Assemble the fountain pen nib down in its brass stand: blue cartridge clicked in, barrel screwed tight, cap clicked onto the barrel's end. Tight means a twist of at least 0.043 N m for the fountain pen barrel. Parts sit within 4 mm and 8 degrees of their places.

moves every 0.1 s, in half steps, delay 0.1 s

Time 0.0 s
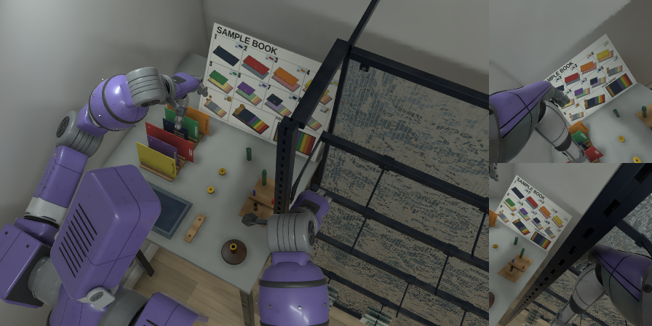C561 R526738350500600500549500587096t515488623i521606624m504606625r487607622e513721261 L462746431500600500451500413096t515512623i521394624m504394625r487393622e394747414

hold
Rm500498500
Ri498500500m500481499r500489501
Ri496500500m500456485r500458494
Ri495500500m502444462r502436467
Rm502458456r503448447
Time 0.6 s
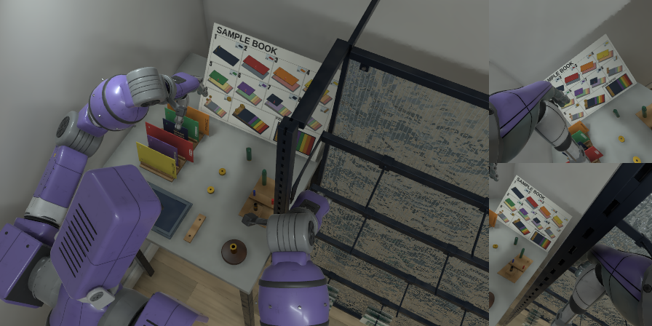C561 R526738350500600500549500587081t515488623i517606624m504562610r488564614e513721261 L462746431500600500451500413096t515512623i521394624m504394625r487393622e394747414

Ri498500500m502482468r502477457
Rr501496478
Rm500499494r500499493
Rm500500496r500500495
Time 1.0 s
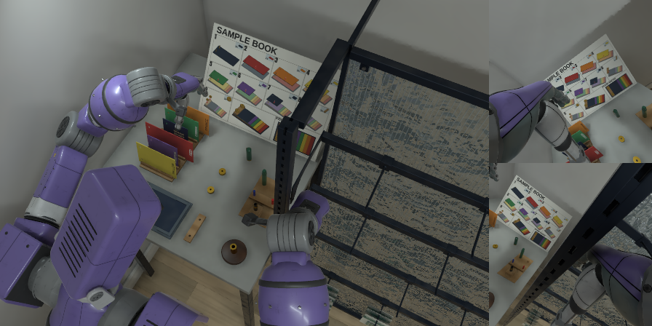C561 R526738350500600500549500587072t515488623i516605624m506544578r490539570e513721261 L462746431500600500451500413096t515512623i521394624m504394625r487393622e394747414

Rr500501496 Lm500502500
Rm500500498 Li498500500m500519499r500511501
Li496500500m500544485r500542494
Li495500500m502555462r502564467
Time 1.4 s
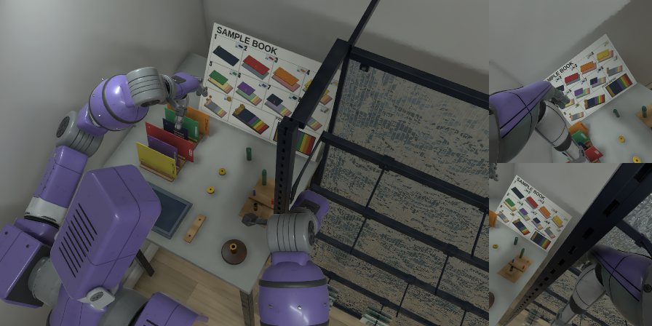C561 R526738350500600500549500587072t515488623i516605624m506544575r490540566e513721261 L462746431500600500451500413096t515512623i520394624m504405625r487400622e394747414

Lm502542456r503552448
Li498500500m502519468r503525455
Lm501505487r501503475
Lm500501494r500500492
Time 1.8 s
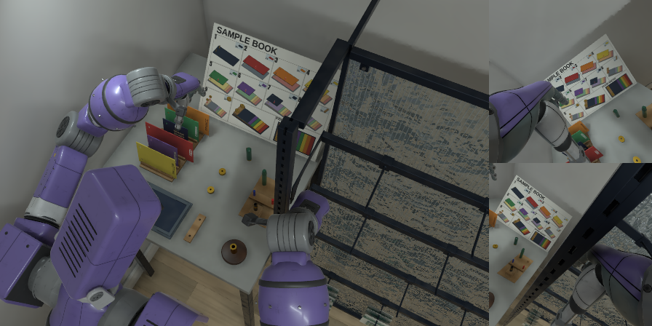C561 R526738350500600500549500587072t515488623i516605624m506544574r490540566e513721261 L462746431500600500451500413071t515512623i516395624m506457579r490461570e394747414

Li500501500m500500495r500499496
R495500491t500505501i500496501 L510500491500506500500t500495501i500504501
R487500478i500495501 L525500476500514500500i500504501e501486496
R483500467t500508501i500492501 L541500458500520500500t500492501i500508501e507478492
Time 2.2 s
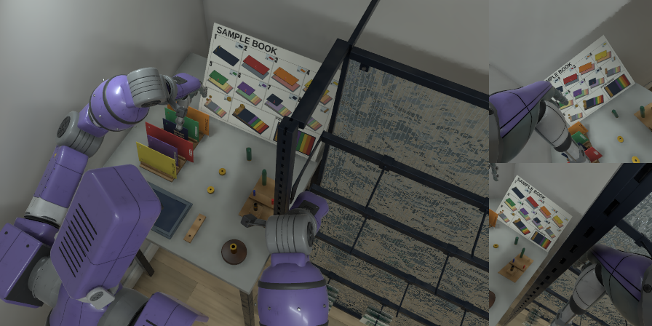C561 R525738349500600500549500587066t515492624i516602625m506544574r490540566e513722259 L465746429500600500447500415066t515508624i516398625m506457574r490460566e395746414

R481500462t500507501i500492501 L551498449500526500500t500493501i500508501e509468489
R481500462t500511500i500489500 L556500447500528500500t500489500i500512500e512466486
R481500462t500512500i500487500 L557498445500528500500t500488500i500512500e516462483
R481500462t500510500i500489500 L551500449498526499500t500490500i500511500e515472484
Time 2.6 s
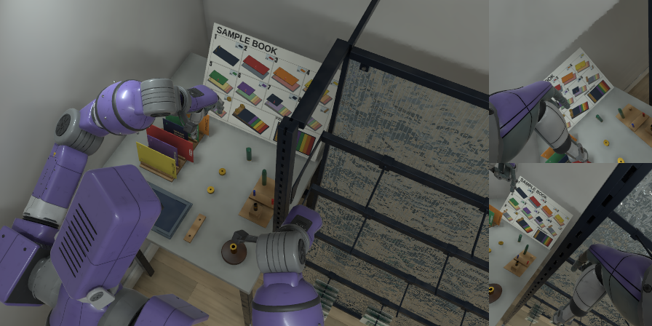C561 R521738340500600500549500587048t515503625i516589625m506544574r490540566e513728254 L476746418499600500432500427047t515497625i516412625m506457574r490460566e398739411

R480500464t500511500i500488500 L540500460499522497500t499489500i499505500e509478489
R479500466t500511500i500488500 L525500476501514498500t499496500i499505500e506484491
R482500469t500510500i500489500 L510500491t500497500i500504500e501492496
R489500478t500509500i500495500 Lt500497500
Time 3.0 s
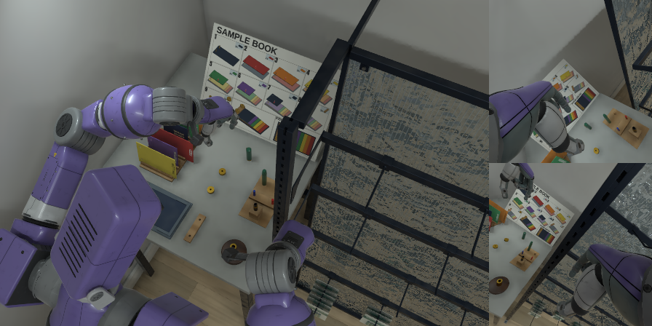C561 R517738333500600500549500587028t515516625i516574625m506544574r490540566e514734251 L482746412500600501424500435036t515489625i515419625m506457574r490460566e399735409

R496500490t500500499i500497500 L500500500498500499500t501496500i501504500
Rt501510498i501487497m500500498r500500498 Lt501489499i501511499m500500497r500500498
Rt500502500i499499500m501500500r500500501 Lt501500500i499501500m500500501r499500500
Rt500507499i500495499r500500499 Lt500502500i499497500m500500501r500500501
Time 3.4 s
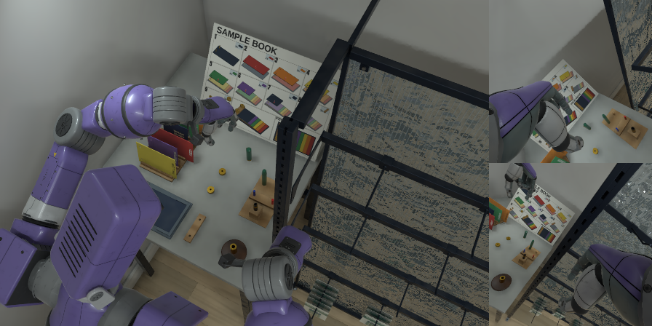C561 R516738332500600500549500587018t516522624i516566624m506543573r490540565e515735251 L482746412500600500424500435025t515482624i516427625m506457573r490460565e399735409

R500496500t499499501i499506501m500500501r500500501 L500496500r500500501
R498486499e497486497 L500486500e507500499
R498474499e495474496 L498474499e512496498
R499464497t500499500e494462493 L499462497e515486495
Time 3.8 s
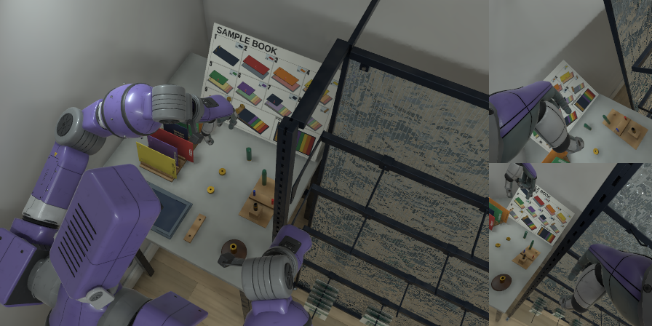C561 R516735332500600500549500587019t515523624i515571625m506543574r490540566e514731250 L482743412500600500424500435032t515486624i515421625m506457574r490460566e401735408

R501454498e492452493 L500454500502500501500e514474493
R500444500e488442493 L500444500e513466488
R500450500501500498500e490446494 L500450500e511466489
R498458499e494454493 L500456500e505466493
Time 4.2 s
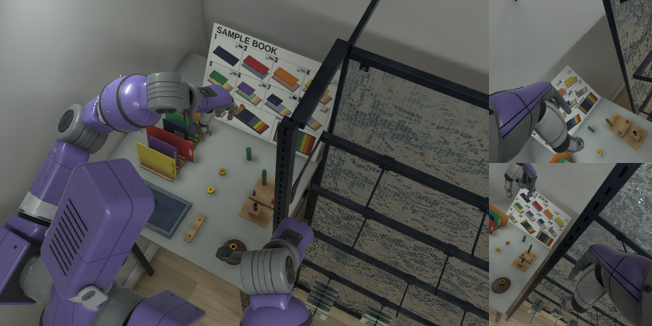C561 R516726331500600500548500587020t515522624i515571625m506543574r490540566e512723250 L481733412500600501424500435032t515486624i515421625m506457574r490460566e403730407

R500456500502500501500e494454493 L500456500e505464493
R500454500e493452495 L500454500501500498500e506464491
R500456500e493454495 L501458498e503466493
R500462500e495458496 L499460497e503466493
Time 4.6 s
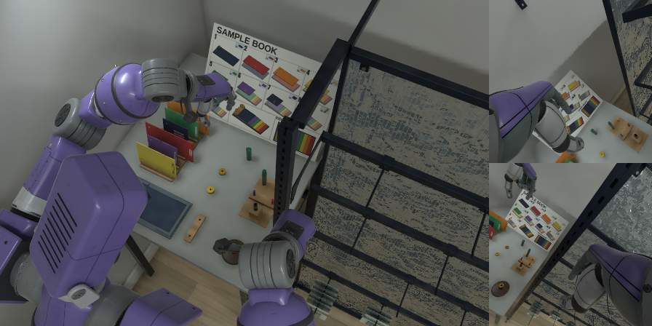C561 R516715331500600501549499587020t515522624i515571625m506543574r490540566e510710248 L481722412501600501424501435032t515486624i515421625m506457574r490460566e404720404

R500464500e496460494 L500462500e503468493
R501460498e494456493 L500460500e504464491
R499460497501500498500e494454493 L500460500e504464491
R498456499e494450493 L498456499e504462489
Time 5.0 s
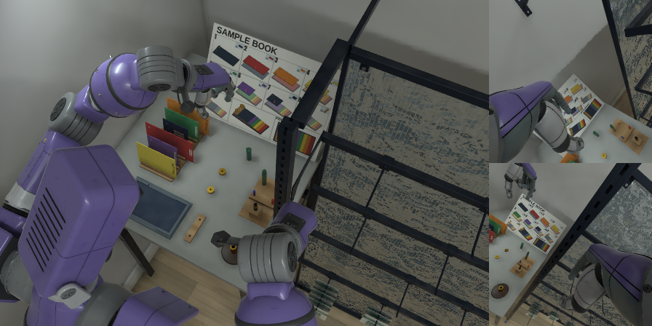C561 R516708331500600501549499587020t515522624i515571625m506543574r490540566e509703247 L481715411501600501424501435032t515486624i515421625m506457574r490460566e405715403

R500456500e494446493 L498454499e503460488
R500458500e494448493 L500460500e502460486
R500458500e492446493 L502458501e504462484
R501464503e492448493 L502466501e504468484
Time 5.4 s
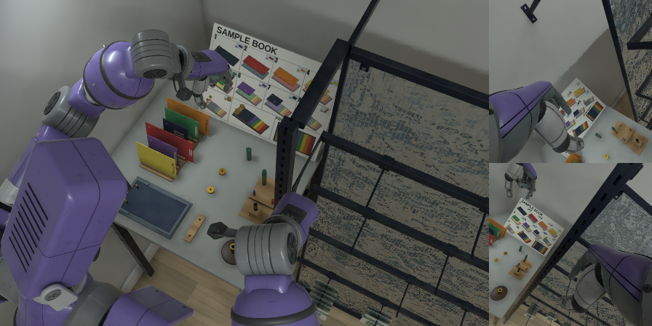C561 R516698331501600501548499587020t515522624i515571625m506543574r490540566e507689245 L481704411501600501424501435032t515486624i515421625m506457574r490460566e406705400

R503474503499500502500e497452492 L501478503e502474486
R502488505e500468496 L502494505499500502500e502490490
R502500505 L503502503e505504493
L501508503
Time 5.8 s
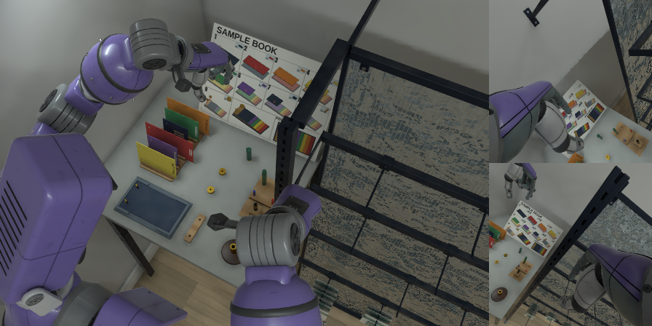C561 R516695332500600500548500587020t515522624i515571625m506543574r490540566e507682244 L482702412500600500424500435032t515486624i515421625m506457574r490460566e406702397

R501498498500500500500
hold
hold
B501498497
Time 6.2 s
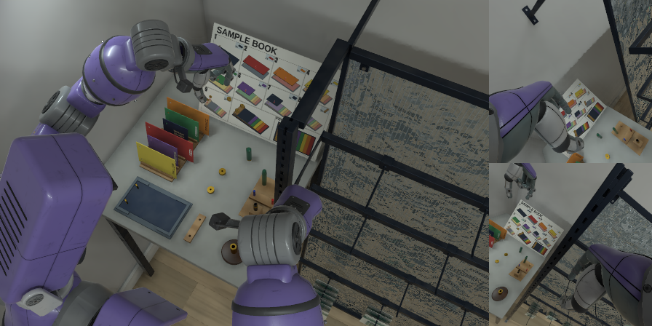C561 R516695332500600500548500587020t515522624i515571625m506543574r490540566e507682244 L482702412500600500424500435032t515486624i515421625m506457574r490460566e406702397

B507493484
B515484466
R506500500 B521477451
B522474447
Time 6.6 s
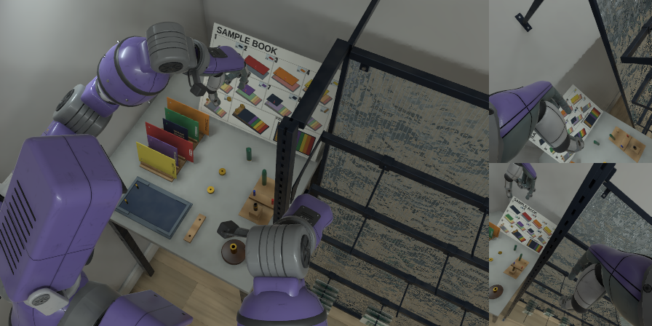C561 R523694326500600500554500584020t515522624i515571625m506543574r490540566e508682241 L493701408501600500420501440032t515486624i515421625m506457574r490460566e415702398

B519478456
B512487472
hold
hold
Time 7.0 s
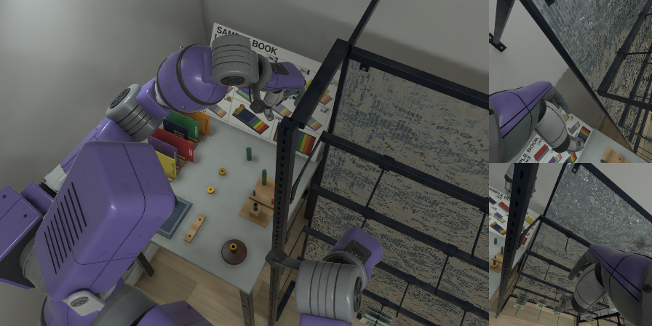C561 R538695313499600500563500577020t515522624i515571625m506543574r490540566e512682229 L518702399499600501414500449032t515486624i515421625m506457574r490460566e440702398

hold
hold
hold
hold
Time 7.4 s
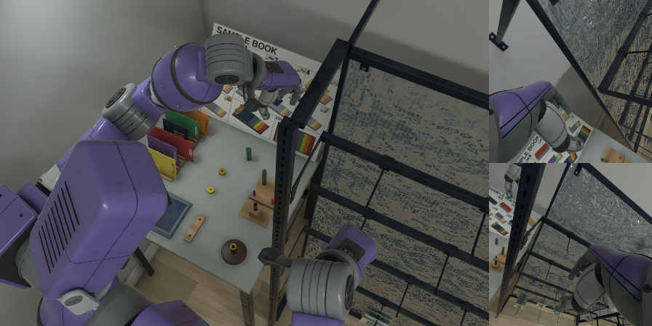C561 R536695314500600500563500578020t515522624i515571625m506543574r490540566e511682230 L516702399500600500414500449032t515486624i515421625m506457574r490460566e439702398

hold
hold
hold
hold
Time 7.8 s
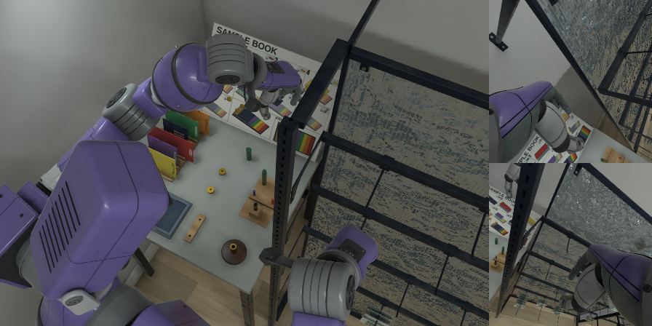C561 R536694314500600500563500578020t515522624i515571625m506543574r490540566e511682230 L516702399500600500414500449032t515486624i515421625m506457574r490460566e439702398

R494520504507496505500 L496522499500504500500t500499500e488514513
R486540509513490512500 L493546497500508500500t500498500e474524526
R481556514519486516500 L491572496500512500500t500493500i501505500m500500499r500500499e458534539
R481564516522484520500 L489588496500514500500t500497500i500502500m501500500r500501500e451536543
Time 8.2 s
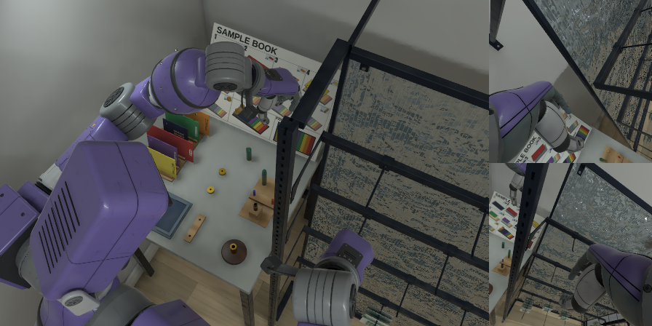C561 R534700315494600506559499580020t515522624i515571625m506543574r490540566e515688229 L515708399500600501412500452031t515485624i515421625m506457574r490460566e437705401

R478564517520484519500e583674555 L485592494497514501500t500496500i500504500m500500499r500501500e455544536
R480554518517484516500e572670583 L487580495497514501500t500501500i500501500m500500501r500500501
R481556516517486516500 L488580497498514499500t499500500
R479568515519490518500e507646563 L486592497500516500500t500495499i500505499m500500499r500499499
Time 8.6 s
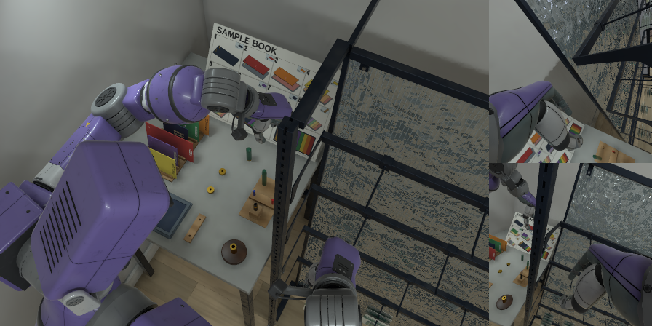C561 R528714320478595522549492587020t515522624i515571625m506543574r490540566e531730243 L512729398500600500407500463026t515481625i515425625m506457574r490460566e427718409

R474574516522492520500e477638540 L483600493500518500500t500497500i500503500m500499500r500499500
R474580516526496521500e450628512 L484604491500518500500t500495499i500505499m500500499r500500499
R474584517527498524500e431630507 L483608493500518500500t500501500i500499500m500500501r500500501
R473582519525498523500 L483608493499518502500t500499500i500501500
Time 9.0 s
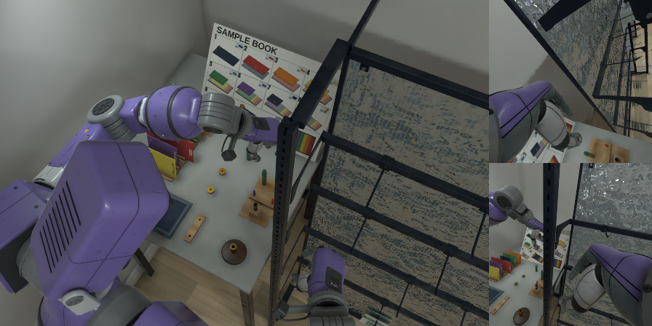C561 R523728324465586536548484586020t515522624i515571625m506543574r490540566e526752249 L509749396500600501403500474019t515477624i515429625m506456574r490459566e421729411

R470582520526498521500 L483604493498518499500t500493499i500507499m500500499r500500499
R468588521526506521500 L483608493498518499500t500498500i500501500m500500501r500501500
R468588521524512520500 L483604495500516500500t500498501i500503501m500500501
R465590523523514522500 L483606493500518500500t500497500i500503500m499500500r500500499e464546492
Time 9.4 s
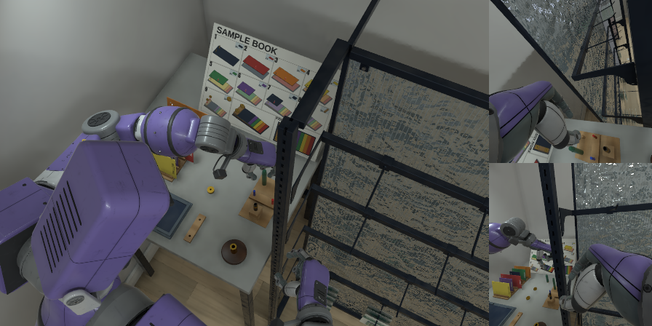C561 R516746329453571553553475581020t515522624i515571625m506543574r490540566e505778253 L506771395500600500401500487015t515474624i515432625m506457574r490460566e413743411

R470578520519514518500 L485592494500516500500t500501500i500499500m500499500r500499500e471536493
R483546510511508511500e425508466 L491554496t499500500i499500500
Re492468417 Lt500501500r500500501
R501502498e524446402 L503498499i500501500
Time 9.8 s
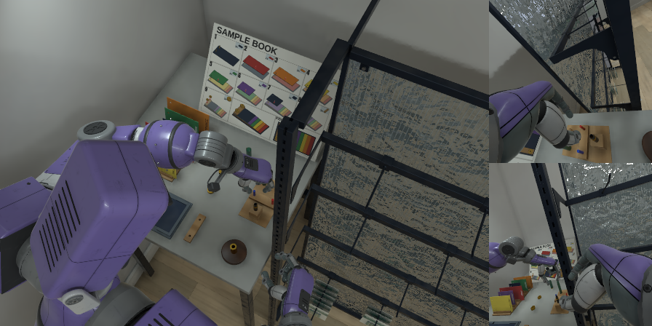C561 R511758333450559564562472574020t515522624i515571625m506543574r490540566e478790253 L503787394500600500400500496015t515474624i515431625m506456574r490459566e407751409

Re528440410 Lm500501500
Re529434417 Li500501500
Re528430425
Re529424432 L500500500
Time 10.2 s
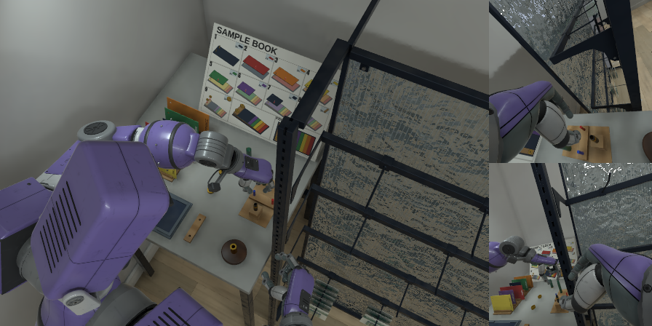C561 R511758333450559563562473574020t515522624i515571625m506543574r490540566e485774229 L503787394500600500400500496014t515474624i515432625m506457574r490460566e407750409

Re531420439
Re531420450
Re532420459
Re531418465
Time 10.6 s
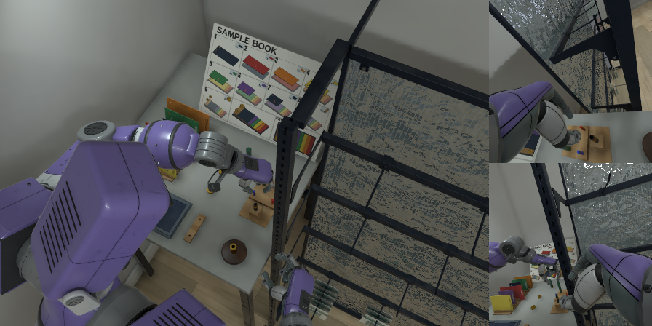C561 R511758333450559564562473574020t515522624i515571625m506543574r490540566e492756218 L503787394500600500400500496014t515474624i515432625m506457574r490460566e407750409

Re532418474
Re530422480
R499500502e529426486
Re525438493
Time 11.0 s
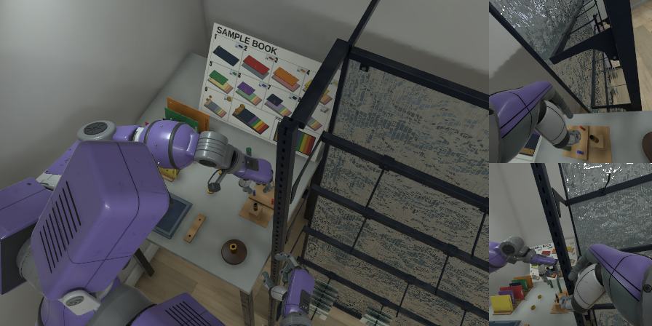C561 R511758333450559564562473574020t515522624i515571625m506543574r490540566e499740213 L503787394500600500400500496014t515474624i515432625m506457574r490460566e407751409

Re525438497
Re520446497
R497508501501500503500e517462500 L498506499500502500500t500499500i500502500
R486538509507508509500e510496506 L494536498500506500500t500497499i500504499r500500499e496496499
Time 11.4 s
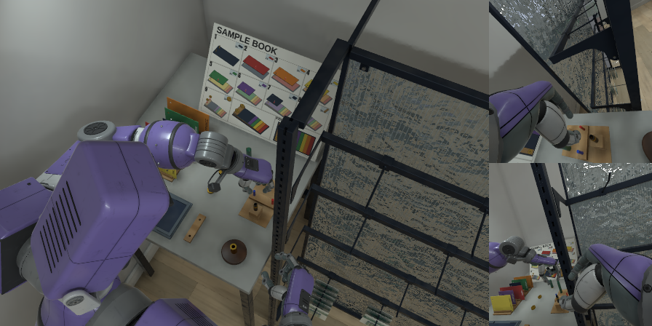C561 R511759333450558564562472573020t515522624i515571625m506543574r490540566e503729213 L503787394500600500400500496014t515473624i515433625m506457574r490460566e407750409

R471574519511518515500e510528513 L489572496500512500500t500499500i500501500r500501500e484532491
R467582523512522518500e518536520 L491572496500510500500t500497500i500504499r500500499e486540488
R468570521509522516500e532524528 L496544499500506500500t500494499i501507498m500500498r500500498
R472570517505522515500e535524531 L499524502500504500500t500501500i500499500m500499500r500499500
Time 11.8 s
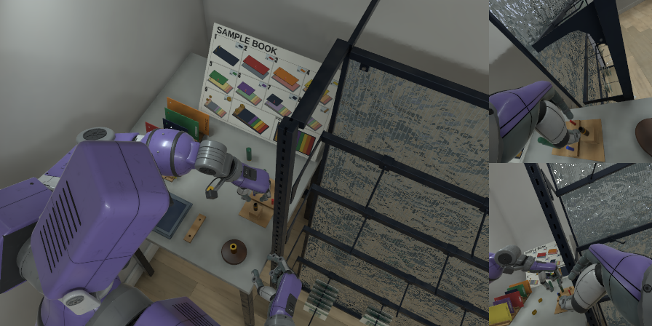C561 R504773338453547575575475562020t515522624i515571625m506543574r490540566e507735217 L502799393500600500400500503008t515470624i515437624m507457574r490460565e404755407

R477572514503522514500e512550524 L498518499t500502501r500500501
R475568514503522514500e479578515
R469572518498522514500e464590516 L500498500
R463580522491524516500e464588524
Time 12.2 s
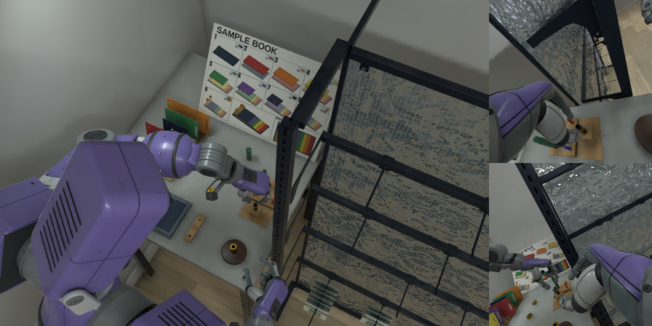C561 R500788342462541583586483548020t515522624i515571625m506543574r490540566e505749221 L501801393500600500400500504012t515472625i515434625m507456574r490460566e404756407

R462586526487528516500e458590530
R462582524485526516500e449584531
R467568519486522514500e450570527
R475552514489516511500
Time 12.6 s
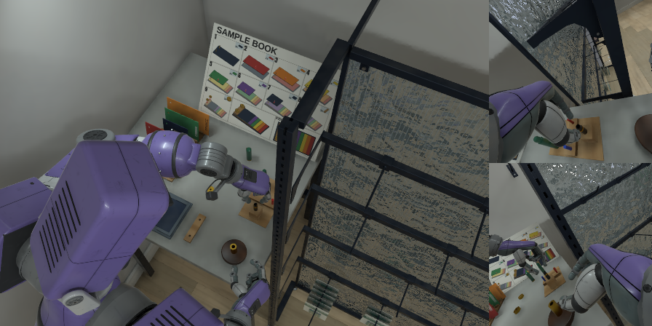C561 R492805347473545585595496531020t515522624i515571625m506543574r490540566e494768228 L501801393500600500400500504012t515472625i515434625m507456574r490460566e404756407

R484534509493510506500
hold
R500502500
hold
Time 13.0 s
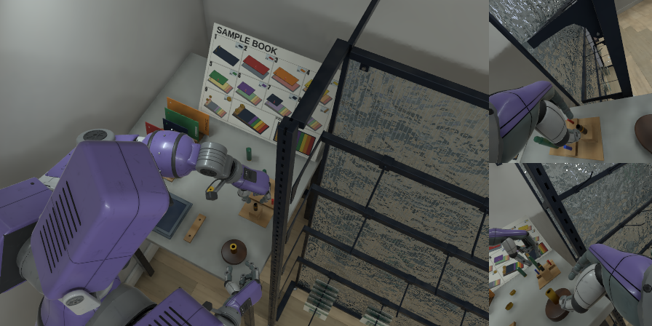C561 R490810349476547585596500527020t515522624i515571625m506543574r490540566e491772230 L501801393500600500400500504012t515472625i515434625m507456574r490460566e404756407

hold
L501520498
L501538498501500498500
L501544498
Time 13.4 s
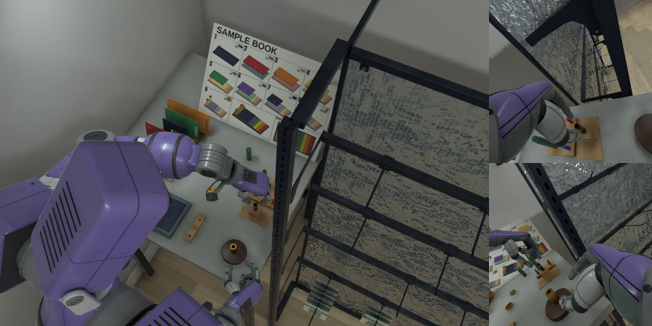C561 R490809349476547585596500527020t515522624i515571625m506543574r490540566e491771230 L501804393500600500400500504012t515472625i515434625m507456574r490460566e404757407

L500536500
L500522500
hold
hold
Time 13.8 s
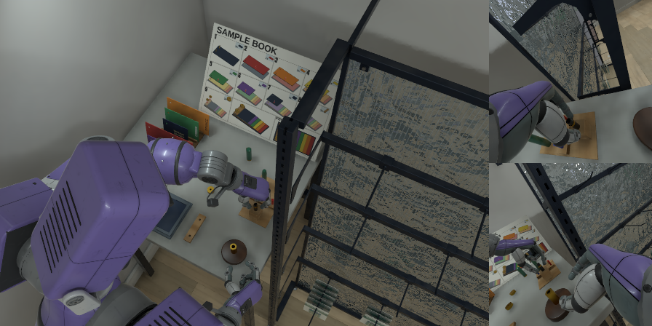C561 R490809349476547585596500527020t515522624i515571625m506543574r490540566e491771230 L502810393500600500400500504012t515472625i515434625m507456574r490460566e403760405

Lt500496500i500501501
Lt500494500i500507501
Lt500494500i500505500
Lt500495500i501507500
Lt500495499i501506499
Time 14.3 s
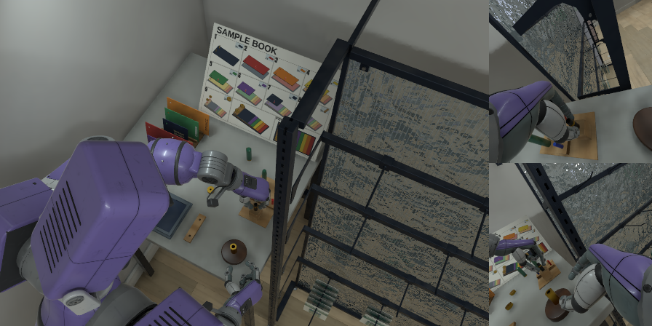C561 R490809349476547585596500527020t515522624i515571625m506543574r490540566e491771230 L502810393500600500400500504004t515466625i515439626m507456574r490460566e403760405

Lt500494498i501507498m500500497r500500497
Lt500493498i501508498
Li501506498m500500497r500500497
Lm500500497r500500497
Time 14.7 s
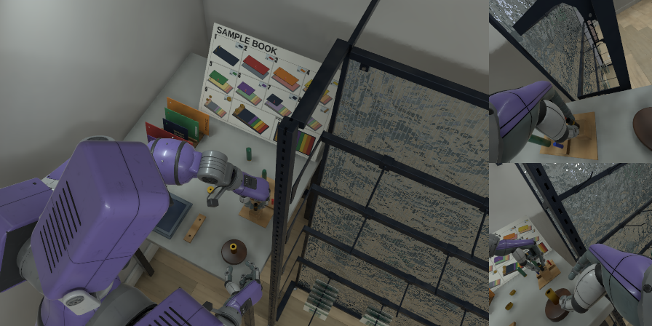C561 R490809349476547585596500527020t515522624i515571625m506543574r490540566e491771230 L502810393500600500400500504001t515465624i516442626m507456571r490460563e403760405

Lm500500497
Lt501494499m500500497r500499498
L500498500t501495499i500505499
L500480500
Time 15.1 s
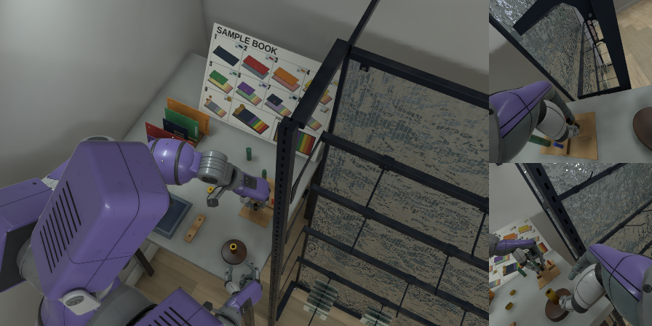C561 R490809349476547585596500527020t515522624i515571625m506543574r490540566e491771230 L502810393500600500400500504001t515465625i516442626m507456568r490459560e403760405

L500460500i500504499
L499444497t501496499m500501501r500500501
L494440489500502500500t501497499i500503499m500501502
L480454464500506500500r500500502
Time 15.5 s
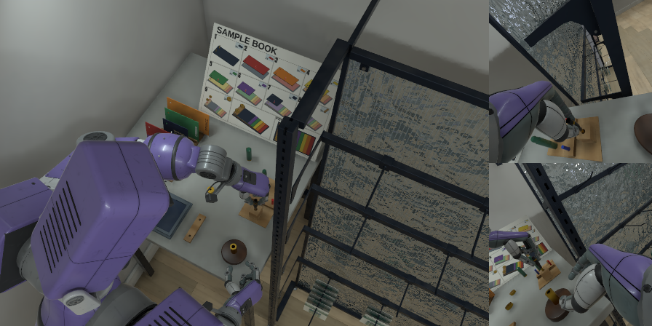C561 R490809349476547585596500527020t515522624i515571625m506543574r490540566e491771230 L501801392501600500400501504001t515465625i516441626m507456568r490459561e403757406

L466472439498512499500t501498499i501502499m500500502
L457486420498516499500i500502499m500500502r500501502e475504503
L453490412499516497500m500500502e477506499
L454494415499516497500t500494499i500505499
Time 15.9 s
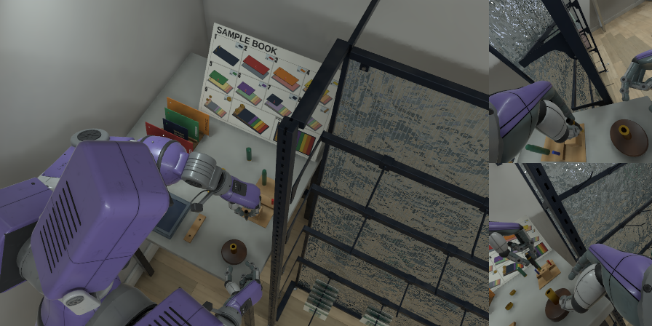C561 R490809349476547585596500527020t515522624i515571625m506543574r490540566e491771230 L493795376502600500401502514002t516465624i516441626m507457571r490460563e399757407

L459496425498514499500t500493498i501507498m500500499r500499499
L470506447500512500500m500500497r500499498
L484514470500508500500r500499497
L494512487t501495499i501505499m500500497
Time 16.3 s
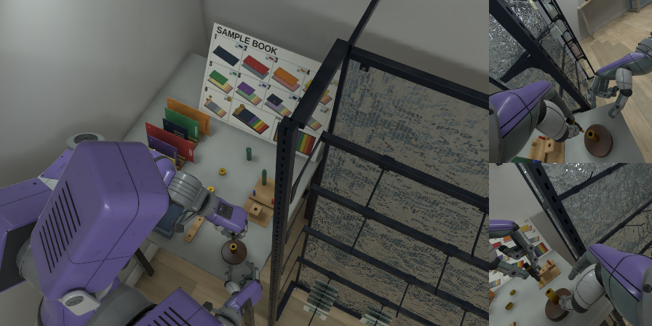C561 R490809348476547585596500527020t515522624i515571625m506543574r490540566e491771230 L486796365503600500403503522001t515465624i516442626m507457569r490459561e396760406

hold
Lt501494498i501506498
Lt500495498
L499500502498500499500t500496499i500504499m500500501
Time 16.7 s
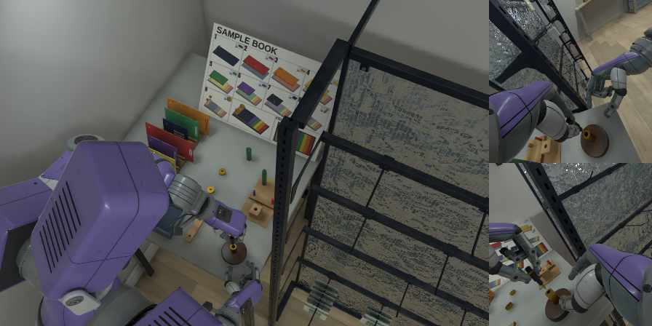C561 R490809349476547585596500527020t515522624i515571625m506543574r490540566e491771230 L486797364503600499403503523001t516465624i516442626m507457567r490459560e396760406

L499506502r500500501
L499512504498500499500t501493498i501505498
L499514502t501494498i501506498r499500500
L500514500t501495499i501505499r500500499
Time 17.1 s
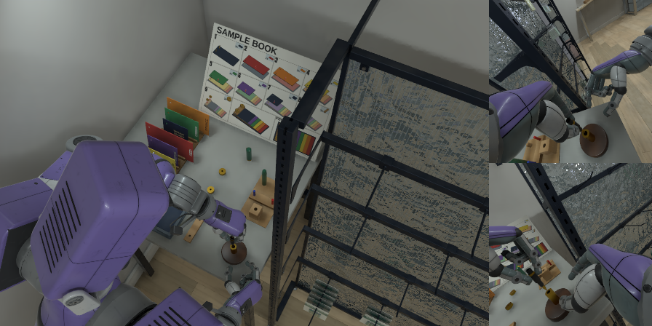C561 R490809349476547585596500527020t515522624i515571625m506543574r490540566e491771230 L486799365504600498403504523001t516465624i516441626m507457568r490459561e395761406

L500516500t500495499i501506499
L500518500t500494499i501507498m500500499
L500522500t500495499i501506498
L500526500t500496499i500504499
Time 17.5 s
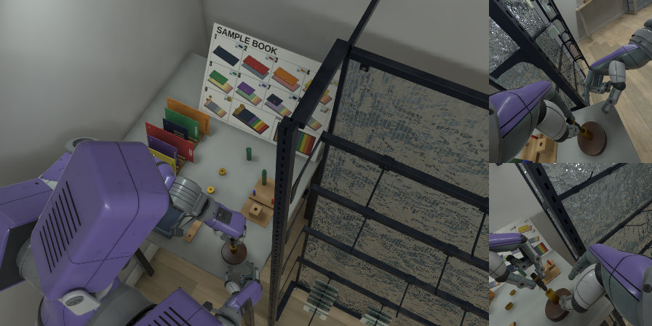C561 R490809349476547585596500527020t515522624i515571625m506543574r490540566e491771230 L486802364504600498403504523001t515465625i516442626m507456568r490459560e394762404

L500530500i500503499m500500501r500500501
L500528500t500497499i500502499m499500502r500500502
L500516500m499500503
Lr500501502
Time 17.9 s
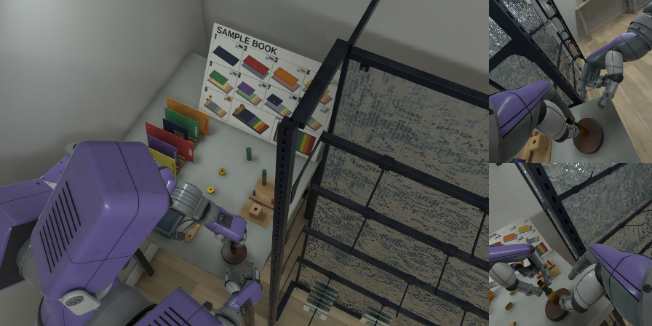C561 R490809349476547585596500527020t515522624i515571625m506543574r490540566e491771230 L486808364504600498403504523001t515465625i516441626m506456570r490459562e393764403

Lm500500502r500501502
Lt501495499i501505499m500500501
Lt501496499i501504499m500500499r500499500
Lt500499500i500501500m500500499r500500499
Lt500501500i500499500r500500499
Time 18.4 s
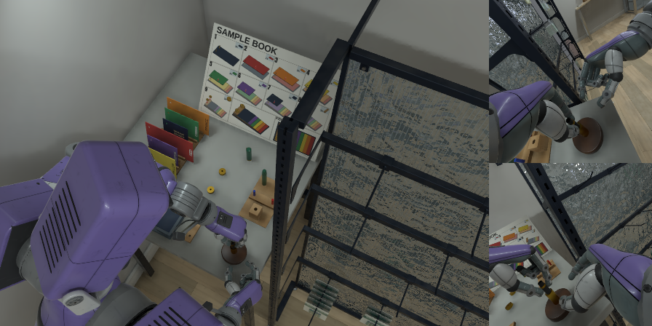C561 R490809349476547585596500527020t515522624i515571625m506543574r490540566e491771230 L486808365504600498403504523001t516465625i516441626m506456571r490459563e393764403

Lt500502500i500498500
Lt500502500i500498500
Lt500503500i499497500
Lt500506500i499494500m500500501r500500501
Lm500500502r500500502
Lm500500502r500500503
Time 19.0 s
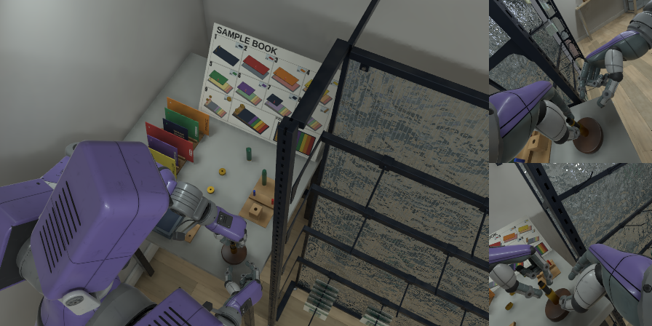C561 R490809349476547585596500527020t515522624i515571625m506543574r490540566e491771230 L486808365504600498403504523007t515469625i515438626m506456571r490460562e393764403

Lm500500502
Lm500500502
Lr500500501
L500496500
L500480500
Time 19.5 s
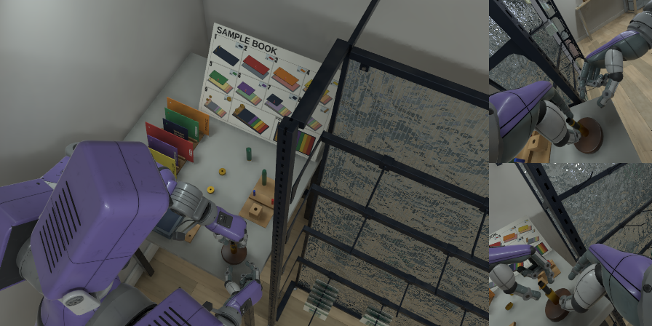C561 R490809349476547585596500527020t515522624i515571625m506543574r490540566e491771230 L486808365504600498403504523012t515473625i515434626m506456574r490460566e393764403

L501464503
L506458513503500499500
L511462530507500499500t500499500i500501500
L521482556513500499500
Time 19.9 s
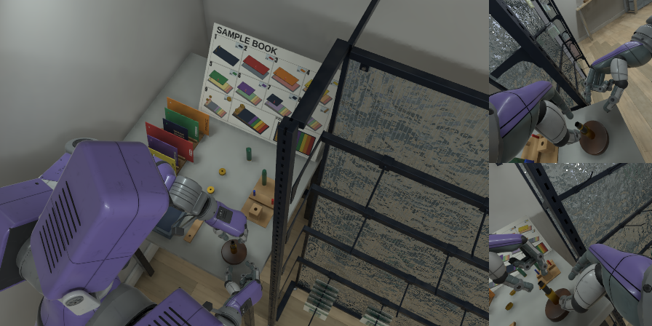C561 R490809349476547585596500527020t515522624i515571625m506543574r490540566e491771230 L487800368505600501403504523012t515473625i515434626m506456574r490460566e395761406

L528506576518500499500t500498500i500502500e509476514
L530518585520500497500
L533520591523500496500
L531520588522500498500
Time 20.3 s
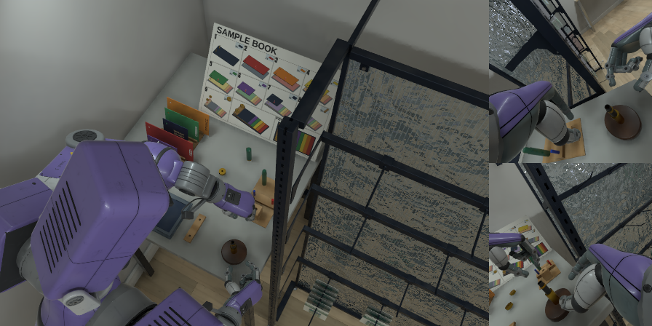C561 R490809349476547585596500527020t515522624i515571625m506543574r490540566e491771230 L493802386506599515403502523010t515471625i515435626m506456574r490460566e397757408

L530518585520498497500t500499500i500501500
L529518583520498497500
L525518572519500497500
L517524548514500497500
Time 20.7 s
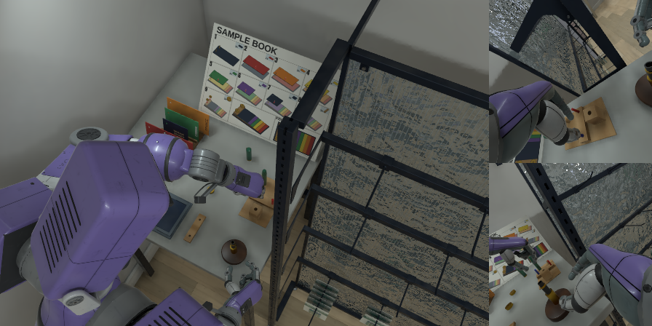C561 R490809349476547585596500527020t515522624i515571625m506543574r490540566e491771230 L500806404507595529403500523009t515470625i515436626m506456574r490460566e400755408

L507528520510500497500
L502522505
hold
hold
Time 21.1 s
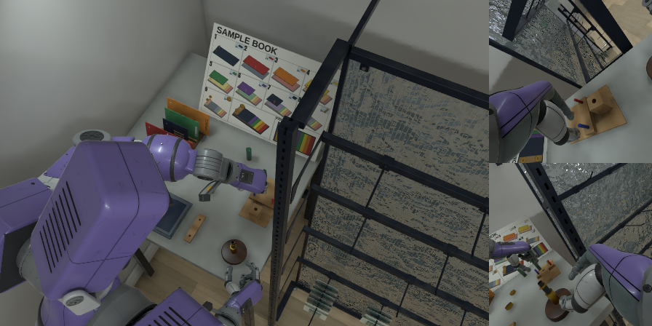C561 R490809349476547585596500527020t515522624i515571625m506543574r490540566e491771230 L501810406508594533403500523009t515470625i515436626m506456574r490460566e401757407

hold
L498512499
L498524499502498501500
L498528499
L500522500
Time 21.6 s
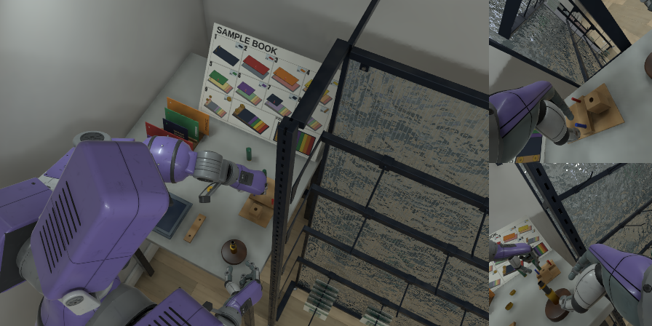C561 R490809349476547585596500527020t515522624i515571625m506543574r490540566e491771230 L500813406508594534403500522009t515470625i515436626m506456574r490460566e401759406

L500514500
hold
hold
Lt499496500i500505500
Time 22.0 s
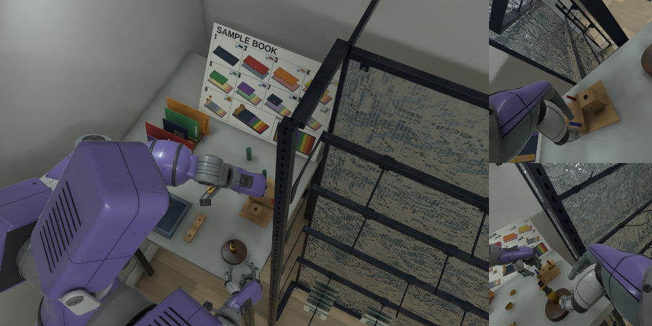C561 R490809349476547585596500527020t515522624i515571625m506543574r490540566e491771230 L500816406507594534403500522009t515470625i515436626m506456574r490460566e401760405

Lt500494500i501507500
Lt500494500i501507500
Lt500494499i501508499
Lt500494499i501507499
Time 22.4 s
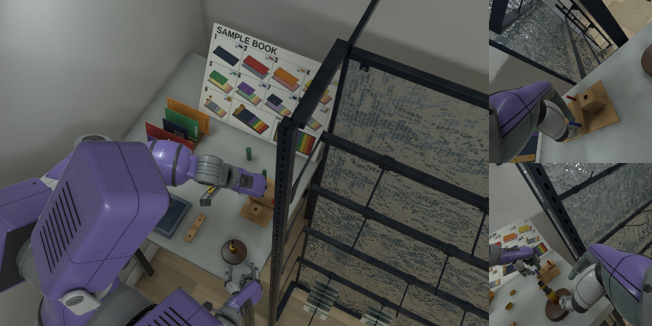C561 R490809349476547585596500527020t515522624i515571625m506543574r490540566e491771230 L500816406507594534403500522000t515464625i516443626m506456574r490460566e401760405

Lt500498500i500504500
Lt501495498i501506498m500500499r500500499
Lt501494498i501507497m500500497r500500497
Lt500491497i501509497
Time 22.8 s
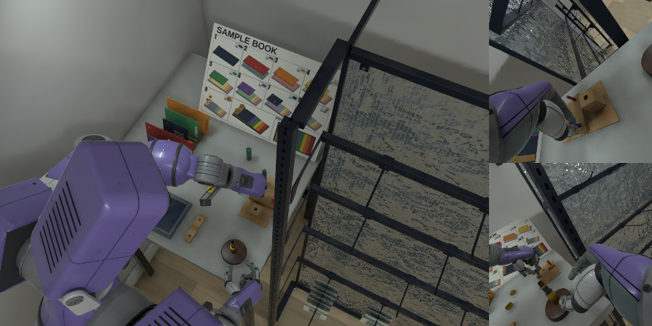C561 R490809349476547585596500527020t515522624i515571625m506543574r490540566e491771230 L500815406508594534403500522000t515463624i516445626m506456573r490460565e401760405

Lt500492498i501508498m500500497r500500497
Lm500500497r500500497
Lm500500497
hold
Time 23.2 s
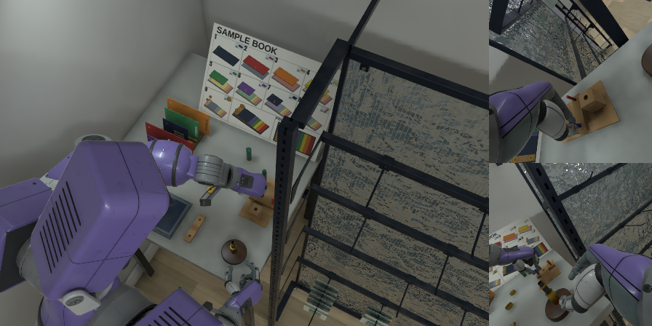C561 R490809349476547585596500527020t515522624i515571625m506543574r490540566e491771230 L500815406508594534403500522000t515463625i516445626m506456569r490459561e401760405

L500498500t501491497i502510496m500500497r500499498
L500482500t501487496i502514495m500500497r500499498e501486509
L499462497m500500497r500499497
L492452482500498500500m500500497
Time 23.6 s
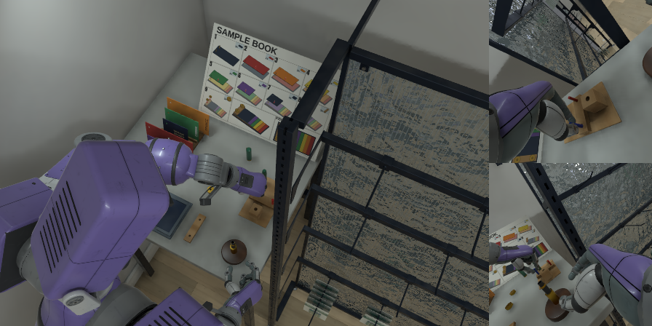C561 R490809349476547585596500527020t515522624i515571625m506543574r490540566e491771230 L501813406508594534403500522000t515463625i516446626m506456566r490459559e401759406

L486454460498494499500m500499498r500499498
L480460438499490497500
L474464420499488497500
L470466413500486496500
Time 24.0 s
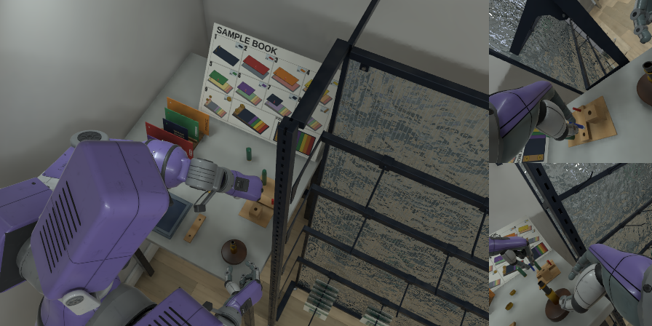C561 R490809349476547585596500527020t515522624i515571625m506543574r490540566e491771230 L496803394507594534401502516000t515462625i516446626m506455564r490458557e398759406

L472466413500486496500
L473466412499486497500
L473466412501486498500e530520480
L473468418501488498500e534518479
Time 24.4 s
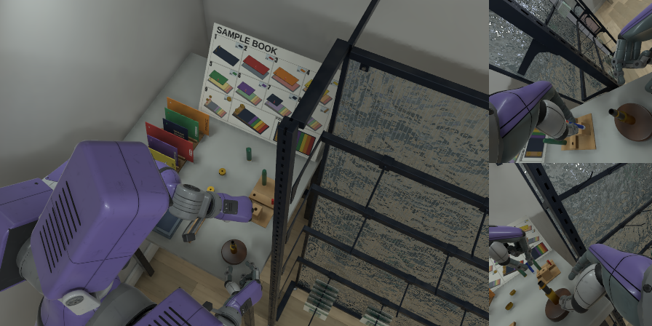C561 R490809349476547585596500527020t515522624i515571625m506543574r490540566e491771230 L491796378507594534400505507000t515462625i516446626m506455564r490458557e400763403

L477474428499490497500e535518477
L483492450498492499500
L490506470500494500500
L496510488
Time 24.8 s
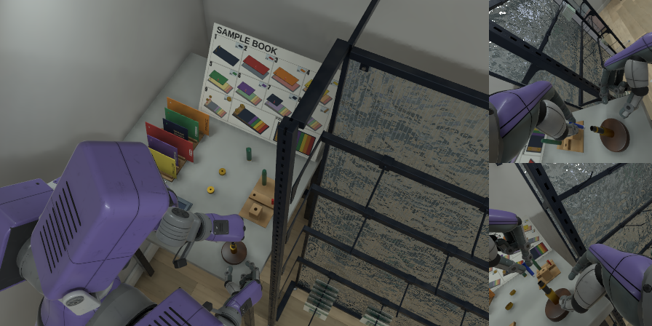C561 R490809349476547585596500527020t515522624i515571625m506543574r490540566e491771230 L486792365506594534400507500000t514462625i516446626m506455564r490457557e406767399

hold
hold
Lt503487496m500500499r500499499
hold
L500506500501500498500
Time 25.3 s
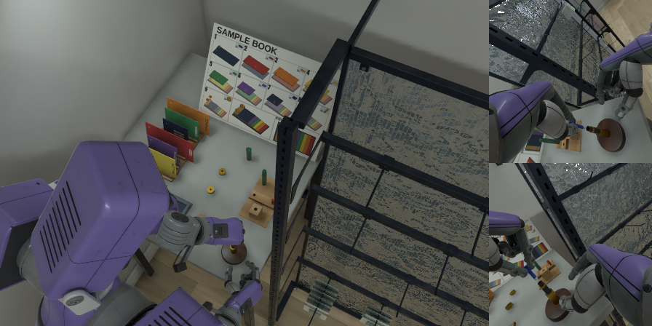C561 R490809349476547585596500527020t515522624i515571625m506543574r490540566e491771230 L486793364506594534400507499000t515462625i516446626m506455563r490457556e406768398

L498512499501500496500
L498516499
L500516500501500498500
L500518500
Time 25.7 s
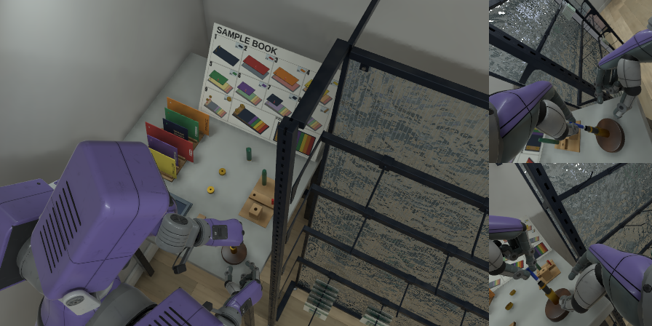C561 R490809349476547585596500527020t515522624i515571625m506543574r490540566e491771230 L486795364507593535400508499000t515462625i516446626m506455563r490457556e405769397

L500518500
L500518500
L500516500
hold
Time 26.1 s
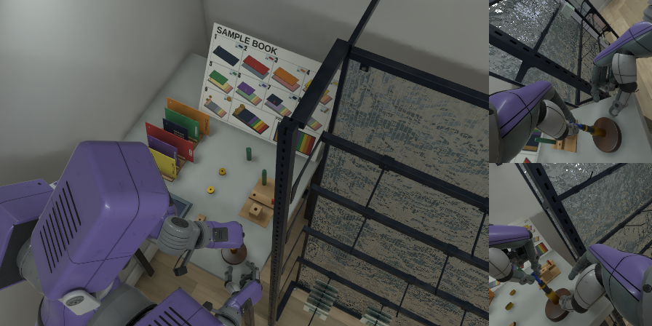C561 R490809349476547585596500527020t515522624i515571625m506543574r490540566e491771230 L486799364508593535400509499000t515462625i516446626m506455563r490457556e403771396

hold
L500504500
L500498500
L499496502
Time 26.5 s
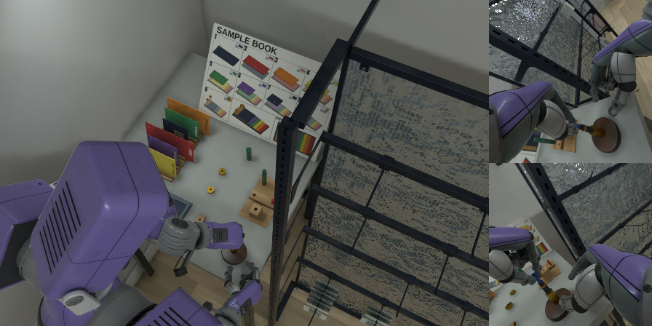C561 R490809349476547585596500527020t515522624i515571625m506543574r490540566e491771230 L486799364508593535400509499000t515462625i516446626m506455563r490457556e403771396

L499494502
L500494500
hold
hold
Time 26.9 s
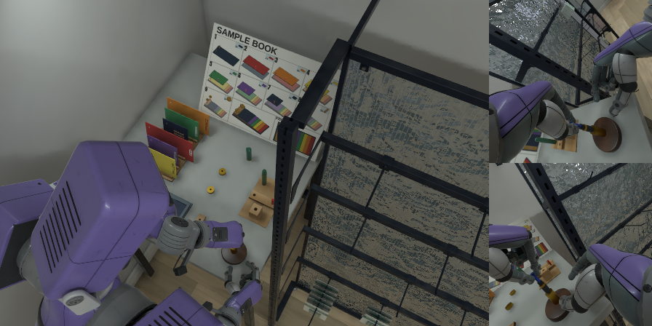C561 R490809349476547585596500527020t515522624i515571625m506543574r490540566e491771230 L486798364508593535400509499000t515462625i516446626m506455563r490457556e403770397

hold
L500502500
L500504500t502490497i502511496
Lt501497499i501504499
Lt500501500i500499500
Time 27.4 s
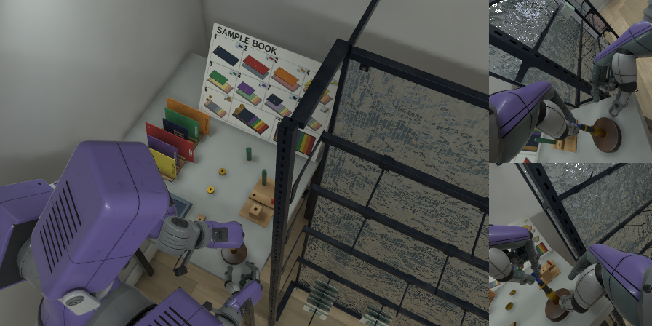C561 R490809349476547585596500527020t515522624i515571625m506543574r490540566e491771230 L486798364508593535400509499000t515463625i516446626m506455563r490457556e403770397

Lt500501500i500499500
Lt500502500i499498500
Lt500502500i499498500
Lt500505499i499493499m500500502r500501502
Lt500506499i499492499r500501505
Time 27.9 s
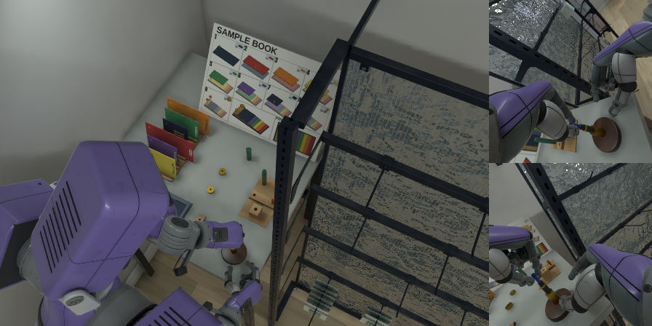C561 R490809349476547585596500527020t515522624i515571625m506543574r490540566e491771230 L486799364508593535400509499001t515465625i516443626m506455563r490457556e403770397

Lt500504500m500501507r500501505
Li500497500m500501504r500501505
L500496500t500502500i500498500m500502505r500501505
L499478502t500504500i500497500m500501504r500501504
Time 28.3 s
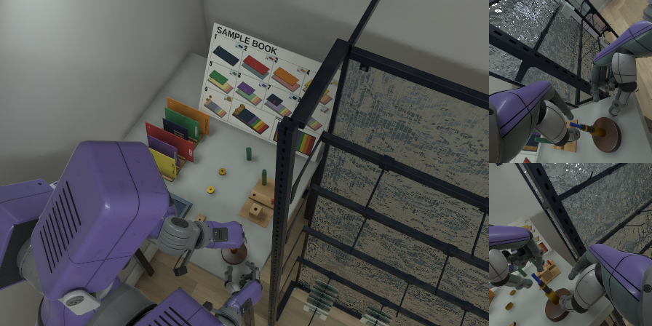C561 R490809349476547585596500527020t515522624i515571625m506543574r490540566e491771230 L486799364508593535400509499009t515470625i515436626m506456568r490458562e403770397

L503460508498498499500t500502500i500499500m500501504r500501503
L517466537494494500500t500504500i500496500e505474519
L530484570487488501500t500502500i500498500m500499502e494472526
L537496595482484501500t500504500i499496500e486474524
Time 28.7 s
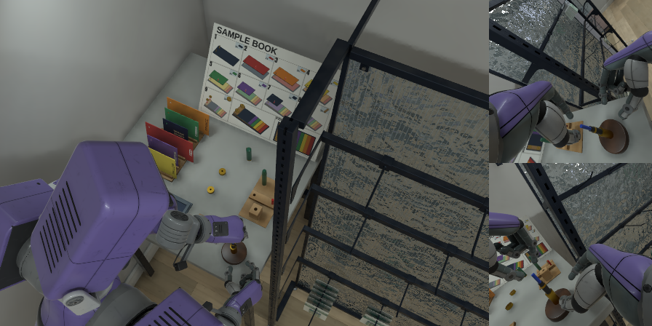C561 R490809348476547585596500527020t515522624i515571625m506543574r490540566e491771230 L488792369507594532400508496014t515474624i515432626m506458573r490459566e404766400

L541504603480482501500t500502500i499498500e488478519
L544504606480482501500t500503500i500497500e495478517
L543506603480482501500m500500501e504482512
L542506605481482499500t500503500i500497500e511482511
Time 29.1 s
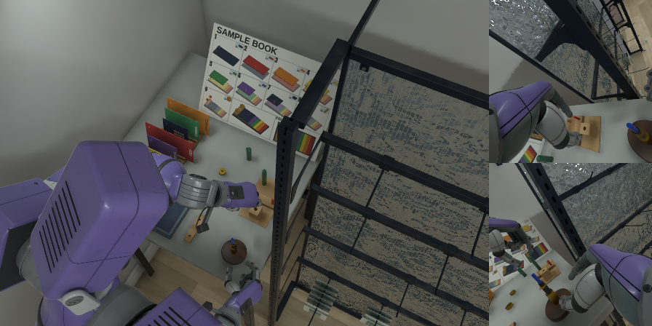C561 R490810349476547585596500527020t515522624i515571625m506543574r490540566e491771230 L497793390502598518402505482019t515477624i515429626m507457574r490459566e404761404

L541506603483482500500
L540508600483482500500t501503500i500498500
L537508590485484500500
L526518564487488499500t500501500
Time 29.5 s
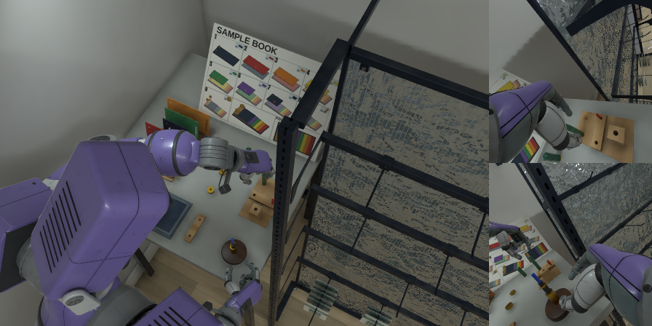C561 R490809349476547585596500527020t515522624i515571625m506543574r490540566e491771230 L505795409500600507405502470023t515479624i515427626m507457575r490459566e407758405

L513526531492492499500
L504520510
hold
L500502500
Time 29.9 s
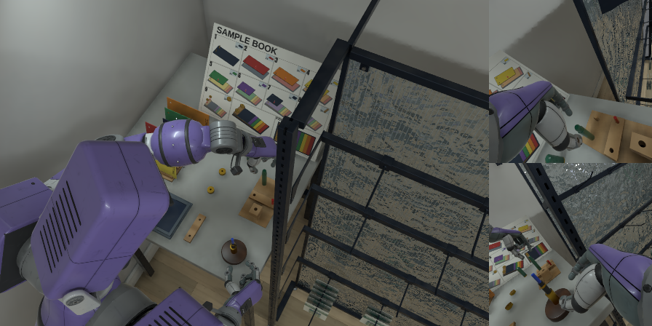C561 R490809349476547585596500527020t515522624i515571625m506543574r490540566e491771230 L508798417500600500407499464024t515480624i515426626m507457575r490459566e411758404

hold
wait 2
Lt500501500i500498500
Lt500508501i501490501m499499511
Lt500519501i504481501m498490531
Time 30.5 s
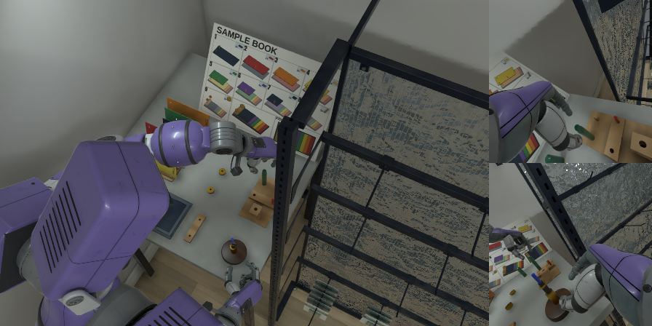C561 R490809349476547585596500527020t515522624i515571625m506543574r490540566e491771230 L508799417500600500407500464025t515481624i515425626m507457575r490459566e411758404

Lt500527499i507474499m499462546
Lt501522498m500440538
Lt500515497i505490498m502455520
Li502494499m502474503
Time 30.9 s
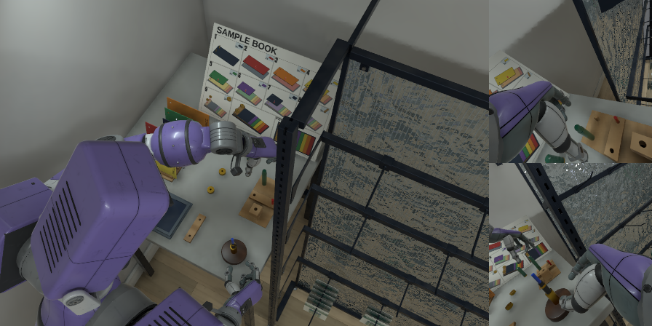C561 R490809349476547585596500527020t515522624i515571625m506543574r490540566e491771230 L508799417500600500407500464079t515505624i521400626m505424622r490459566e411758404

Lm501489499
Lt500501500
hold
hold
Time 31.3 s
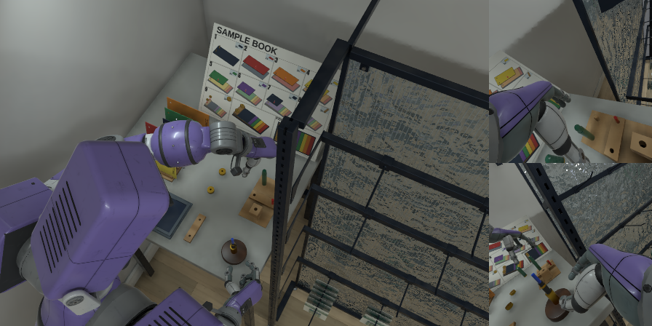C561 R490809349476547585596500527020t515522624i515571625m506543574r490540566e491771230 L508799417500600500407500464096t515512623i523394624m507395625r490459566e411758404

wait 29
L500510500t500493501i500506501m500503500
L498520499t500490501i500511501m500508500
L498526499t500486501i500515501m500513500
L497526501t500492500i500513500m500513500
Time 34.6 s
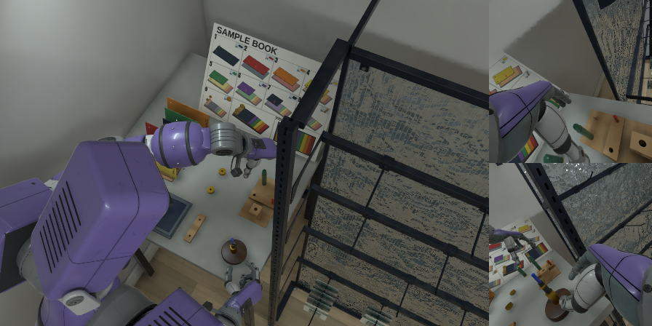C561 R490809349476547585596500527020t515522624i515571625m506543574r490540566e491771230 L508801417500600500407500464092t515506624i523400625m507397625r490459566e411759403

L500526500t500490500i500512500m500512500
L500526500t500488500i500511500m500512500
L500526500t500486500i500512500m500512500
L500524500t500488500i500512500m500512500
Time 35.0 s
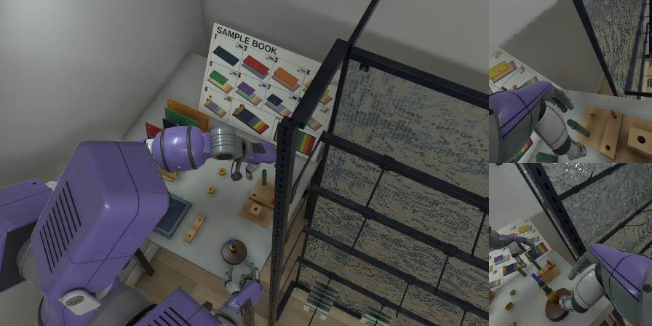C561 R490809349476547585596500527020t515522624i515571625m506543574r490540566e491771230 L508806417500600500407500464063t515493624i523416625m507413625r490459566e411761402

L500524500t500490500i500512500m500512500
L500524500t500491500i500510500m500512500
L500516500t500491500i500505500m500506500
Lt500496500i500503500m500505500
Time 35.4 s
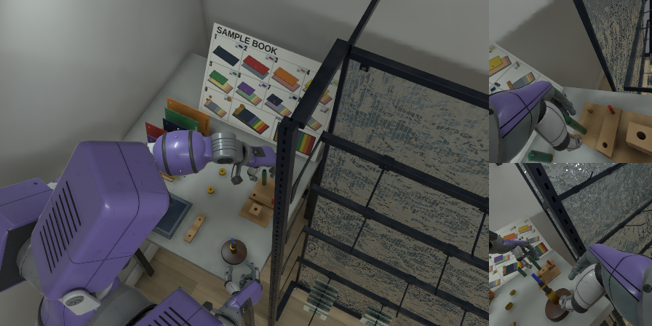C561 R490809349476547585596500527020t515522624i515571625m506543574r490540566e491771230 L508812417500600500407500464032t515478624i523432625m507430625r490459566e411763400

Lt500497500m500503500
Lt500495500i500504500m500505500
Lt500489500i500505500m500506500
Li500505500
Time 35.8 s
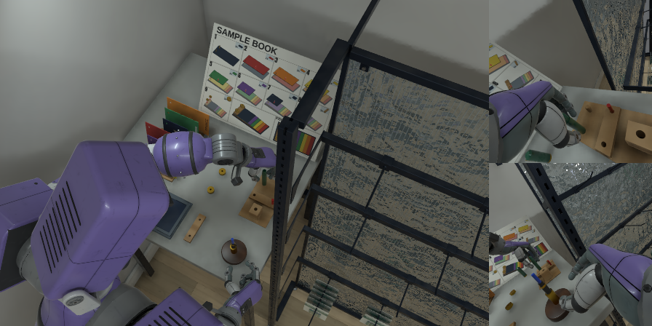C561 R490809349476547585596500527020t515522624i515571625m506543574r490540566e491771230 L508812417500600500407500464024t515474624i523434625m506434625r490459566e411763400

Lt500496500i500505500m500505500
Li500501500m500501500
Lt500496499i500503499m500503499r500500499
Lt501492498i500504499m500503499r500500497
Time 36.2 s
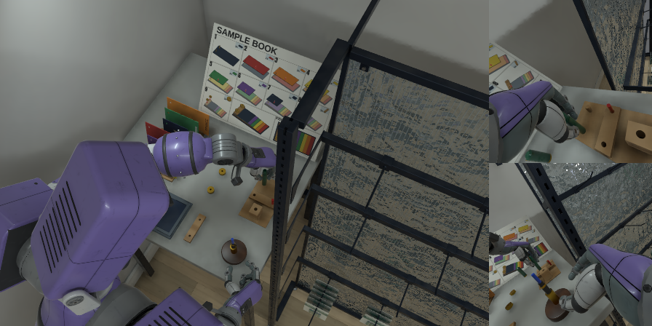C561 R490809349476547585596500527020t515522624i515571625m506543574r490540566e491771230 L508812418500600500407500464011t515466624i523440626m506440625r490459566e411763400

hold
Lr500500497
Li499504499m499504499r500500497
hold
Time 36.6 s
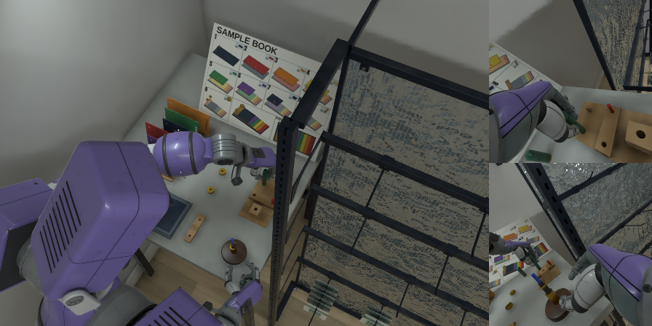C561 R490809349476547585596500527020t515522624i515571625m506543574r490540566e491771230 L508812418500600500407500464008t515464624i524441625m507441625r490459563e411763400

L500496500r500500497
L500478500
L499458497501498498500e495482513
L493446484501494498500m501502499r500499499e490484515
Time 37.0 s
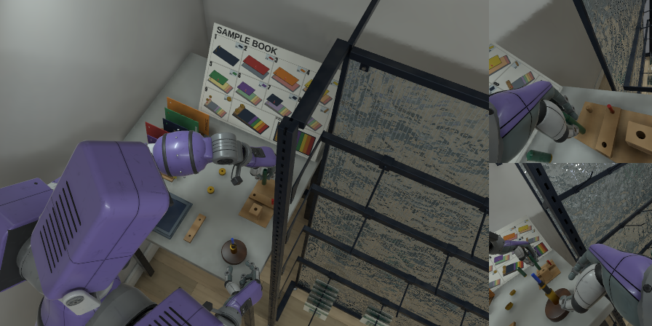C561 R490809349476547585596500527020t515522624i515571625m506543574r490540566e491771230 L508810418500600500407500464007t515464624i524441625m506442625r490459559e411762401

L487446469500490500500
L477452444500484500500
L469458421500476500500t500494498r500499499
L463466410500472500500
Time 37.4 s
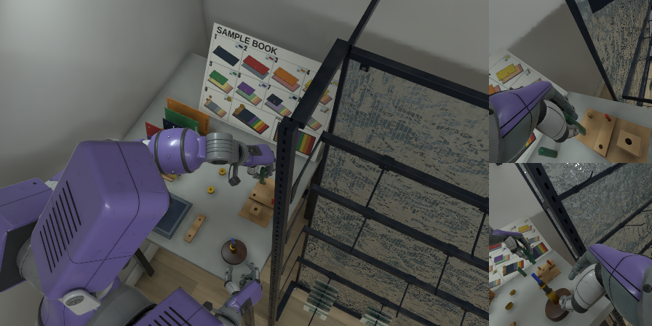C561 R490809349476547585596500527020t515522624i515571625m506543574r490540566e491771230 L505799411501600501410501457008t515464624i524441625m507442625r490458558e408761403

L461466404500470500500
L461466404500470500500
L463466405499470502500e529516477
L463464403499472502500
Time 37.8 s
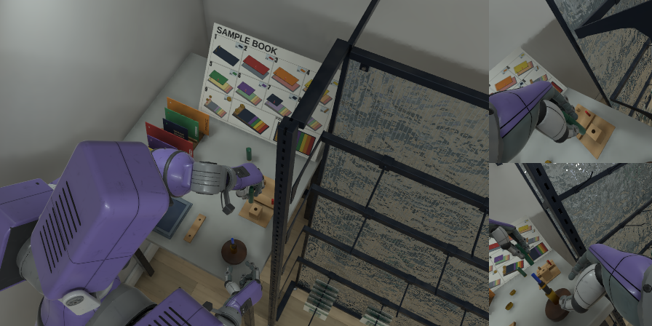C561 R490809349476547585596500527020t515522624i515571625m506543574r490540566e491771230 L497792392502600501421502439008t515464624i524441625m507442625r490458557e408766399

L464464406501472503500
L471472422499476502500e548500476
L480478438500482500500e548440526
L482482449500486500500e554382558
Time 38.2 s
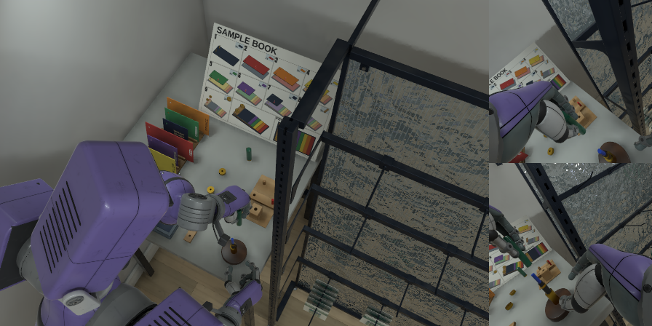C561 R490809348476547585596500527020t515522624i515571625m506543574r490540566e491771230 L489784371502600501436502424008t515464624i524441625m507442625r490458557e419764396

L481492460501486503500e552386547
L485506472499486504500e539424520
L491510484499492504500e522464504
L496504494499496502500e510484502
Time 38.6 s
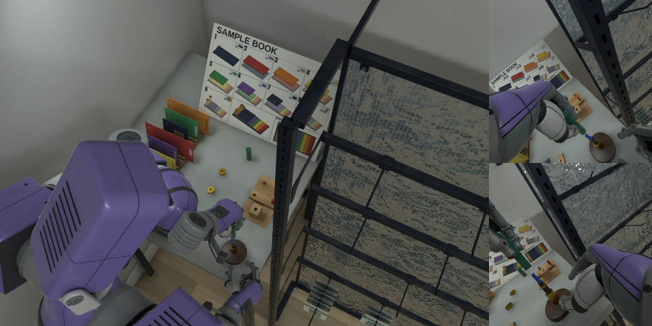C561 R490810349476547585596500527020t515522624i515571625m506543574r490540566e491771230 L486783364502600502443503418008t515464624i524441626m507442625r490458557e427747402

hold
hold
L500506500503500497500
R499500504t500502500i500498500 L497514501507500492500e499494504
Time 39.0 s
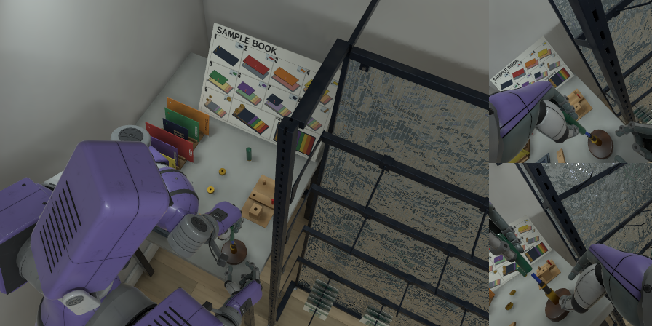C561 R490809349476547585596500527020t515522624i515571625m506543574r490540566e491771230 L486784364502600502444503417008t515464624i524441626m507442625r490458557e427747402

R495500517t500503500 L496516500e500488506
R490500535t500506499i500495499m500500497r500500497 L497514501t502494499i499505499e500488506
R489500543499500502500t500504500i500497500m500500501r500500501 L500518500e499498502
R489500543t500502500m500500501r500500501 L502520501e498504499
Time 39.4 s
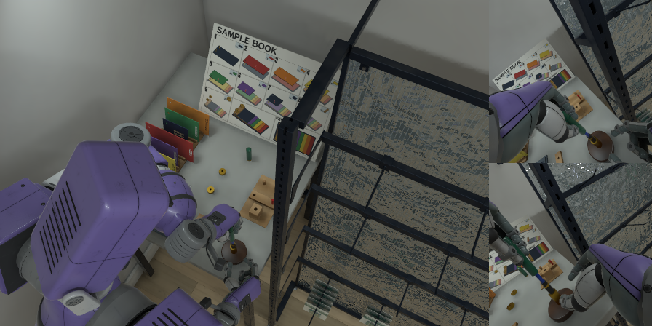C561 R489809352476547585596500527016t515525624i515569625m506543573r490540565e490774233 L485786364505600506444507417008t515464624i524441626m507442625r490458557e427745403

R490500537t500504499i500496499m500500499r500500499 L501524498
R491500529t500501500i500498500m500500501r500500501 L501526498t501495498i499503498m499501499
R493498523t500502500i500498500m500501500r500500499 L500522500501502498500t501496499r500500501
R494498521t500498501i500502501m500500502r500500501 L498514499t501497499r500501502
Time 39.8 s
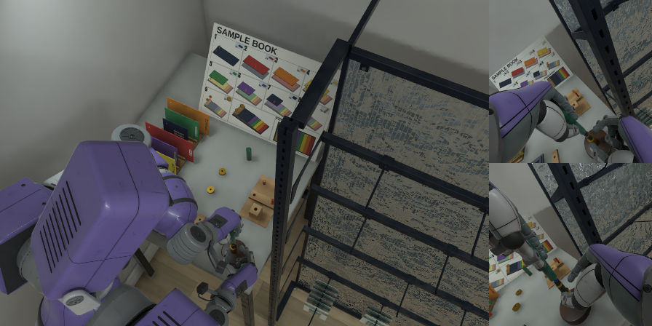C561 R487809360476547585596500527010t515529623i516565624m506543573r490540565e489780240 L486791364505600505444507417008t515464624i524441626m507442625r490458557e427747402

R497500514t500500501i499500500 L500506500500500500500t501495499i500504499m500501500
Rt500505499i500495499m500500499r500500499 Lt501494498i500505499
Rt500501500i500499500m500501500r500500501 Lm500502500r500499499
R500500500t500505499i500496499m500500499r500500499
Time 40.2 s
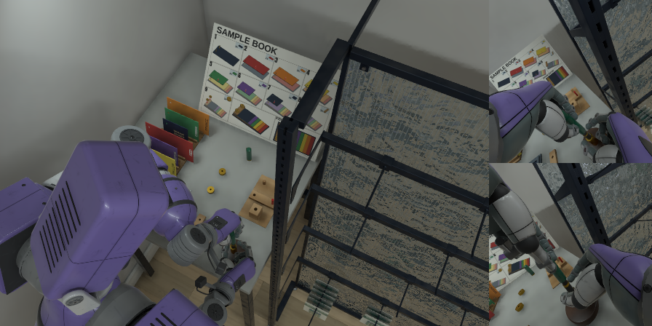C561 R486809363476547585596500527010t515529624i515565625m506543574r490540566e489782243 L486793364505600506444508417007t515464624i524441625m506442625r490459559e426747402

Rt500500501i500501501m500500501r500500501
Rt500503501i500498501 Lr500500499
Rt500503501i500498501
Rt500505500i500495500
Rt500502499i500497499
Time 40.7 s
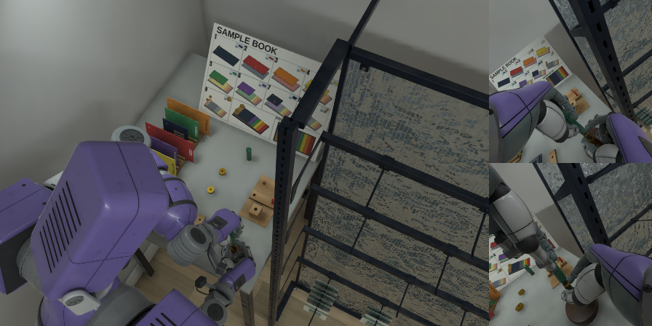C561 R486809363476547585596501527004t515534625i515562626m506544574r490540566e489782243 L486793364505600506444508417007t515463624i524441625m506442625r490458557e426747402

Rt500506498i501494498m500500499r500500499
Rt500508498i501493498m500500497r500500497
hold
Rt501507498i501495499m500500497r500500497
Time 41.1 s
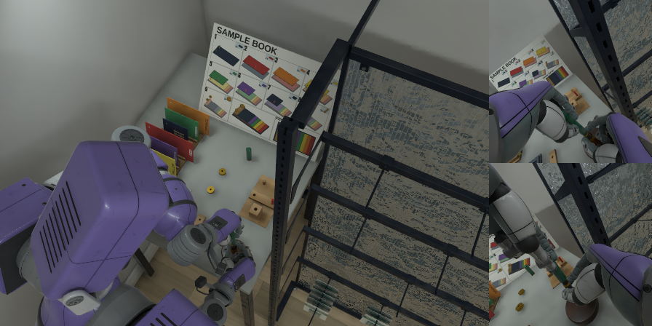C561 R486809363476547585596501527001t515535624i516559625m507544572r490540564e489782243 L486793364505600506444508417007t515463624i524441625m506442625r490458557e426747402

Rm500500497r500500497
Ri501495498m500500497
Rm500500497r500500497
Rt501509497i501493497m500500497r500501497 Lt500496499m500501499
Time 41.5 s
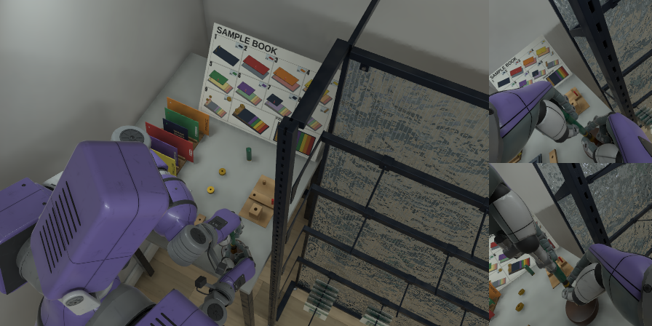C561 R486809363476547585596501527001t515536624i516559625m507544569r490540561e489782243 L486793364505600506444508417007t515463624i524441625m506442625r490458557e426747402

Rt501513495i501489496m500500497 L499502502493502506500t500499500i500501500m500501500
Rt501514495m500500497r500501498 L501502503489504511500t500501500i500499500m500499500
Ri502489496m500500497r500501498 L501502503492504510500t500501500i500498500m500498500
L501502503496504505500t500499500i499502499m501500500r500502509
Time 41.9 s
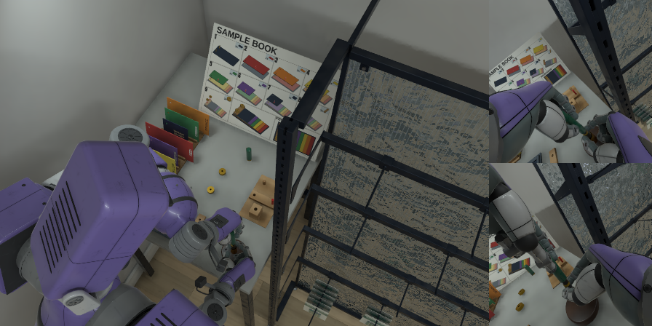C561 R486809363476547585596501527000t515536624i516558625m507544565r490541558e489782243 L486793364501600501442501418009t515465624i524440626m506442625r490458557e425747403

Rm500501498r500501498 Lt500494499i499505499m500502500r500502507
L500500500500498500500t501489497i498507498m500505498r500501503
L500500500500496500500t501486496i498508498m500506498r500500497
L500502500500502500500t502489496i499507498m500505498
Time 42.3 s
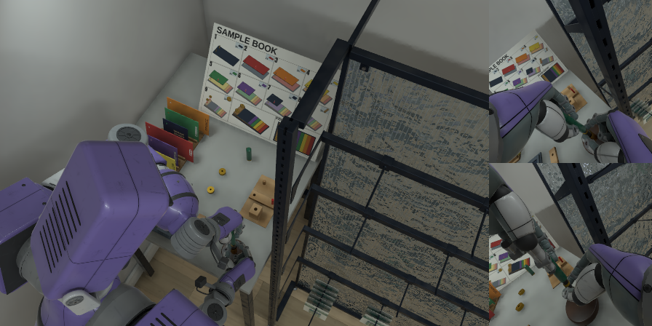C561 R486809363476547585596501527000t515536624i516558625m507545563r490543556e489782243 L486793364500600500442500419007t515464624i524441625m506442625r490460564e425747403

L500502500500542500500t501490497m500504499r500500497e470474527
L500502500500586500500t501492498i499506499m500503499r500500497
L499498502500612500500t501494498i499505499m500502499e414442558
L497498501498614499500t501495499i499504499r500499498
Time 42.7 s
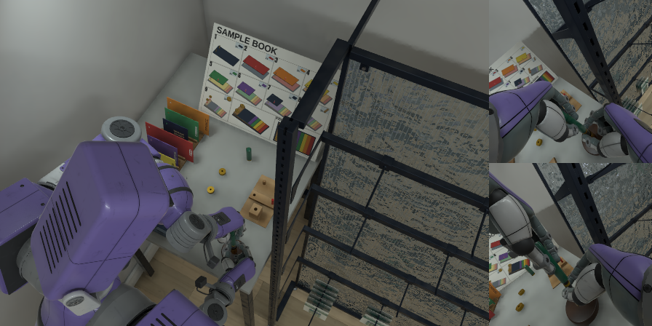C561 R486809363476547585596501527000t515536624i516558625m507545563r490543556e489782243 L486794364499600500415500448006t515463624i524441626m506443625r490460559e415740411

L498500499498614499500t501496499m500501500e431436537
L498500499498610499500t500498499i499503499m499500500r500499501
L499498502498592499500i499502499r500500503e490420513
L501498503496576499500t500498499r500500504
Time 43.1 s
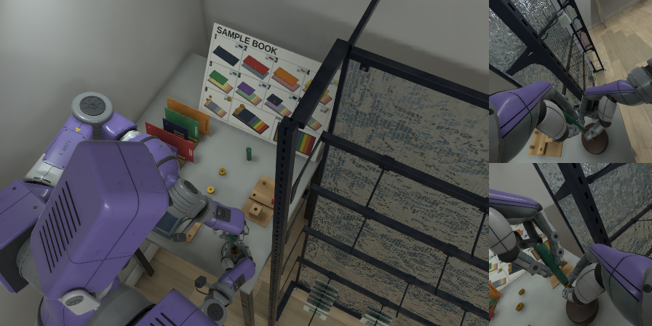C561 R486809363476547585596501527000t515536624i516558624m507545563r490543556e489782243 L485794364499600501403499524008t515464624i524441626m506442625r490459558e406725416

L503498503498566499500m501500500
L504498501498562499500t501495499i499504499m501501500
L504498501500564500500t501493498i499505498m500502499r500500499e515518495
L502500501500566500500r500500498e509560495
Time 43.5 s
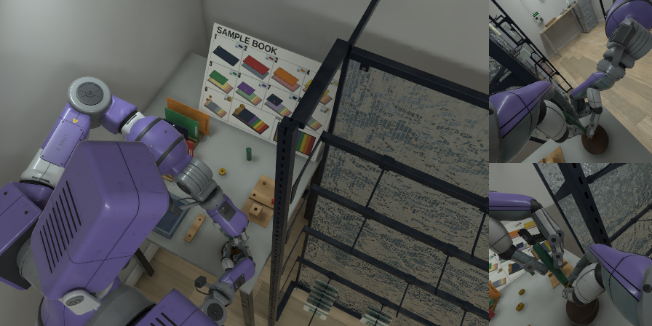C561 R486809363476547585596501527000t515536624i516558624m507545563r490543556e489782243 L485794364500600501422500563008t515464624i524440626m506442625r490459562e409718416

L500500500497570501500t500495499r500500497e515576489
L500500500499584502500
L501500498500604500500t500494498r500499498
L503500497500614500500
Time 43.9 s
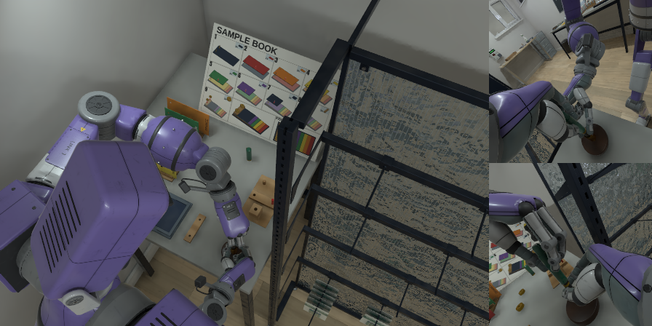C561 R486809363476547585596500527000t516536624i516558624m507545563r490543556e489782243 L486794365500600500464500593007t515464624i524441625m506443625r490459559e413730414

L503500499500610500500t500495498i499504499e590504452
L500500500500568500500t500498500i500501500m500501500
L499500502502520501500t500501500i500499500m500499500r500501501
L497502501502462501500t500501500i500499500
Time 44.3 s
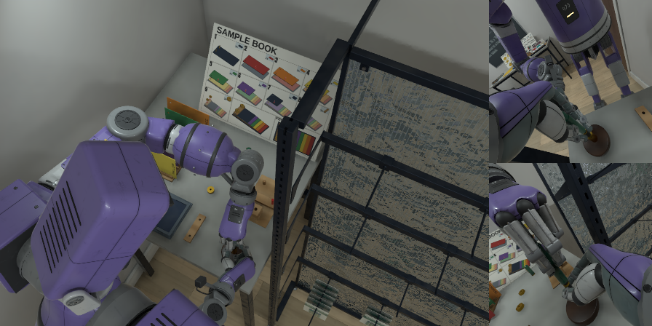C561 R486809363476547585596500527001t516536624i516558624m507545563r490543556e489782243 L486793364500600499534501594008t515464624i524441626m506443625r490458558e429733406

L499500502502416501500t500502500i500498500m500498500e430496539
Rt502514495 L499500502502392501500t501502500i500497500m500497500
L499500502500388500500t501506500i500495500m500495500r500500501e415478539
L498500499501400498500m500493500r500501504e432462531
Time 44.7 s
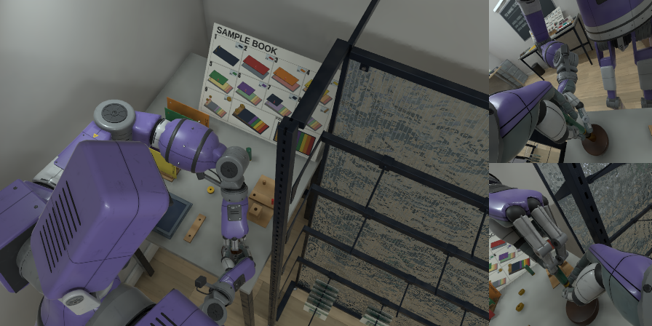C561 R486809363476547585596501527000t516536624i516558624m507545563r490543556e489782243 L486794364499600501476499597013t515467624i524438626m506439625r490459559e414731413

L498498499501414498500m501494500r500501505
L500498500499424497500m501497500r500501505e471456512
L498500499499428497500m501500500e484458507
L497498497498432499500m500502500r500500502
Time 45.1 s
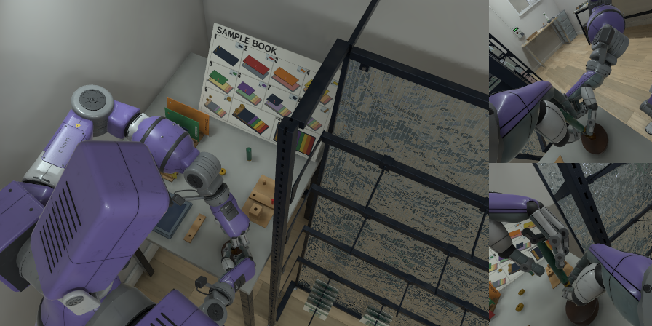C561 R486809363476547585596500527000t516536624i516558624m507545563r490543556e489782243 L486794365499600501429499570023t515471624i524434626m506433625r490460564e408724416

L500498496498434499500
L501500498500426500500
L501502498500410500500
L502500501501396498500
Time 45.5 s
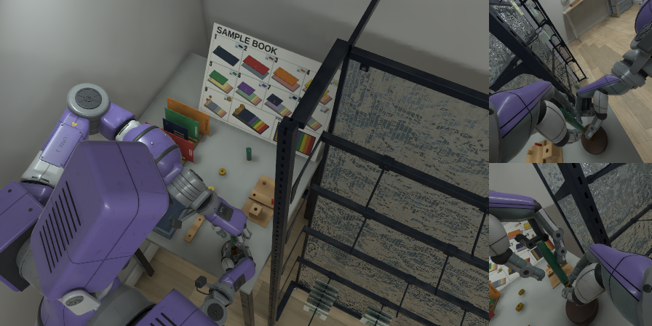C561 R486809363476547585596501527000t516536624i516558624m507545563r490543556e489782243 L485794364499600500403499526022t515472624i524434626m506435625r490460566e406726416

L503498499501390498500e557562471
L503498499501388498500
L503500499503388499500e589554445
L501500498502408501500t500495500i500506500m500505500
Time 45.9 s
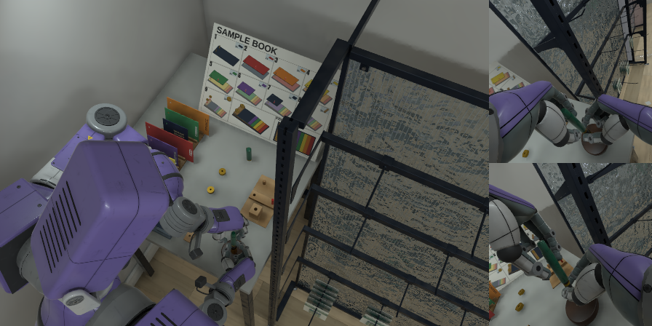C561 R486809363476547585596501527000t516536624i516558625m507545563r490543556e489782243 L486794364500600499413500450022t515472624i524434626m506435625r490460566e415740411

L501500498504448501500
L498502499503482503500i500506500m500505500
L498502499501494503500t500496500i500504499m500504500
L500502500499518502500t500498499i499503499m500501499
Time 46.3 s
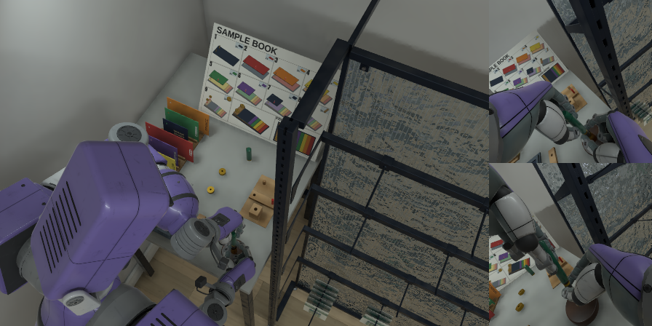C561 R486809363476547585596501527000t516536624i516558624m507545563r490543556e489782243 L486793364500600500443500418012t515467624i524440626m506440625r490460566e425746403

L500502500499562502500t500494498i499504499m500502499r500500499e455466538
L499502502500598500500t501490496i499506498m500503498r500500497
L497500501500612500500t501488496i499507497m500504498e415442552
L497500501500614500500t501490497i498508497r500500497
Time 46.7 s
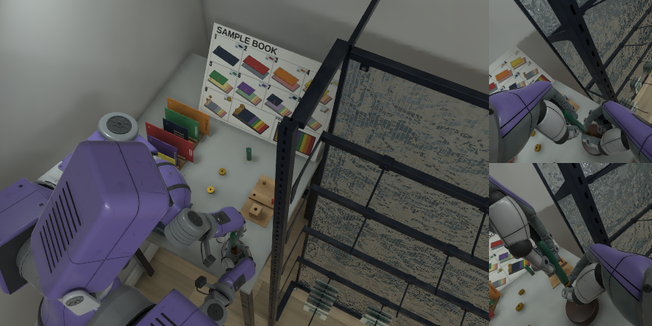C561 R486809363476547585596501527000t516536624i516558624m507545563r490543556e489782243 L486794364500600500416500446008t515465623i524440626m506442624r490460565e417740410

L497500501497610501500i498509497m499502499r500500497e444434531
L498500499497604501500i498510497e475420520
L499498502496584499500t503492498r500500497e501420507
L501498503496566499500m500501500r500499497
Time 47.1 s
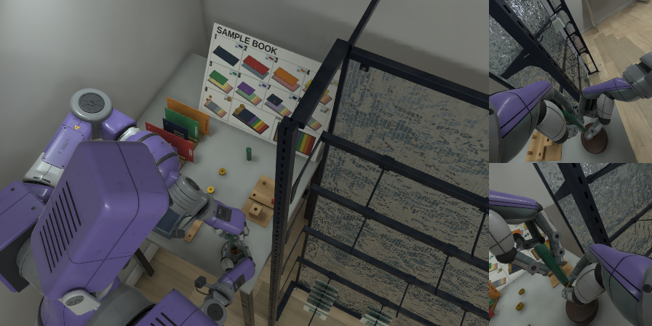C561 R486809363476547585596501527000t516536624i516558624m507545563r490543556e489782243 L485794364499600501403498523005t514463623i524440625m506445622r490460561e406726416

L501500503498562499500
L504500501500560500500e517488496
L504500501500562500500t503491497i498511497m500501500r500499498e507540499
L500500500500564500500e504572495
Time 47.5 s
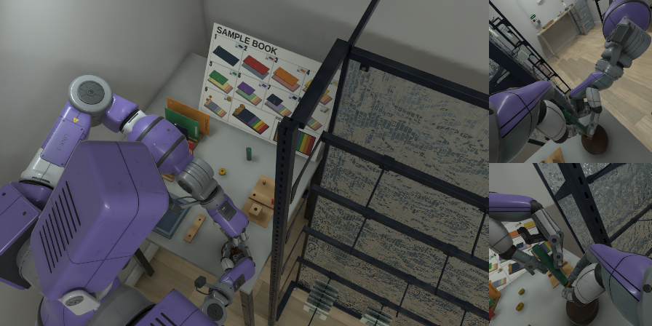C561 R486809363476547585596501527001t516536624i516557624m507545563r490543556e489782243 L486794364500600501428499569005t514463623i524440626m506446622r490459558e410720416

L500500500500568500500
L500500500500586500500
L502502501500604500500t504492498i498509497r499499499
L503500499500614500500t504493498m500499500
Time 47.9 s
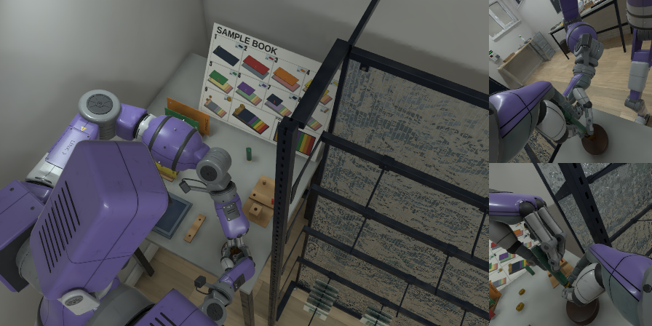C561 R486809363476547585596500527001t516536624i516557624m507545563r490543556e489782243 L486794364500600500476500597004t514463623i524440626m506447623r490458556e418731412

L503500499500606500500t504494498e588504453
L500500500502566501500t503494498i499508497m500499501
L500500500502526501500i499509497
Lt503493498
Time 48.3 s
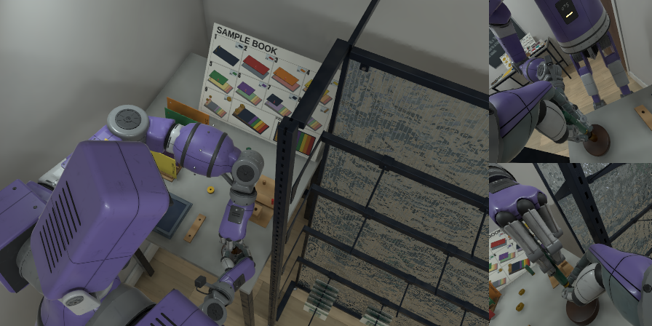C561 R486809363476547585596501527001t516536624i516557624m507545563r490543556e489782243 L486794364500600499535501594006t515464624i524441626m506446623r489457555e430731405

hold
Lt502494499i498506498
L500500500502498501500t501498500i499502500
L499500502500488500500t500501500i500499500m500499500
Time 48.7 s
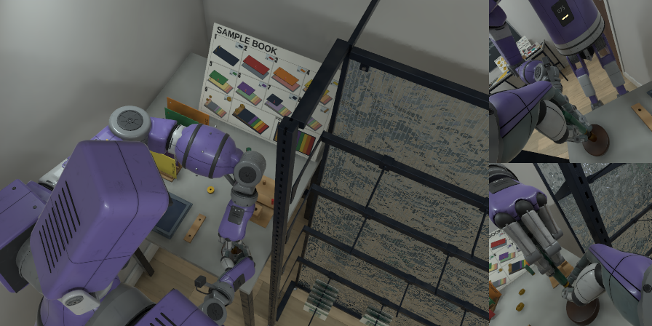C561 R486809363476547585596501527001t516536624i516557624m507545563r490543556e489782243 L486794364500600500537500593006t515464624i524441626m506446624r489457555e430731405

L499502502500452500500t500501500i500499500m500498500
L497502501500412500500t501502499i500498499m500497500e428496540
L497500501500390500500t501503500i500498500m500497500
L497498501500392500500t501505500i500494500m500494501r500501502
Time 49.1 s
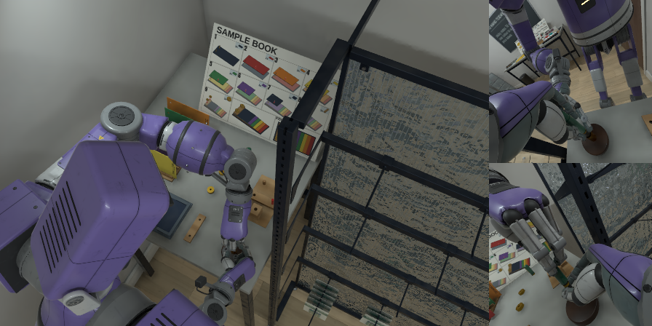C561 R486809363475547585596501527001t516536624i516557624m507545563r490543556e489782243 L486794364500600501503499600009t514466624i524439626m506444624r489457555e423731410

L500500500499406497500i500496500m500492501r500501505e441462528
L501500498499420497500m501492501
L501498498499428497500m501495501r501501505e478448511
L499496497498434499500m500499501r501501505e490450504
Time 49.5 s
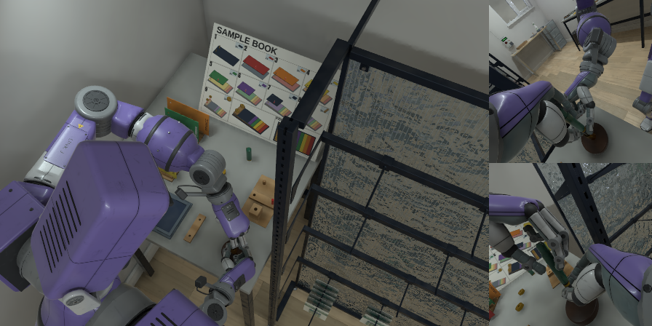C561 R486809363476547585596501527000t516536624i516558624m507545563r490543556e489782243 L486794365499600501438499579021t515471624i524435626m506435625r489458559e410724416

L497498497498438499500t500501501r500501505
Rt500514496 L499500497498438499500r500501504
L501502498500432500500m500501500
L500502500500416500500
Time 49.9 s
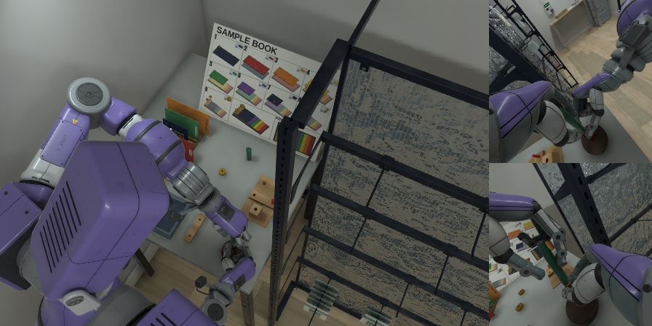C561 R486809363476547585596501527000t516536624i516558624m507545563r490543556e489782243 L485794364499600500407499537022t515472625i524435626m506434626r490460566e407723416

L502500501501400498500
L503498499501390498500e549564474
L503498499501388498500
L503500499502386501500e589554450
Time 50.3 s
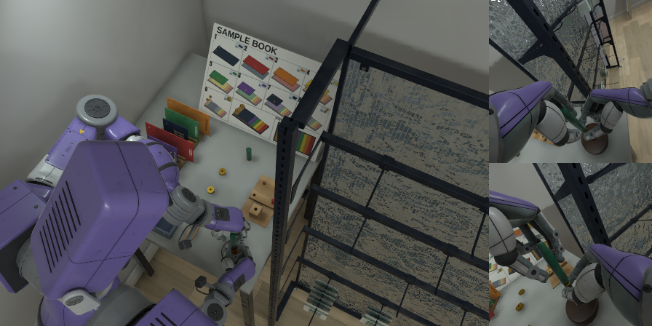C561 R486809363476547585596501527000t516537624i516558625m507545563r490543556e489782243 L485794364500600499406500466022t515472625i524435626m506435626r490460566e414737412

L501500498502396501500t500495500i500504500m500504500
L501500498504436501500t500494500i500506500m500506500
L498502499501474503500t500494500i500506500
L498502499501492503500t500498499i499502499m500501499
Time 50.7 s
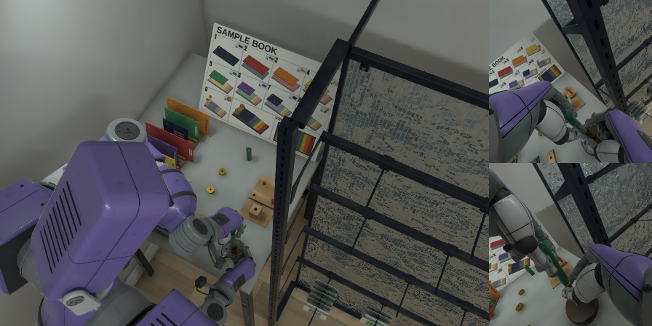C561 R486809363476547585596501527000t516536624i516558625m507545563r490543556e489782243 L486794364501600500440500420016t515468625i524438626m506438626r490460566e425744405

L500500500502506501500t501493498i499504499m500503499r500500499
L502500501502548501500t501488496i499506498m500505498r500500497e467470528
L499500502500590500500t501486496i499508498m500507498
L497500501499612502500r500500497e416442554
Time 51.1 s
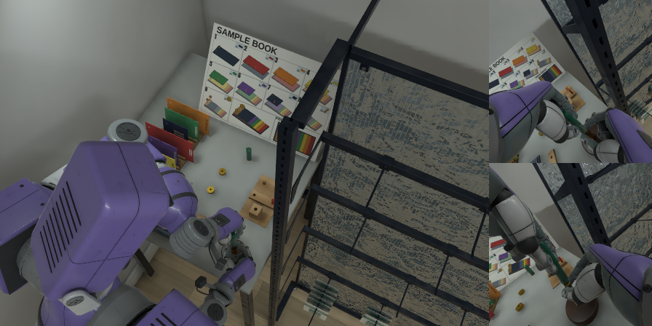C561 R486809363476547585596501527000t516536624i516558625m507545563r490543556e489782243 L486794364500600500432500426008t515464624i524440626m506442624r490460565e423742406

L497502501499616502500i498510497r500500497
L498500499497612501500t502491497e437436533
L498500499498608499500t502493498i498508498r500500497e466422521
L500500500496590499500t503494498i499507498m500499500r500499497e494416509
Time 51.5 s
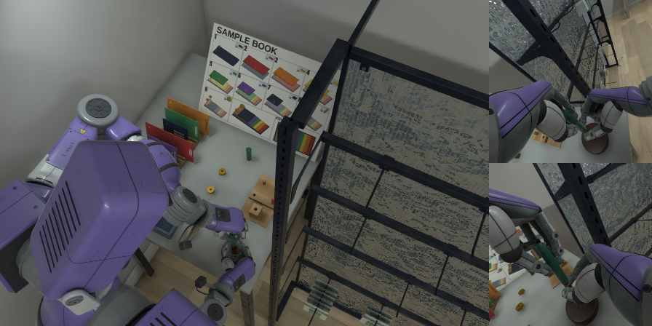C561 R486809363476547585596501527000t516536624i516558624m507545563r490543556e489782243 L485794364499600501400499508004t514462624i524439626m506446623r490460561e407726416

L501500503496568499500t503495499
L501500503498558499500t502496499i499507498m500499501r500499498
L501500503500554500500t502497499i499506498m500498501r500499498
L502500501500556500500r500499499e512510498
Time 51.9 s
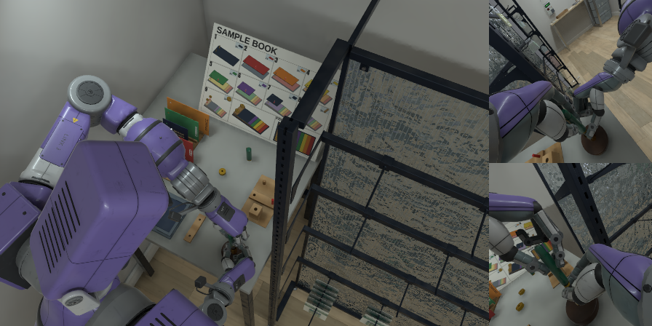C561 R486809363476547585596501527000t516536625i516558624m507545563r490543556e489782243 L485794364500600500417500556006t514463624i524439626m506445624r490459558e411713415

L503500499500560500500t502497499r500499500e499562502
L500500500499562502500i499506498r500500501e500582500
L499500502500568500500t501494499i499507498m500501500
L500502500500588500500t501493498
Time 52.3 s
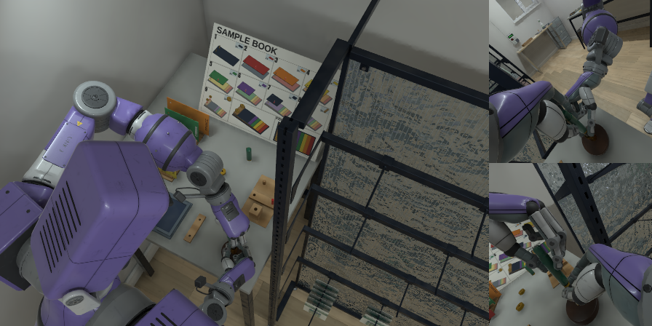C561 R486809363476547585596501527000t516536625i516558624m507545563r490543556e489782243 L486794365500600500448500586007t515464624i524440626m506444624r490458558e412726415

Rt501515494i501490497 L501500498500606500500r500499499
L501500498500612500500t502494499e587514455
L501500498500600500500t501497499i499504499r500500499
L500500500502556501500t501499500i500501500r500501501
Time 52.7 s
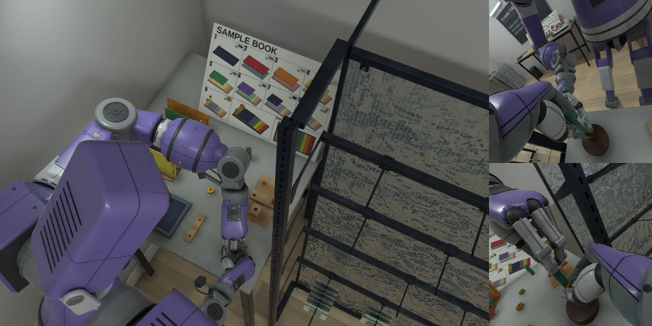C561 R486809363476547585596500527001t515535624i516557625m507545563r490543556e489782243 L486794364501600499521500598006t514464624i525440626m506445624r490457557e428730407

L500502500502502501500t500501500i500499500m500499500
L499500504502446501500t500501500i500498500m500498500e459494527
L499502504502406501500t500502500i500498500m500497500
L497500501500390500500t501503500i500497500m500497500e414482543
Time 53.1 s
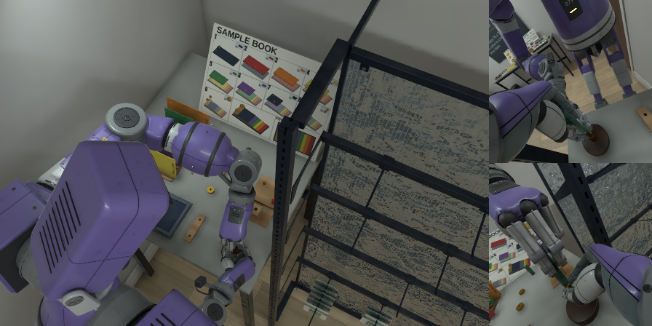C561 R486809363475547585596501527000t515536624i516558625m507545563r490543556e489782243 L486794364500600500510500600009t514465624i525438626m506443624r490458558e422730410

L498500499498394499500t501506500i500495500m500493501r500501502
L500498500499412497500i499497500m500492501r500501505e447454524
L501500498499430497500m500492501r500501506e478430513
L501498498499438497500t500502500m500496500r500501505e502408501
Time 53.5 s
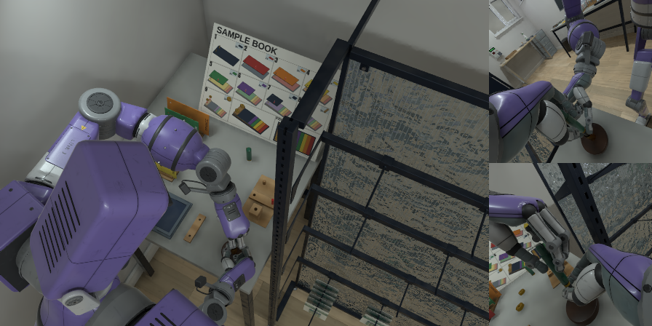C561 R486809363476547585596500527000t515537624i516558625m507545563r490543556e489782243 L486794365500600501444499583021t515470624i524434626m506435625r490459561e412720415

L498498499498442499500i500501499m501500500
L496498499498448499500m500502500r500500502
L497500497497452501500
L500500496499454502500
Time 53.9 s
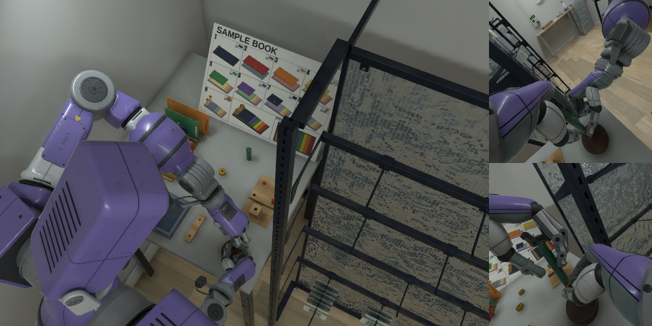C561 R486809363476547585596501527000t516537624i516558625m507545563r490543556e489782243 L485794364500600500416500554022t515471624i524435625m506434625r490460565e412709415

L500500500500452500500
L502500501501434498500e483568506
L502500501500408500500
L503498499501390498500e535576484
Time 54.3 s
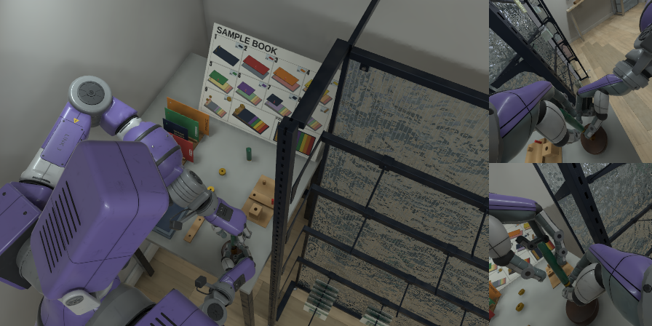C561 R486809363476547585596501527000t516537624i516558625m507545563r490543556e489782243 L485794364499600500403499523022t515472624i524435625m506434625r490460566e409719416

L503500499501386498500
L503500499503388499500e582558457
L501500498502388501500t500499500m500501500
L499500497502420501500t500495500i500504500m500505500
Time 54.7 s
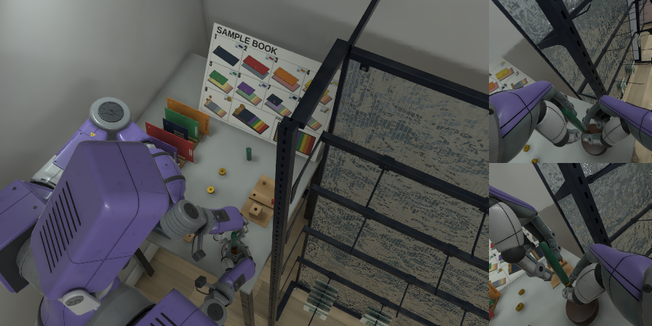C561 R486809363476547585596501527000t516537624i516558625m507545563r490543556e489782243 L486794364500600499417500445022t515472624i524435625m506435625r490460566e419733411

L500502496501460503500e536518476
L501502498501488503500t500495500i500504500m500505500
L500500500502496501500t500496500i500504500m500504500
L500500500502530501500t500499500i500502500m500501500
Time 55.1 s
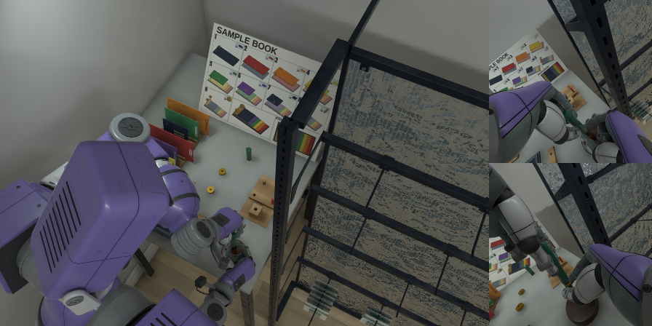C561 R486809363476547585596501527000t516537624i516558625m507545563r490543556e489782243 L486794364500600499443500418013t515467624i524438625m506439625r490460566e428738405

L500502500500576500500t501496499m500502499e445460540
L497502501499604502500t501491497i499504499m500503498r500500497
L497500501499614502500t502487495i498506497m500505497e415442546
L498500499500614500500t501489496r500500497
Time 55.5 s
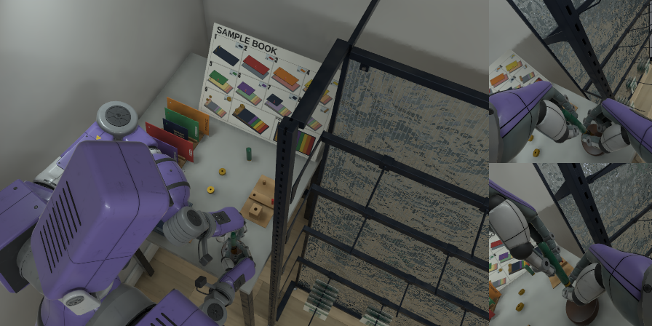C561 R486809363476547585596501527000t516537624i516558625m507545563r490543556e489782243 L486794364500600500413500452008t515464624i524439626m506442625r490460565e419732411

L498500499498614499500i498509497m500504499r500500497e455424521
L499500502496594499500i499511497
L501498503496564499500r500500497
L503498499498544499500r500499497e523434490
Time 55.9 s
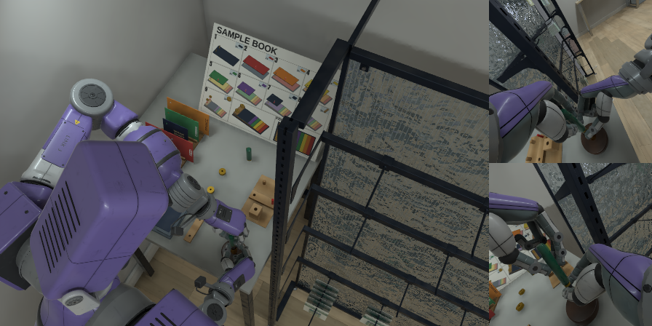C561 R486809363476547585596501527000t515536624i516558625m507545563r490543556e489782243 L485795364500600500405500532004t514461623i524439625m506447623r490459561e410715416

L501498498499540502500
L500500500499538502500t502495499i498507498m500499500r500499497e537436478
L501500503500538500500t503496499e517478490
L501500503501544498500r500499498e487544512
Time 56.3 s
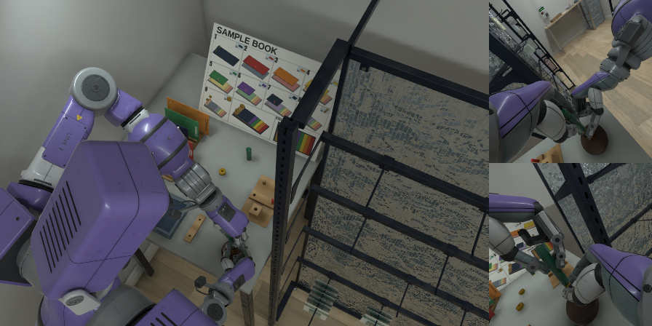C561 R486809363476547585596501527000t515536624i516558625m507545563r490543556e489782243 L486795364500600500419500558004t514462623i524439625m506447623r490458557e416704412

L500500500500552500500e475590520
L498500499499558502500e480602513
L500500500500560500500t502493498r500499500
L500502500500578500500t502492498i499508498m500501500
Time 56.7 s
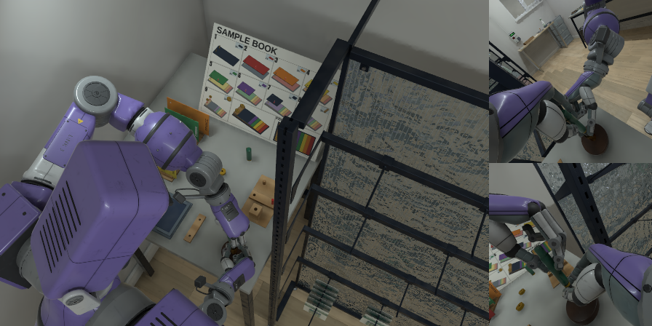C561 R486809363476547585596501527000t515536624i516558625m507545563r490543556e489782243 L486794364500600500442500581005t515463623i524439625m506446623r490458556e413718415

L500500500500600500500t502491497i499509497
L502500501500610500500m500502499e581526459
L503500499500610500500t502492498i498509497
L501500498502572501500t503493499i498508498m500501500
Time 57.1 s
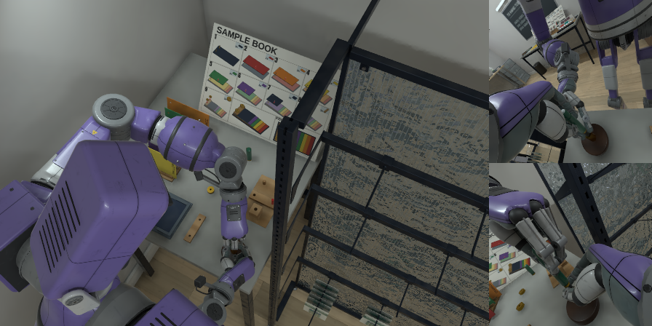C561 R486809364476547585596500527000t515536624i516558625m507545563r490543556e489782243 L486794365501600500515500599004t514462623i524440625m506447623r490457556e428728407

L498500499501530503500t503493498
Lt503495499i499506499m500499501
Lt503498499i499504499m500498501
Lt502498500i499503499r500501501
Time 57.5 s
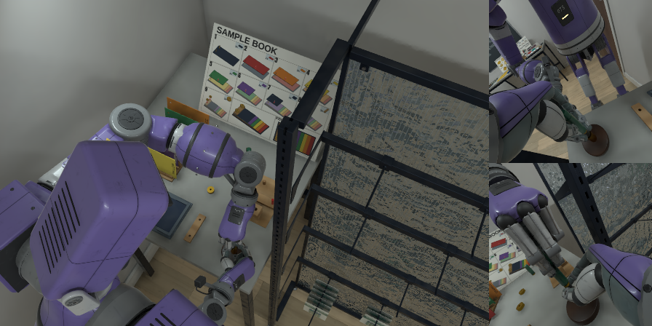C561 R486809364476547585596500527000t515536624i516558625m507545563r490543556e489782243 L486794364500600499537501593005t514463624i524440626m506447623r490457556e431729405

L500502500500498500500t500499500i500501500m500500499r500500501
L500502500500492500500t500499500i500499500m500501500r500499500
L500502500502456501500t500500499i500499500m500500499r500499499e464492524
L499502502503414499500t500501500i500498500m500498500
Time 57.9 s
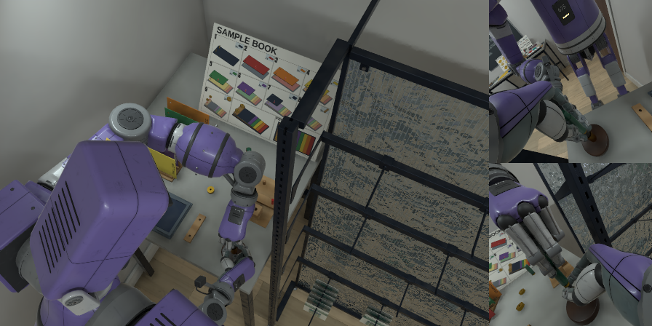C561 R486809363475547585596501527000t515536624i516558625m507545563r490543556e489782243 L486794364500600499535501594007t514464624i524439626m506446623r490457557e431729405

Rt502514495 L497500503501392498500t501503500i500497500m500497500e412480547
L497498501498392499500t501506500i500495500m500494501r500501501
L500498500498406499500t501506500i500497499m500491501r500502504e445452523
L501500498498426499500m500491501r500501505e473442513
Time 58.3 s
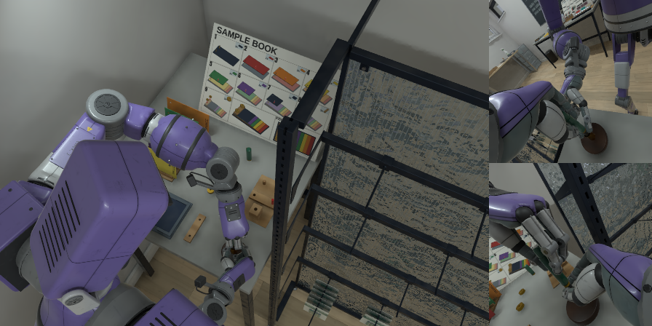C561 R486809363476547585596500527000t515536624i516558625m507545563r490543556e489782243 L486795365499600501459499591016t514468624i524435626m506440624r490457556e414722414

L501498498499438497500m500492501r500501505
L501500498499442497500m500498501r500501505e504430495
L500498500501448498500i500501500m500501500r500501504e516424487
L497500497497456501500r500501504
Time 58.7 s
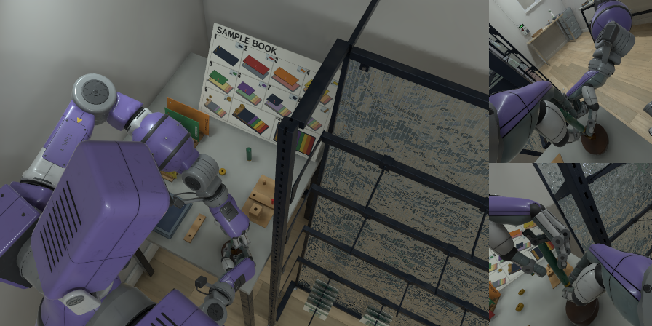C561 R486809363476547585596500527000t516536624i516558625m507545563r490543556e489782243 L486795365500600501426500567023t514471624i524434625m506432625r490458562e413711414

L497500497497458501500m500502500
L500500500500458500500e475546514
L502500501501456498500
L501500498500436500500
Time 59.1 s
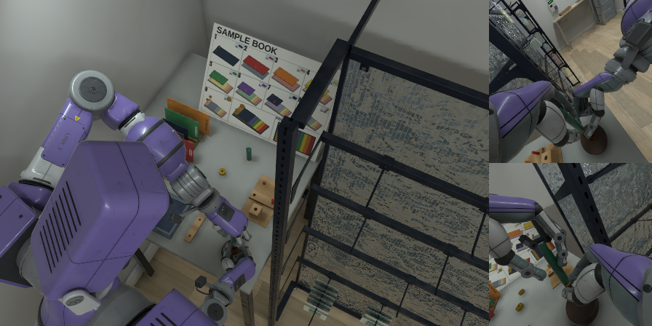C561 R486809363476547585596500527000t516536624i516558625m507545563r490543556e489782243 L485795364499600500409500541022t514471624i524435625m506434625r490459566e412711415

Rt500513496i502489496 L500500500500408500500e503580497
L502498501501390498500
L503498499503386499500e566564470
L503500499502390501500
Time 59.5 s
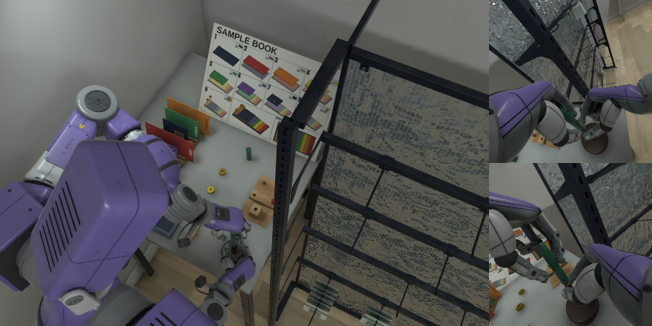C561 R486809363476547585596501527000t516537624i516558625m507545563r490543556e489782243 L485794364500600499404500470021t514471624i524435625m506435625r490459566e416730413

L501500496502392501500t501499500i500501500m500502500e585552448
L500502496502422501500t501496500i500504500m500505500
L499500497502464501500i500504500m500505500
L500502500502490501500t500496500i500505500m500505500
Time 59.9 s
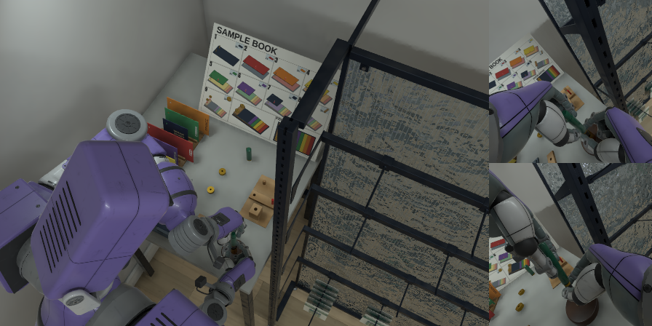C561 R486809363476547585596501527000t516536624i516558625m507545563r490543556e489782243 L486794364501600500441500419017t515469624i524437625m506438625r490459566e428738405

Lt500496500i500505500m500504500
L501502498501534503500t500498500i500502500m500501500
L500500500499580502500t500496499i499502499m500502499r500500499e442456542
L497500501500608500500t501491497i499504498m500504498r500500497
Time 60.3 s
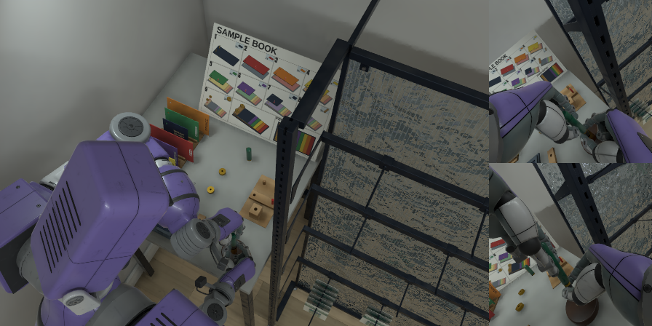C561 R486809363475547585596501527000t516536624i516558625m507545563r490543556e489782243 L486795364500600500429500429010t515466624i524440626m506442625r490459566e423734409

L497500501500614500500t501488496i499506498m500505497e417442544
L497502501499614502500i499507498m500504498r500500497
L500500500497612501500i498509497m500503499r500500497e460420519
L499498502496592499500t502491497i498510497
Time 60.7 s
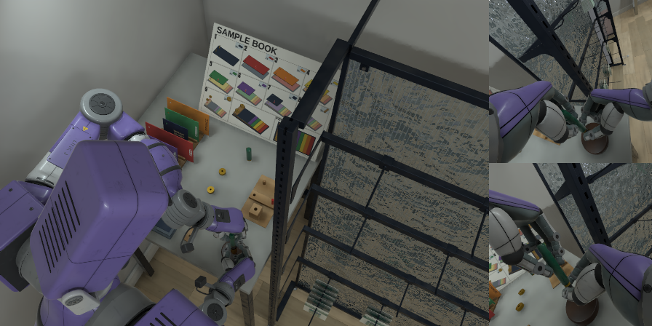C561 R486809363476547585596501527000t516536624i516558625m507545563r490543556e489782243 L485795364499600501400499493005t515462623i524439626m506446623r490459563e412725415

L501498503496560499500r500500497
L500500500498544499500i498510497m500502499r500500497
L500500500498540499500
L501498503500538500500r500499497e537440478
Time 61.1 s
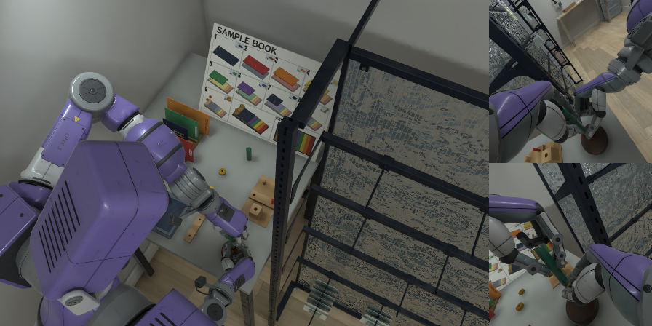C561 R486809363476547585596501527000t515536624i516557625m507545563r490543556e489782243 L485795364500600500412500547004t514463623i524440626m506447623r490459559e413708414

L503498503500538500500t503492498m500501500e519478490
L502500501500544500500e489546511
L501500498500552500500i499509497r500499499e475590518
L498500499500558500500t502493498i499507498e483596510
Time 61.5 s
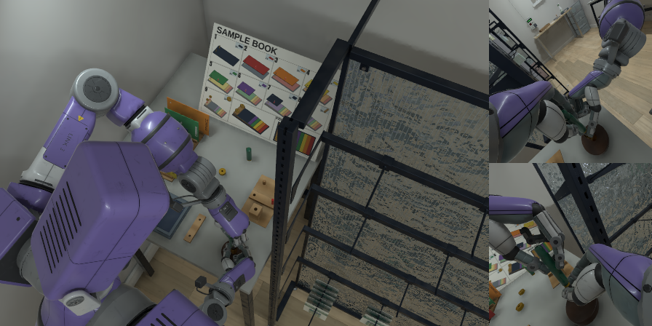C561 R486809363476547585596501527000t516536624i516557625m507545563r490543556e489782243 L486795364500600500426500568004t515463624i523440626m506447623r490458557e415708413

L500500500500560500500t502494498m500499500r500499499e500584500
L500500500500578500500t502495498i499506498
L500502500500600500500t502496499
L502500501500612500500i499507498r500500501e584524458
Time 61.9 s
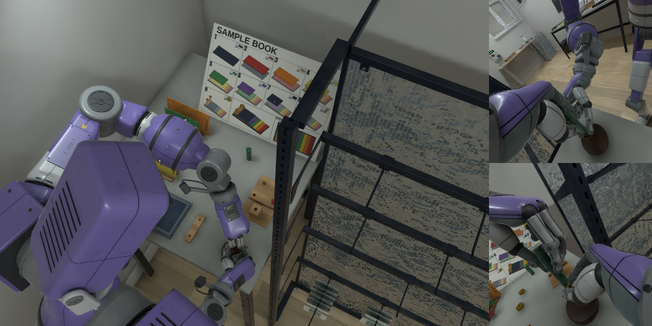C561 R486809363476547585596501527000t515536624i516557625m507545563r490543556e489782243 L486795364500600500465500594005t515463624i524439626m506447623r490457556e415725414

L501500498502608501500i499506498
Rt502515495 L501500498502572501500t501498499i500502499r499500500
L498502499502522501500t500500499i500499500r500500499
L497500503502462501500t500501500i500498500m500498500e470494520
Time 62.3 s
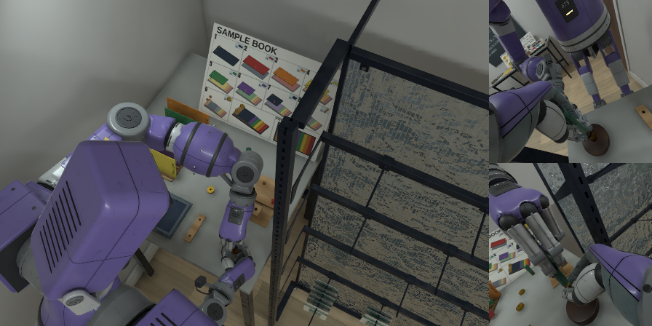C561 R486809363475547585596501527001t516536624i516557625m507545563r490543556e489782243 L486795364500600499535500594006t515464624i524439625m506447623r490457556e430730405

L497500503502414501500t500502500i500498500m500497500
L499500504500390500500t500502500i500497500m500497500e415482546
L499500502500388500500t500505500i500495500m500494500r500500501
L498500499498406499500i500497500m500491501r500501505e445456525
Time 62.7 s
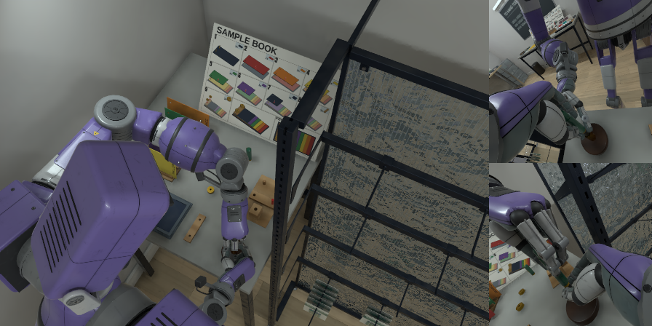C561 R486809363476547585596501527000t516536624i516557625m507545563r490543556e489782243 L486795365500600501476499597012t515466623i524437626m506443623r490457555e416726413

L499500497499424497500t500504501m500491502r500502508
L501498498499434497500m500492502r500502508e485438505
L500498500498440499500m500498501
L499498497498446499500t501501500m500501500r500500503e509438493
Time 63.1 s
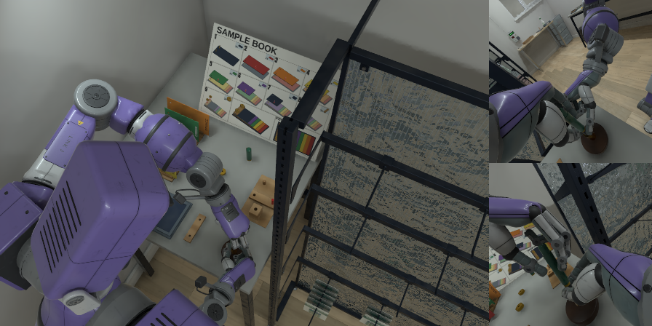C561 R486809363476547585596500527000t516536624i516558625m507545563r490543556e489782243 L486795365500600501429499570023t514471624i524434626m506432625r490460564e412714415

L497500497498450499500
L497498497498452499500r500500501
L500500500500452500500m500501500
L500502500502436501500
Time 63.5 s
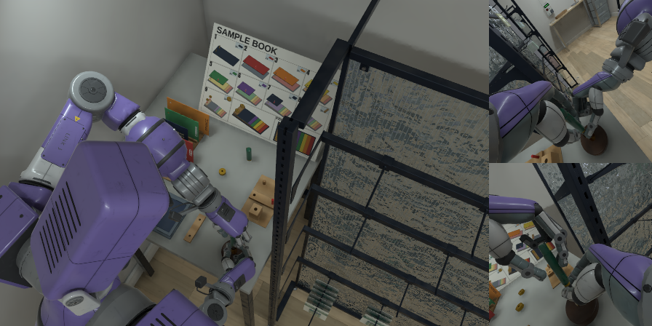C561 R486809363476547585596501527000t516536624i516558625m507545563r490543556e489782243 L485795364500600500410500544023t515472624i524434626m506434625r490459566e411712415

L503500499500410500500e501576496
L503498499501394498500
L503498499501386498500e559566472
L501500498501386498500
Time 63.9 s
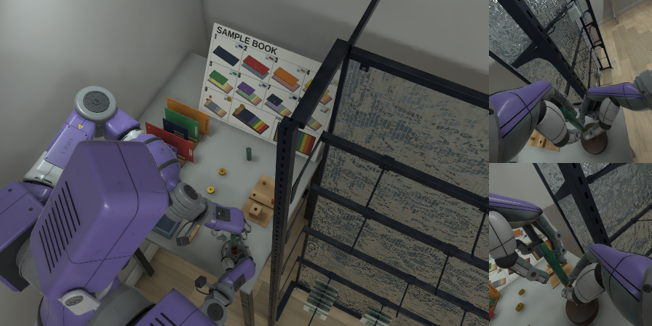C561 R486809363476547585596500527000t516536624i516558625m507545563r490543556e489782243 L485795364499600500401499486022t515472624i524434626m506435625r490460566e411728415

L501500498502388501500i499501500e588556447
L501500498502416501500t500495500i499506500m500505500
Rt500513495 L501502498504456501500
L498502499501486503500i500506500m500505500
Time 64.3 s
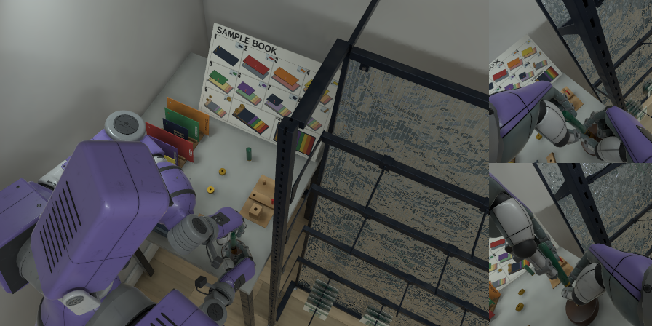C561 R486809363476547585596501527000t516536624i516558625m507545563r490543556e489782243 L486794364501600499438500422020t515471624i524436626m506436625r490460566e426739406

L498502499501496503500t500496500i500504500m500504500
L500500500502526501500t499500500i500501500m500501500
L500502500500572500500t500495499i500503499m500502499r500500499e450460538
L499502502500602500500t501490497i499506498m500503498r500500497
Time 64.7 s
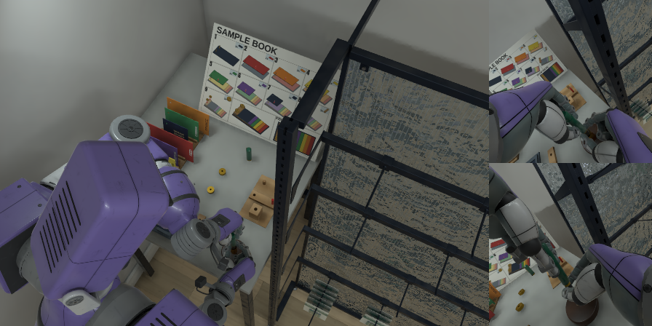C561 R486809363476547585596501527000t516536624i516558625m507545563r490543556e489782243 L486795364500600500437500422011t515467625i524440626m506441625r490460566e426739406

L497500501500612500500t502487495i499507497m500505497e417442546
L498500499499616502500t501489496r500500497
L498500499497616501500t501489497i498510497m500504499r500500497e454422523
L499498502496598499500t502491498i498511497m500502500
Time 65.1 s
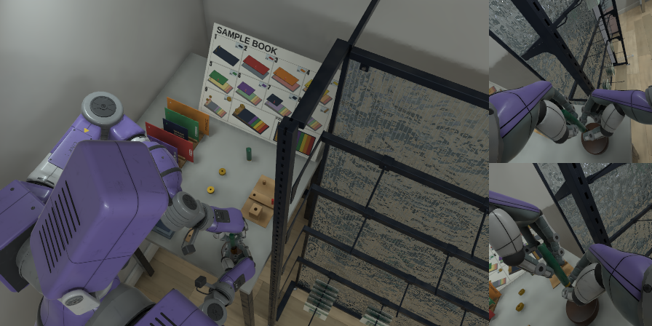C561 R486809363476547585596500527000t516536624i516558625m507545563r490543556e489782243 L485795364499600501400499500005t514462623i524439626m506446622r490460562e410723416

L501498503496566499500i498512496r500500497
L503498499498546499500t503490497i498512496m500502500r500499497e526434489
L501500498500540500500t503492497i498509497m500501500
L499500502500540500500t504494498r500499498e533438481
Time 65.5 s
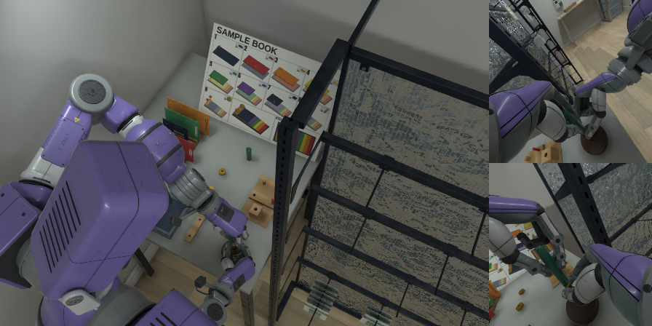C561 R486809363476547585596500527000t516536624i516557625m507545563r490543556e489782243 L486795364500600500411500546004t514463624i524440626m506447623r490459558e413709414

L501500503500540500500t504496499i499507498m500499500r500499498e516480491
L504500501500546500500t503497499e493542508
L500500500499554502500i499507498m500498501r500499500e479586515
L498500499499556502500e486592509
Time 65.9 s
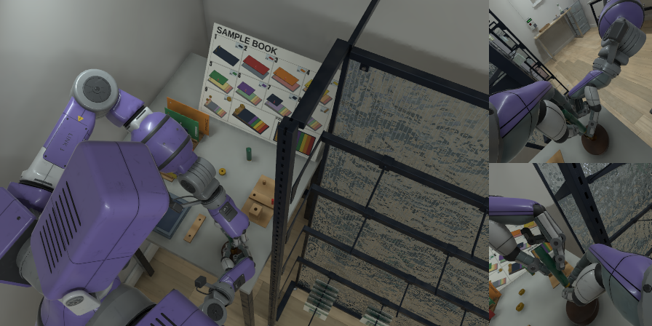C561 R486809363476547585596500527000t516536624i516557625m507545563r490543556e489782243 L486795364500600501427500568006t516464624i524440626m506447623r490458556e415709414

L498500499500558500500t502495499i498507498
L500500500500578500500t502494499i498508498
L502500501500600500500
L501502498500612500500i499507498e581528459
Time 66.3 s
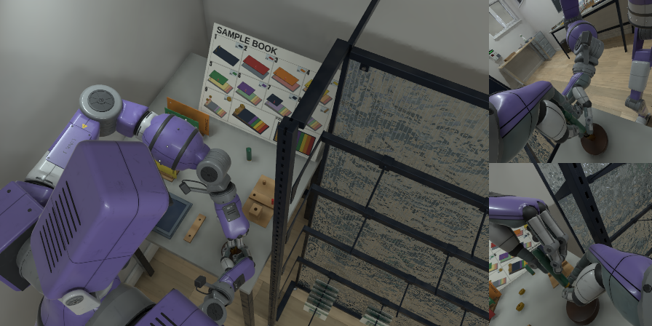C561 R486809363476547585596501527001t516536624i516557625m507545563r490543556e489782243 L486795364500600500475500597007t515464624i524441626m506445624r490457557e419727412

L501500498500608500500t502496499i499506498
L500500500500572500500t502497499m500499500r500501501
L500500500502528501500t501498499i499505498r500501502
Lm500498501r500501503
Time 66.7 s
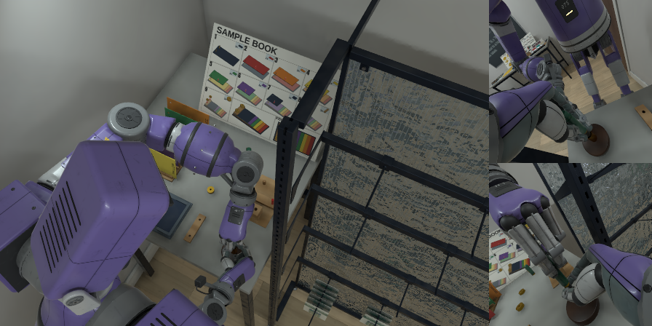C561 R486809363476547585596501527001t516535624i516557625m507545563r490543556e489782243 L486795364500600499535501594007t515465624i524441626m506445624r490457557e430729406

L499500502502500501500r500501503
Lt502493498i499506498m500501500
L500500500t502494498i499505498r500500499
L500500500500498500500t501498500i500502500m500501500r500499499
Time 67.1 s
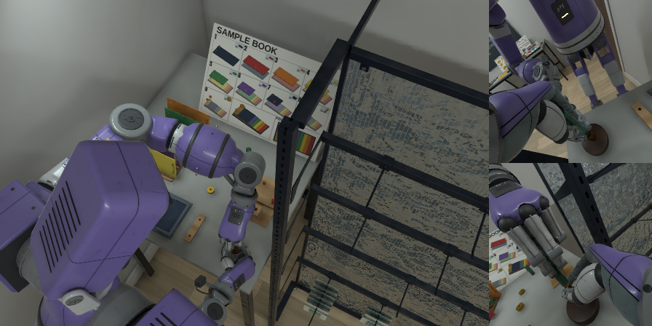C561 R486809364476547585596501527001t516536624i516557625m507545563r490543556e489782243 L486795364500600500537500593008t515466624i524441626m506444625r490459561e431729405

L500500500500492500500t500501500i500499500m500499500
L497500501500456500500t500502500i500499500m500497500e465492523
L497502501502416501500t500503500i500499499m500496500
L497500503500392500500t500503500i500498500m500496500e415480546
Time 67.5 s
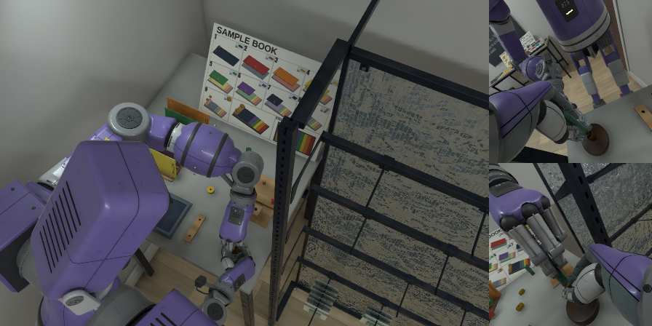C561 R486809363475547585596501527001t516536624i516557625m507545563r490543556e489782243 L486795364500600500516500599010t515467624i524439626m506443624r490458560e424728409

L497500501498390499500t500506500i500494500m500494500r500501501
L500498500498406499500t500504500i500495500m500493500r500501503e445456525
L501498498499426497500m500494500r500501505
L501498498501438498500m500497501e490436504
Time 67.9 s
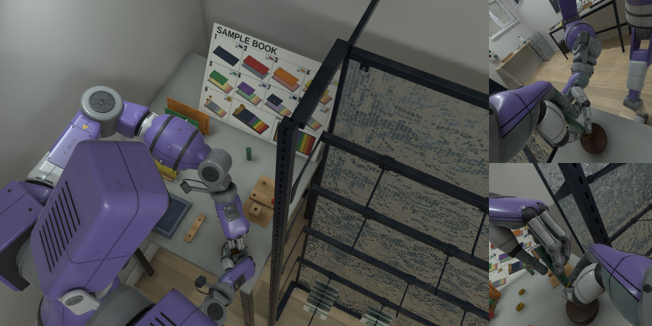C561 R486809363476547585596500527000t516536624i516557625m507545563r490543556e489782243 L486795365499600501452499588021t515471624i524435626m506436624r490459561e414722414

L501500498499442497500i500501500m500500501r500501503
L499500497498448499500e515430489
L497500497497454501500r500500501
L499498497499456502500
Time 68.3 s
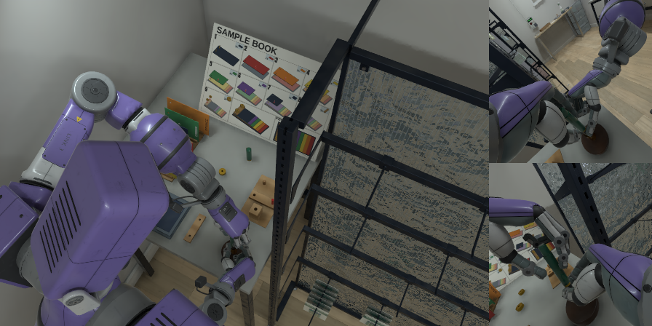C561 R486809363476547585596500527000t516536624i516558625m507545563r490543556e489782243 L486795364500600500418500557023t515472624i524435626m506434625r490460565e414707414

L500500500500454500500
L502500501501448498500
L500502500500424500500e488576504
L502500501500402500500
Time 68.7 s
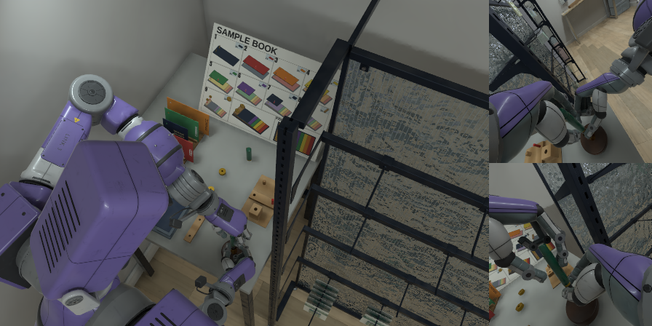C561 R486809363476547585596501527000t516536624i516558625m507545563r490543556e489782243 L485795364499600500405499530023t515472624i524435626m506434625r490460566e410717416

L503498499501390498500e545572479
L503498499503388499500
L501500498502388501500e584556452
L501500498502398501500t500497500i500504500m500504500
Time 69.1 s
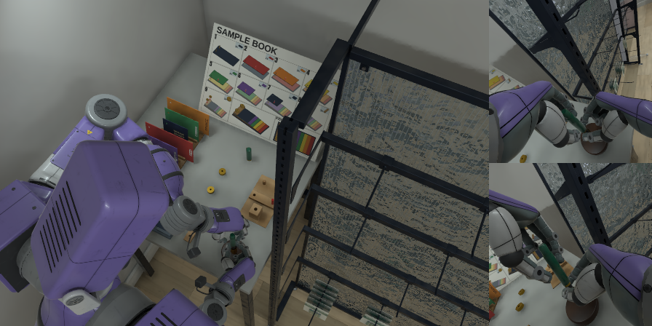C561 R486809363476547585596501527000t516536624i516558625m507545563r490543556e489782243 L486795364500600499415500447023t515472624i524435626m506434625r490460566e421735410

L501502498502436501500t500496500i500506500m500505500
L499502497502474501500t500496500i500506500m500505500
L498502499502492501500t500496501i500505500m500505500
L499502497501506503500t500496501m500504500
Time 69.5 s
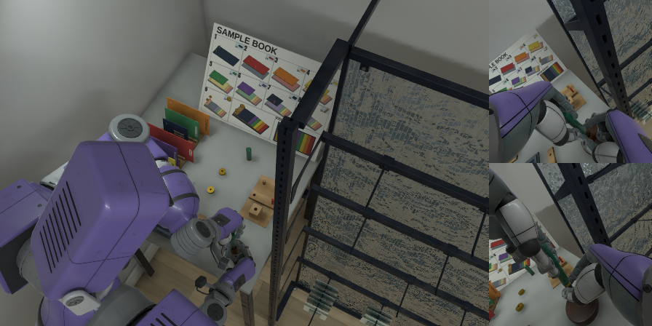C561 R486809363476547585596501527000t516536624i516558625m507545563r490543556e489782243 L486795364501600500443500418014t515468624i524441626m506439626r490460566e427740405

L501502498501550503500t500496500e471470525
L500502500500592500500t501495498i499504499m500502499
L499500502500610500500t501492497i498506498m500503498r500500497e419442552
L497500501500614500500t501495498m500502499
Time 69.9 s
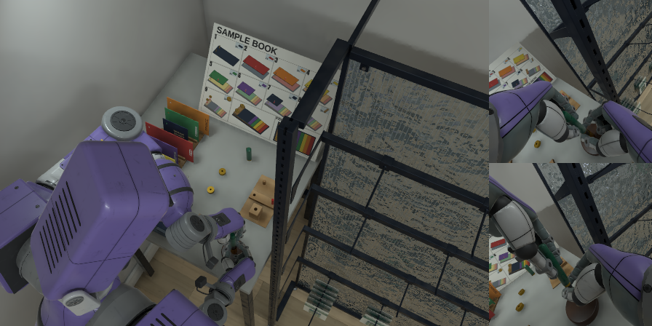C561 R486809363476547585596501527000t516536624i516558625m507545563r490543556e489782243 L486795364500600500414500449009t515466624i524441626m506443625r490460566e417732412

L497500501499616502500t501495498i499507498m500502499r500500497e438428531
L499500502497608501500t501495499r500500497
L502498501496582499500m500501500e497424503
L502498501496556499500t501494499i498508498m500501500r500500497
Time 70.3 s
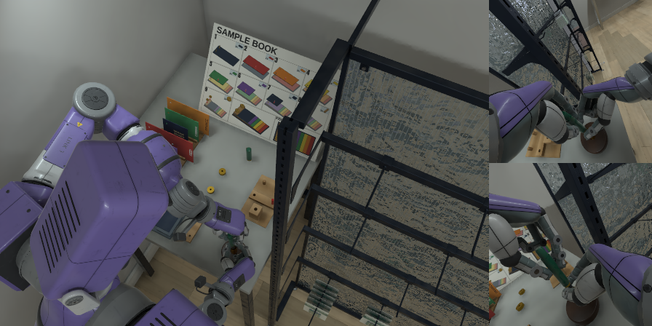C561 R486809363476547585596501527000t515536624i516557625m507545563r490543556e489782243 L485796364499600501402499519007t515465624i524441626m506445624r490459562e410720416

L500500500498544499500i498507498r500499497
L499500502500542500500t502496499
L501500503500540500500t502498499i499506498m500499500r500499500e525460486
L503500503500542500500i499505498e501520503
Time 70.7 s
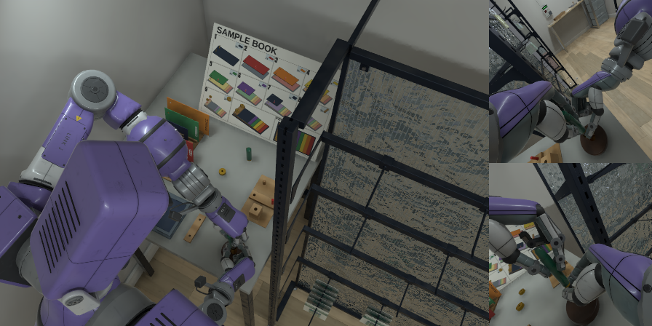C561 R486809363476547585596501527000t515536624i516557625m507545563r490543556e489782243 L485795364500600500415500553006t514465624i524442626m506446624r490459558e414707413

L502500501500550500500t501499500m500498501r500500503e481574516
Rt502514495 L498500499500556500500r500501503e480592513
L498500499500558500500t501496499i499506498m500501500e492586503
L500500500500568500500t501494499r499500500
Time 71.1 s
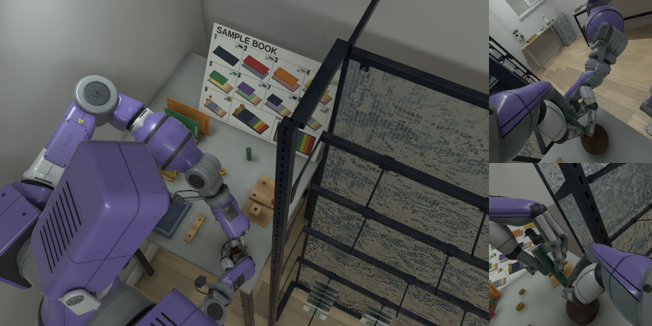C561 R486809364476547585596501527000t516536624i516557625m507545563r490543556e489782243 L486795364500600500443500582009t515467625i524442626m506444625r490459561e413721415

L500502500500590500500t501495499m500501500r500500499
L502500501500610500500t501497499i499505499
L503500499502616501500t502498499m500499500e591518450
L501500498502588501500m500499500r500500501
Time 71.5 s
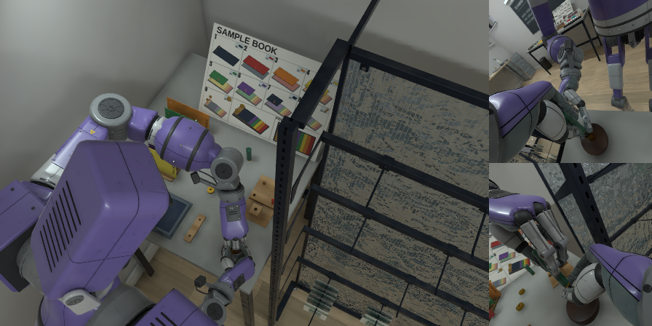C561 R486809364476547585596501527000t516536624i516557625m507545563r490543556e489782243 L486795364501600499508501600008t514466624i524442626m506445625r490459561e426730408

L500500500501544503500t501498500i499504499r500500502
L497502501
Li499504498
Lt502497499
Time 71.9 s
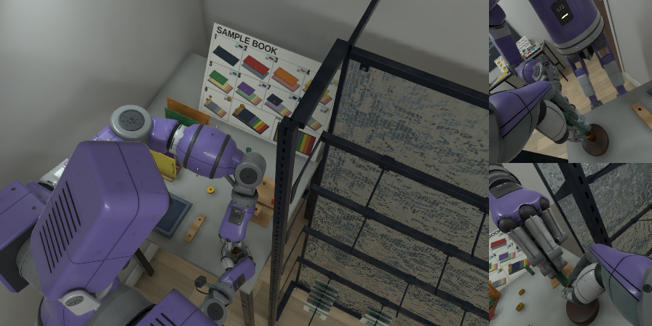C561 R486809364476547585596500527000t516536624i516557625m507545563r490543556e489782243 L486795364499600500537501593009t514467625i524443626m506444625r490459562e431730405

Rt501518494i502486495 L500500500501498498500t501498499i500502499
Rt501519493i502485494 L500500500501496498500t501500500i500500501
L499500502500472500500t500501500i500499501m500499500
Rt502518493 L499498502500430500500t500502500i500498500m500498500e445492534
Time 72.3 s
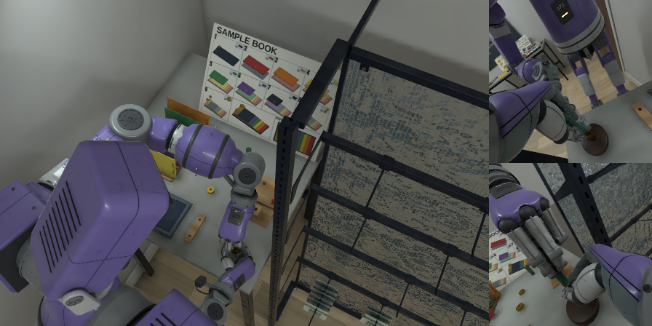C561 R486809364476547585596501527000t516536624i516557625m507545563r490543556e489782243 L486795364500600500534500594009t514467625i524442627m506444625r490459563e429730406

Rt501517494i502486495 L499498502500398500500t500503500i500497500m500497500
L497496501500388500500t500504500i500496500m500497500e416472542
Rt500508498i501493498 L498494499498396499500t500505500i499492500m500494500r500500501
Rt500499500i500499500 L501494498499418497500t501502500i500495499m500494500r500501502e458446520
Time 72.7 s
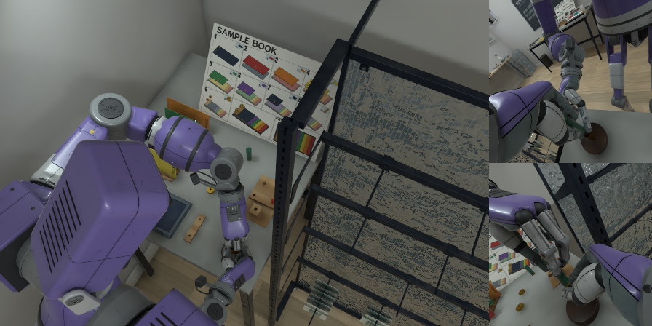C561 R486809364476547585596500527000t516537624i516558625m507545563r490543556e489782243 L486795365499600501464499593017t514471625i524438627m506439625r490459563e414725414

Ri500501500 L501496498499434497500i500497499m500495500r500501503
Rt500498500 L500496500498438499500m500498500e496434500
Rt500498499i500502499 L498498499498442499500m500501500
Rt500498500i500502500 L497498497498446499500e501464496
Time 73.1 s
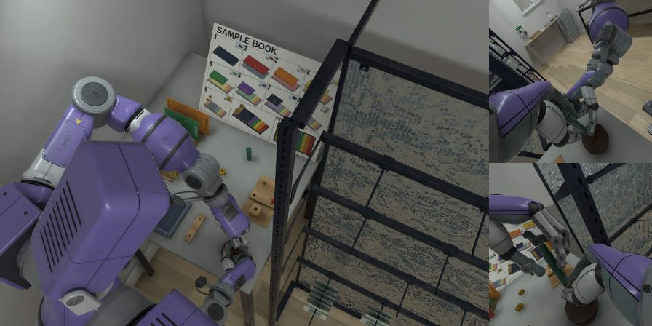C561 R486809363476547585596500527003t516534624i516559625m507545563r490543556e489782243 L486794365500600501427499569023t515472625i524434626m506433625r490460565e411715415

Rt500498500i499503500 L497498497498450499500
Rt500498500i500502500m500500502r500499502 L501496498500448500500
Rt500498500m500498504r500499505 L500498500500436500500
Rt499498500i500501500m500497506r500498508 L502498501500414500500e501570498
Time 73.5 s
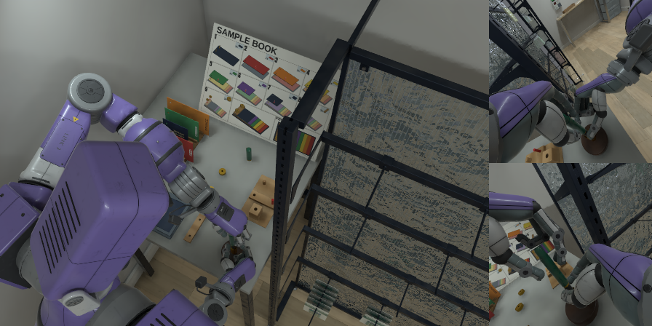C561 R486809363476547585596501527007t516532624i515562625m507545563r490542556e489782243 L485794364499600500407499536022t515472625i524434626m506435625r490460566e409715416

Rm500499506r500498506 L502496501500394500500
Rr500499505 L503494499501386498500e561562473
Ri500501500m499500503 L503494499503386499500
Rm499500502r500500502 L501496498502388501500e591550450
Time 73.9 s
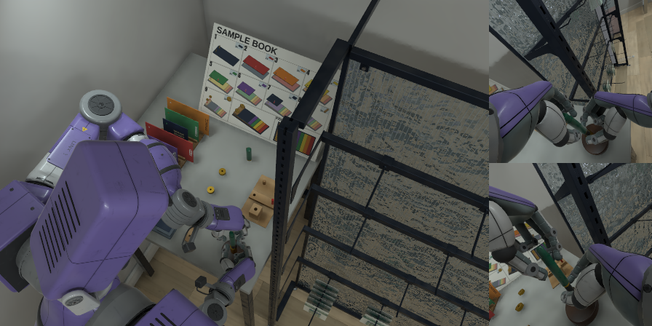C561 R486809363476547585596501527008t515530624i516563625m507543570r490540564e489782243 L486793364500600499410500456022t515472625i524434626m506435625r490460566e419732411

Rt500504500i500497500m499501504 L499496497502410501500
Rm500501503 L499494497502450501500
Rt500504500
Rt500504500i500496500 L498498499501498503500
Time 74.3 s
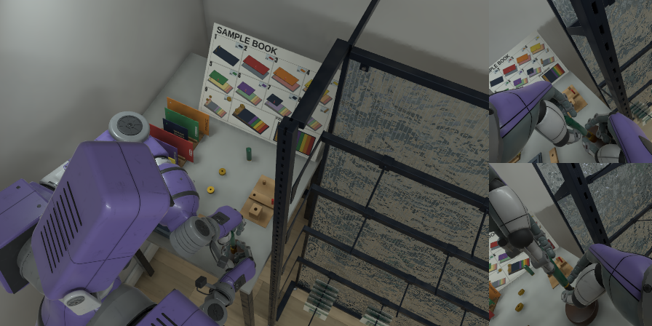C561 R486809363476547585596501527004t515533624i516561625m506544574r490540566e489782243 L486791364501600499444500417022t515472625i524434626m506435625r490460566e428737405

hold
Rt500502500i501496500
Rt500506498i501494498m500500499 Lt500494500i500506500m500505500
Rt501515495i502486495m500500497r500500497
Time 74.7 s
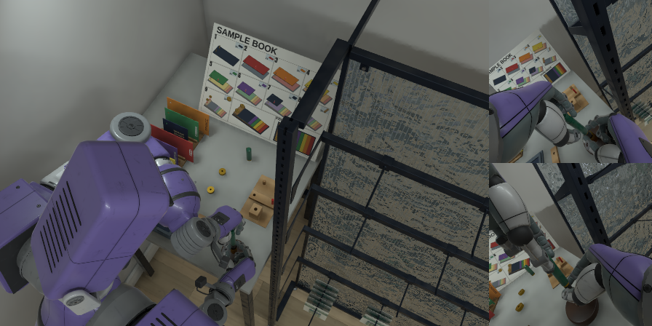C561 R486809363476547585596500527002t515534625i516559626m506544574r490540566e489782243 L486791364500600500444500417022t515472625i524434626m506435625r490460566e429737405

Rt502522491i503480491 Li500506500m500505500
Rm500500497r500500497 Lt500497500
Rt503522491i504480491m500500497r500500497 Lt500494498i499504499m500503499
Rm500500497 Lt501487496i499507498m500506498r500500498
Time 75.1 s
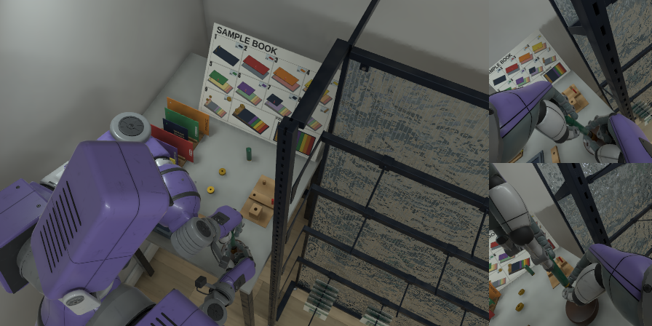C561 R486809363476547585596501527000t515536624i516557625m506544571r490540563e489782243 L486791364500600500444500417011t515466625i524440626m506440625r490460566e429737405

Rm500500497r500500497 Lt501489497i499506498m500505498r500500497
Rm500500497r500501497 Lt501490497i499507498
L500502500500520500500r500500497
Rt501521492i499479491m500500497r500501498 L501502503500560500500t501491497i499506498m499503499r500500497e454468533
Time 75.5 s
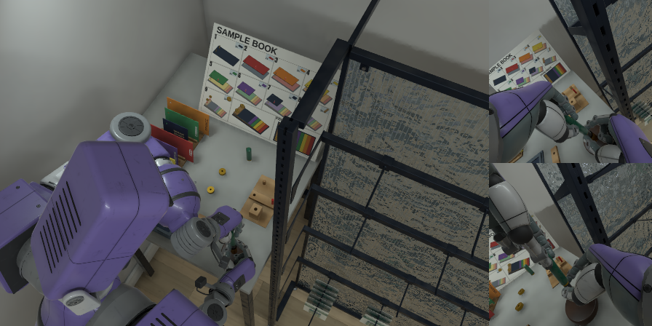C561 R486810363476547585596501527000t517537624i521557625m506544567r490541559e489782243 L486791364500600500443500418007t515464624i524441626m507442625r490460563e428737406

L499502502500592500500
Rt502521492m500500497r500501498 L497502503500606500500r500500497e414450547
Ri504480491m500501498 L497502501500608500500t500489496i498508497m500504498
L500500500497610501500m500504498r500499497e435442528
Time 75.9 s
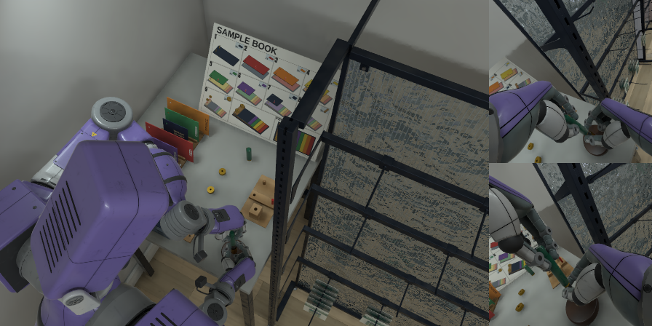C561 R486809363476547585596501527000t516536624i516557625m506544564r490542557e489782243 L486792364500600501405500470006t517463624i524441626m506443625r490460559e412727414

Rt503523491i503481492m500501499r500501499 L500500500497598501500t498489496
L499500502498580499500i498509497e490430504
L499500502498566499500t497488496r500499499e513422494
L499500502498560499500t496488496i498510497
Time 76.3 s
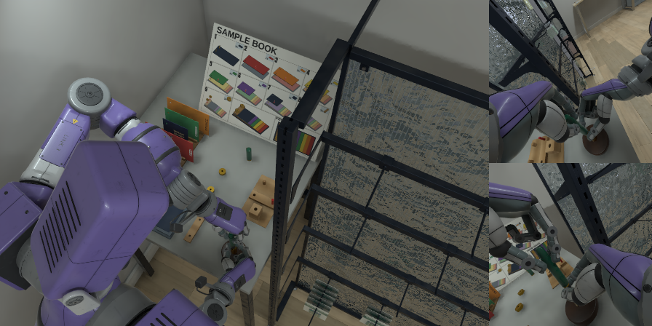C561 R486809363476547585596500527001t516535624i516556624m506545563r490543556e489782243 L485792364499600501404499529006t518463624i524441626m505445624r490459557e409717416

L503500503498554499500t495489497i499510497m501501500r500499499
L503500503500548500500t494491497i499510497r500499499e510502497
L502500501500548500500t493493498i499509497m501500500e492558510
L498500499498550499500t493494498i499506498e487582510
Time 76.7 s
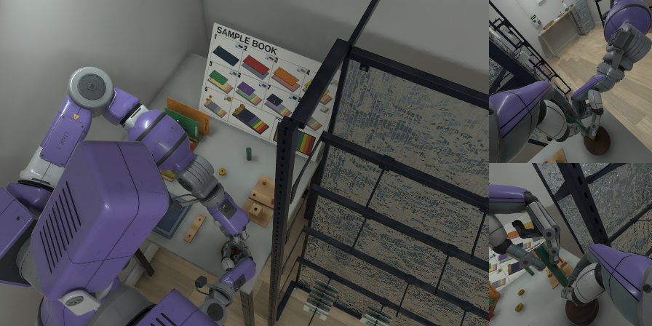C561 R486809363476547585596500527001t517535625i516556624m506545563r490543555e489782243 L486791365500600501426499567005t518463624i525441626m506445624r490458556e412711415

L498500499500558500500m500499500
L500500500500580500500t496495498m500498501
L501502498499598502500t500496498r500500501
Rt501524490i503483492 L501502498500604500500t501496499i498507498m500501500
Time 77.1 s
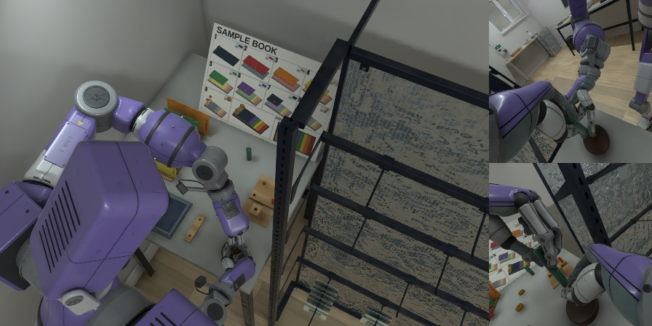C561 R486809363476547585596500527000t517535624i516556625m506545563r490543555e489782243 L486791365500600500468500595006t512463624i525440626m506444624r490457556e417725413

L501500498500588500500t502495499i498508498m500503499
L500500500500550500500t501492498
L500500500
Lt499494498i499506498m500499500
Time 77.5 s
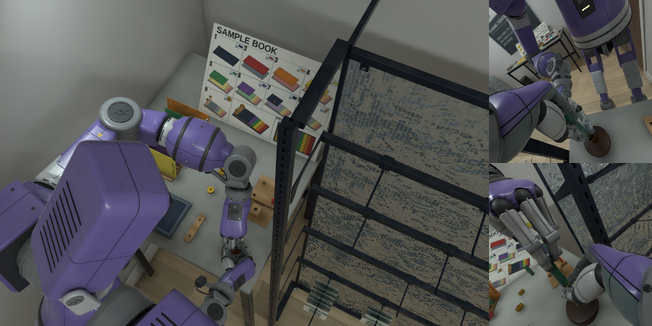C561 R486809363476547585596500527000t517535624i516556624m506545563r490543555e489782243 L486791364500600499517501599006t515464624i524441626m506445624r490457556e426728409

L500500500502500501500
Rt500515495i502489496 Lt500497499i499504499e504490500
Rt500503499i500498499 Lt500499500i500501500m500501500
Rt500499500i500501500 Lt500501500i500499500m500499500
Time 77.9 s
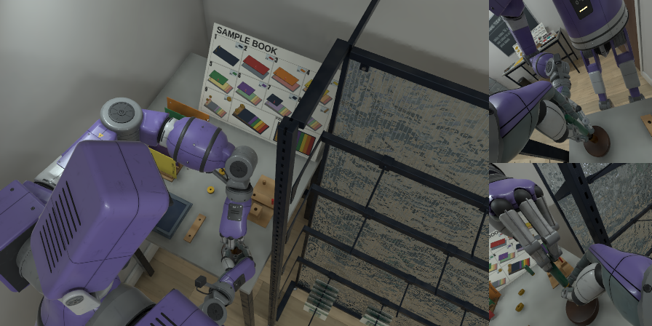C561 R486809363476547585596500527001t517535625i516556624m506545563r490543555e489782243 L486791364500600500517500598007t515465624i524440626m506445624r490457556e426727408

Rt500499500i500501500 Lt500501500i500499500
Rt500499500i500502500 Lt500502500i500498500m500497500
Rt500498500i500502500 Lt500503500i500498500m500497500
Rt499492499i499508500m500499503r500499503 Lt500507500i499494499m500492501r500501503
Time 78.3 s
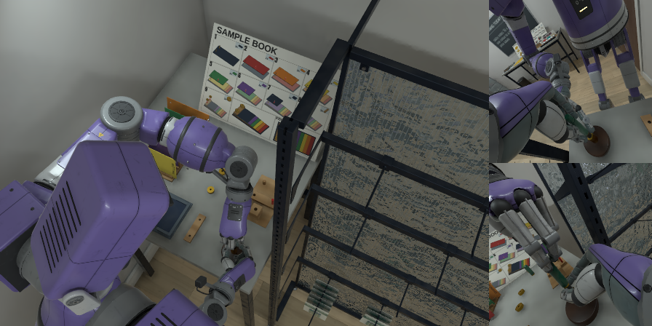C561 R486809363476547585596500527005t517532625i516559624m506545563r490543555e489782243 L486791364500600500517500598011t515466624i524438627m506443624r490457556e426727408

Ri499508501m500498504r500499505 Lt500505500i499495499m500493501r500501505
Rt499495500i499506501m500499508r500499506 Li500497499m500494501r500502506
Rt499499500m500500505r500499506 Lr500501505
R502500494t500499500i500502500m500500503r500499505 L500492500t500501500m500498500r500501504
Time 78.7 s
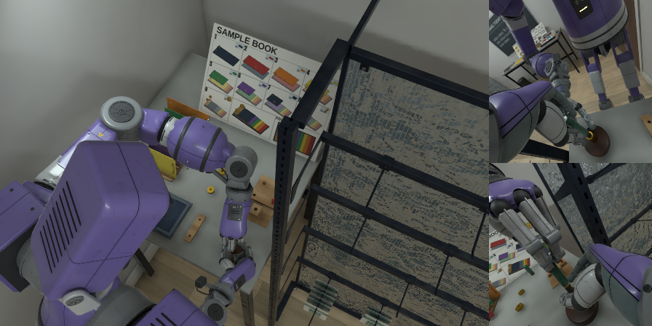C561 R486809363476547585596501527014t516526624i515566625m506543567r490542560e489782243 L486791364500600500517500598022t515472624i524433626m506436625r490459561e426727408

R507500477m500500502r500499504 L500472500r500500503
R512500460t500498500i500503500m500500502 L500452500t500502500i500499500m500498500
R515500448m500500502 L500438500r500500501
R515500448t500498500i500503500m500500502 L501442509500496500500
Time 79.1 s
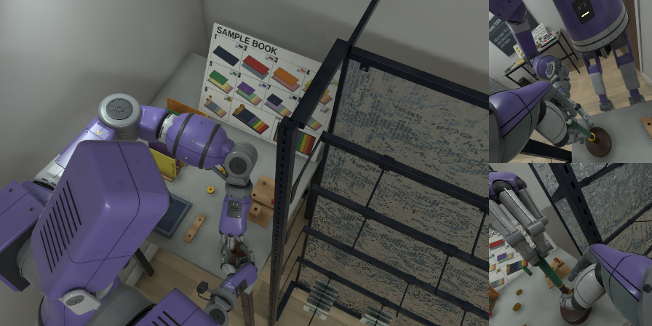C561 R488809359476547585596501527016t516525624i515569625m507543571r490540565e490779238 L486786364500600500517500598024t515472624i524434625m506434625r490460565e426724409

R514500454m500500502 L505462526500488500500e484474509
R509500467m500500502 L506486543500478500500
R504500484t500499500 L508508559500468500500
L510522571500464500500
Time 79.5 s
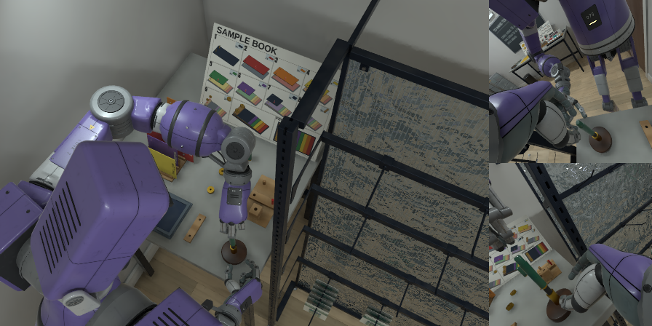C561 R491809349476547585596501527019t515523624i515572625m507543574r490540566e492771230 L487778371500600500506500600026t514474624i524433625m506433625r490460566e421720412

L510526573500462500500
L510524571500464500500e475508509
L510526573500462500500e477506508
L510526571500464500500
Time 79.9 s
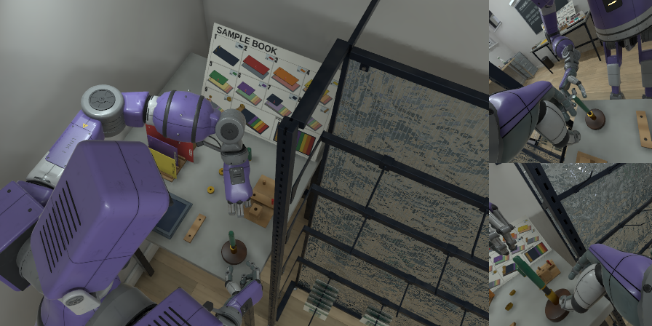C561 R491809348476547585596500527020t515523624i515572625m507543574r490540566e492771230 L489783386500600500478500598026t514474624i524433625m506433625r490460566e415722414

L510526571500464500500
L510524571501464498500
L510524571503462499500
L510524573502462501500
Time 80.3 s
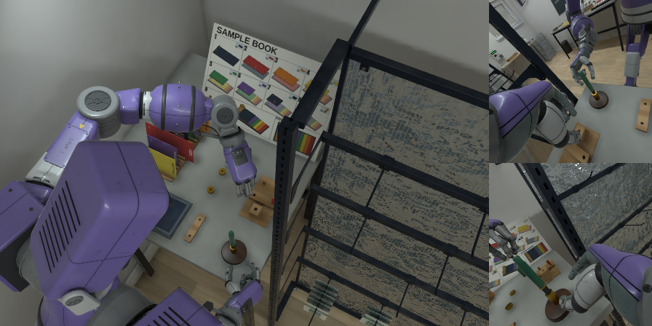C561 R491809348476547585596501527020t515523624i515572625m507543574r490540566e492771230 L491789402500600499453501588026t514474624i524433625m506433625r490460566e412726415

L510524571500464500500e497508501
L512526572500464500500e501508498
L512524572503464499500e503512497
L510524571503462499500e506514496
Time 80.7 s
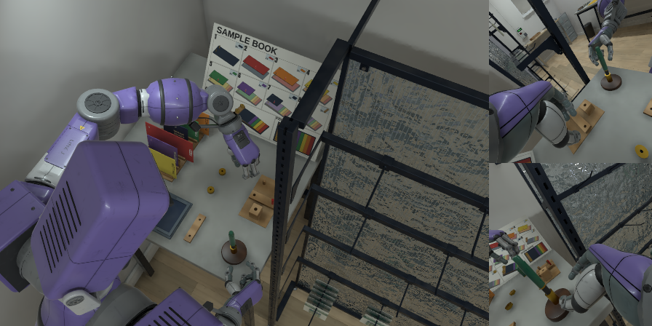C561 R491809349476547585596501527020t515522624i515572625m507543574r490540566e492771230 L493794417500600499431500572026t514474624i524433625m506433625r490460566e412728414

L510526573501462498500e510516496
L510526571500464500500
L510526571500464500500
L511526563503466499500
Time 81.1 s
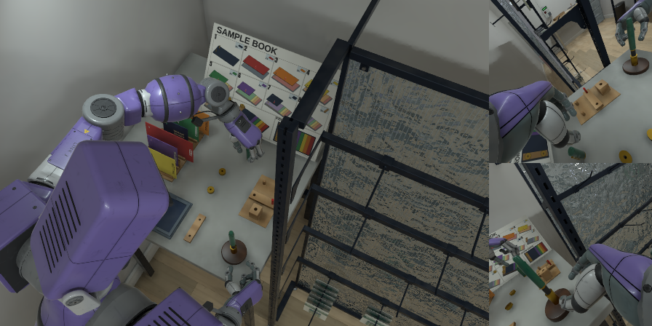C561 R490809348476547585596501527020t515522624i515572625m507543574r490540566e492771230 L495799430500600499416500554026t514474624i524433625m506433625r490460566e415731413

L506532539503472499500
L503530520502480501500
L501518507
hold
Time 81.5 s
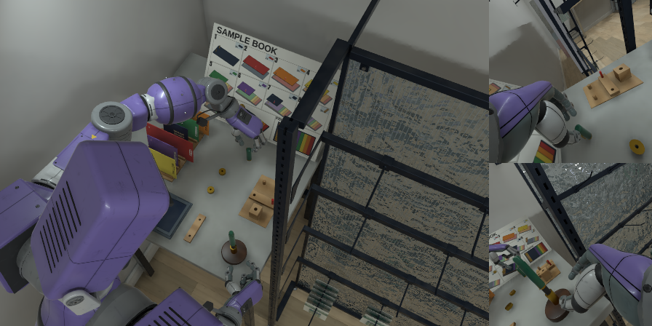C561 R490809349476547585596501527020t515522624i515572625m507543574r490540566e492771230 L497805440500600500406500534026t514474624i524433625m506433625r490460566e418736411

hold
hold
L498518499
L497536501
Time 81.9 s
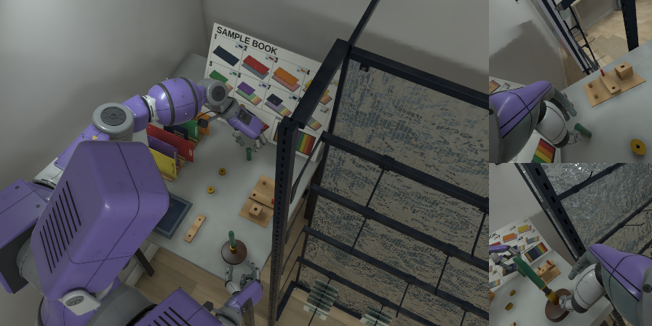C561 R491809349476547585596501527020t515522624i515572625m507543574r490540566e492771230 L497805440500600500406500534026t514474624i524433625m506433625r490460566e418736411

L498542499
L500534500
L498522499
hold
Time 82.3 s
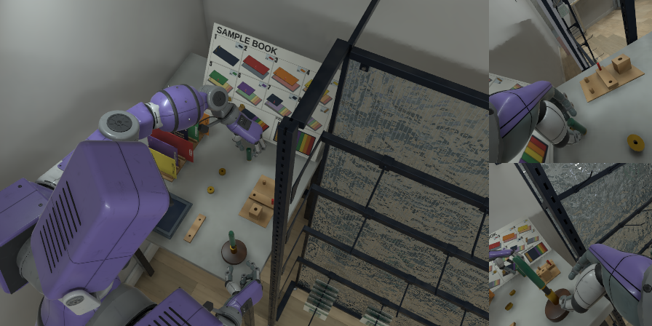C561 R491809348476547585596501527020t515522624i515572625m507543574r490540566e492771230 L496814440500600500406500534026t514474624i524433625m506433625r490460566e422741407

hold
Lt501497500i500503500m500503500
Lt501495500i500505500m500505500
Lt500495500
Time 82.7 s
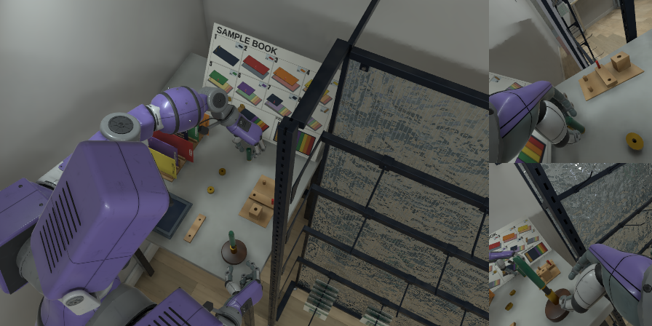C561 R491809349476547585596501527020t515522624i515572625m507543574r490540566e492771230 L496814440500600500406500534021t515471624i524435625m506435625r490460566e422741408

Lt500495500i500505500m500505500
Lt500496500i500505500m500505500
Lt500496500i500505500m500505500
Lt500498500i500505500m500505500
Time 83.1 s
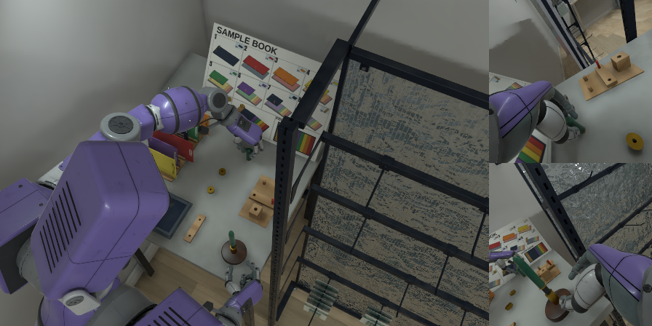C561 R491809348476547585596501527020t515522624i515572625m507543574r490540566e492771230 L496814440500600500406500534012t515467625i524441626m506440626r490460566e421741408

Lt500499500i499502500m500501500
Lt500494498i499502499m500502498
Lt501491497i499502499m500503498r500500497
Lt501492498
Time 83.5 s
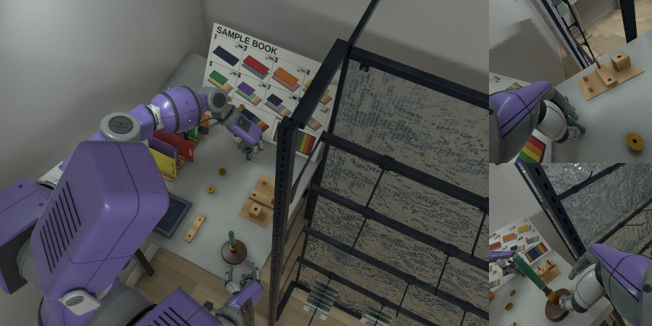C561 R491809348476547585596501527020t515522624i515572625m507543574r490540566e492771230 L496814440500600500406500534010t515467625i524442626m506441625r490460566e422741408

L500498500i499503499r500500497
L500480496t501489497i499506498m500506498r500500497
L500460485t501484494i498508497m499509496e463464528
L496452462501496498500r500500497e440452536
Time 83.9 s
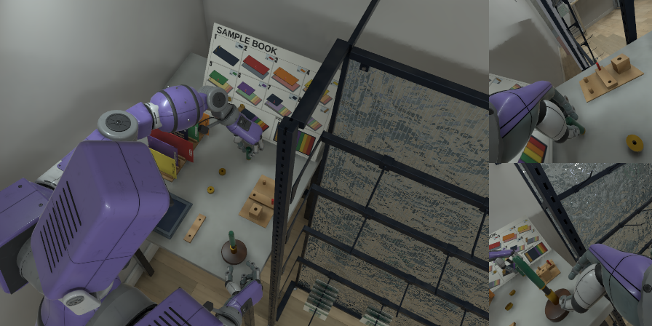C561 R491809349476547585596501527020t515522624i515572625m507543574r490540566e492771230 L496810439500600501406500534008t515465624i524442625m506441625r490460561e418738410

L490458438498494499500t502482494i498509497m499510496r500500497e433448533
L488454418498494499500t502481493i498511496m500511495
L487454404498494499500t502478492i498512496m500512495r500499498
L488446400499492497500t502477491i498512495m500512494r500499498
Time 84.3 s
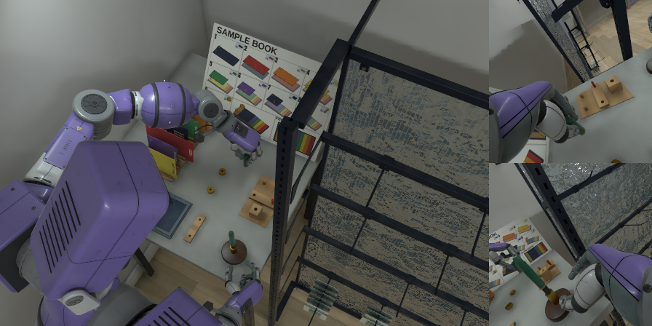C561 R491809349476547585596501527020t515522624i515572625m507543574r490540566e492771230 L494800423501600501405500530007t515464624i523443625m506442625r490459558e405725417

L486448400498492499500e475422507
L487448398498494499500r500499499e494414500
L485448397497494501500e498422495
L485450399497492501500e499440493
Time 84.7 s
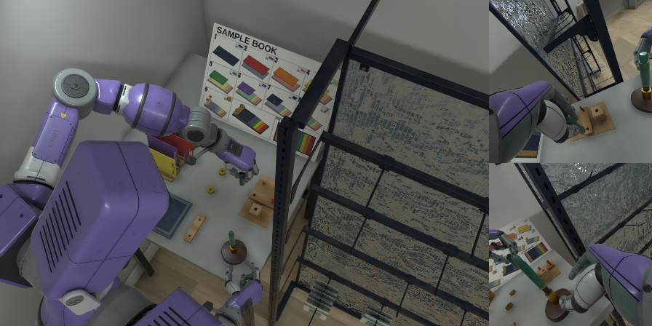C561 R491809348476547585596501527020t515522624i515572625m507543574r490540566e492771230 L491789402501600501403501525007t515464624i524444625m506442625r490458556e402708417

L486450400498492499500i498510496r500499499
L486450400498492499500
L486448400498492499500
L487452404498492499500
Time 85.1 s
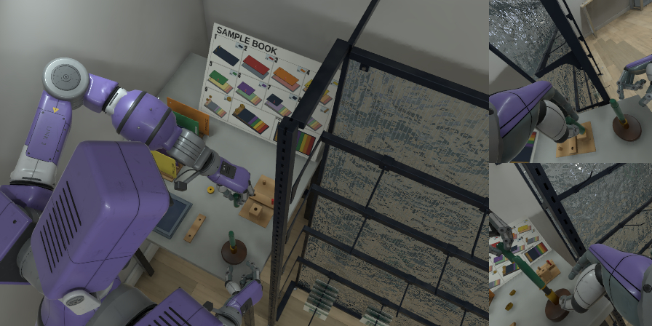C561 R491809348476547585596501527020t515522624i515572625m507543574r490540566e492771230 L488778381502600500402502519006t515464624i524444625m506442625r490457556e402700415

L488454407498492499500
L491468425497494501500
L495490453497496501500
L497504475
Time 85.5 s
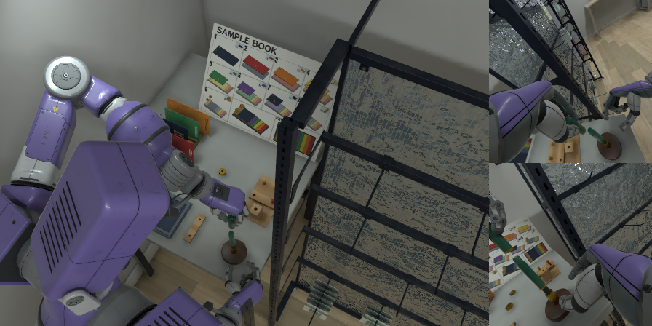C561 R491809348476547585596501527020t515522624i515572625m507543574r490540566e492771230 L486771365503600500401503515006t515464624i525444625m506442625r490457555e406698414

R500500500 Le508498497
L500502500500500500500
hold
L500500500
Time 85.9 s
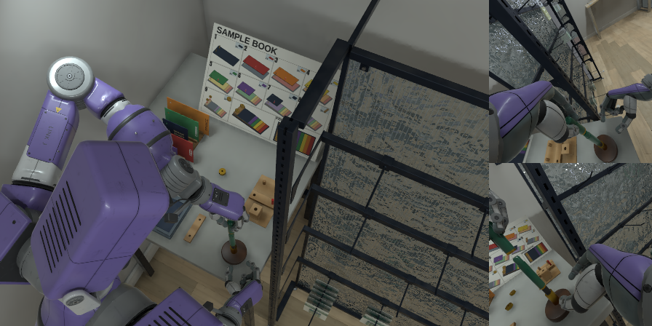C561 R491809348476547585596501527020t515522624i515572625m507543574r490540566e492771230 L486772364502600499401502514006t515464624i525444625m506442625r490457555e407698414

L498504499501500498500
L496508500504500495500
L497514501504500495500
L500514500
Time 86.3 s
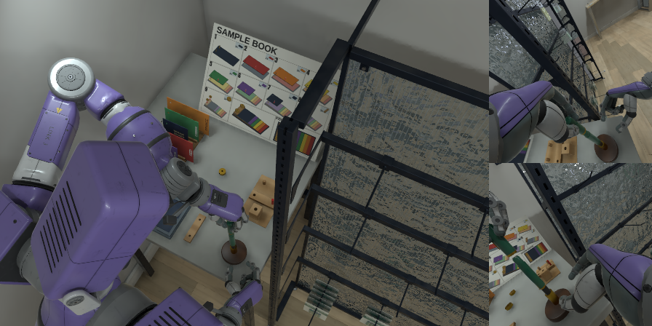C561 R491809348476547585596501527020t515522624i515572625m507543574r490540566e492771230 L486774364505600501401505515006t515464624i525444625m506442625r490457555e407700415

L500516500
L500518500
L498518499
L498518499
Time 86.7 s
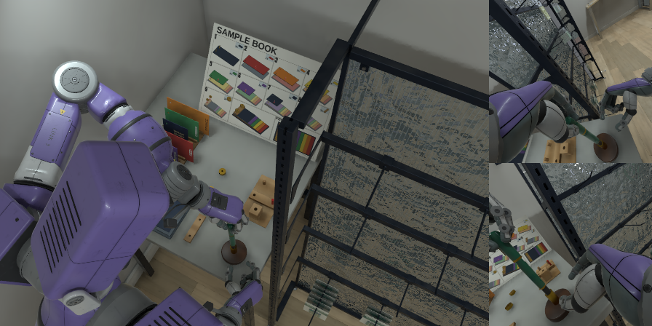C561 R491809348476547585596501527020t515522624i515572625m507543574r490540566e492771230 L486777364505600501401505514006t515464624i525444625m506442625r490457555e407703415

L500518500
L500518500
L498516499502500501500
hold
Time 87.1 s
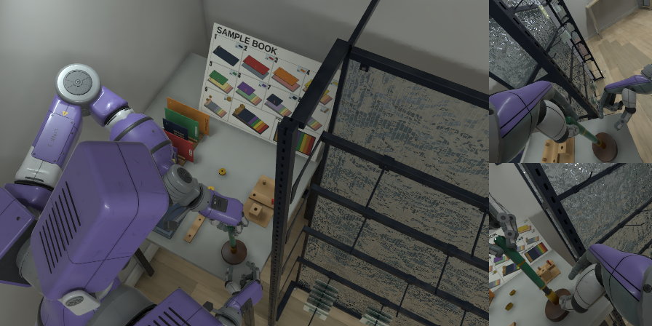C561 R490809348476547585596500527020t515522624i515572625m507543574r490540566e492771230 L486779364506600502401505515006t515464624i525444625m506442625r490457555e408706415

L499508502
L499502502
L499498502
L500492500
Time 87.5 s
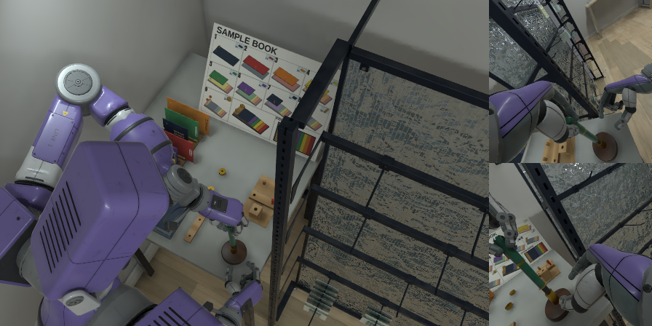C561 R491809348476547585596501527020t515522624i515572625m507543574r490540566e492771230 L486779364505600502401505515006t515464624i525444625m506442625r490457555e408705415

L500492500
hold
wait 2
L500502500
L500504500t501483494i498507498m500510496
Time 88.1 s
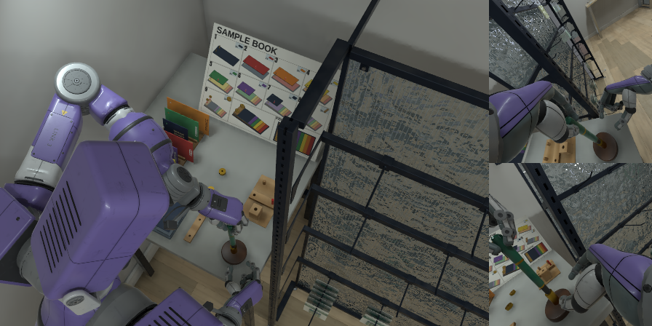C561 R491809348476547585596501527020t515522624i515572625m507543574r490540566e492771230 L486778364505600502401505515006t515464624i525444625m506442625r490457555e407704415

Lt500494498i499502499m500504498
Lt500501500i500499500m500499500
Lt500501500
Lt500501500i500498500m500498500
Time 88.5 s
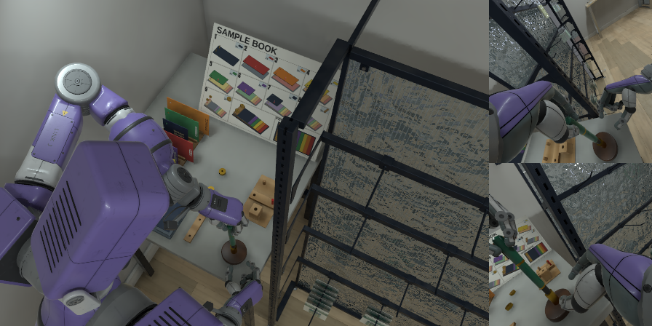C561 R491809348476547585596501527020t515522624i515572625m507543574r490540566e492771230 L486778364505600502401505515010t515466624i525442625m506440626r490457555e408705415

Lt500502500i500498500m500498500
Lt500505500i500494500m500495500r500501502
Lt500507500i499491500m500492499r500501505
Li499493500m500495499r500502507
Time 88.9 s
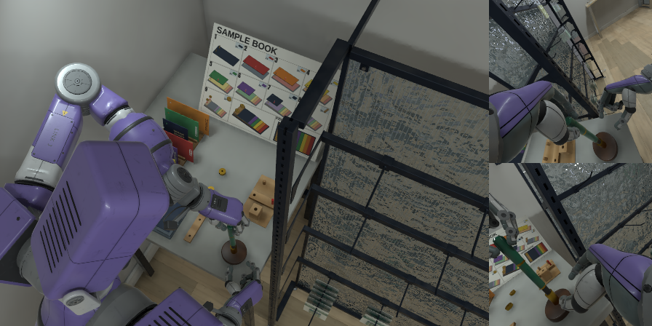C561 R491809348476547585596501527020t515522624i515572625m507543574r490540566e492771230 L486778364505600502401505515017t515469624i525438625m506436626r490458556e408705415

Lr500502506
L500498500t500502500i500498500m500499500r500501505
L500482500t500503500i500497500m500498500e497480497
L500464500r500500502e493464495
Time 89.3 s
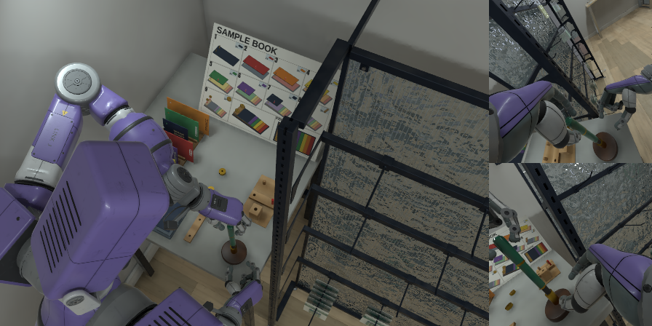C561 R491809348476547585596501527020t515522624i515572625m507543574r490540566e492771230 L486777364505600502401505515028t515474624i524432625m506432625r490460564e407703415

L499450502t500506500i500495500m500494500e488454493
L499446508t500503500i500498500m500497500r500500501e481454493
R502498501501500498500 L504448532t500507500i500493500m500493500e470458494
L505464556t500502500i500498500m500498500e462468498
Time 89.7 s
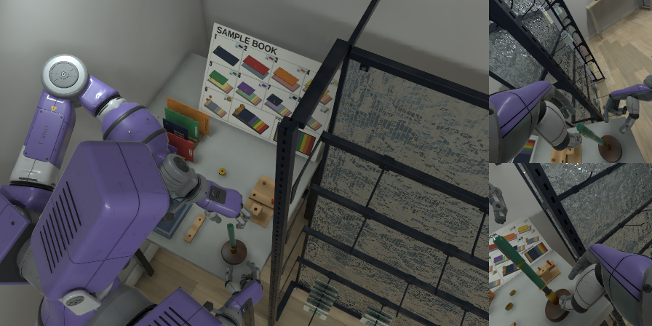C561 R491809348476547585596500527020t515522624i515572625m507543574r490540566e492771230 L486766367505600502401505515037t515479624i524427625m506427625r490460566e403694414

L507472569t500507500i500493500m500493500
L505480567t500502500i500498500m500498500
L505484556t500507500i500493500m500493500
L504490538t500507500i500494500m500494500
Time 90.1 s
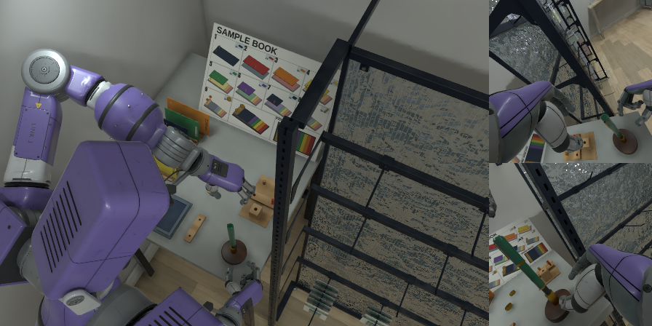C561 R491809348476547585596500527020t515522624i515572625m507543574r490540566e492771230 L487762379505600502401505515047t515484624i524422625m506422625r490460566e397691414

L503494520i500494500
hold
hold
hold
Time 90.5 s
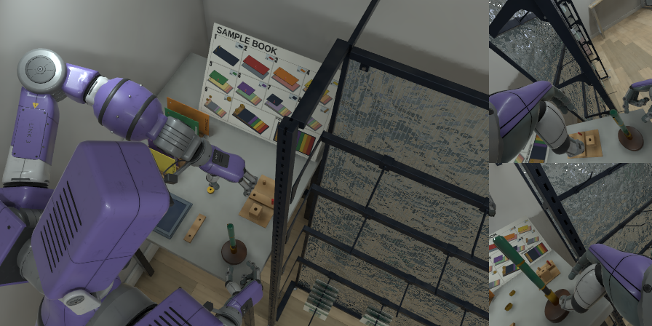C561 R491809348476547585596500527020t515522624i515572625m507543574r490540566e492771230 L487761383505600502401505515060t515491624i524416625m506416625r490460566e395691414

hold
hold
hold
hold
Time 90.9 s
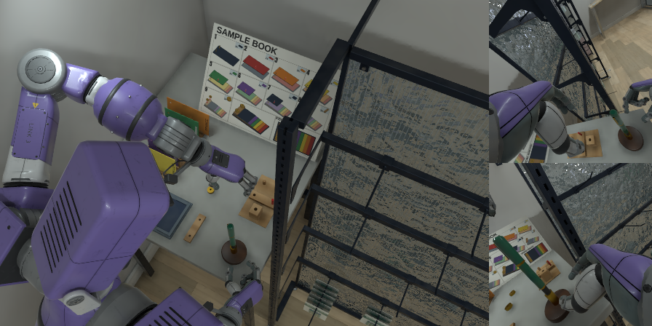C561 R491809348476547585596500527020t515522624i515572625m507543574r490540566e492771230 L487761383505600502401505515060t515491624i524416625m506416625r490460566e395691414

hold
hold
hold
hold
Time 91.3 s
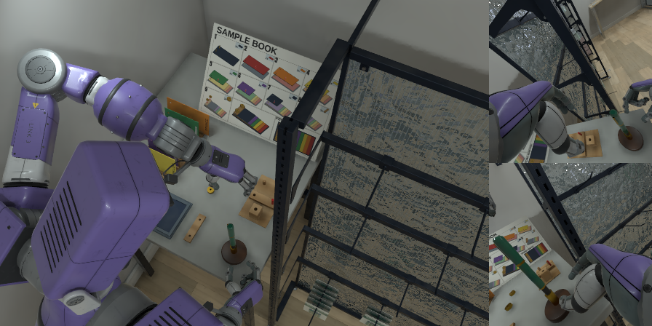C561 R491809348476547585596500527020t515522624i515572625m507543574r490540566e492771230 L487761383505600502401505515060t515491624i524416625m506416625r490460566e395691414

done
